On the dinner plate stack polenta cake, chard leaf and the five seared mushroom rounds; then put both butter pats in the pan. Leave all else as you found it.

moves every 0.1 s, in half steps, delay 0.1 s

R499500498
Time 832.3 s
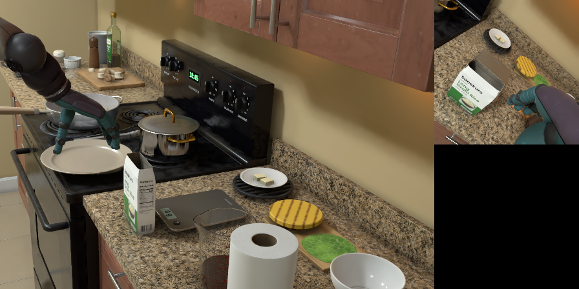C521 R435612525500600500587500550096t515488623i521606624m504606625r487607622l472604602e336516507

Rt500499499i500502499
Rt500492497i500509496m500505498r500503499
Rt499485492i500515491m500514492r500509495l499505497
Rt501480487i500522485m500516489r500515490l499511492
Rt501483487m500515488r500517488l498518484
Rt499491492i500509491r500511491l499513488
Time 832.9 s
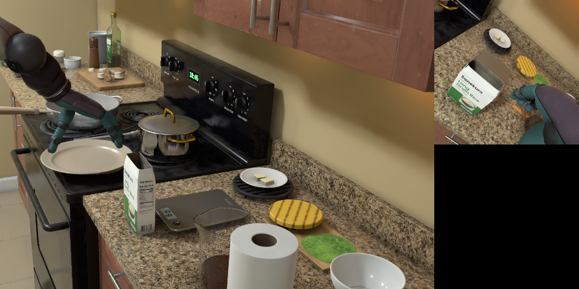C521 R435612525500600500587500550096t515472614i521623614m504621616r487618615l471612597e337516507

Rt500495495i500504495m500508493r500507494
Rt500498497m500505496r500506495l499504495
Rt500499498i500502499
B504499500
B514495500
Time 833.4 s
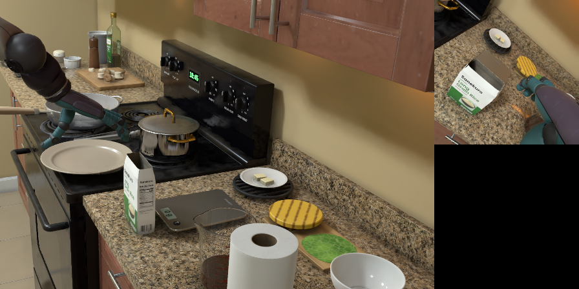C521 R435612525500600500587500550096t515464606i521630607m504630608r487630605l470623586e337516507

B528490500
R507502500 B541485500
B551481500
B557479500
B559479501
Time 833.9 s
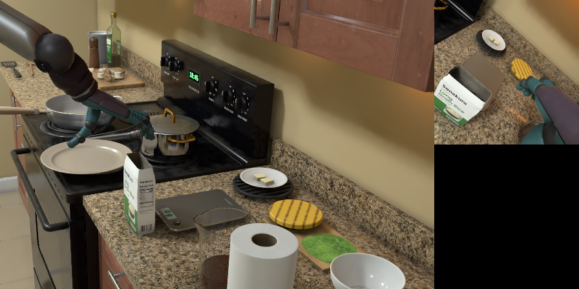C521 R451612528500600500587500550096t515464606i521630607m504630608r487631604l469624585e353516510

B557480501
B551482500
B541485500
B529489500
B515494500
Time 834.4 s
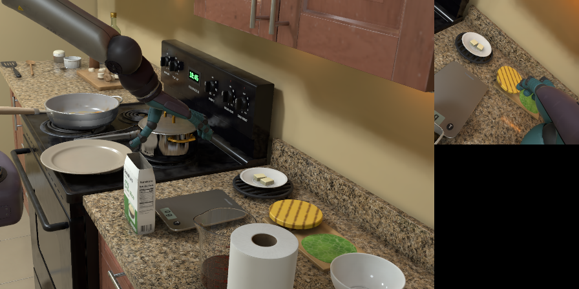C521 R482612534499600500587501550096t515464606i521630607m504630608r487631604l469624585e384516516

hold
hold
hold
hold
hold
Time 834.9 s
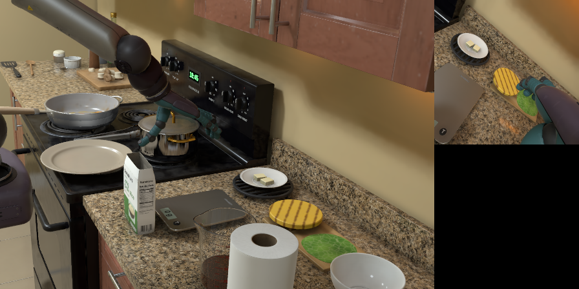C521 R484612534500600500587500550096t515464606i521630607m504630608r487631604l469624585e386516516

hold
hold
R502500499
R517510506500502500500
R539520515500504500500
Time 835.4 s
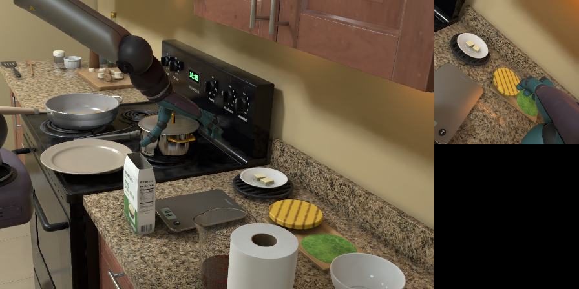C521 R485612534500600500587500550096t515464606i521630607m504630608r487631604l469624585e387516516

R566536526500506500500
R590548535500506500500
R606556542500508500500
R612560546500508500500
R615560546501510497500
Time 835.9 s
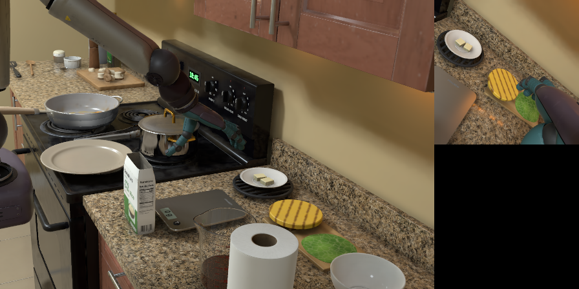C521 R502621541499600500589501546096t515464606i521630607m504630608r487631604l469624585e408519517

R615562546501510497500
R615562546501510497500
R615560546501510497500
R615560546501510497500
R615560546501510497500
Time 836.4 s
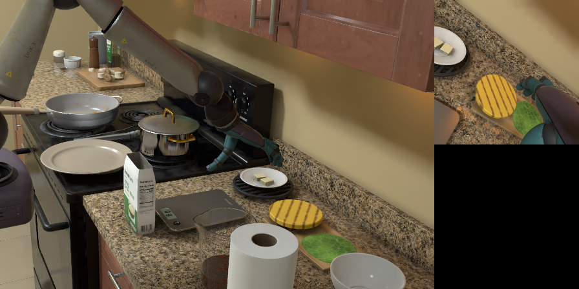C521 R526634551499600500592501540096t515464606i521630607m504630608r487631604l469624585e431531525

R615560546499510498500
R614560545499510498500
R611558544499510498500
R603554542501510497500
R586546536
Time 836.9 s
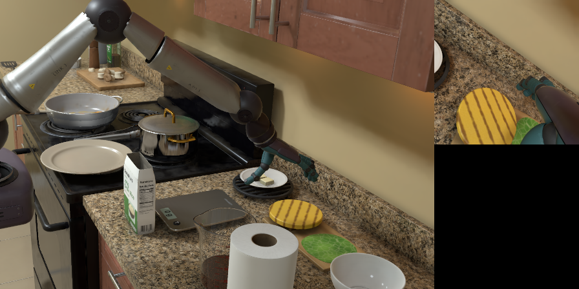C521 R549647560499600500594501533096t515464606i521630607m504630608r487631604l469624585e449551537

R567534528501506497500
R541520515
hold
hold
hold
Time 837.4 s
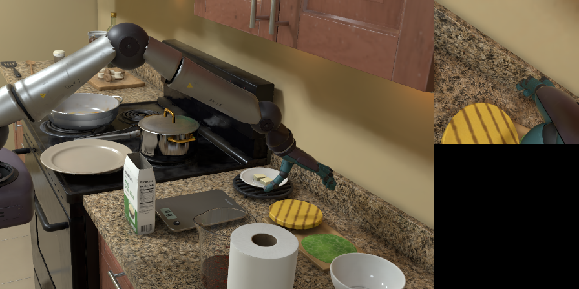C521 R558652564500600500595500531096t515464606i521630607m504630608r487631604l469624585e454560541

hold
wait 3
R496496498
hold
hold
hold
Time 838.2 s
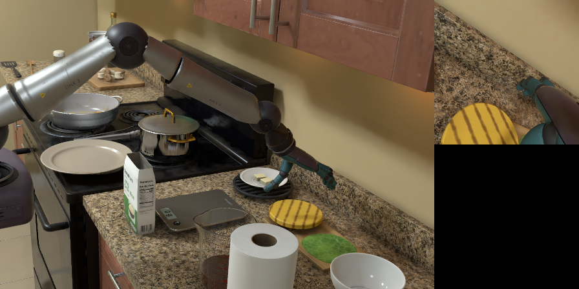C521 R558651564500600500595500531096t515464606i521630607m504630608r487631604l469624585e454560541

hold
R501520497
R502546499
R502572499501500502500
R502584499
R502576499
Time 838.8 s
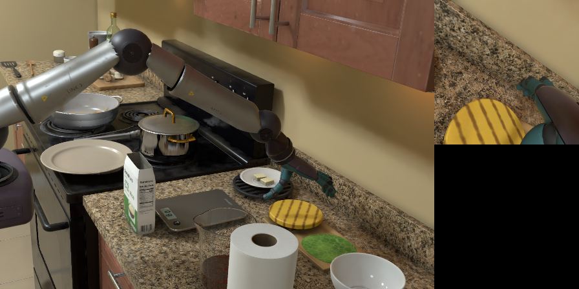C521 R559661564500600500595500531096t515464606i521630607m504630608r487631604l469624585e457566541

R499560498
R499534498
hold
R497504499
Rt500504505i500493506m500494506r500493505l502494506
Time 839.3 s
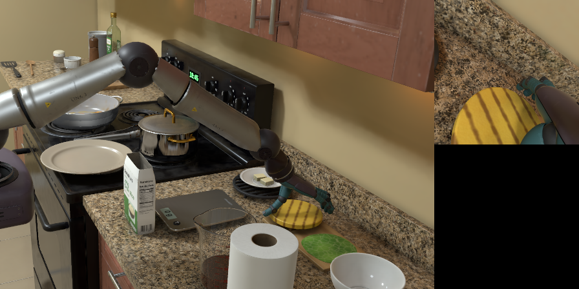C521 R559669564499600500595501531096t515464606i521630607m504630608r487631604l469624585e459570540

Rt500512510i500487510m500488510r500487510l502489511
Ri500487510m500488510r500488510l502490510
Rt500508507i500494505m500492506l500498502
Rt501503502i500499499m500502497r500498501l500503498
Rt500502499i500499499
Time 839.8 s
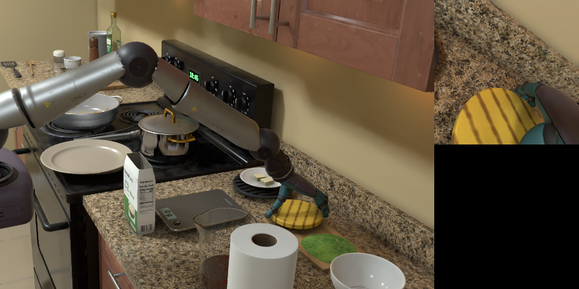C521 R559668564500600500595500531096t515470614i521622615m504621617r487618615l472614595e459570540

Rt500500498i500498500
Rt499503501i500493504m500495503r500497503l500498502
Rt499502501i500491505m500493504r500499500
Rt500506504m500495503r500499500
Rt500507504m500498501r500498501
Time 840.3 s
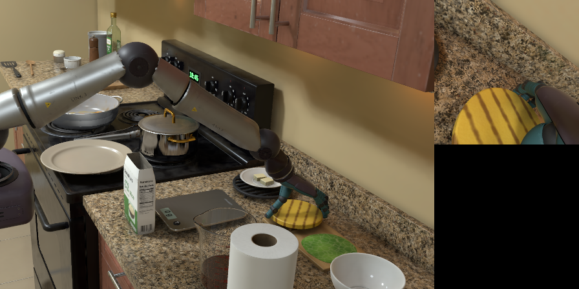C521 R559669564500600500595500531096t515471613i521620615m504620616r487617615l472612597e459570540

Rt500507504i499493504m500497501r500501500
Rt500507503i499492504r500500501
R490492503500498500500i499491504m500496501r500498501
R475480508500496500500t499507503i499490505m500495502
R447466517500490500500
R417454525500486500500i500489505r500498501
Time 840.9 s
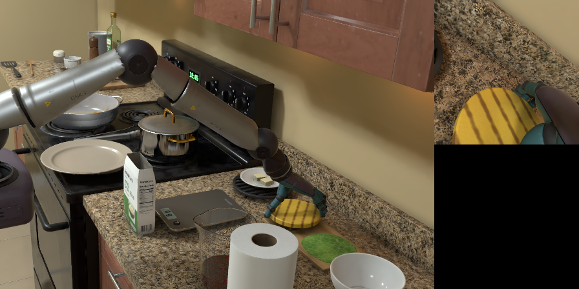C521 R557668565500600500595500532096t515474615i521621615m504621616r487617616l472612597e459569540

R392452533500480500500
R374458539500478500500
R369464542500476500500t498507503r500497501
R366470544500474500500
R367472543500474500500
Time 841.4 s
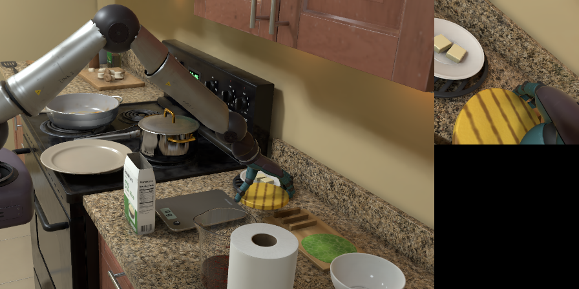C521 R532659573500600500589500546096t515475616i521620616m504620617r487616616l472612597e447548535

R366472544499474503500
R366472544499476503500t499505502m501495501
R367472545499476503500
R368474547500476500500
R369474549501474502500
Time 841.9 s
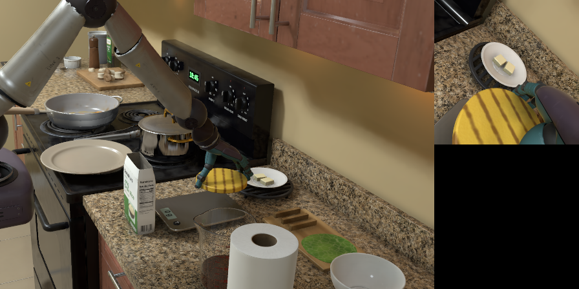C521 R505654582500600500579500561096t515475616i521620616m504620617r487616616l472612597e436536530

R370474551501474502500r501497502
R372474554501474502500
R372474558500476500500t498504501r500496502
R373474560500476500500
R374474562500476500500
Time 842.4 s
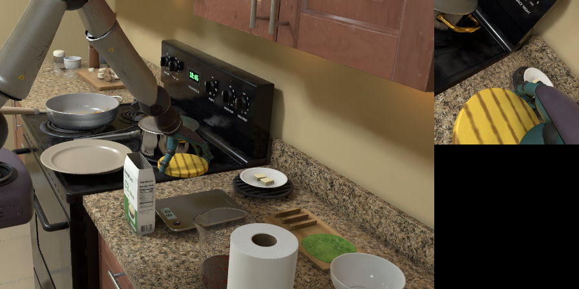C521 R481649592500600500568500573096t516475616i522620616m504620617r488615617l472612597e427529530

R375472564501474502500
R377472567501474502500
R380472568501474502500r501495502
R381474570500476500500
R383474573500476500500
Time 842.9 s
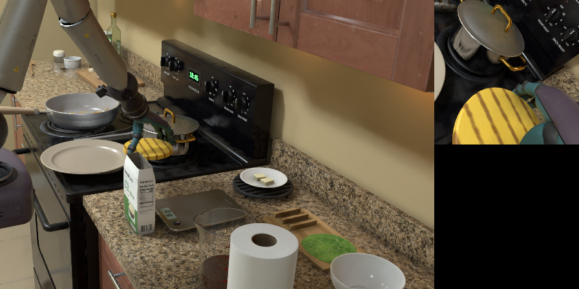C521 R456644606500600500554500584096t516476616i521620616m504620617r488615617l472612597e415524534

R382474576500476500500
R383474577501474502500
R383476577501474502500
R385480576500474500500
R385490576500476500500
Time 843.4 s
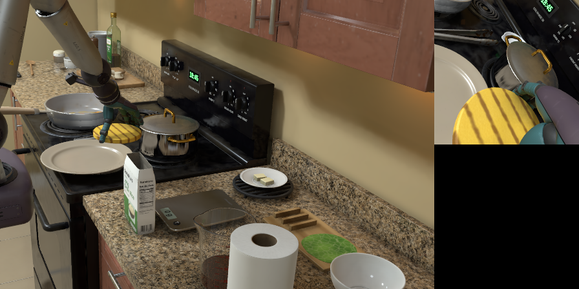C521 R432640622499600500539500592096t516476616i522620616m504620617r488615617l472612597e402522541

R385504576500476500500
R393530571500478500500
R408556561500480500500
R433572544501486502500
R457572525503492501500i499489504r500494502
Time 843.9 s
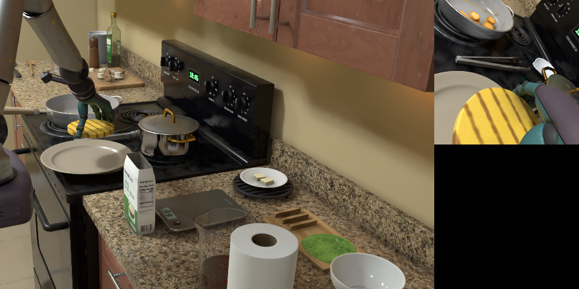C521 R411645637500600499524501597096t516476616i522620616m504620617r488615617l472612597e393524553

R480556509503496501500
hold
hold
R499500498
hold
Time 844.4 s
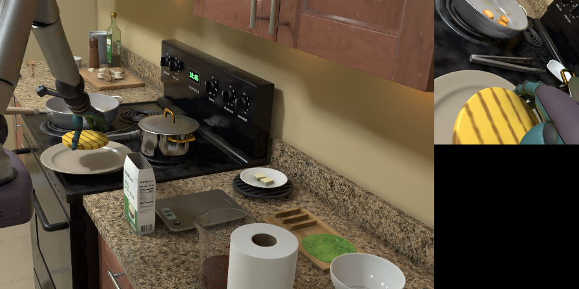C521 R407654639499600500521500598096t516476616i521620615m504620617r488615617l472612597e397530561

hold
R502520499t496503501i500489505m500495502r501494502
R505544497e530528531
R505566497499500498500e541542543
R505572497e545546545
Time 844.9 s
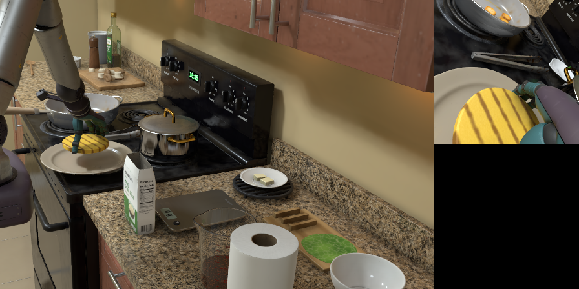C521 R408660639500600500521500598096t515476616i522620616m504620617r488615617l472612597e401533565

R501560497e537542539
R501546497t497504502i500491504m500496501r500496502e526532529
Rt500501500i500497501m500499500r500499501e515520517
R498510497t498499499i500501499m500501499r500501499l500501499
Rt500497498i500503497m500503497r500503498l500503497
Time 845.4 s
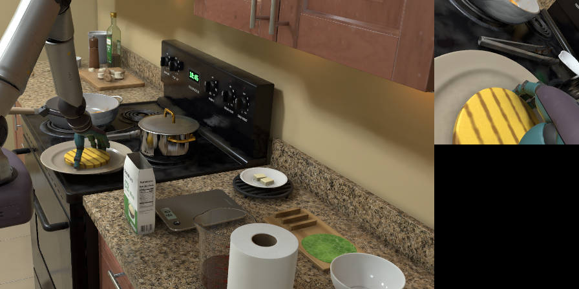C521 R408669640500600499521500598096t516475616i522621614m504621616r488616617l472612597e406539571

Rt497495497i500504496m500505496r500504496l500505496
R501498497t499489489i500509492m500509492r500517486l498514486
Rt501491490i499508494r500513488l497512488
Rt502495494i499504497m500504496r500507493l498507492
Rt501499499r500501499l499503496
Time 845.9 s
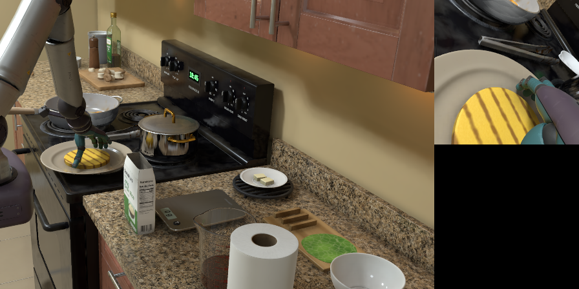C521 R408669639500600500521500598096t514464605i521631607m504631608r488631604l470624585e406539571

Rl500501498
Rl500501499
hold
hold
R498474497
R498448497
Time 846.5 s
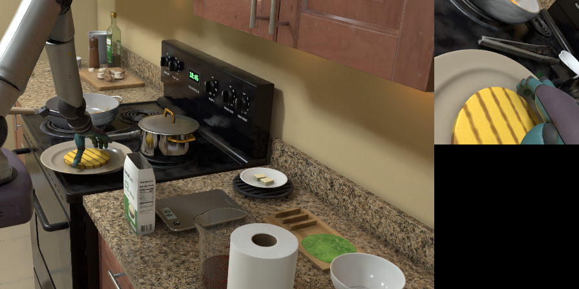C521 R408669639500600500521500598096t515464606i521630607m504630608r488631604l469625583e406539570

R502410496
R509388492500502500500t500504505i500493506m500494506r500493506l502495506
R533380481500508500500t500512510i500487510m500488510r500487510l503490511
R558388468500514500500i500487510m500488510r500487510l502490511
R588418456500520500500t500510507i500487509m500487509r500488509l501489510
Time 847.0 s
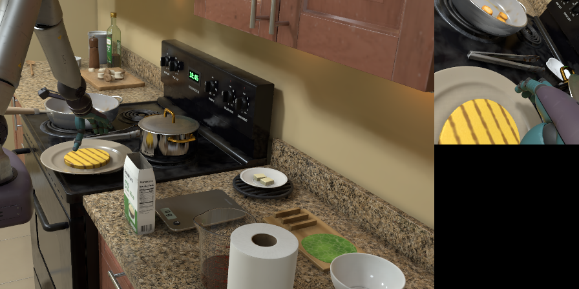C521 R410653639500600500522500598096t515468611i521624612m504625613r488625610l471621589e398529561

R609450445500524500500t500506504i500488508m500487508r500488508l500489509
R623478437500526500500i500488507m500487506r500488506l500489508
R627492435500528500500t500504502i500486504m500487503r500486503l500489507
R628500434500528500500t500505502i500487502m500488501r500487501l501490505
R628502434500528500500t500509504i500490500m500487500r500488500l501491504
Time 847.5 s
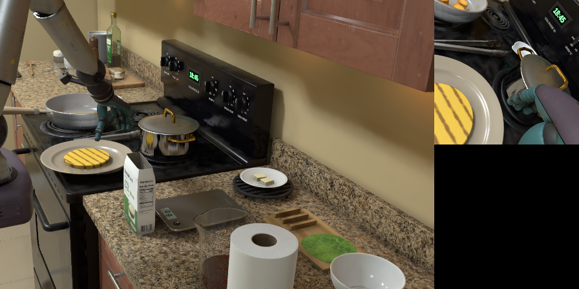C521 R431642629500600500538500593096t515480619i521603625m504604625r488605621l472603603e399524549

R628502434500528500500t500510504i500488500m500488500r500488500l500492503
R628502434500528500500t500510504i500487500m500488500r500488500l500497502
R628502434500528500500t500508502i500487500m500488500r500488500l500489502
R629502432499528498500t500507501i500494500m500490500r500495500
R628502430499528498500t500513500i500496500m500495500r500495500
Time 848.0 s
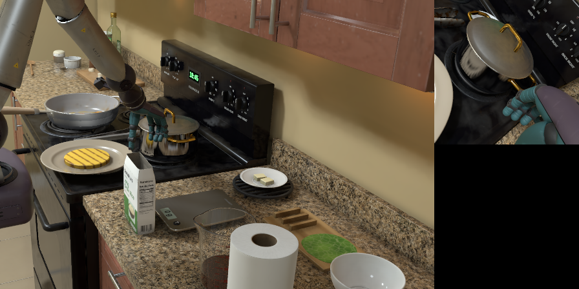C521 R460643615500600500557500582073t515494624i521581625m504583625r488583621l472587609e412525544

R624502427501530497500t500512500m500497500r500496500l500496500
R623502426502530499500t500511500
R622500424502530499500t500511500
R621502422500528500500t500503500i500497500m500499500
R620502421500528500500t500503500i500499500
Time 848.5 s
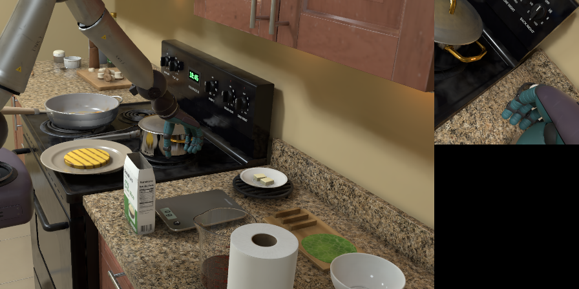C521 R483643602500600500571500570054t515510625i521579625m504578625r488579622l473581609e419528541

R619502419500528500500t500504500i500498500
R619502419500528500500t501511499i500495500m500498500
R617502415499528498500t500503500i500499500m499500500
R616502414499528498500t500499500i500502500
R615502412499530498500m500502500e543534507
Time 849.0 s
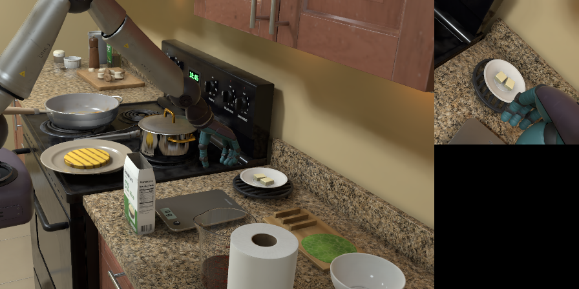C521 R511644585500600500585500553043t515518624i521575625m504577625r488579622l473581609e430534540

R614500410500530500500m500501500e544538509
R612502409500530500500e546542508
R611502408501528497500e550546503
R608502407501528497500
R608502407499528498500
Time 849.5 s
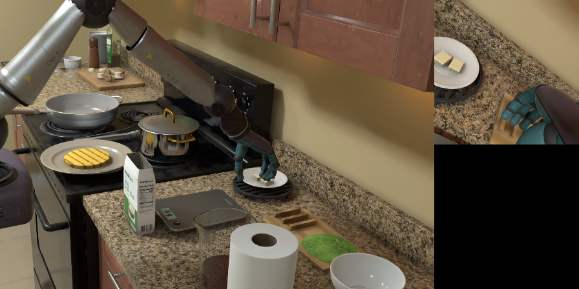C521 R534645567500600500594501535048t515515624i521578625m504578625r488579622l473581609e440543541

R609502404500528500500
R608502407500528500500
R609502404499528498500
R606502408499528498500
R604510409499528498500
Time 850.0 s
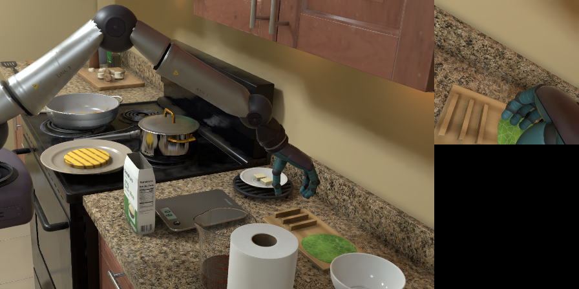C521 R557646548499600500599501516048t515515624i521578625m504578625r488579622l473581609e452556540

R595520417501526497500
R573532434501520497500
R548538456501514497500
R524530477
hold
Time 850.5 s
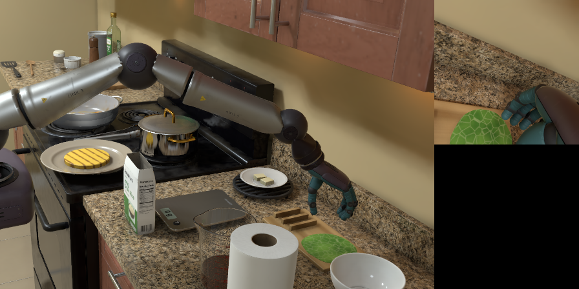C521 R573651534500600500600500501048t515515624i521578625m504578625r488579622l473581609e462573535

R501504497
R499498498500500500500
R497498499
hold
hold
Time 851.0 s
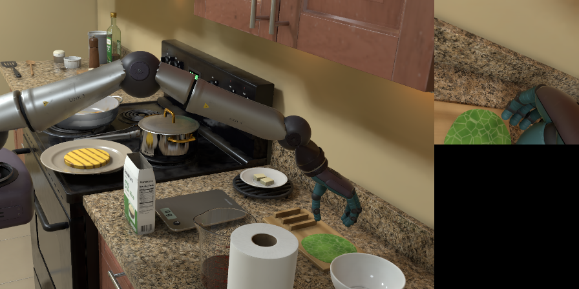C521 R574652534500600500600500500048t515515624i521578625m504578625r488579622l473581609e462574535

hold
hold
hold
R497498502
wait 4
R501516497
R502536496
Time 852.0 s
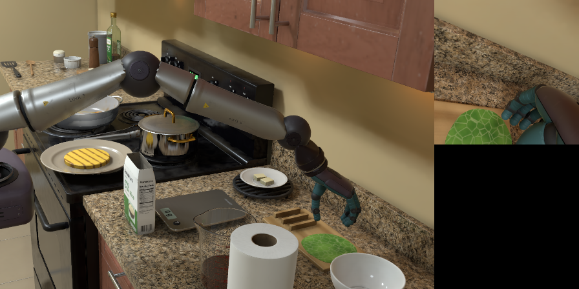C521 R574652534500600500600500500048t515515624i521578625m504578625r488579622l473581609e462574535

R504562495
R506576494
R504570495
R501556497
R499538498
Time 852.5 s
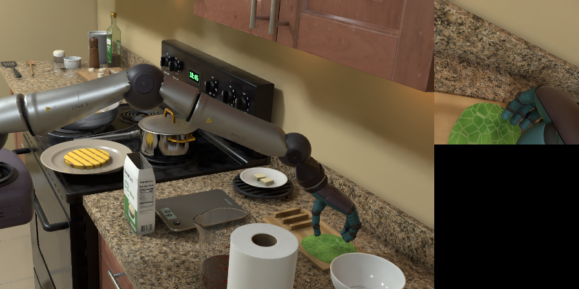C521 R575665533499600500600501500048t515515624i521578625m504578625r488579622l473581609e465583534

R497526499
R497514499
hold
hold
Rt500505500i500495500m500495500r500495500l500495500
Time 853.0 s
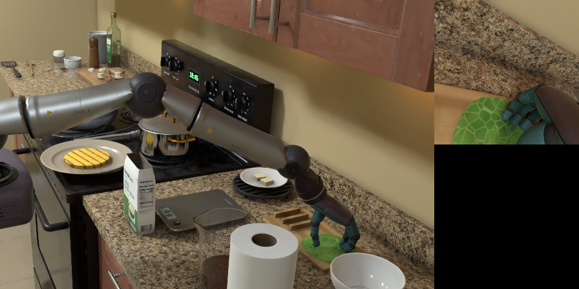C521 R576669533500600500600500500048t515515624i521578625m504578625r488579622l473581609e465585534

hold
Rt500505500r500495500l500495500
Rt500505500i500495500m500495500r500495500l500495500
Rt500505500i500495500r500495500l500495500
Rt500505500i500495500m500495500r500495500l500495500
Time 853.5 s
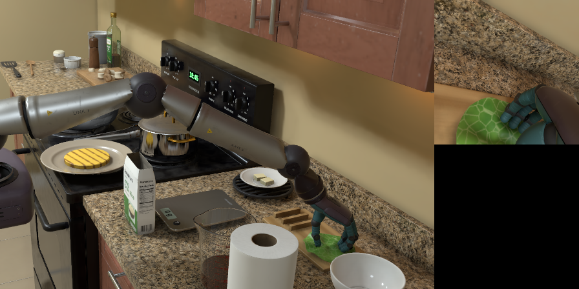C521 R576669533500600500600500500037t515519625i521572625m504571625r488571622l472572609e465585534

Rt500506500i500495500m500495500r500495500l500495500
Rt500506500i500495500m500495500r500495500l500495500
Rt500507500i500495500m500495500r500495500l500495500
Rt500507499i500494500m500495500r500495500l500495500
R497504499t500508499i500494500m500495500r500495500l500495500
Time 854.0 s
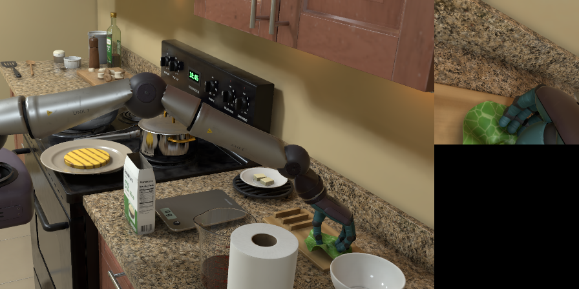C521 R575669533500600500600500500026t515524625i521565626m504564625r488563622l472565609e465585534

Rt500508499i500494500m500495500r500495500l500495500
Ri500494500m500494500r500495500l500495500
Rt500506500i500493500m500494500r500495500l500495500
R495504499500500500500t500506500i500492499m500493499r500495500l500495500
Rt500506500i500491499m500493499r500495500l500495500
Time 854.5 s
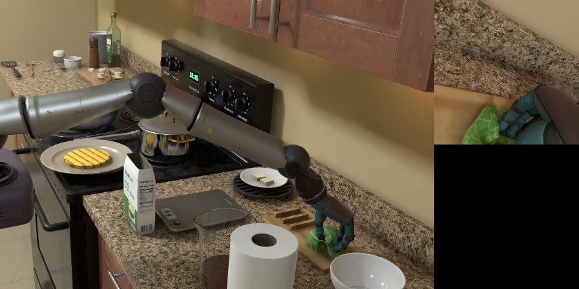C521 R576669533500600500600500500013t515530625i521558627m504558626r488555622l472557609e465585534

Rt500508499i500491499m500493499r500495500l500495500
Rt499504499i500492498m500494499r500495500l501495500
Ri500493498m501493499r500495500l501495500
Rm501493499
Rt500507498i500498499m500498499
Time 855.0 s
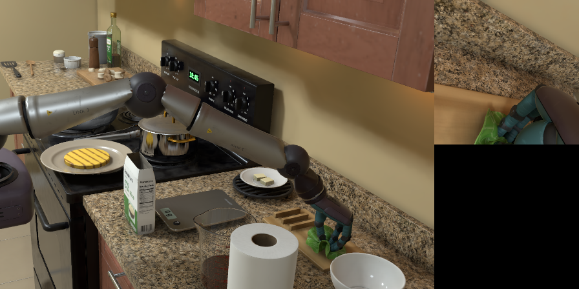C521 R576669533500600500600500500004t515531625i521550626m504551626r488548622l473550609e465585534

Rt501514496i500495498m500498498
Rt501521494i499491497m500496498
Rt501522493i499490496m501495497
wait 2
Rm500495498
R496492500
R491472501
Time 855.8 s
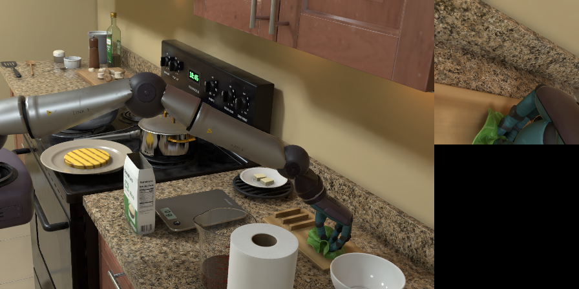C521 R575669533500600500600500500000t516535625i522550626m504551625r488547622l473549609e465585534

R477446504500496500500
R457418506500494500500
R436404509500490500500
R418402513500488500500
R405406516500486500500e433372504
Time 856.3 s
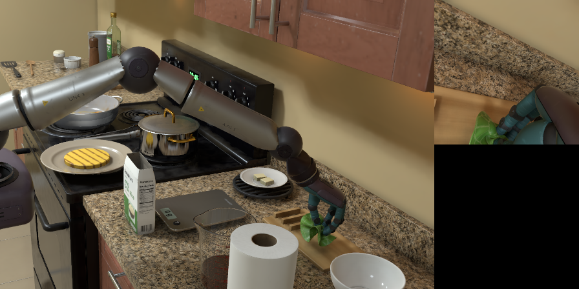C521 R569657534500600500600500503000t516536625i522551626m504551625r488547622l473549609e461572535

R397412518500484500500
R394416520501482502500
R390420518501482502500
R390424518501482502500
R387424517498482501500
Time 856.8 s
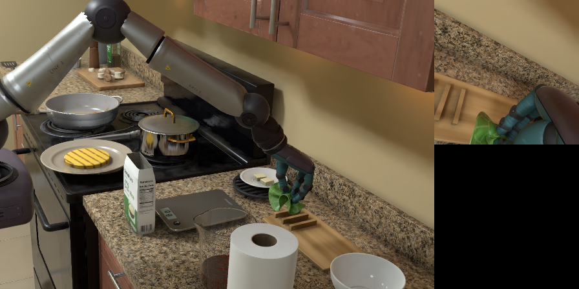C521 R548639538501600500599499515000t516536625i522551626m504551625r488547622l473549609e446546533

R390426518498482501500
R393430519499482503500
R405438516501484502500
R424450512501488502500
R448466507
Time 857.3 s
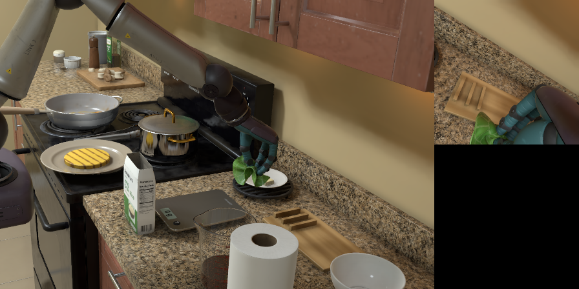C521 R527625541501600500596499526000t516536625i522551626m504551625r488547622l473549609e427529529

R471482503
R488492500
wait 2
R499498498500498500500
hold
B497504503
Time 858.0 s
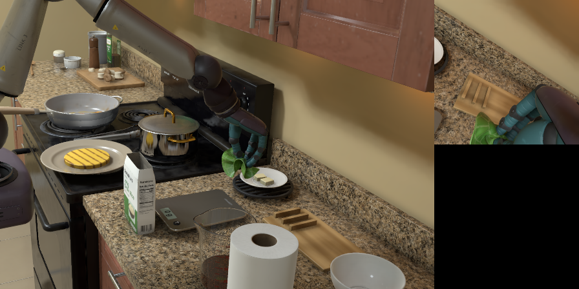C521 R522622542500600500596500528000t516536625i522551626m504551625r488547622l473549609e421525527

B490514510
B482527518
B477534523
B478533522
B486522515
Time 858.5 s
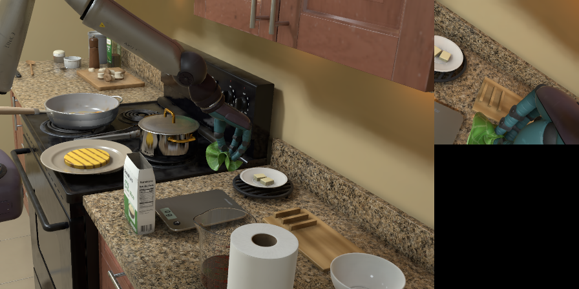C521 R508622556500600500594500534000t516536625i522551626m504551625r488547622l473549609e405525537

B494511508
B498512509
B496524517
B492540527
B488553535
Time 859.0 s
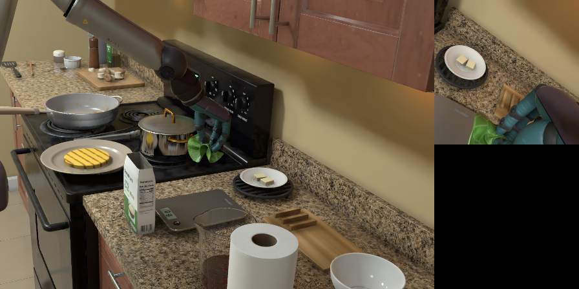C521 R499623569500600500592500539000t516536625i522551626m504551625r488547622l473549609e395525547

B486560540
B486560540
B487555538
B489547532
R501500495 B492536525
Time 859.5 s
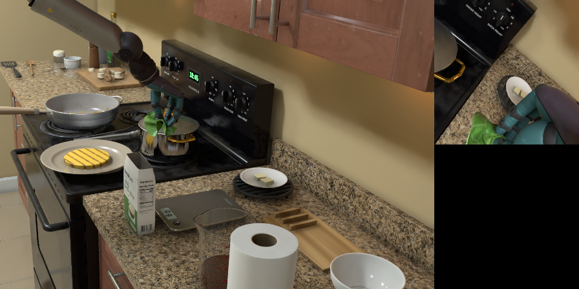C521 R468622607500600500587500550000t516536625i522551626m504551625r488547622l473549609e373525568

B495522515
B499511508
B504513510
B508525520
B510534526
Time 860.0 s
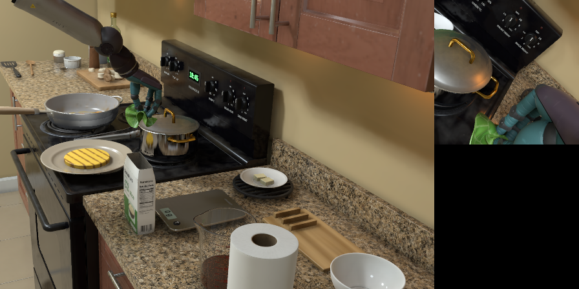C521 R455622621500600500583500555000t516536625i522551626m504551625r488547622l473549609e362526579

B509532524
B506518514
hold
hold
hold
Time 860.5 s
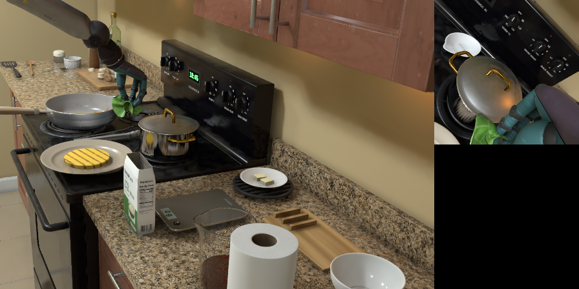C521 R443622641500600500580500560000t516536625i522551626m504551625r488547622l473549609e353525592

hold
hold
hold
hold
hold
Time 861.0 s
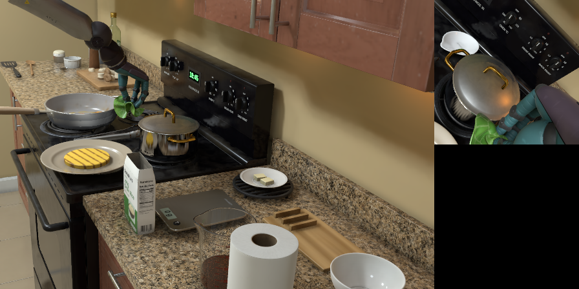C521 R443622641500600500580500560000t516536625i522551626m504551625r488547622l473549609e353525592

R480510498500494500500
R458522499500488500500
R427540498500478500500
R407552499500472500500
R391562499500466500500
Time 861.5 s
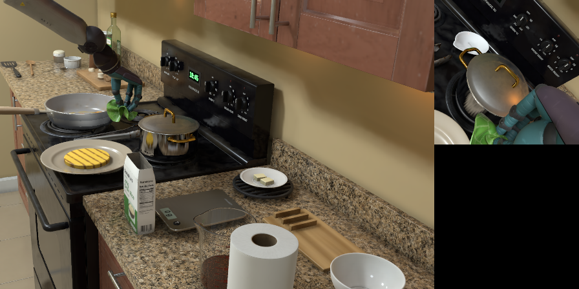C521 R434628641500600500574500568000t516536625i522551626m504551625r488547622l473549609e352524587

R386564499500464500500
R386564499500464500500
R391562499500466500500
R407552499501470502500
R430538499501478502500
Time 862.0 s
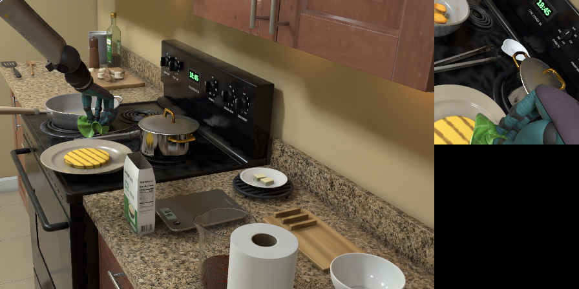C521 R412641641500600500555500583000t516536625i522551626m504550625r488547622l473549609e356523576

R458522499501486502500
R478510499
hold
hold
hold
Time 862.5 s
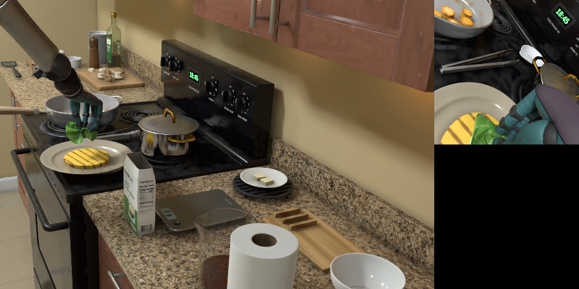C521 R407644641500600500550500587000t516536625i522551626m504550625r488547622l473549609e359524573

hold
hold
hold
R501500497
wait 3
R501520495
R502544492499500498500
R502572492
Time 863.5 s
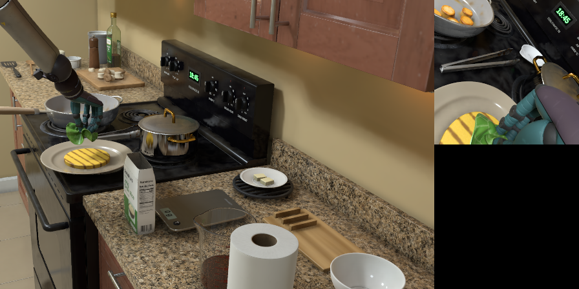C521 R407646641500600500550500587000t516536625i522551626m504550625r488547622l473549609e362526571

R501584495
R500578496502500499500
R499562498
R499544498
R497532499l499501500
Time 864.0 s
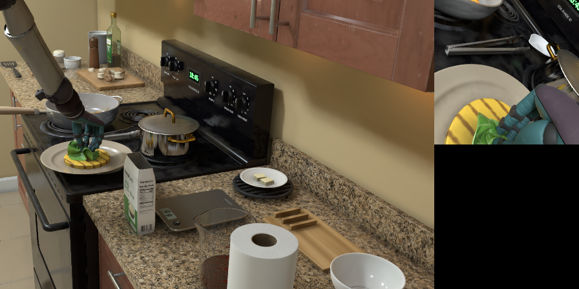C521 R408661640500600500550500587000t516536625i522551626m504550625r488547622l473549609e380539564

Rt500507497i499500499m500506500r499509502l497509502
R497510499t499486501i500521502m500524502r498528503l496527503
Rt499471500i500533500m500535500r499539501l499535500
Rt499468500i500536499m500530499r500529498
Rt499474498i499530497m501521498r502513497l502514497
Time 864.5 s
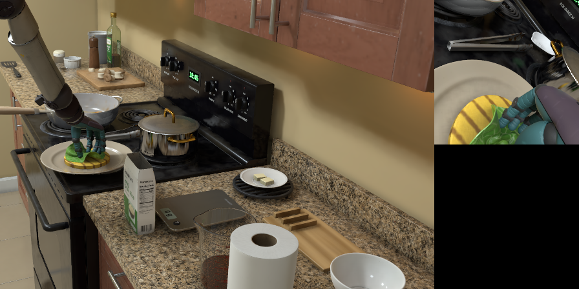C521 R407663640501600500550499587051t515513625i521577626m504582626r486583624l470582611e382541563

Rt499483498i499521497r501506498l503508498
Rt500488497i499508498m500502500l502505499
Rt500492498i500497501
Rt500505501i501491502r500496500l500495500
Rt500516503i501489502m500497501
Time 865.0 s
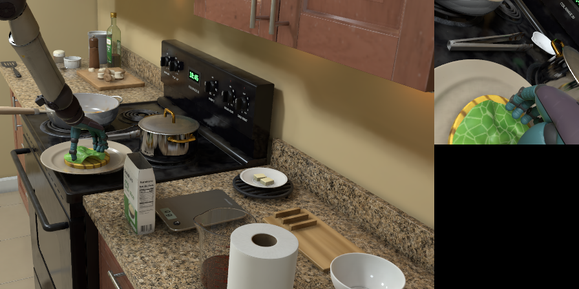C521 R408663640501600500550499587080t515496622i520593624m504589624r487588622l472590609e382542563

Rt501523502i500489501m500495501l500497500
Rt501521500i500491500m500495500
Rm500496500r500498500l500499500
Rt501510499i500496500m500495500r500494500l500494500
Ri500496500m500494500r500492500l500492500
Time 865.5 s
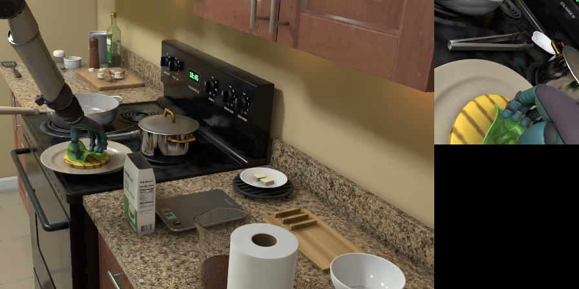C521 R407663640500600500550500587051t515516624i521579625m504584625r487583622l472585609e382541564

Rt500502500m500494500r500492500l500493500
Ri500497500m500495500r500494500l500494500
R499488498i500497500m500496500r500495500
R499464498l500497500
R499432498i500498500m500498500r500497500l500497500
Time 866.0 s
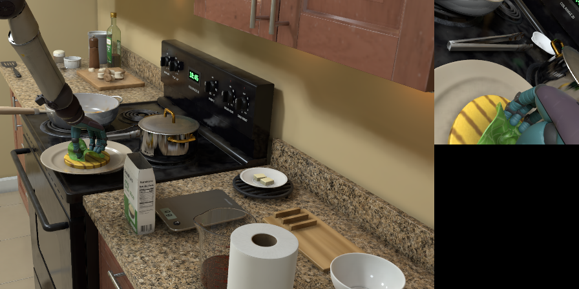C521 R408662640500600500550500587042t515519624i521575626m504577625r487572622l472574609e380540564

R496404498t500493500i500507500m500505500r500510500l500511500
R496398498t500487500i500513500m500512500r500516500l500517500
R497408499i500512500e385430549
R498434501r500509500e415454538
R500462500
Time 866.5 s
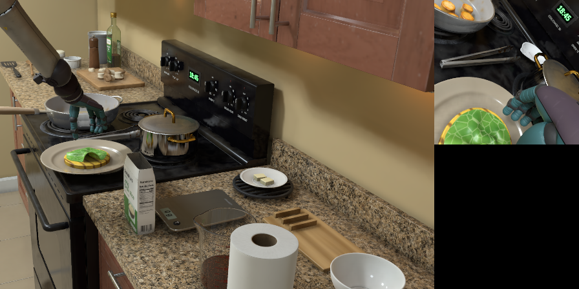C521 R407644640501600500550500587066t515506624i521588626m504588625r487587622l472590609e360525572

hold
hold
R499498498
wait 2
Rt500497500i500504500m500502500r500498499
Rt500492501i501509501m501506501r500482495l501492502
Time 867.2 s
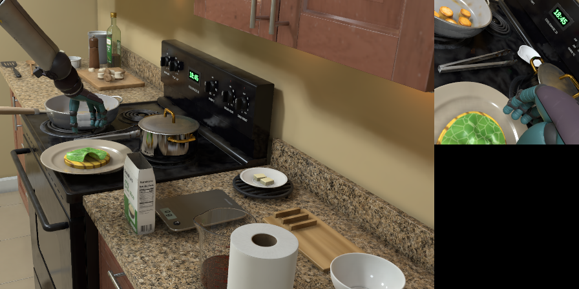C521 R407642640501600500550500587067t515506624i521588626m504588625r487589622l472589609e357524573

Rt500487500i502514500m501512501r501457475l505467496
Ri502513498m502515500r502457457l507450474
Rt500490498i502508498m501512499r499473457l505462452
Rr501493470l501485458
Rl500501477
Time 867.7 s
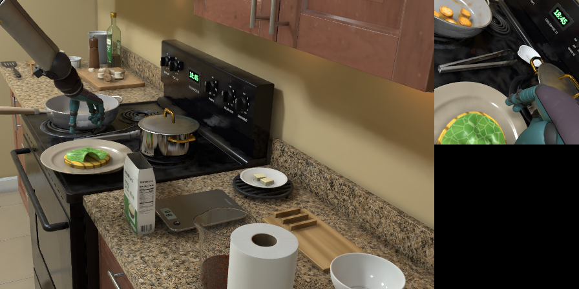C521 R407642640501600500550500587096t515492624i523605625m506604626r488541580l479538584e357524573

Rl500502494
R499498503t500506501i500493501m500492500r500500498l500501497
R497500523499500498500t500511501i500488501m500488500
R494500550t500514501i500487500m500488500
R490500582498500497500t500513500i500488500m500488500
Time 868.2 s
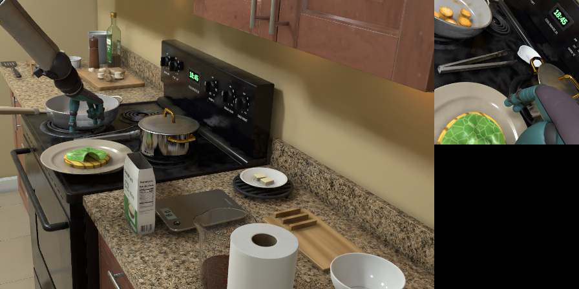C521 R407642642501600500550500587085t515496624i524596625m506597625r490540566l478539560e357524575

R487500609497500495500t500512500i500488500m500488500
R486500626496500493500t500513500i500488500m501488500
R484500635496500493500t500506500i500495500m501495500
R483498637496500493500t500504500i500496500m500495500
R483498637498500492500t500499500i500499500m500499500
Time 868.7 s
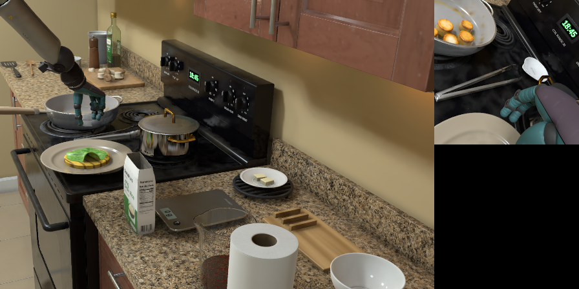C521 R405643665504600497550500587053t515513624i524581625m507582625r490540566l478539560e351527599

R484496639498500492500t500505500i500496500m500497500r500500499l501500499
R484498639498500492500t500499500i500499500m500499500r501500500
R484498639t500507500i500497500m500496500r500500499
R484498639496500493500t500500499i500501500m500499500r500500501
R485498636t500501500
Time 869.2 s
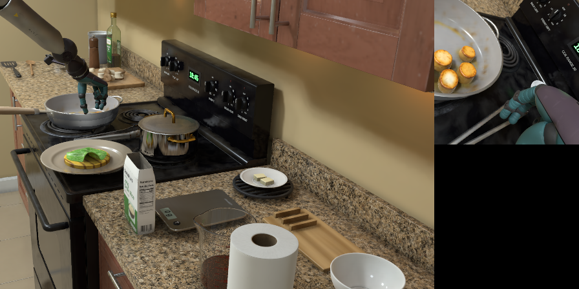C521 R402643693508600495550500587046t515517624i524577625m506578625r490540565l479539559e338537623

R483500637498500492500t500498500
R485504636498500492500
R486508635498500492500
R486514631
R486520619499500494500
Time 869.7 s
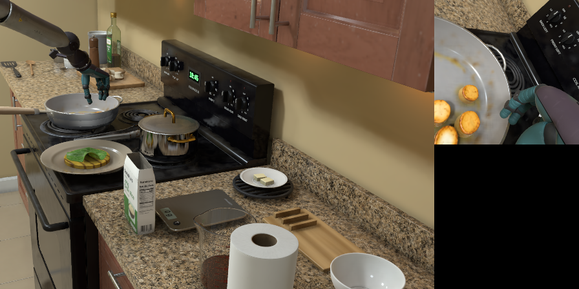C521 R400644722512599492550501586048t515516624i524579625m506578625r490540566l479539559e329556642

R489528592
R492532562500498496500
R495524531
hold
hold
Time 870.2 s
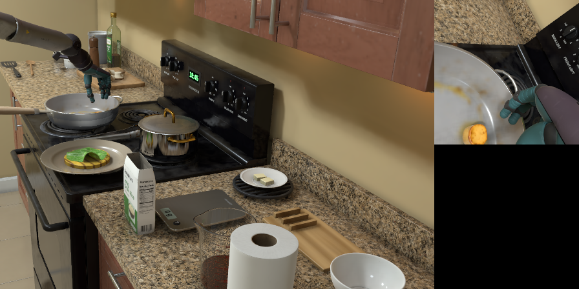C521 R398649738515598491550500587048t515516624i524579625m506578625r490540566l479539559e330570649

R501498497500500500500
hold
hold
R501502497
R501518497
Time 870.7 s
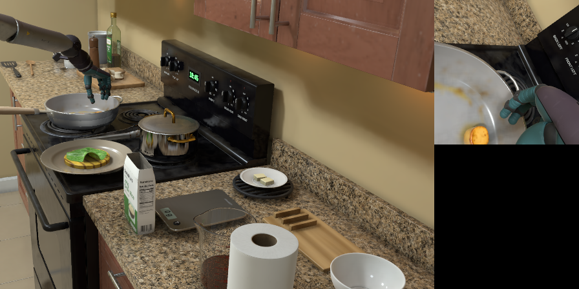C521 R398649738515598491550500587048t515516624i524579625m506578625r490540566l479539559e330570649

R500540500e498532513
R500562500
R498574501
R499568498
R500554496
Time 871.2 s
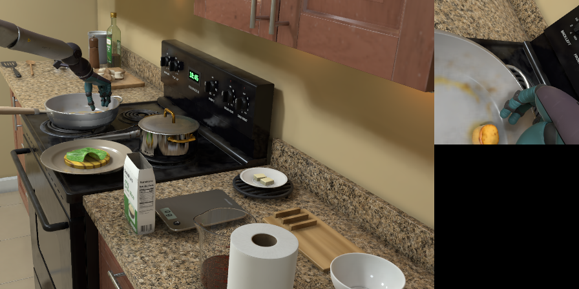C521 R398658739515598491550500587048t515516624i524579625m506578625r490540566l479539559e330575651

R500532496
hold
hold
Rt500506500i500494500m500494500
Rt500512500i500488500m500488500
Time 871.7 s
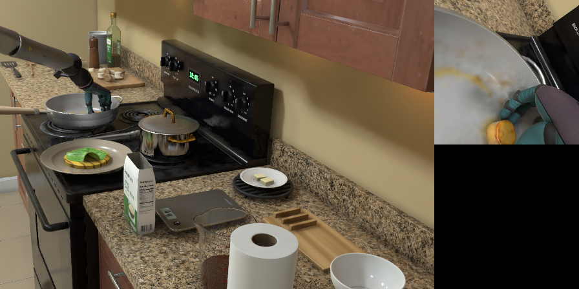C521 R398665739515598491550500587048t515516624i524579625m506578625r490540566l479539559e330579652

Ri500488500m500489500
Rt500504499i500498499m500498499r500500499
Rt500507499i499498499m500497499r500500497l500500498
hold
R501498497r500500497l500500497
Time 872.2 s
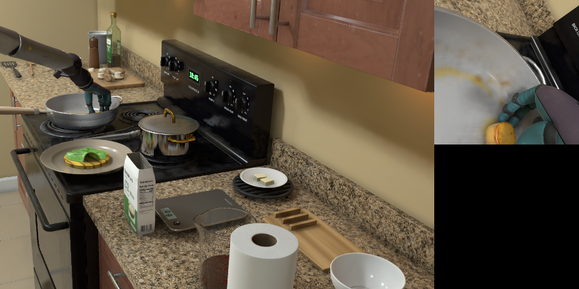C521 R398665739515598491550500587032t515523624i524570625m506570625r490540565l479539558e330579652

Ri500497500r500500497
Rl500501498
Rr500501498
Rl500501499
Rr500501499
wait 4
R501498495
hold
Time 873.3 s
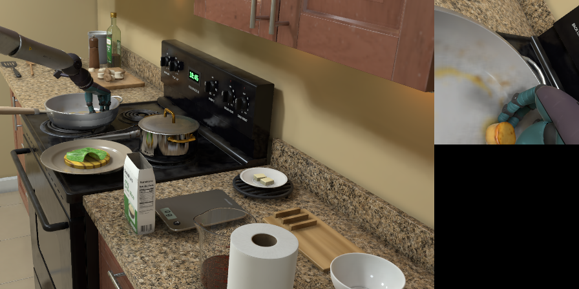C521 R398665739515598491550500587031t515524625i524570625m506570626r490541560l478540555e330579652

hold
R501498497
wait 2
R500474496
R501448490
R502414480t501506499
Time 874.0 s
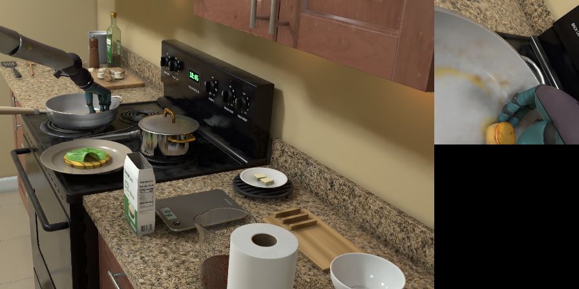C521 R398663738515598491550500587031t515524625i524570625m506570626r490541560l478540555e330577651

R504394463
R508390438500496500500
R511400412500494500500
R513424388500492500500
R516446373500490500500
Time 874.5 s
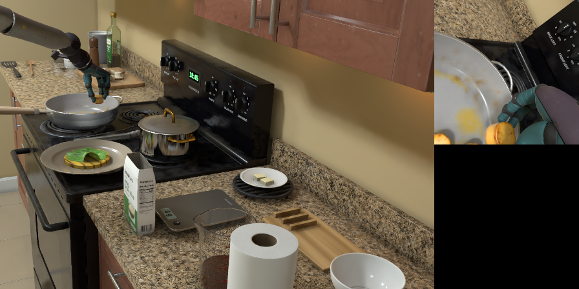C521 R400643726516598492548500588031t515524625i524570625m506570626r490541560l478540555e329556642

R517470363500490500500
R517486358498490501500
R517500358498490501500
R517506358498490501500
R519508357500490500500
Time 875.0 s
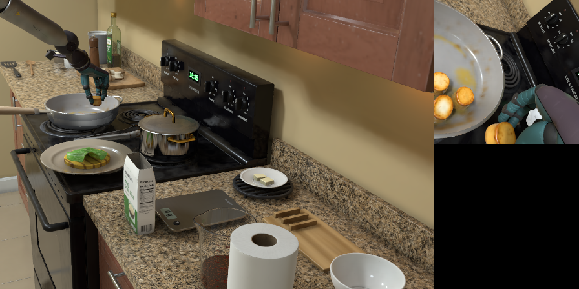C521 R403640701516598493542500591031t515524625i524570625m506570626r490541560l478540555e335540627

R519508357500490500500
R518508355501490502500
R517510358499490503500
R518510360498490501500
R519510362500490500500
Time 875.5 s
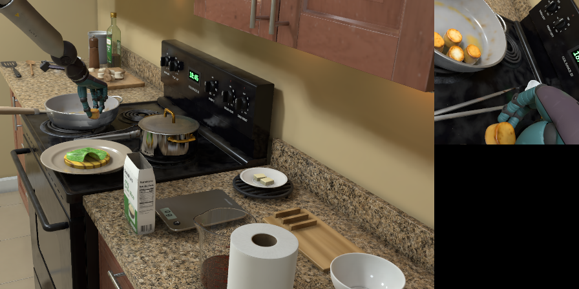C521 R407642670516599494535500594031t515524625i524570625m506570626r490541560l478540555e353527598

R517510363500490500500e554490371
R517512363500492500500
R517516367500492500500
R517522370500492500500
R515536383501492502500
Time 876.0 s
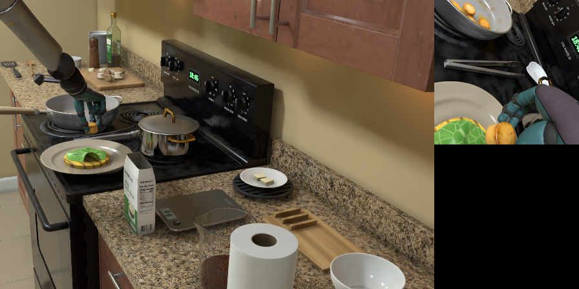C521 R411645643517598495529500596031t515524625i524570625m506570626r490541560l478540555e363527572

R513548400501492502500
R509560432
R504562463
R501556486
R500546496
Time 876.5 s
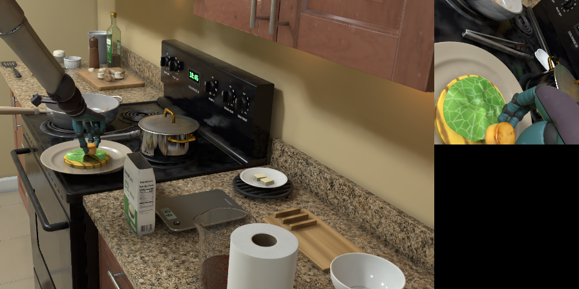C521 R413655629516599496525500597031t515524625i524570625m506570626r490541560l478540555e373534556

R499530498t500504499i499499500m500498499
Rt500499500i500503500m500503500r500500502l501499502
Rt500494500i500506500m500506500r500500504l501498503
Rt500493500i500506500m500506500
Rl500500502
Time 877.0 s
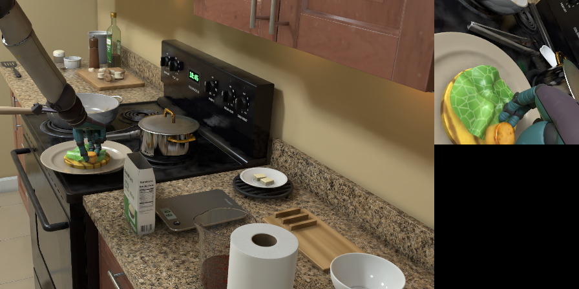C521 R413661629516599496525500597041t515519625i524575626m506575626r490541564l479539557e379540554

Rr500500502l500500502
hold
Rl500500501
Rr500499501
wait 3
Rt500501500
R497500499
hold
hold
R497498499
hold
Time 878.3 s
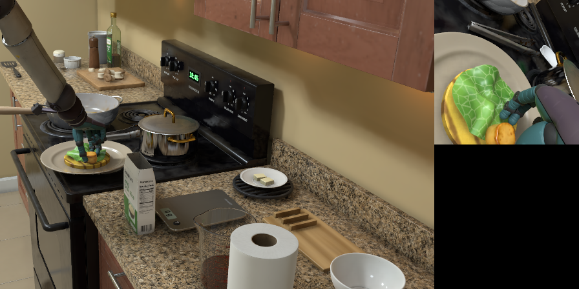C521 R413661629516599496525500597045t515517625i524577626m506577626r490540566l479539559e379540554

hold
R497474499
R498450504t500496500i500504500m500504500
R494420522
R489408545500498500500
R486422582500496500500
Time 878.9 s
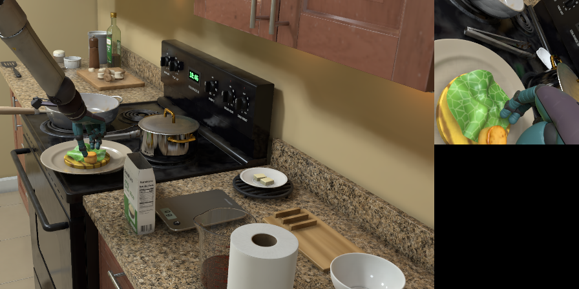C521 R413655630516599496525500597050t515514625i524580626m507580626r490540566l479539559e373534556

R479446612500494500500
R477470631500494500500
R477480639500494500500
R476482641500494500500e469502625
R474484642502494499500e466508624
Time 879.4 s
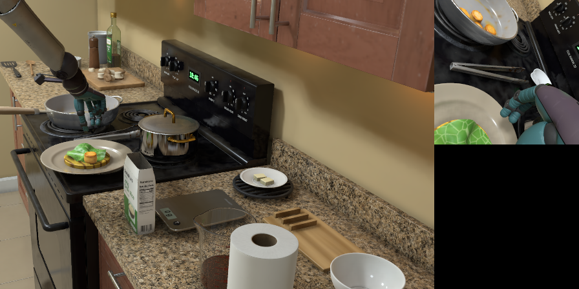C521 R410644651516599496522500598052t515513625i524580626m507581626r490540566l479539559e363527578

R474482642501492497500e463514619
R474484642
R474484642500492500500
R474484642500494500500
R476484641502494499500
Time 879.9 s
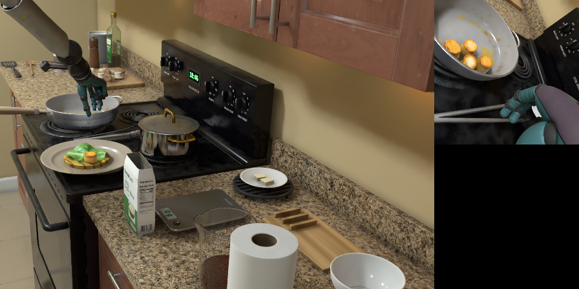C521 R405641681517599497518500598052t515513625i524580626m507581626r490540566l479539559e356530602

R476484641502494499500
R477484639502492499500
R477490636
R478514622502494499500
R482542601502496499500
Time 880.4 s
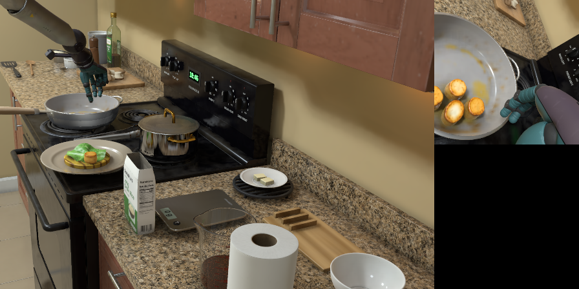C521 R400638713517599498513500599052t515513625i524580626m507581626r490540566l479539559e348542625

R489562564
R495562531
R498542508
hold
R501506497
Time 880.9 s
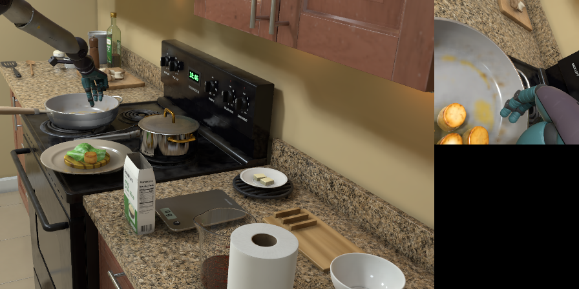C521 R397648724517599498511500599052t515513625i524581626m507581626r490540566l479539559e350551632

R501502497
hold
hold
hold
hold
R501496495
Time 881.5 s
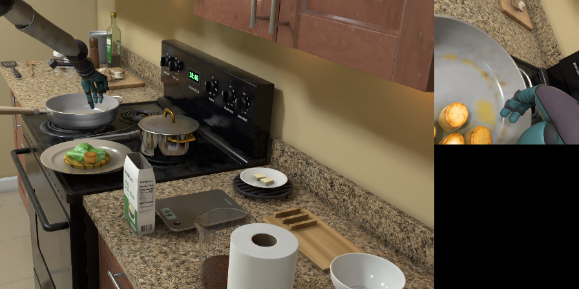C521 R397649724517599498511500599052t515513625i524581626m507581626r490540566l479539559e350551632

hold
hold
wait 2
R501502497495500507500
R502508499488500516500
R505520501482500524500
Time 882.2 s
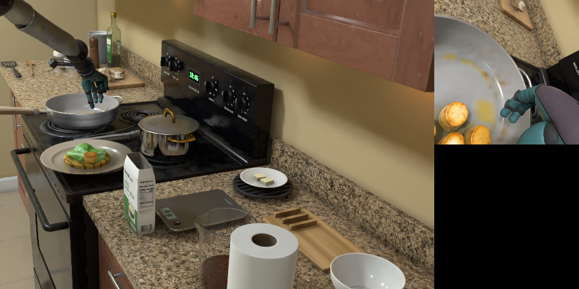C521 R397649724516599498511500599052t515513625i524581626m507581626r490540566l479539559e350551632

R506532503478500529500
R505554501480500525500
R503570498487500517500
R501572497
R500560496e510542517
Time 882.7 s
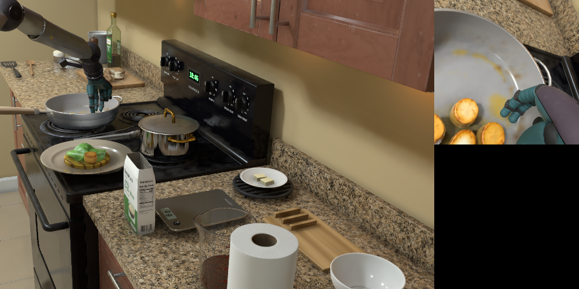C521 R398659724499599484510516598052t515513625i524581626m507581626r490540566l479539559e356565638

R498536497501500502500e503526512
Re500514507
R501504497
Rt500507500i500494500m500494500
Rt500503500i500499500m500499500
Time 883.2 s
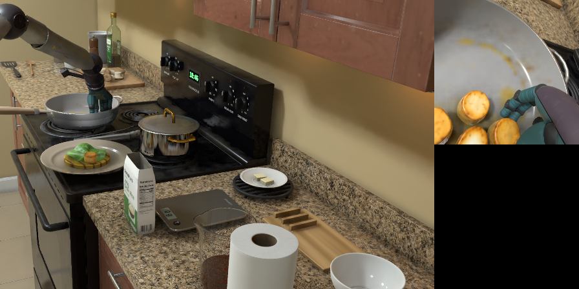C521 R398665724498599484510516598052t515513625i524581626m507581626r490540566l479539559e356567639

Rt500506499i500497499m500497499r500501498l500501498
Rt500504500i500494500m500494500r499500500l501500500
Rt500504500i500495500m500495500l500500501
Rt500503500i500495500m500495500r500500501
Rt500505500i500495500m500494500
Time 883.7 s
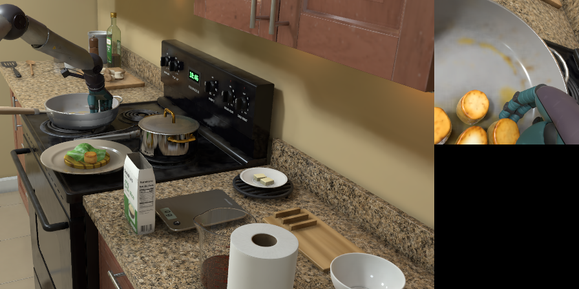C521 R398665724498599484510516598040t515519625i524574626m507575626r490540566l479539559e356567639

hold
Rt500502500i500498500m500498500
Rt501508498i499496499m500496498r500500498l501500498
Rr500500497
Rt501509499r500500497l501500497
Rr500500497
Rr500500497l500500498
Rl500501498
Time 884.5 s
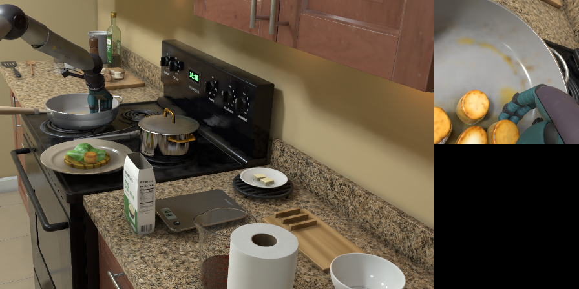C521 R398665724498599484510516598038t515519625i524571626m507572625r490540563l479539557e356567639

Rr500501498
Rl500501499
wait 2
R500474496
R499448494
R501410486500502500500
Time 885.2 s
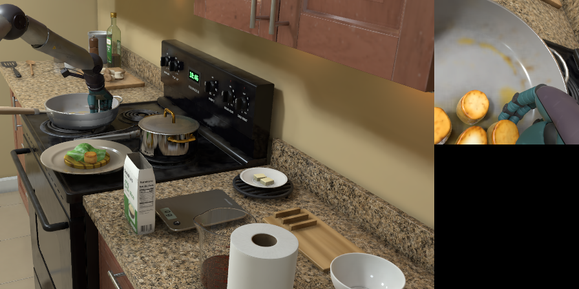C521 R398664724498599484510516598038t515519625i524571626m507572625r490541560l479540555e356566639

R501386474
R501376451500504500500
R502382425500506500500
R504406396500508500500
R504436375500510500500
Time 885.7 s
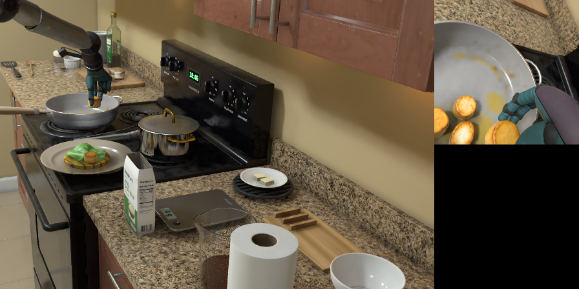C521 R398642716498599485512516598037t515519625i524571626m507572625r490541560l479540555e352548628

R504470361498512501500
R503496355498512501500
R505516354498512501500
R505526354500512500500e496452430
R505532354500512500500
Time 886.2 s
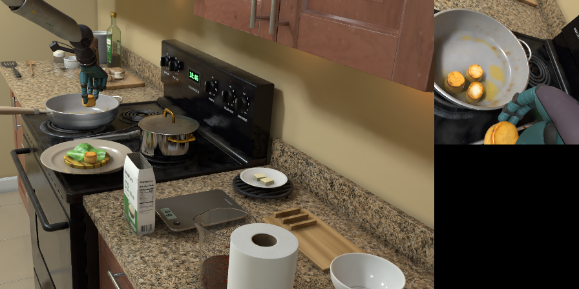C521 R399638688497599485520516597037t515519625i524571626m507572625r490541560l479540555e350533611

R503534355500512500500
R503534355498512501500
R505534354498512501500
R504536356498512501500
R504538356500514500500
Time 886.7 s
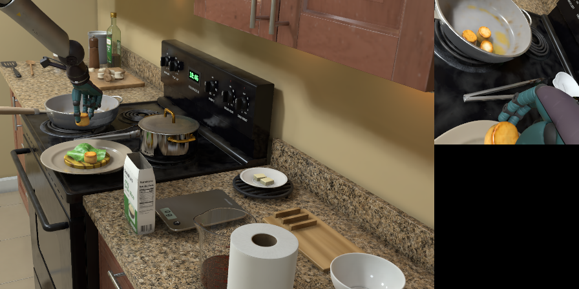C521 R400645659495599485528516595037t515519625i524571626m507572625r490541560l479540555e352527597

R502540365500512500500
R503540378500510500500
R502546408498508501500
R501552439
R500550468
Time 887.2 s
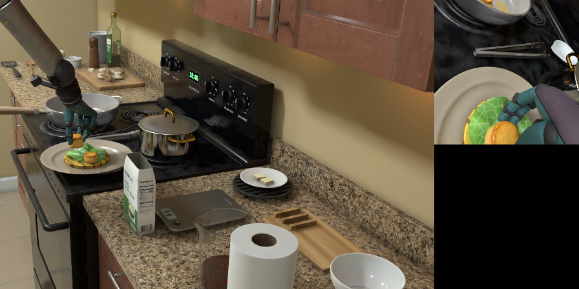C521 R401653636494599486535515592037t515519625i524571626m507572625r490541560l479540555e357526586

R499542487t500507499
R497526495t500504499i500499499m500499499r500500501l500500501
Rt500499500i500504500m500504500r500500502l500499503
Rt500495500i500508500m500507500l500499504
Rt500495500i500507500m500507500r500500502l501499503
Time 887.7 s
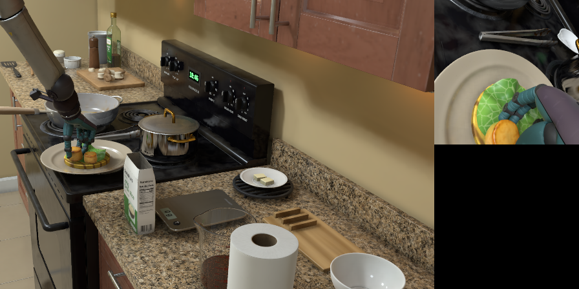C521 R401661632494599485536516592040t515519625i524573625m507574625r490541561l478540556e365529583

Rm500504500r500500502l500500502
hold
Rr499500502l500500501
hold
hold
Rr500499501
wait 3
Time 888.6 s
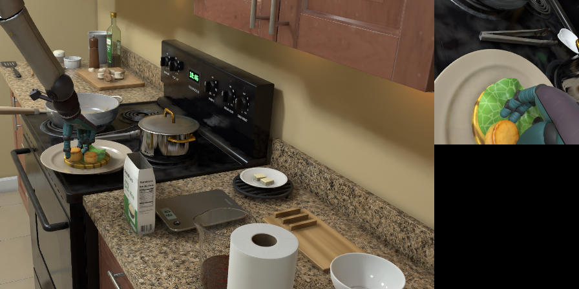C521 R401661632494599485536516592051t515514625i524580625m507580625r490540566l478539560e365529583

hold
R500500500
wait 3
R497500499
R497496499
R497476502
R496450509502496499500t500501500
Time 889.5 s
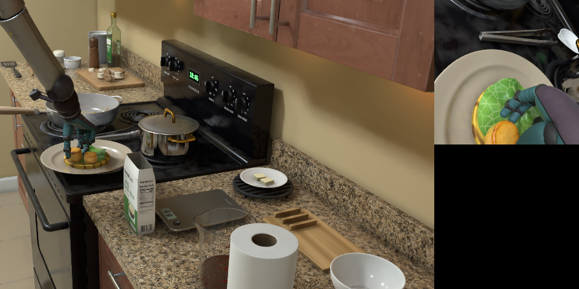C521 R401660632494599485536516592051t515514625i524580625m507580625r490540566l478539560e364529583

R489424532502488499500
R481414559500480500500
R473424592500470500500
R467442614498462501500e463498552
R462462629500456500500e488512558
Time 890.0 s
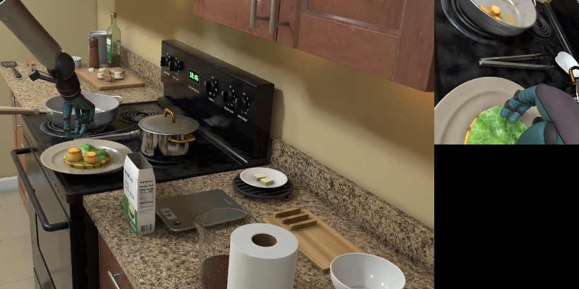C521 R398647643496599485525516596051t515514625i524580625m507580625r490540566l478539560e353524587

R460474634500454500500
R460482637500452500500
R460484637500452500500
R460484637500452500500
R460484637503454501500
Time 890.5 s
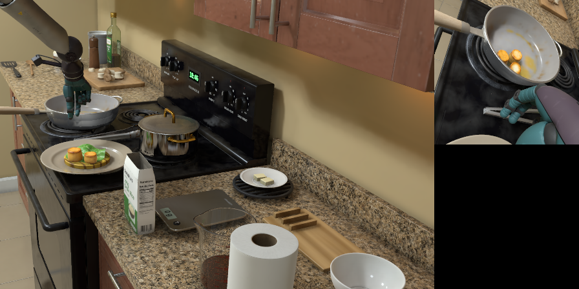C521 R390642674502599483489517598050t515514625i524580625m507580625r490540566l478539560e353529602

R460484637503454501500
R459484635503452501500
R459486635500452500500
R460492634500454500500
R464516625502458499500
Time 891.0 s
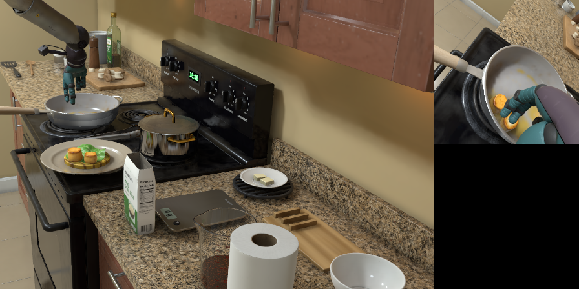C521 R382639702507599485457516589050t515514625i524580625m507580625r490540566l478539560e357541618

R468540609502462499500
R479556575502472499500
R486558543e508564549
R493540516e504536527
Re501516513
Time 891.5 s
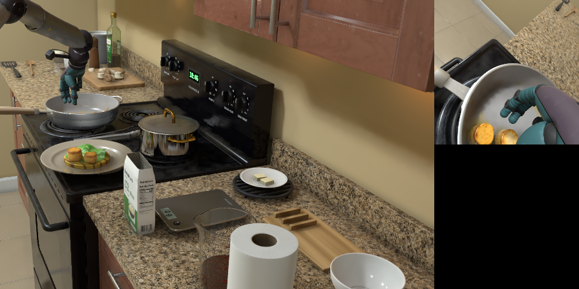C521 R377648718510599486442517580050t515514625i524580625m507580625r490540566l478539560e359555630

hold
R501500497
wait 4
R501496495
hold
hold
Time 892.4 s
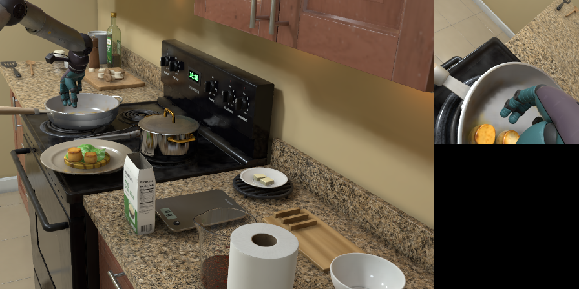C521 R377649718510599487442516580050t515514625i524580625m507580625r490540566l478539560e359556631

hold
hold
R498520497501500502500
R494542494
R494568494
R497576495
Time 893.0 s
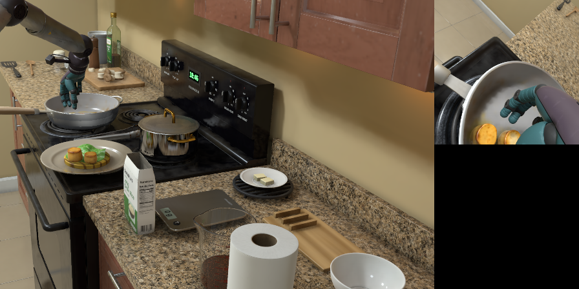C521 R377653717509599487442516580050t515514625i524580625m507580625r490540566l478539560e360558632

R500570496
R500554496
R500532496
hold
hold
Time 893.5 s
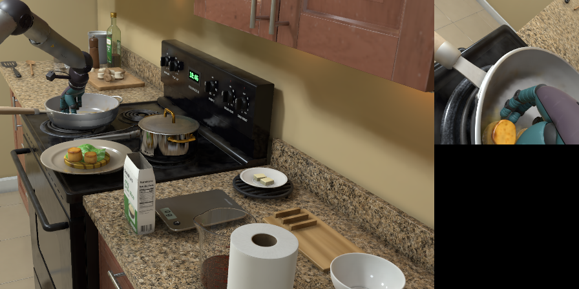C521 R377665717509599487442516580050t515514625i524580625m507580625r490540566l478539560e362563634

Rt500506500i500494500m500494500
R499498498t500512500i500488500m500488500
Ri500488500m500488500
Rt500504499i500499500m500498499l500500499
Rt501507499i499498500m500497499r500500497l501500497
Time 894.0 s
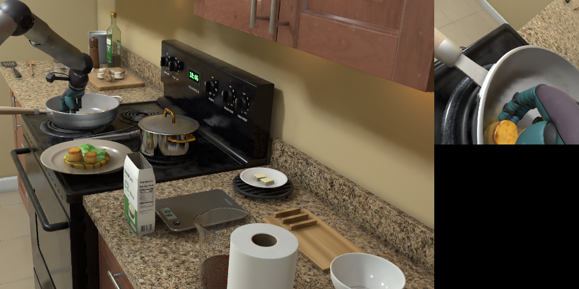C521 R376665717509599487442516580035t515520625i524571626m507571626r490540566l478539560e362564634

R501500497t501508499i499497500
Ri499496499r500500497
Rr500501497l500500498
Rt500507499m499496499
Rl500501498
Rr500501499
Rr500501499
hold
R501484497
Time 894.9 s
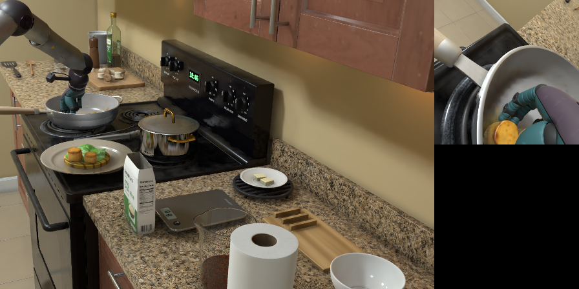C521 R377665717509599487442516580034t515522625i523571625m506571625r490541560l478540555e362564634

R501460497
R500426496
R502392492500502500500
R506380475500510500500
R516384451500524500500e472412447
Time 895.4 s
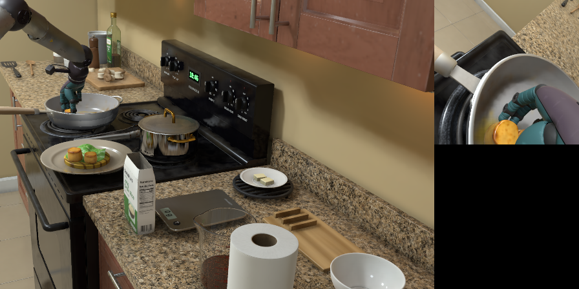C521 R377654717509599487442515580034t515522625i523571625m506571625r490541560l478540555e360556630

R522412427500536500500e470408437
R528446409500546500500e472416433
R530480404501550502500e477432437
R532502400501552502500
R532514400500550500500
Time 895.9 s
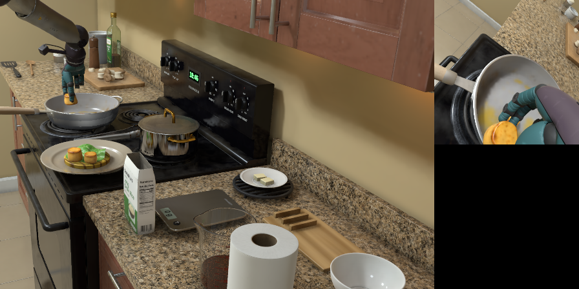C521 R381640704506599486463515591034t515522625i523571625m506571625r490541560l478540555e355541619

R531518399498550501500i500497500
R531518399498550501500
R531518399500552500500
R531518399499552498500
R531518399499552498500
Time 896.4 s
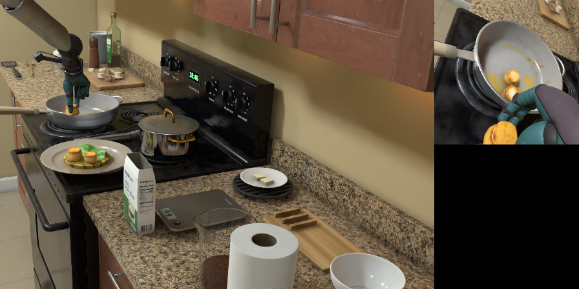C521 R388644682499599485501515599034t515522625i524571626m506571625r490541560l478540555e351531607

R531518399499550498500
R532518400500550500500
R532520400500550500500
R531520399500552500500
R529522400500550500500
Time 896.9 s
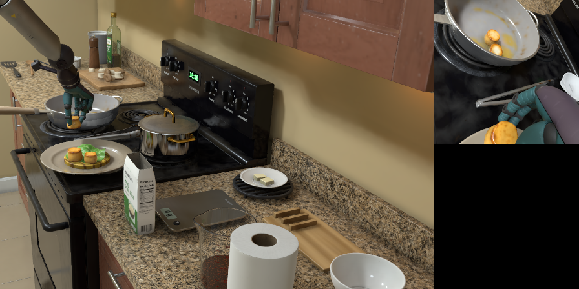C521 R394648662494599486536515592034t515522625i524570626m506571625r490541560l478540555e349527599

R529526400498550501500
R527536415498544501500
R519546438497532499500
R510552462499518498500
R505548481
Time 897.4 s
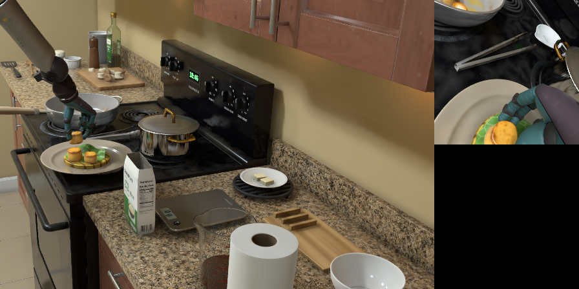C521 R399654646490599488561516578034t515522625i524570626m506571625r490541560l478540555e351526596

R501536490t501506498m500497499
Rt500501500i500502500m501501500r500500502l500500502
Rt500496500i500506500m501505500
Rt500494500i500507500m500506500
Rt500494500m500505500r500500502l500500502
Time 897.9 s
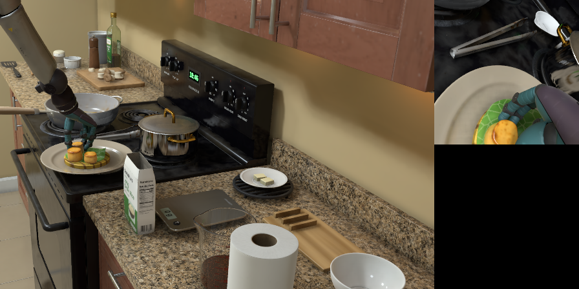C521 R400661644490599488564515576039t515520625i524574626m507574626r490541562l478540556e359529595

Rr500500502
Rt500499500r500500502
Rr500500502l500500501
hold
Rr500499501
Rr500499501l501499501
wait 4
R497500499
hold
hold
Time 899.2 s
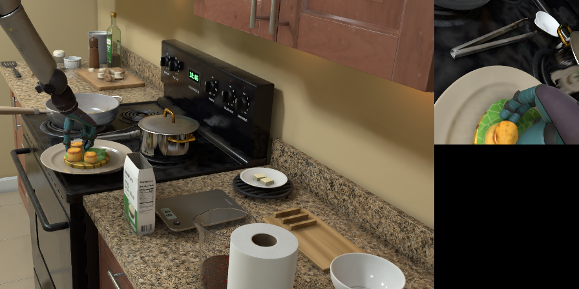C521 R400661644490599488564515576047t515516625i524578626m506578626r490540566l479539559e359529595

hold
R498474501
R497448511t500498500i500502500m500502500
R492422537502498499500
R485416566503496498500
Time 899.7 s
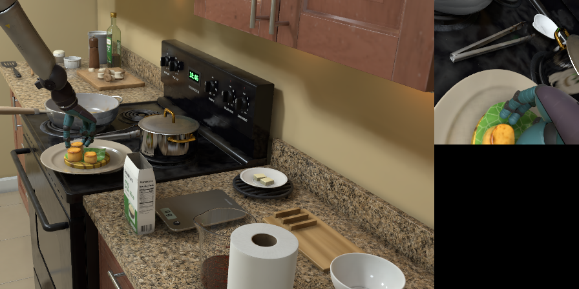C521 R400655646490599488564515576050t515515625i524579626m506580626r490540566l479539559e351526597

R480430600505494497500
R475452624507492496500
R473474636507492496500
R471486642507490496500e460532579
R471490644507490496500e462538582
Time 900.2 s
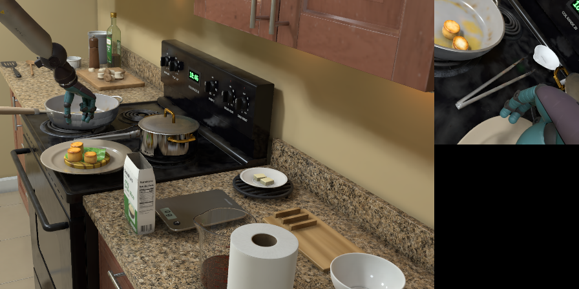C521 R395645667493599492560511579051t515514625i524580626m506580626r490540566l479539559e340527606

R469492645507490496500
R470494643507492496500
R470494643509492495500
R471494642509492495500
R472494643508490493500
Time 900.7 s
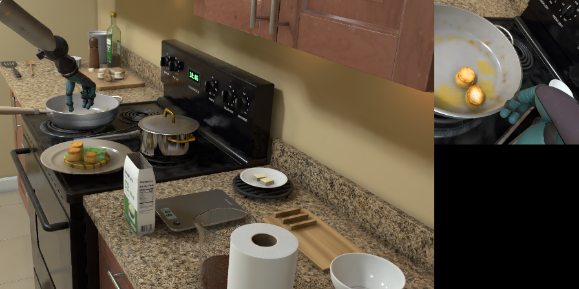C521 R389644700497600496555505583051t515514625i524580626m506580626r490540566l479539559e331537625

R472502639509490495500
R474510631507490496500
R479524603507494496500
R485534569505496497500
R492528535
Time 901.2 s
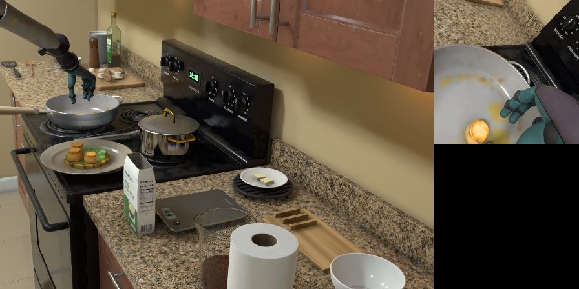C521 R384647725500600499550501587051t515514625i524580626m506580626r490540566l479539559e328551638

hold
hold
R501500497
hold
hold
hold
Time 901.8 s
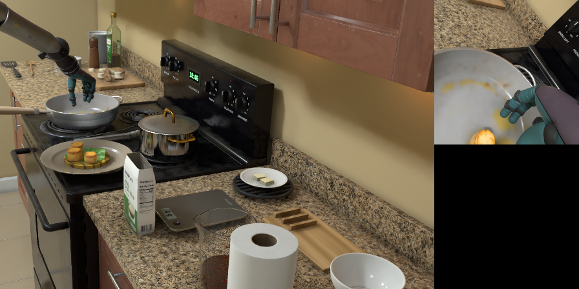C521 R384649727500600501550500587051t515514625i524580626m506580626r490540566l479539559e328553639

hold
hold
R502496496
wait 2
R501520497
R501542497
R501566497498500501500
R501574497
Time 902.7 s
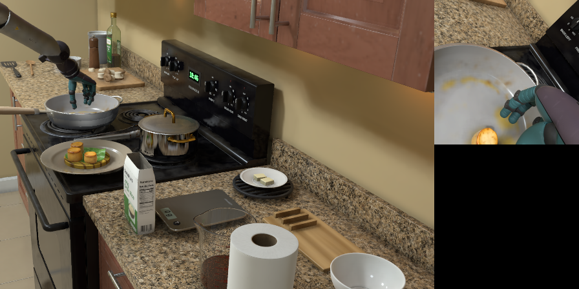C521 R384655727500600500550500587051t515514625i524580626m506580626r490540566l479539559e330555641

R501568497
R498554497
R500530496
R500514496
hold
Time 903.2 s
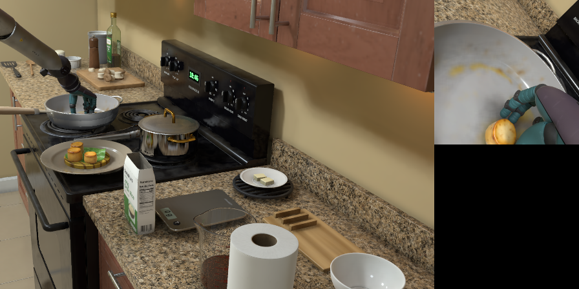C521 R384665727500600500550501587051t515514625i524580626m506580626r490540566l479539559e332560643

Rt500507500i500494500m500493500
Rt500512500i500488500m500487500
Rt500502500i500497500m500497500
Rt501506499i500497499m500498499r500500498l500500499
Rt501507499i499497499m500497499r500500497l500500497
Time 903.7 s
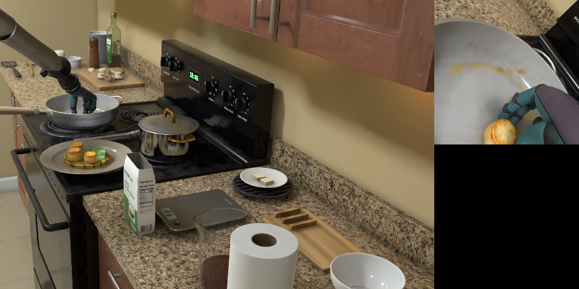C521 R384665727500600500550500587038t515520625i524573626m506573626r490540566l479539559e333560644

Rm500496499r500500497
Rr500500497l501500498
Rl501501498
Rr500501498
hold
Rr500501498l500500499
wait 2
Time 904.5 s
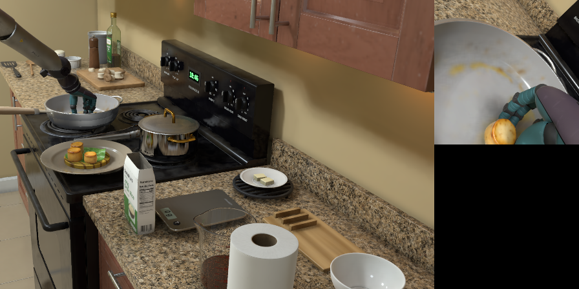C521 R384665727500600500550500587034t515522625i523572625m506571625r490541560l479540554e333560643

R501476497
R501452495
R503416489e476460479
R506394478500498500500
R512382461500496500500
R519386441500492500500
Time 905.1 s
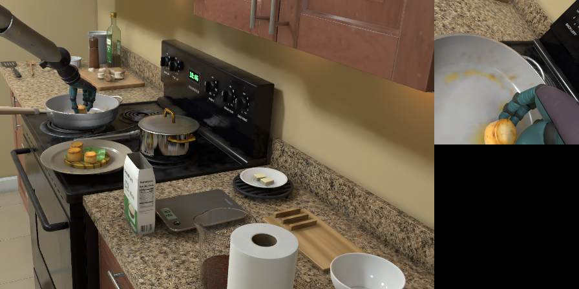C521 R385652726500600500549500587034t515523625i523572625m506571625r490541560l479540554e330551638

R529406414500490500500
R537430393500488500500
R540464377500486500500
R543488371500486500500
R542510369500486500500
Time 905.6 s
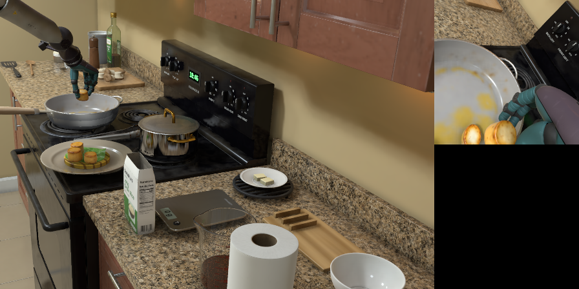C521 R391637707500600500543500590034t515523625i523572625m506571625r490541560l479540554e338535621

R543522371500486500500e577468413
R542530369500486500500
R543534371500486500500
R542536369498486501500
R541536372500484500500
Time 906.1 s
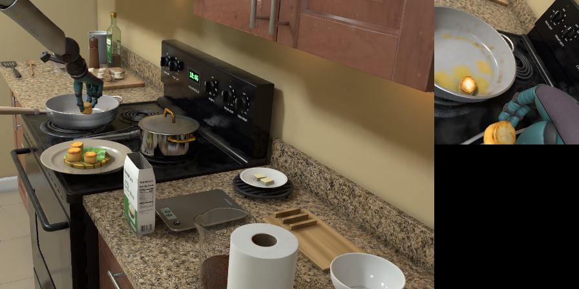C521 R400642681500600500534500594034t515523625i523572625m506571625r490541560l479540554e355530602

R541536372500484500500
R541538376500486500500
R538540383500488500500
R533542398500488500500e552518435
R523548424
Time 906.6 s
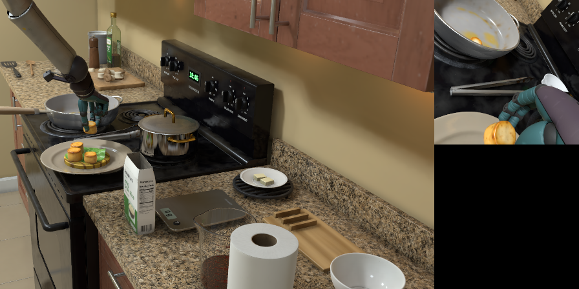C521 R409650656501600500524500597034t515523625i523572625m506571625r490541560l479540554e369532584

R514550452
R506546478499498503500
R501538490t500505499
R498524497500500500500t500502499i500499500m499500500r500500502l500500501
Rt500497500i500503500m500504500r500499504l500499502
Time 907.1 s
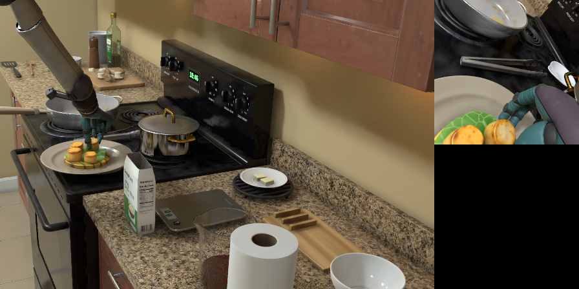C521 R411660649500600500521500598034t515523624i523572625m506571625r490541560l479540554e377537580

Rt500493500i500506500m500507500r500499505l501498503
R499500498t500493500r500499505l501498503
Rr500500502l500500502
Rr500500501l500500501
Rl500501501
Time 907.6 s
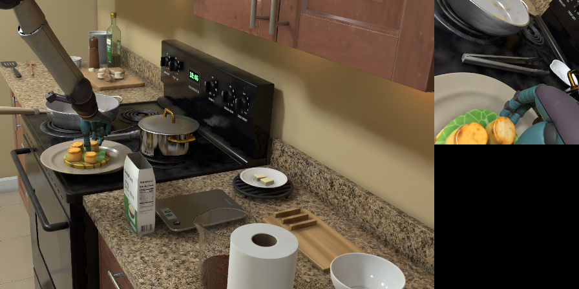C521 R411661649500600500521500598047t515515624i523578625m506578625r491540566l479539559e378538579

hold
hold
Rl500500501
hold
R497500499
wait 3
R497474499
R498448504t500501500
R492418518499506498500t500505500i500498500m500498500l500500499
R483406542498512497500t500501500i501500500m500500501l501500500
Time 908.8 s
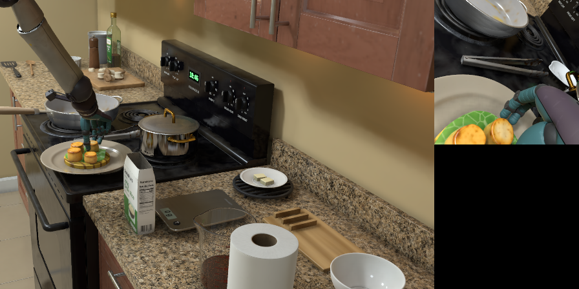C521 R411658649500600500521500598047t515515624i523578625m506578625r491540566l479539560e375536580

R472420574497522495500t500504500i500498500m500498500l500500499
R463444600496530493500t500499500i500499500m500499500l500500501
R459468612496536493500e413488604
R462478613496536493500e408498612
R461482608496534493500i500501500m500501500e398508615
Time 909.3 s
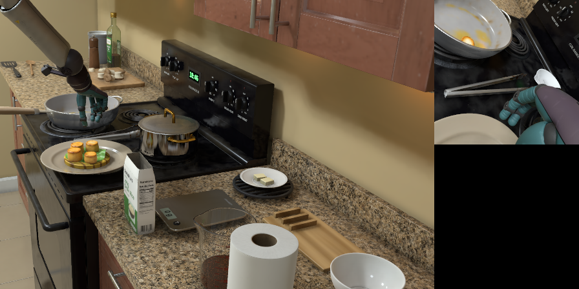C521 R405644665503600497538502592044t515518624i524576625m506576625r491540566l479539560e353528598

R462482606496532493500e386518618
R460482607496532493500e377530618
R460482614497534490500e364548621
R456480623497538490500e350570624
R454480631496542489500e346594625
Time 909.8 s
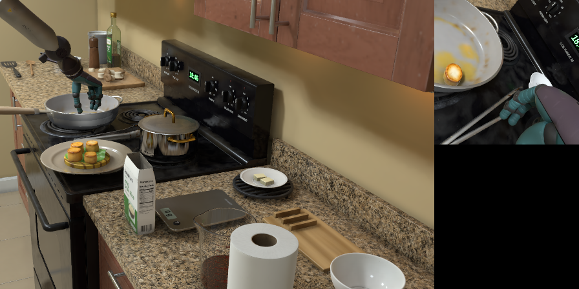C521 R398641687506600492559503581045t515517624i524577625m506577625r491540566l479539560e329534622

R451478635494542490500e357614616
R453498627494538490500
R460528607497534490500
R471554573499524494500
R485564539
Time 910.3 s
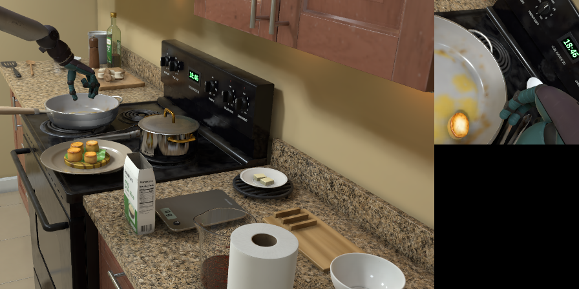C521 R389641713510599486578501562045t515517624i524577625m506577625r491540566l479539560e307557642

R495550512
hold
hold
hold
R499500498
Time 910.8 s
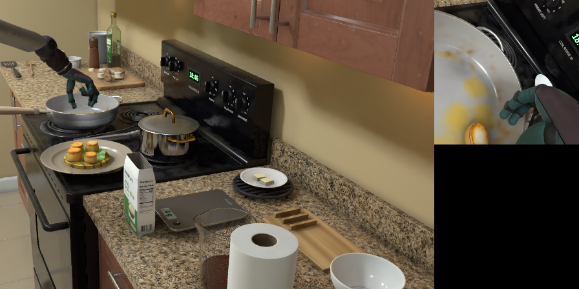C521 R388649716510598486581500559045t515517624i524577625m506577625r491540566l479539560e307563645

hold
R501502497500502500500t500497500i500502500m500502500
R501508497500508500500
R500520500500512500500i500502500m500502500
R499540503500516500500
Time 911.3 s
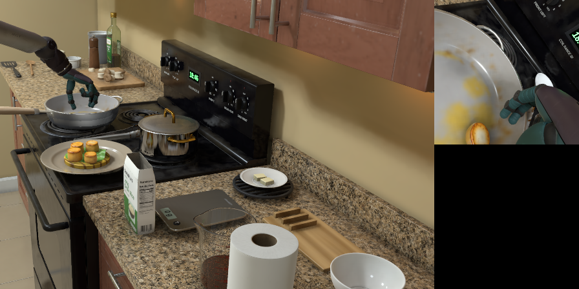C521 R388650716510598485583500556049t515515624i524579625m506579625r491540566l479539560e306565646

R499556503500516500500
R501566502500512500500
R502562499
R501552497
R500538496
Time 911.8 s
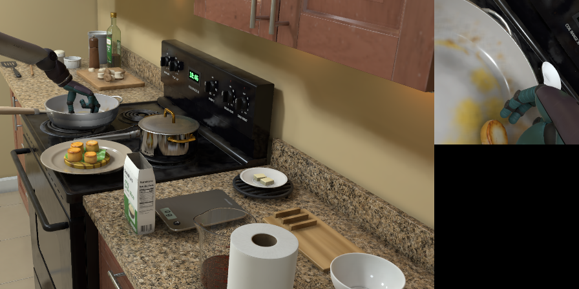C521 R388663717509598484586500550050t515514624i524579625m506580625r491540566l479539560e306574650

R500522496
hold
hold
Rt500509500i500492500m500491500
Rt500512500i500488500m500488500
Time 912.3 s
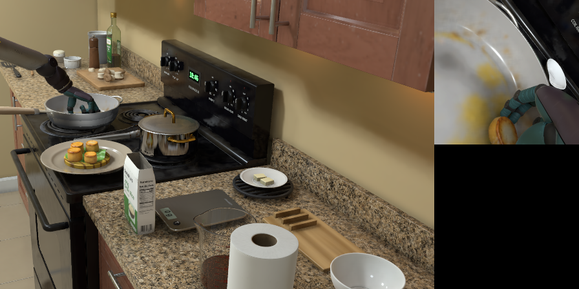C521 R388666717509598485586500550047t515516624i524578625m506578625r491540566l479539560e306576650

Rt500502500i500498500m500498500l500500499
Rt500506499i500498499m500498499r499500499l500500498
Rt501507499i499497499m500498499r500500497l501500497
Rr500500497
Rr500500497l501500497
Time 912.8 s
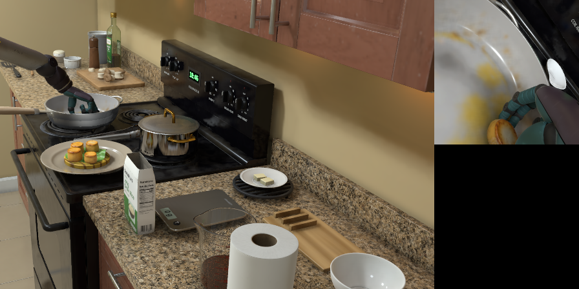C521 R388666717509598485586500550034t515523624i524573625m506571625r490540563l479539557e306576650

hold
Rr500501498l500501498
hold
Rr500501499
Rr499501499
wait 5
R502474496
R503448494
R505410488
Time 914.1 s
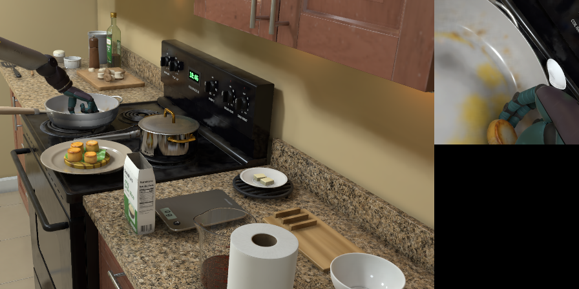C521 R388664717509598484586500550034t515523624i524572625m506571625r490541560l479540555e306574649

R507386477502502499500i500497500e488438472
R515374461
R521376441500502500500
R532390416500504500500
R540410398t500505499
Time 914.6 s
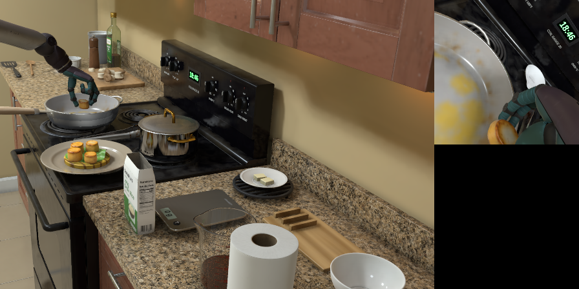C521 R391642710509599485587500549033t515523624i524572625m506571625r490541560l479540555e304558642

R547434382500504500500
R548456372498506501500
R551476366498506501500
R552490363498506501500
R554500362500506500500
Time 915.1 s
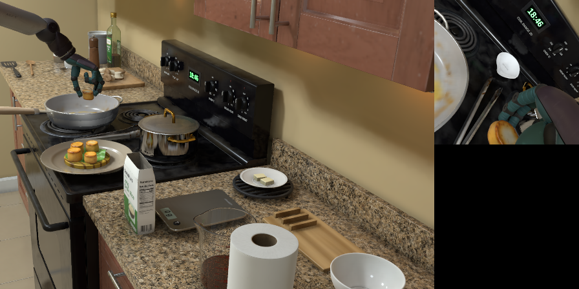C521 R400631687508598485589500546033t515523624i524572625m506571625r490541560l479540555e308543630

R554504362500506500500
R552508363500506500500
R551512366
R549522370500506500500
R549532377
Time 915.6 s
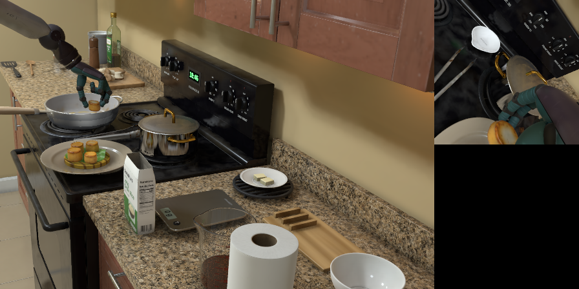C521 R411632659507599484590500543033t515523624i524572625m506571625r490541560l479540555e317533621

R541550392499504498500
R534566411499504498500
R521588441
R510600466
R504598486
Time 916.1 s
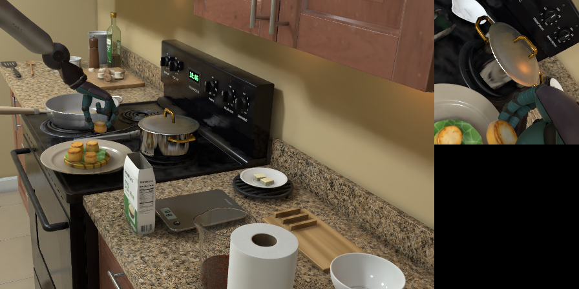C521 R419645641507598484591500540033t515523624i524572625m506571625r490541560l479540555e331533620

R500584493
R498564497
R498546497
R499526498t500502500i500499500m500500499r500500501l500500501
R501512497t500496500i500503500m500504500r500500502l500500502
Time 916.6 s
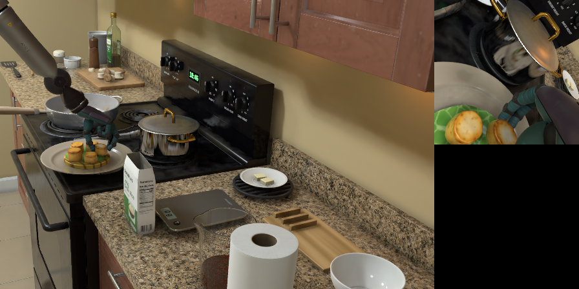C521 R419660640507598484592500540033t515523624i524572626m506571625r490541560l479540555e339539625

Rt500493500i500505500m500506500r500500504l500500503
Rt500492500i500505500m500506501r500501503
Rt500495500r500500502l500500502
Rr500500502
hold
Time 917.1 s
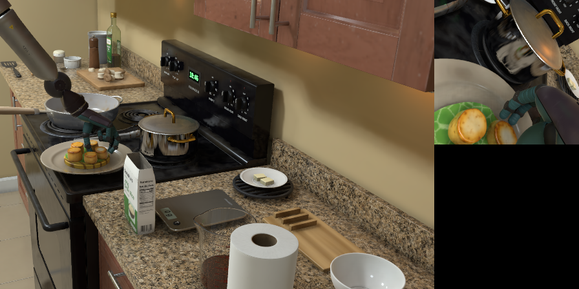C521 R419661640507598484592500540047t515516624i524578626m506578626r490541564l478540558e339539625

Rr500499501
Rr500499501l501499501
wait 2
R500486496503506501500
R498472492504516502500
R496464489504528502500
R495466487506538503500
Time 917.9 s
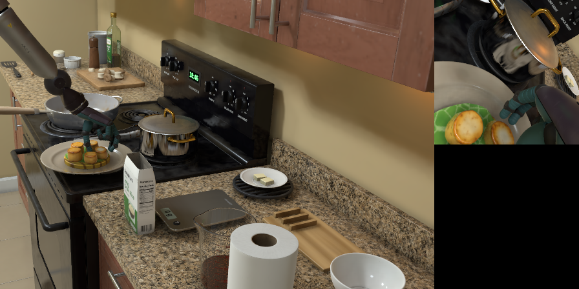C521 R419658639505599485594500534048t515515624i524578626m506578626r490540566l479539560e335538625

R495472487506544503500
R496476486508546502500t500501500i500499500m500499500
R496478486506546503500e432548551
R495480484508548502500
R494482485506548503500
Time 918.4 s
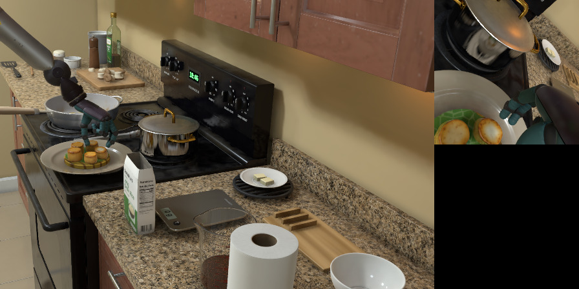C521 R418653637500599489600501506046t515516624i524577626m506577626r490540566l479539560e324544632

R494486485508548502500
R495486484506548503500
R495488484506548503500
R495488484507548505500
R495490484509548504500
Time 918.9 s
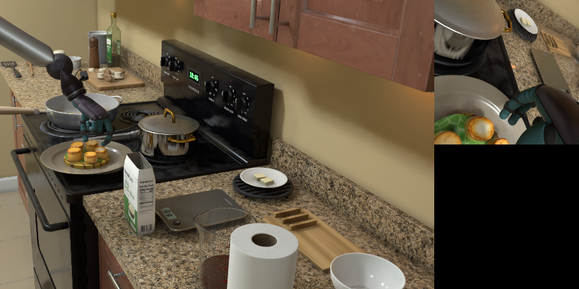C521 R416650635494600496595504469046t515516624i524577626m506577626r490540566l479539560e314555641

R494490482509548504500
R494490482506548503500
R493492483506548503500
R494492482506548503500
R494492482507548505500
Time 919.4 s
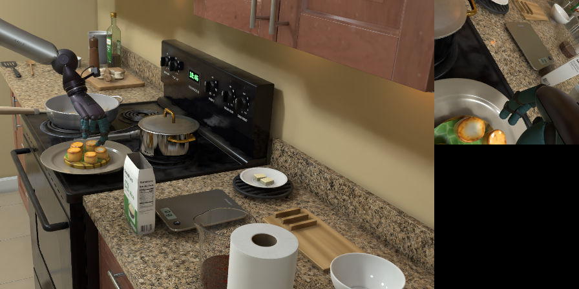C521 R415649632492600503581508442046t515516624i524577626m506577626r490540566l479539560e313561644

R494492482507546505500
R494494482507544505500e512522512
R494494485506540503500
R495494487505536501500
R496496489505530501500
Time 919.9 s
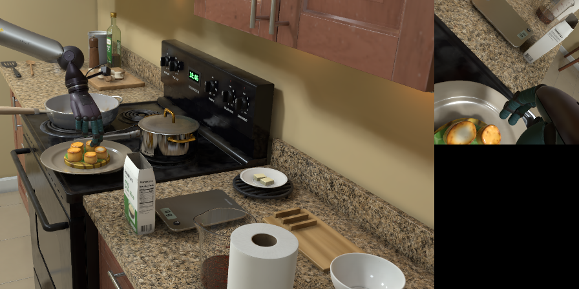C521 R413647630492599511557514419046t515516624i524577626m506577626r490540566l479539560e315566647

R498496492504520502500
R499498494
hold
hold
R502518496
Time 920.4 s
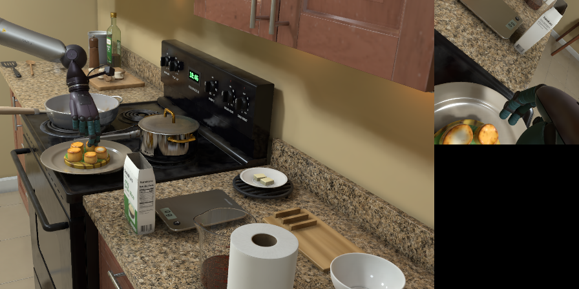C521 R413647629492599513549515414046t515516624i524577626m506577626r490540566l479539560e316566647

R504538495502500499500
R505558497
R504564495
R501558497
R500546496
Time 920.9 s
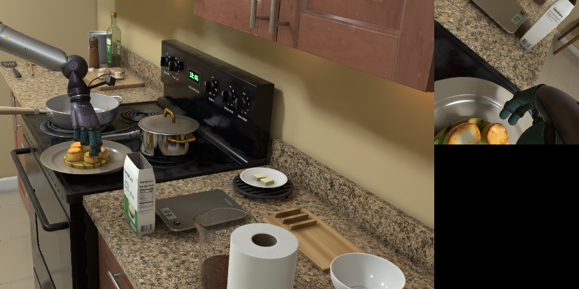C521 R414657629492599514549516414046t515516624i524577626m506577626r490540566l479539560e319570649

hold
R501512497
R501504497
Rt500506500i500493500m500493500
Rt500512500i500488500m500488500
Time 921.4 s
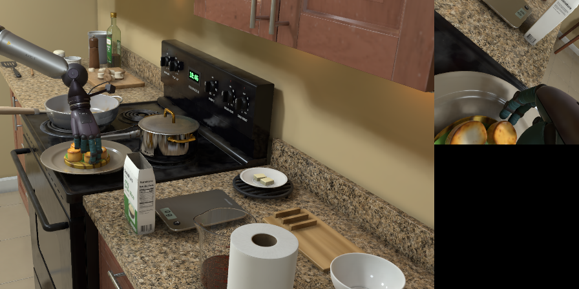C521 R414661629492599514549516414046t515516624i524577626m506577626r490540566l479539560e320572650

Rt500508500i500495500m500495500
Rt501505499i499497499m500497499r500500499l500500499
Rt501507499i499496499m500496499r500500497l500500497
Rm500496499
Rr500500497l501500497
Rr500500497l501501498
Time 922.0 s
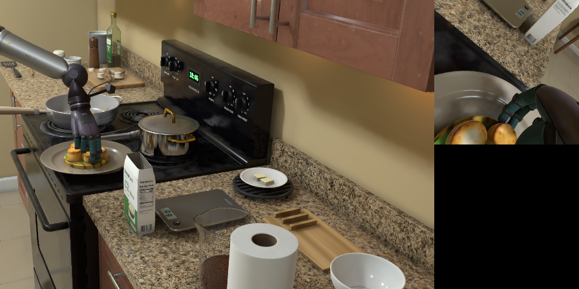C521 R414661629492599514549516414031t515523625i524569626m506569626r490540563l478539557e320572650

Rm500496499
Rr500501498l500501499
Ri500496499
Rl500500499
Rr500501499
R501496497
R501490497
R497488499
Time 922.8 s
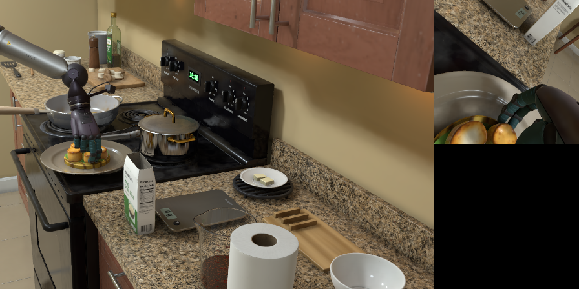C521 R414661629492599514549516414031t515523625i524569625m506568626r490542560l479540554e320572650

R495488503
R492494507
R492498507
R494506506
R497510502
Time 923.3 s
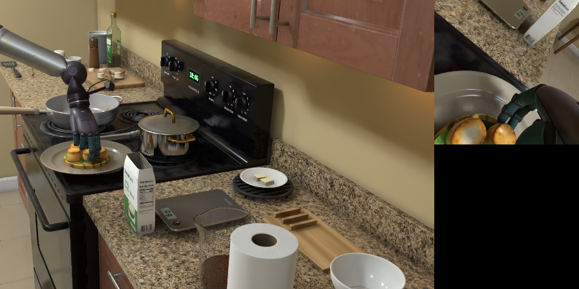C521 R413659630492599514549516414031t515523625i524569625m506568626r490542560l479540554e318571650

R499510498t500505499m500498499e499514505
R501506497t500501500i499501500m500502500r500500502l500500502e500512504
Rt500496500i499506500m500506500r500499505
Rt500495500i499507500m500507500l501498503
Rt500495500i500506500r500498503l501498503
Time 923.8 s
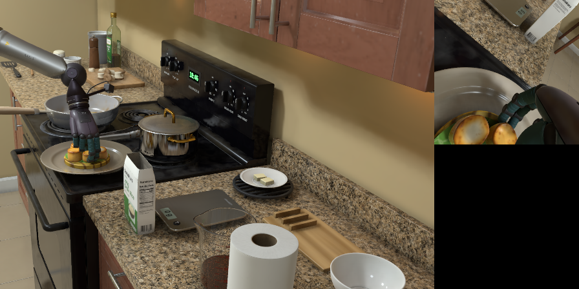C521 R412661631492599514549516414036t515521625i524572625m506572626r490541563l478540556e318573650

Ri500503500r500500502
Rt500499500l500500501
Rl500501501
hold
Ri500499500
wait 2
R502480496500496500500
R508462498499492498500t500495500i500506500m500506500
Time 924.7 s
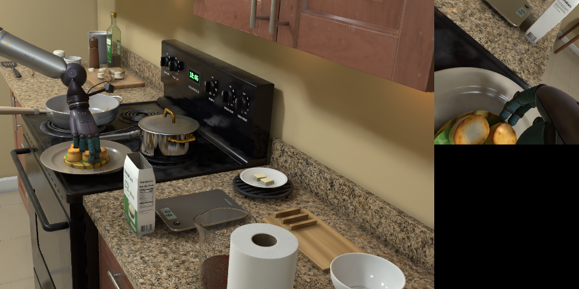C521 R412661631492599514549516415044t515517625i523576626m506576626r490541566l479539559e318573650

R520446498497482499500t500483500i500518500m500517500
R530444499495472499500t501473499i500528499m500528500
R537450499495464499500t501477498i500523498m500524499
R541460499494460497500t500486498i500512498
R539470500494460497500t500495499m500504499
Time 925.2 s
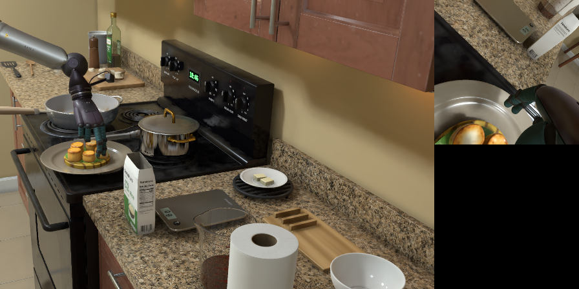C521 R416652631491599510561514422095t515493624i524603625m507602626r490541566l479539559e318568648

R538478501494462497500
R532484500495468496500
R524490498496476498500
R515494498
hold
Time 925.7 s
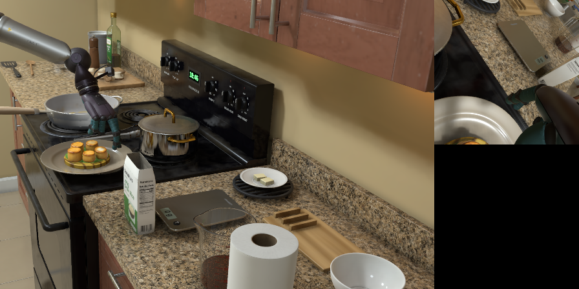C521 R424647631491600504579509440096t515488623i524606624m507606625r490541566l479539559e322562645

hold
R501498497
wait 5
Rm500498500
Ri497500500m499480499
Ri494500500m498456486
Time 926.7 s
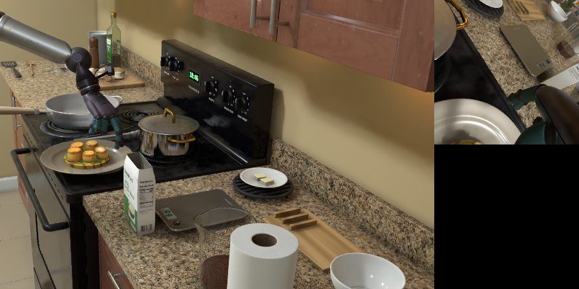C521 R424647631492600503580509440096t515488623i523606624m506600625r490541566l479539559e322562645

Ri493499500m499445463
Ri495499500m501460457
Ri497500500m501483469
hold
Rm500499493
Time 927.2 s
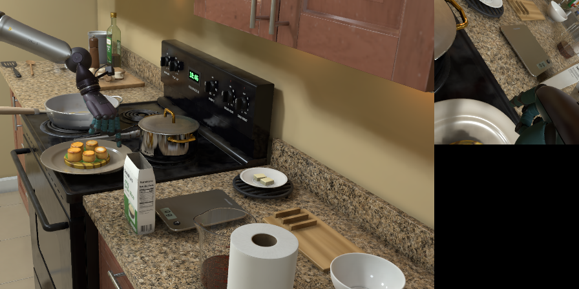C521 R424647631492600503580509440072t515488623i515605624m506544579r490541566l479539559e322562645

hold
B500496500
B500487500
Rm500500499 B500474500
B499461500
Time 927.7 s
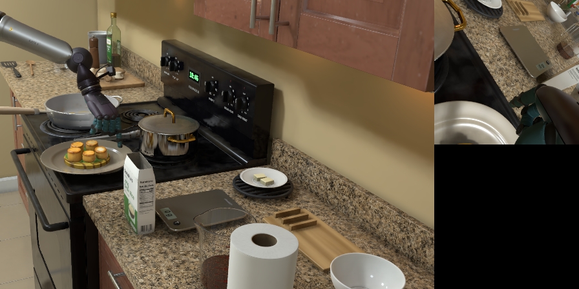C521 R426647629492600503580509441071t515488623i515605624m506543575r490541566l479539559e323562644

B499450500
B499442500
B500436500
B500434500
B499435500
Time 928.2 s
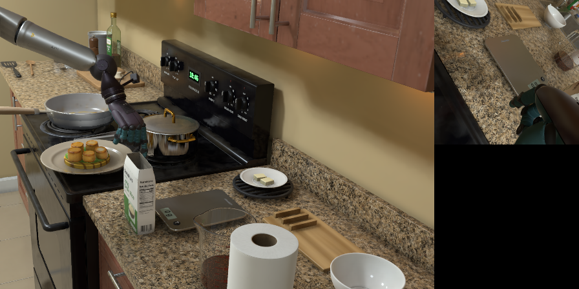C521 R451647608491600504580509440071t515488623i515605624m506543574r490541566l479539559e349562623

B499439500
B499445501
B500454501
B500465500
B500477499
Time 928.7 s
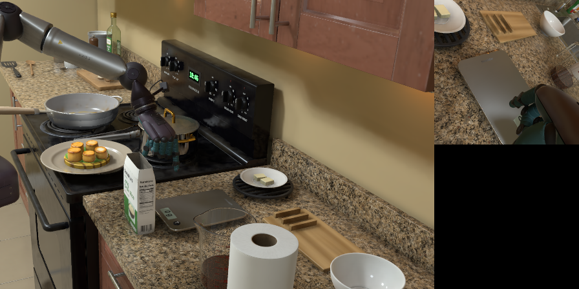C521 R472647591491600504580509441071t515488623i515605624m506543574r490541566l479539559e369562605

hold
hold
hold
hold
hold
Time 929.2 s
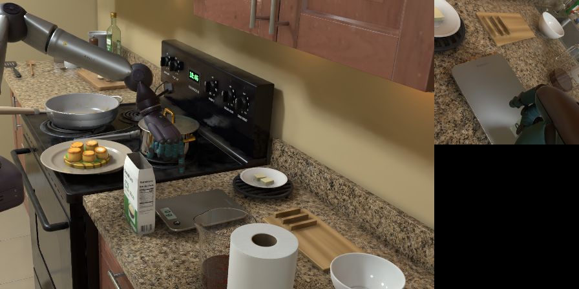C521 R473647590492600503580509441071t515488623i515605624m506543574r490541566l479539559e371562604

hold
hold
hold
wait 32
R503500498500498500500t500503501i500499501
R517500502500492500500t500517501i500488501
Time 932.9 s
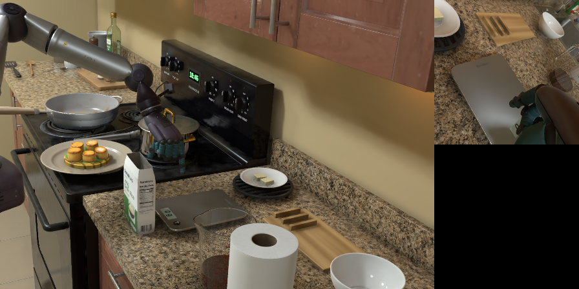C521 R473647589492600503580509441071t515488623i515605624m506543574r490541566l479539559e371562604

R535502508497482499500t500516501
R559504514496470498500t500512500i500486500
R577506520494462497500t500511500i500488500
R590506524494456497500t500514500i500487500
R597506527493452495500t500513500i500488500
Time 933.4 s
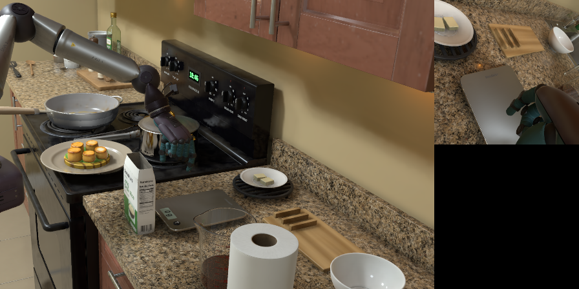C521 R483648592492600499589507455041t515508625i515585625m506543574r490541566l479539559e381561603

R597506527493450495500t500504500i500496500
R597504527493450495500t500501500i500497500
R597504527493450495500t500502500i500497500
R597504527494450494500t500499500i499500500
R597506527495450496500t500506499i500493499m500500499r500500499
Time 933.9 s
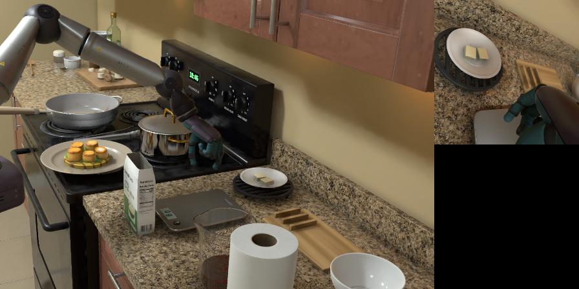C521 R501649597495600492599503484028t515517625i515576625m506543574r490541566l479539559e395561599

R597506527495450496500t500501500i500499500m501500500r500499500e594512459
R598506526493450495500t500507499i501494499m500500499r500500499e595518456
R597506527493450495500t500499500i500502500m500500501r500500501e596526454
R597506527493450495500t500499500
R597506527495450496500
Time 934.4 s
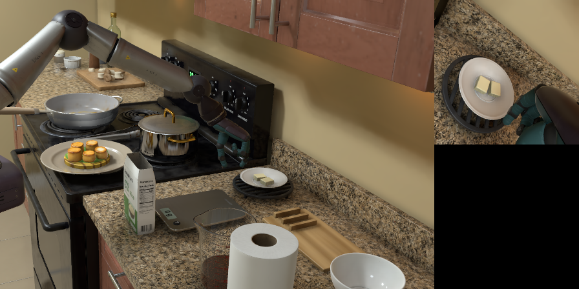C521 R523651604502599485597501522022t515521624i516573625m506543574r490540566l479539559e417564588

R594506526495452496500
R590506524495454496500
R574504519495460496500
R557502515496468498500
R535500508498480497500
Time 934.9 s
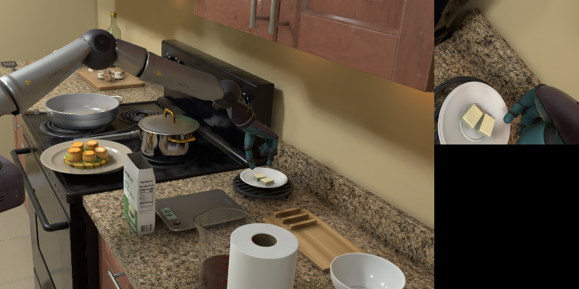C521 R542653609510598483586501552024t515520624i515574625m506543574r490540566l479539559e434574577

hold
hold
hold
hold
hold
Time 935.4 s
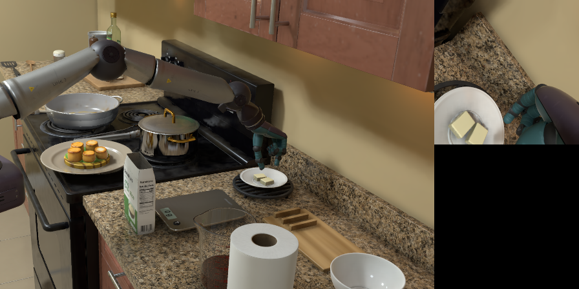C521 R545653610512598483582500557024t515520624i515574625m506543574r490540566l479539559e437576576

R497498499
R497498502
R495498503
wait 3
R498516501
R497532502501500502500
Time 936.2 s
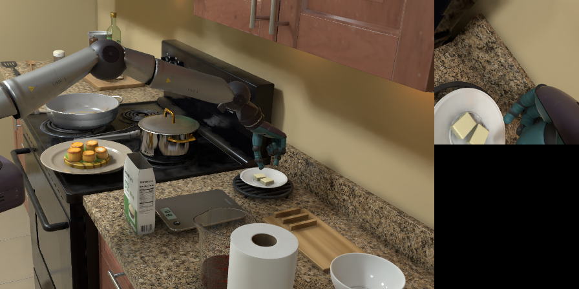C521 R545653611512598483582500557024t515520624i515574625m506543574r490540566l479539559e436577576

R495552503
R497556502
R497552499
R497540499
R497524499
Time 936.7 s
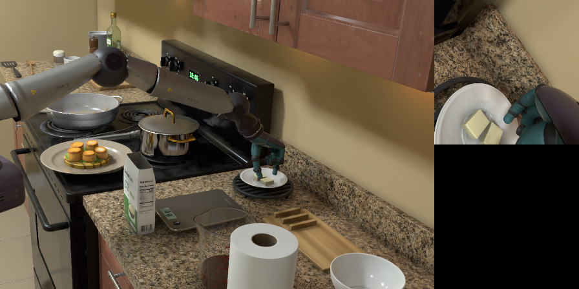C521 R544663611511598483582501557024t515520624i515574625m506543574r490540566l479539559e438582576

hold
hold
Rt500505500i500496500
Ri500490500
R499500498
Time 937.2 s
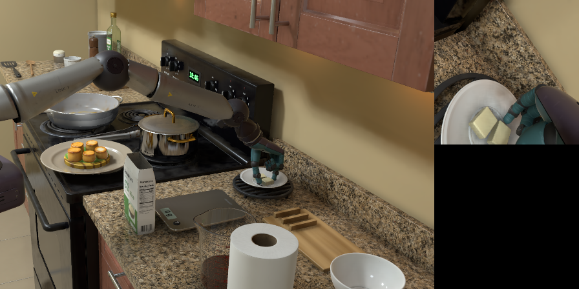C521 R544665611511598483582501557021t515522624i515572625m506543574r490540566l479539559e438583577

Rt500504500i500497500
Ri500497500
Rt500504500
Rt500501500i499500500
Rt500502500i500498500m500500499r500500499
Rl500500499
Rm500500498r500500498
Rt500503499
Ri500497499
hold
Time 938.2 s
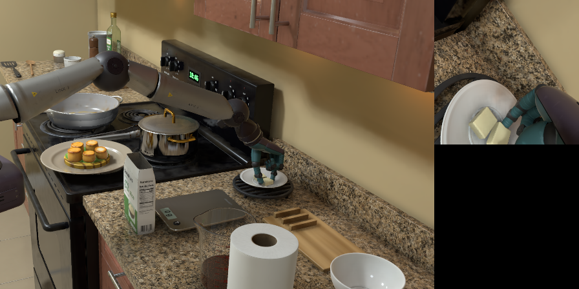C521 R544665611511598483582500557015t515525625i515567626m506543572r490540565l479539558e438583576

hold
hold
R496474498
R494446501
R486406508502498499500
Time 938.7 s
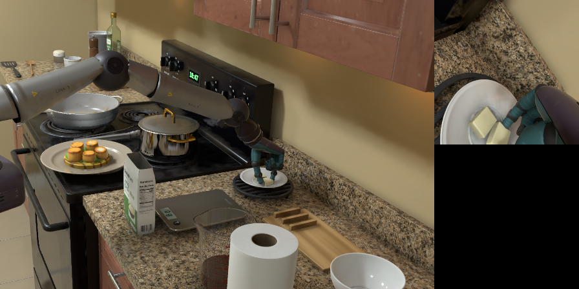C521 R544662611511598483582501557015t515525624i515567625m506543572r490540564l479539558e438581576

R474382515502496499500
R458370527502492499500e455418510
R440374540502490499500
R421390555502486499500
R407410566502484499500
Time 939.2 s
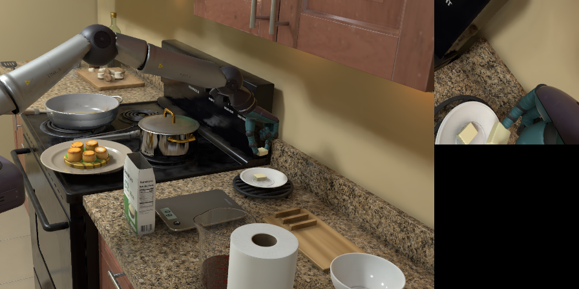C521 R536639618513598485579499561014t515525624i515566625m506543572r490540564l479539558e428564578

R393434574502482499500
R384452579502480499500t500502500
R380468584503478498500
R378480585503478498500
R378486585503478498500
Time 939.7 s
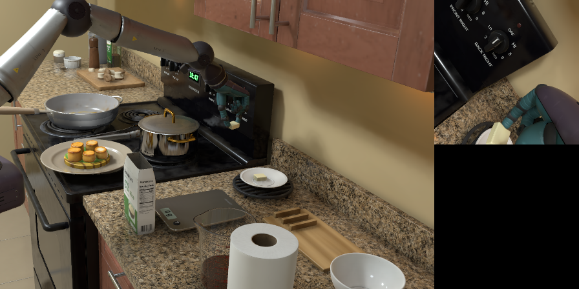C521 R513629634516598489570496572014t515526624i515566625m506543572r490540564l479539558e412550581

R378488585504480500500e431466517
R378490585504478500500
R378488585503480498500
R378490585503478498500
R378488585502478499500
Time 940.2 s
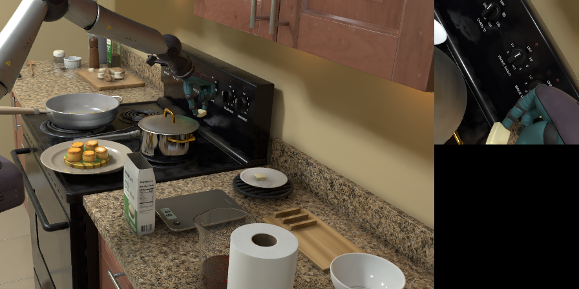C521 R488627652519598494558494581014t515526624i515566625m506543572r490540564l479539558e398543583

R378490585503478501500
R378488585504478500500
R378490585504480500500
R378488585503480498500
R381488586503480498500e441506523
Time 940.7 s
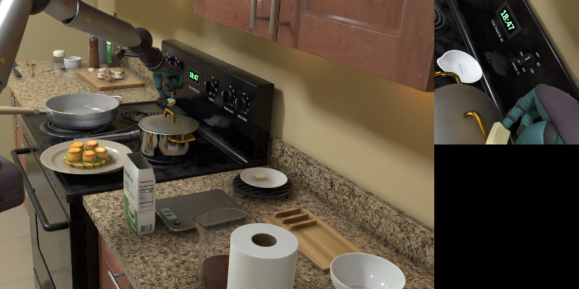C521 R464625670520598499545491589014t515526624i515566625m506543572r490540564l479539558e387541586

R381488586503478498500e444510523
R380488584504478500500
R380488584504478500500
R380488584504478500500
R380490584503478498500
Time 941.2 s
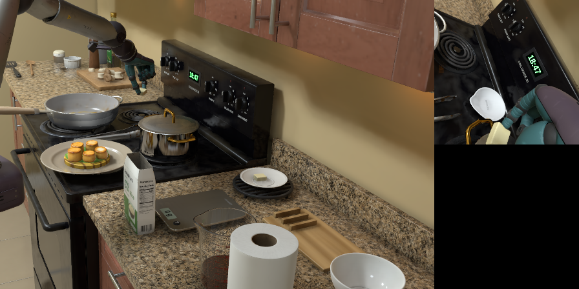C521 R439623688521598505531489594014t515526624i515566625m506543572r490540564l479539558e377543590

R378488585505478497500
R378488585505480497500
R380490584506480499500
R380494584504480500500
R382504583504478500500
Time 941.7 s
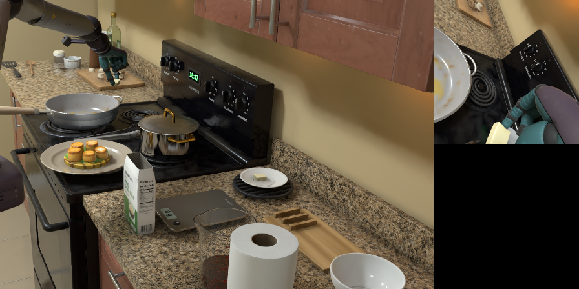C521 R414621706521597511517486598014t515526624i515566625m506543572r490540564l479539558e368549595

R382516580503478498500
R388540577503480498500e467570542
R397564569503482498500e470580548
R417590556504486500500e478582545
R440606540504490500500e486580540
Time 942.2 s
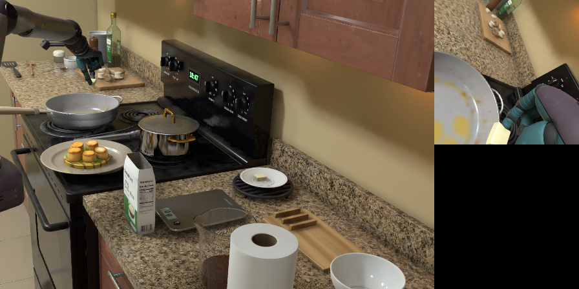C521 R392630722521597515503484599014t515526624i515566625m506543572r490540564l479539558e362562604

R465600523503494501500e495568531
R483584510
R494550501
hold
hold
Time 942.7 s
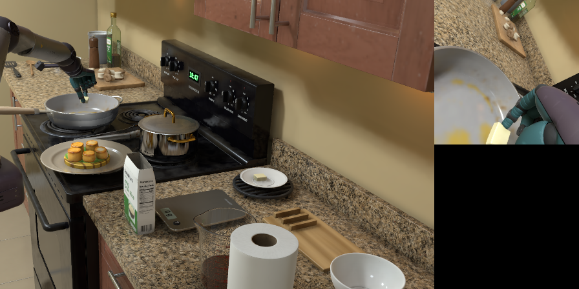C521 R387646726520597516501483599014t515526624i515566625m506543572r490540564l479539558e361571607

R500500496
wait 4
R502496496
hold
hold
R507518492502498499500
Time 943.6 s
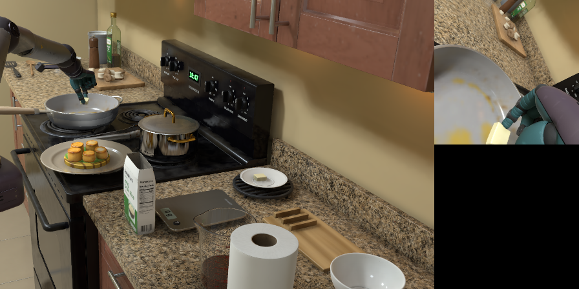C521 R388646726520597517501483599014t515526624i515566625m506543572r490540564l479539558e362571608

R509540488501498497500
R513568486
R509582488
R505578493
R504562495
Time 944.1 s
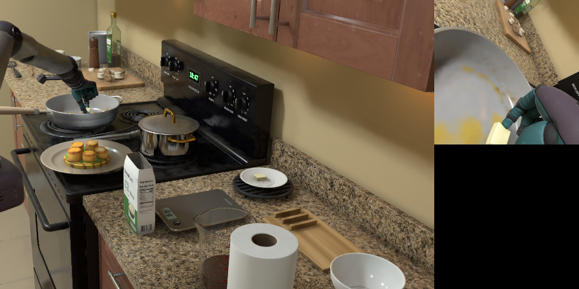C521 R389657724521596517500483599014t515526624i515566625m506543572r490540564l479539558e363574609

R502544496
R501532497i500499500
R500520496t501500500i500501500
Rt500497500i500504500m500500501r500500501l500500501
Rt500495500i500506500m500500502
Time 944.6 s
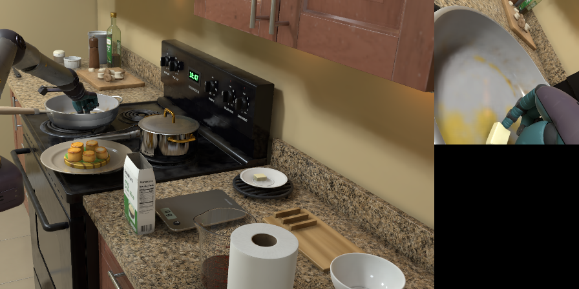C521 R389666724521596517500483599015t515525624i515567625m506543572r490540565l478539558e364580611

Ri500506500r500500501
R501498497t500497500
hold
hold
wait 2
R500472496
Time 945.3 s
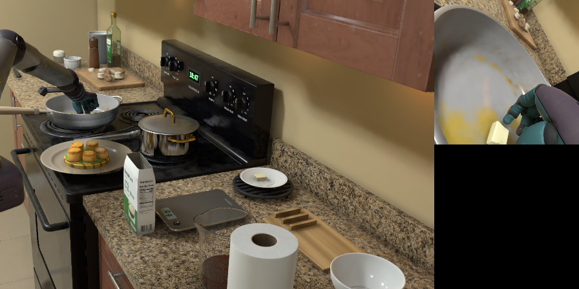C521 R390666724521596517500483599022t515521624i515573625m506543574r490540566l478539559e364580611

R501446495
R508408490
R516384484501504502500t500499500i500501500
R530372468501508502500
R544372456499512503500
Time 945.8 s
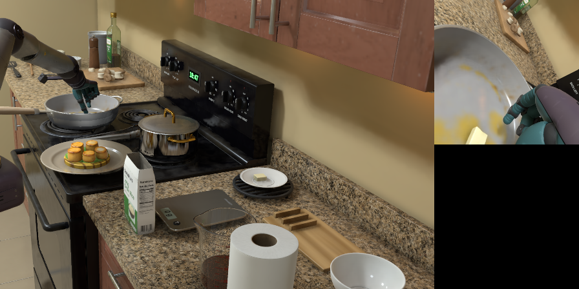C521 R392649722521596517501482598023t515520624i515574625m506543574r490540566l478539559e364569607

R561386439499514503500t500499500
R576402428499518505500e505418453
R589426414499522505500e510424453
R596446407499524505500
R602466401499526505500
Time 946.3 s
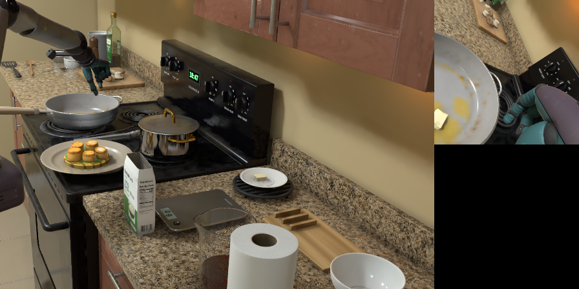C521 R405631710520597514513483598024t515519624i515574625m506543574r490540566l478539559e365554599

R607480398499526505500
R607490398500526507500
R607492398500526507500
R607494398500528507500
R608494400499528505500
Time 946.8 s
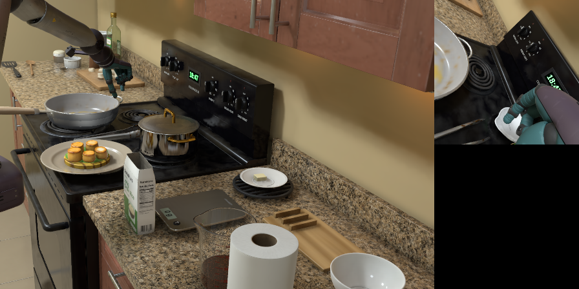C521 R429628688517598510533484593024t515519624i515574625m506543574r490540566l478539559e373541588

R609494402499528505500
R613494404499526505500
R616494405500526507500e541488479
R617496406500526507500e543492482
R617494411500528507500e543498486
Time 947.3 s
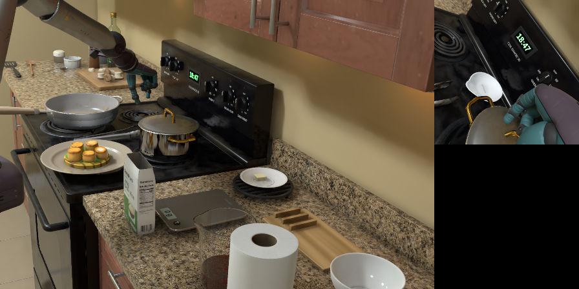C521 R452627669515599507551487585024t515519624i515574625m506543574r490540566l478539559e382537582

R618494413499528505500e547500489
R621494413499526505500e551506491
R622496415499526505500
R624496419500526507500
R625494420500528507500
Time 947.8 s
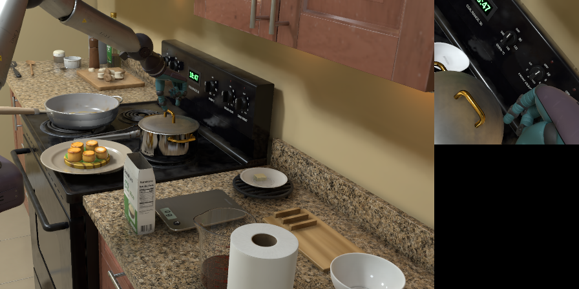C521 R476627652511599504566490574024t515519624i515574625m506543574r490540566l478539559e392538580

R628494421500528507500
R627494424499528505500
R628494425499526505500
R629496427499526505500
R629498427501526506500
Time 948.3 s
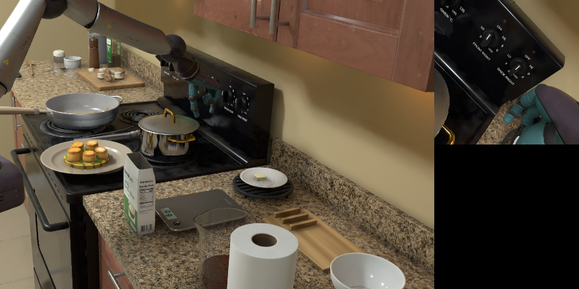C521 R502626637507600501580494560024t515519624i515574625m506543574r490540566l478539559e405544580

R630502429501526506500
R628512430500526504500
R625526432500526504500
R615550435500524504500e587594498
R605572441500522504500
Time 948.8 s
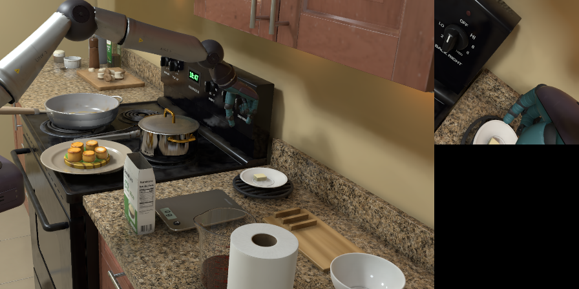C521 R526628625503600500589498546024t515519624i515574625m506543574r490540566l478539559e419554580

R582594454499518503500
R559608466499512503500
R534600478501508502500
R516582488
R506550494
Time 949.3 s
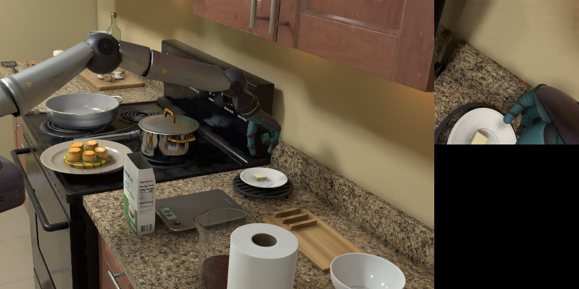C521 R540649617500600500593500536024t515519624i515574625m506543574r490540566l478539559e434575578

hold
hold
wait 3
R497498499
R496498500
hold
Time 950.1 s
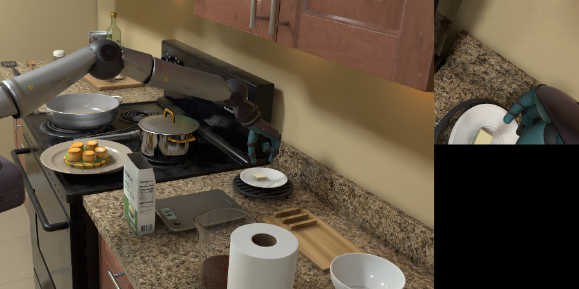C521 R541652617500600500593500536024t515519624i515574625m506543574r490540566l478539559e434577579

hold
hold
R496516500
R496534500
R494554501
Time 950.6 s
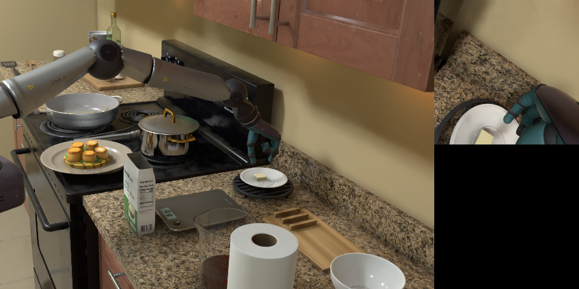C521 R540654618500600500593500536024t515519624i515574625m506543574r490540566l478539559e434577579

R496560500
R497552499
R497542499
R499524498
hold
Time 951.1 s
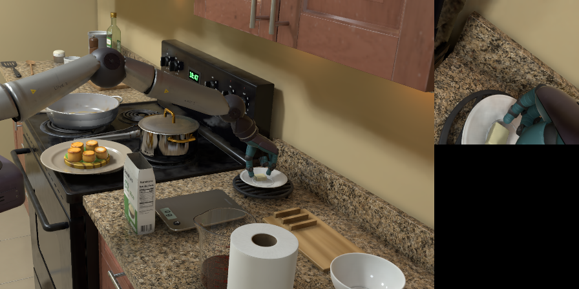C521 R540664618500600500593500536024t515519624i515574625m506543574r490540566l478539559e436582579

hold
Rt500505500i500495500
Ri500490500
Rt500505500i500496500
Rt500504500i500495500
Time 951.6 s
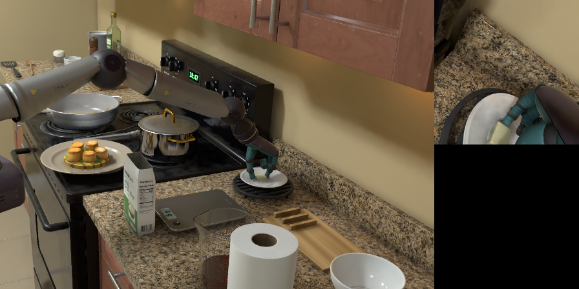C521 R540665618500600500593500536017t515524624i515568625m506543574r490540566l478539559e436583579

Rt500504500
Rt500504500
Rt500502500
Rt500502499m500500499
Ri500497499r500500499l501500499
hold
Rt500503500m500500499
R496500498
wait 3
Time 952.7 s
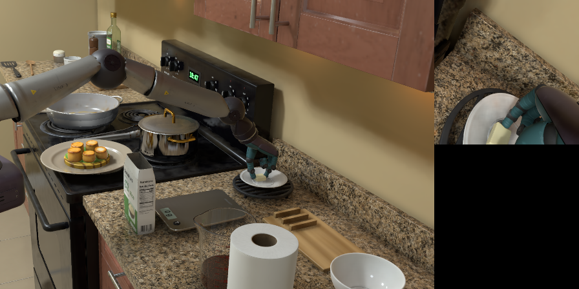C521 R540665618500600500593500536014t515526625i515567625m506543573r490540565l479539558e436583579

R497474499
R496448500
R486408504499498498500
R472384507501496497500
R451374515502490499500
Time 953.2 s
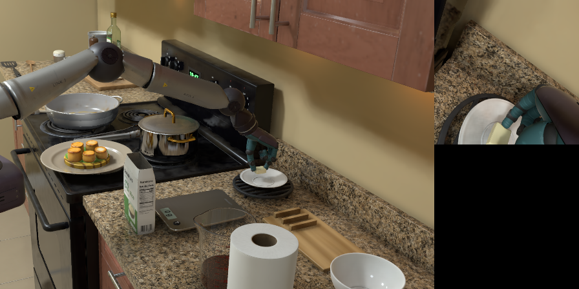C521 R538654618501600500593500537014t515526625i515566625m506543573r490540565l479539558e433575580

R429378521502486499500e439398503
R406396529502480499500e427394501
R387416536502476499500e418396499
R374442541502474499500
R366462544503472501500
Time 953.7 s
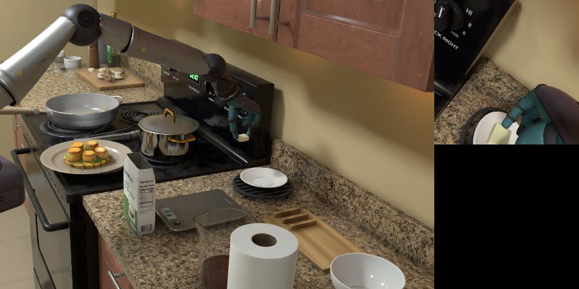C521 R523635624502600502588498547013t515526625i515566625m506543573r490540565l479539558e421557579

R361480544504470500500
R359490545504470500500
R359496545503470498500
R358498546502470499500
R360498549502470499500
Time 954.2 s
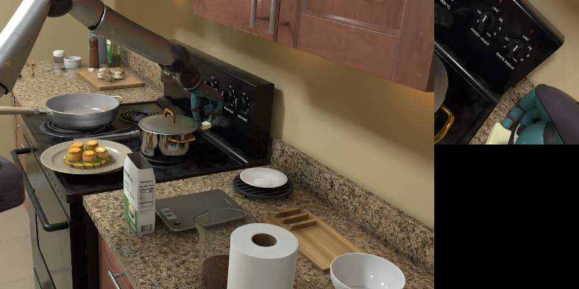C521 R495631633502600504577495564013t515526625i515566625m506543573r490540565l479539558e407540574

R361498551503470498500
R363498555504470500500e458468480
R367498557504470500500e461474485
R368498563504468500500
R370498567503468498500
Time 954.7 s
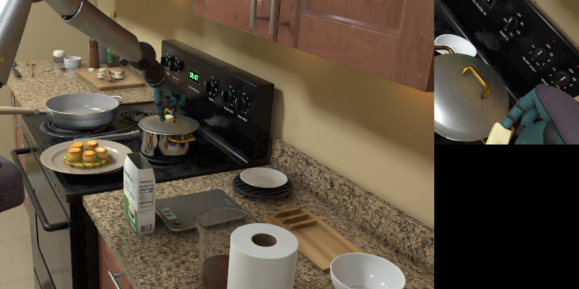C521 R464631646502600507559493580013t515526625i515566625m506543573r490540565l479539558e396531569

R372498570503470498500
R374498574503470498500
R377498579504470500500
R379500582504468500500
R383498585504468500500
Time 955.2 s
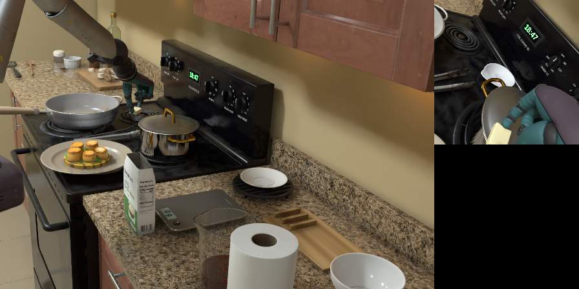C521 R438631662502599510541490591013t515526625i515566625m506543573r490540565l479539558e390530570

R386498590503470498500
R389496592503470498500
R390498597503470498500
R393498599504470500500e475534552
R397498602504470500500
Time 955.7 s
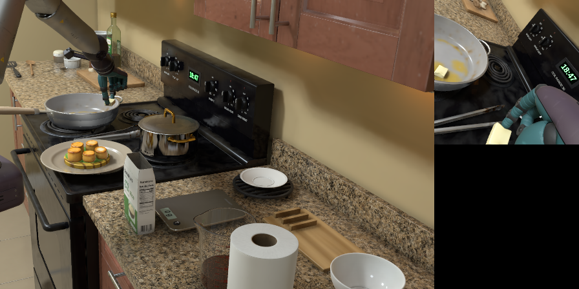C521 R415631681500599512520488597013t515526625i515566625m506543573r490540565l479539558e386534578

R400498602506470499500
R400498602506470499500
R399500605506470499500
R401504604504470500500
R403512603503472498500
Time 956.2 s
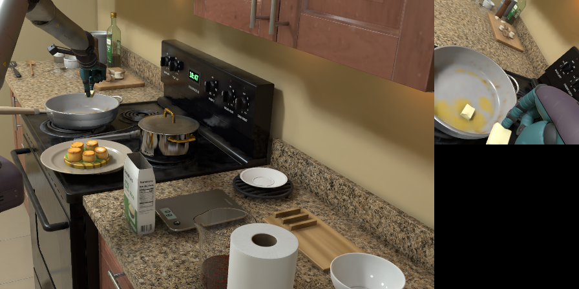C521 R395631703498599515499485599013t515526625i515566625m506543573r490540565l479539558e381545591

R405524599503472498500
R413538590505474497500
R426556576504478500500
R446576555504484500500
R466594534
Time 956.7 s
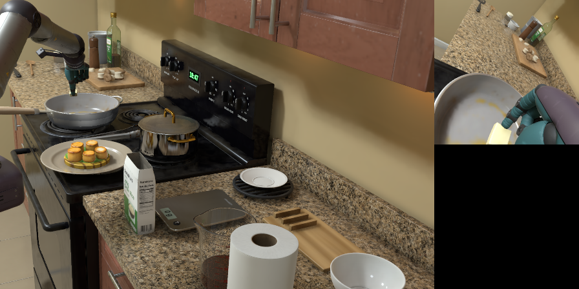C521 R378640721497599516481484597013t515526625i515566625m506543573r490540565l479539558e378563604

R482606517e501578534
R491608505503498501500e503570529
R497596499e508560521
R501574497
R502552496
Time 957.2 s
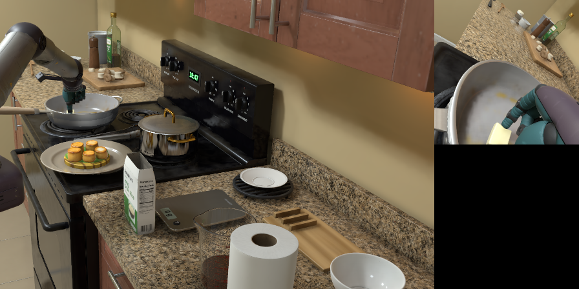C521 R375659724497598517479483596013t515526625i515566625m506543573r490540565l479539558e378574609

R502538496
Rt500499500i500501500
R500510496t500496500i500504500m500500501r500500501l500500501
Rt500494500i500507500m500500502
hold
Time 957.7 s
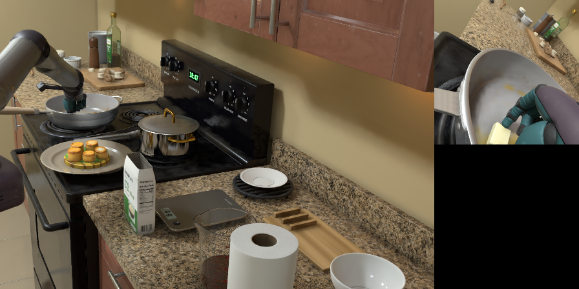C521 R375666724496598517479482596018t515523625i515570625m506543574r490540565l479539559e380579610

hold
R501498497
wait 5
R501498495t500499500
hold
hold
hold
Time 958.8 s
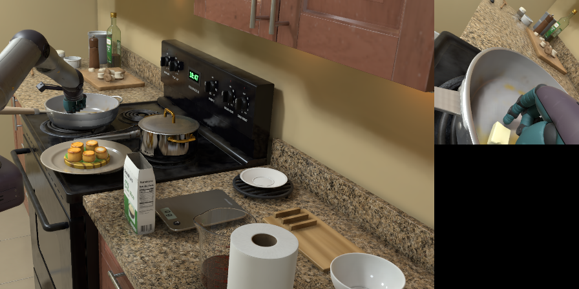C521 R375666724496598517479482596022t515521624i515573625m506543574r490540566l479539559e380579610

hold
R501474495
R501448490
R500410479
R499388466t500494500i500506500
R498376448t500482500i500518500
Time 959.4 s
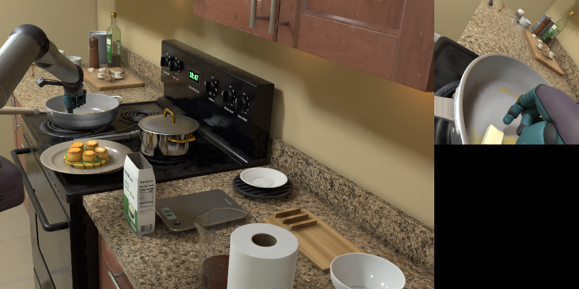C521 R376657722497598518479482596023t515520624i515573625m506543574r490540566l479539559e380570607

R497374432i500517500
R497380419
R496386410
R496394403
R498404402
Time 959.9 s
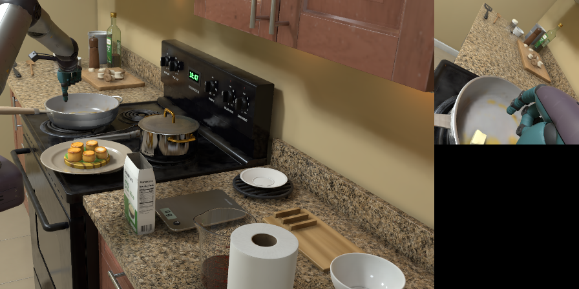C521 R375633708497598518480482596050t515502624i515591625m506543574r490540566l479539559e380546592

R498422413
R497442432
R498464457
hold
hold
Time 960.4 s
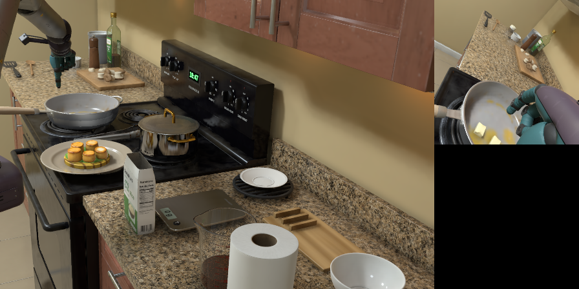C521 R374620694497598518480482596050t515502624i515591625m506543574r490540566l479539559e379534580

hold
hold
hold
hold
hold
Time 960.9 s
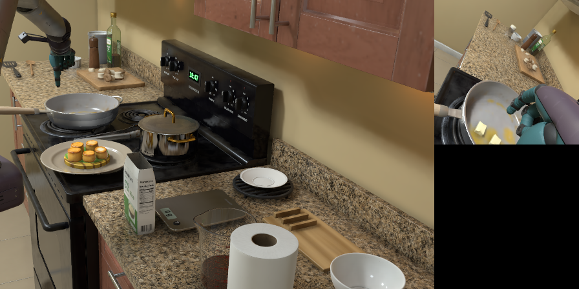C521 R374620693496598517479482596050t515502624i515591625m506543574r490540566l479539559e379534579

hold
hold
hold
hold
hold
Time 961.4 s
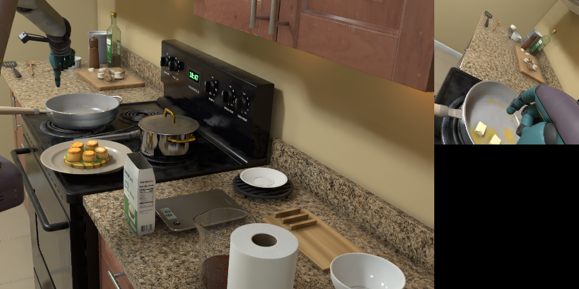C521 R374620693496598517479482596050t515502624i515591625m506543574r490540566l479539559e379534579

done
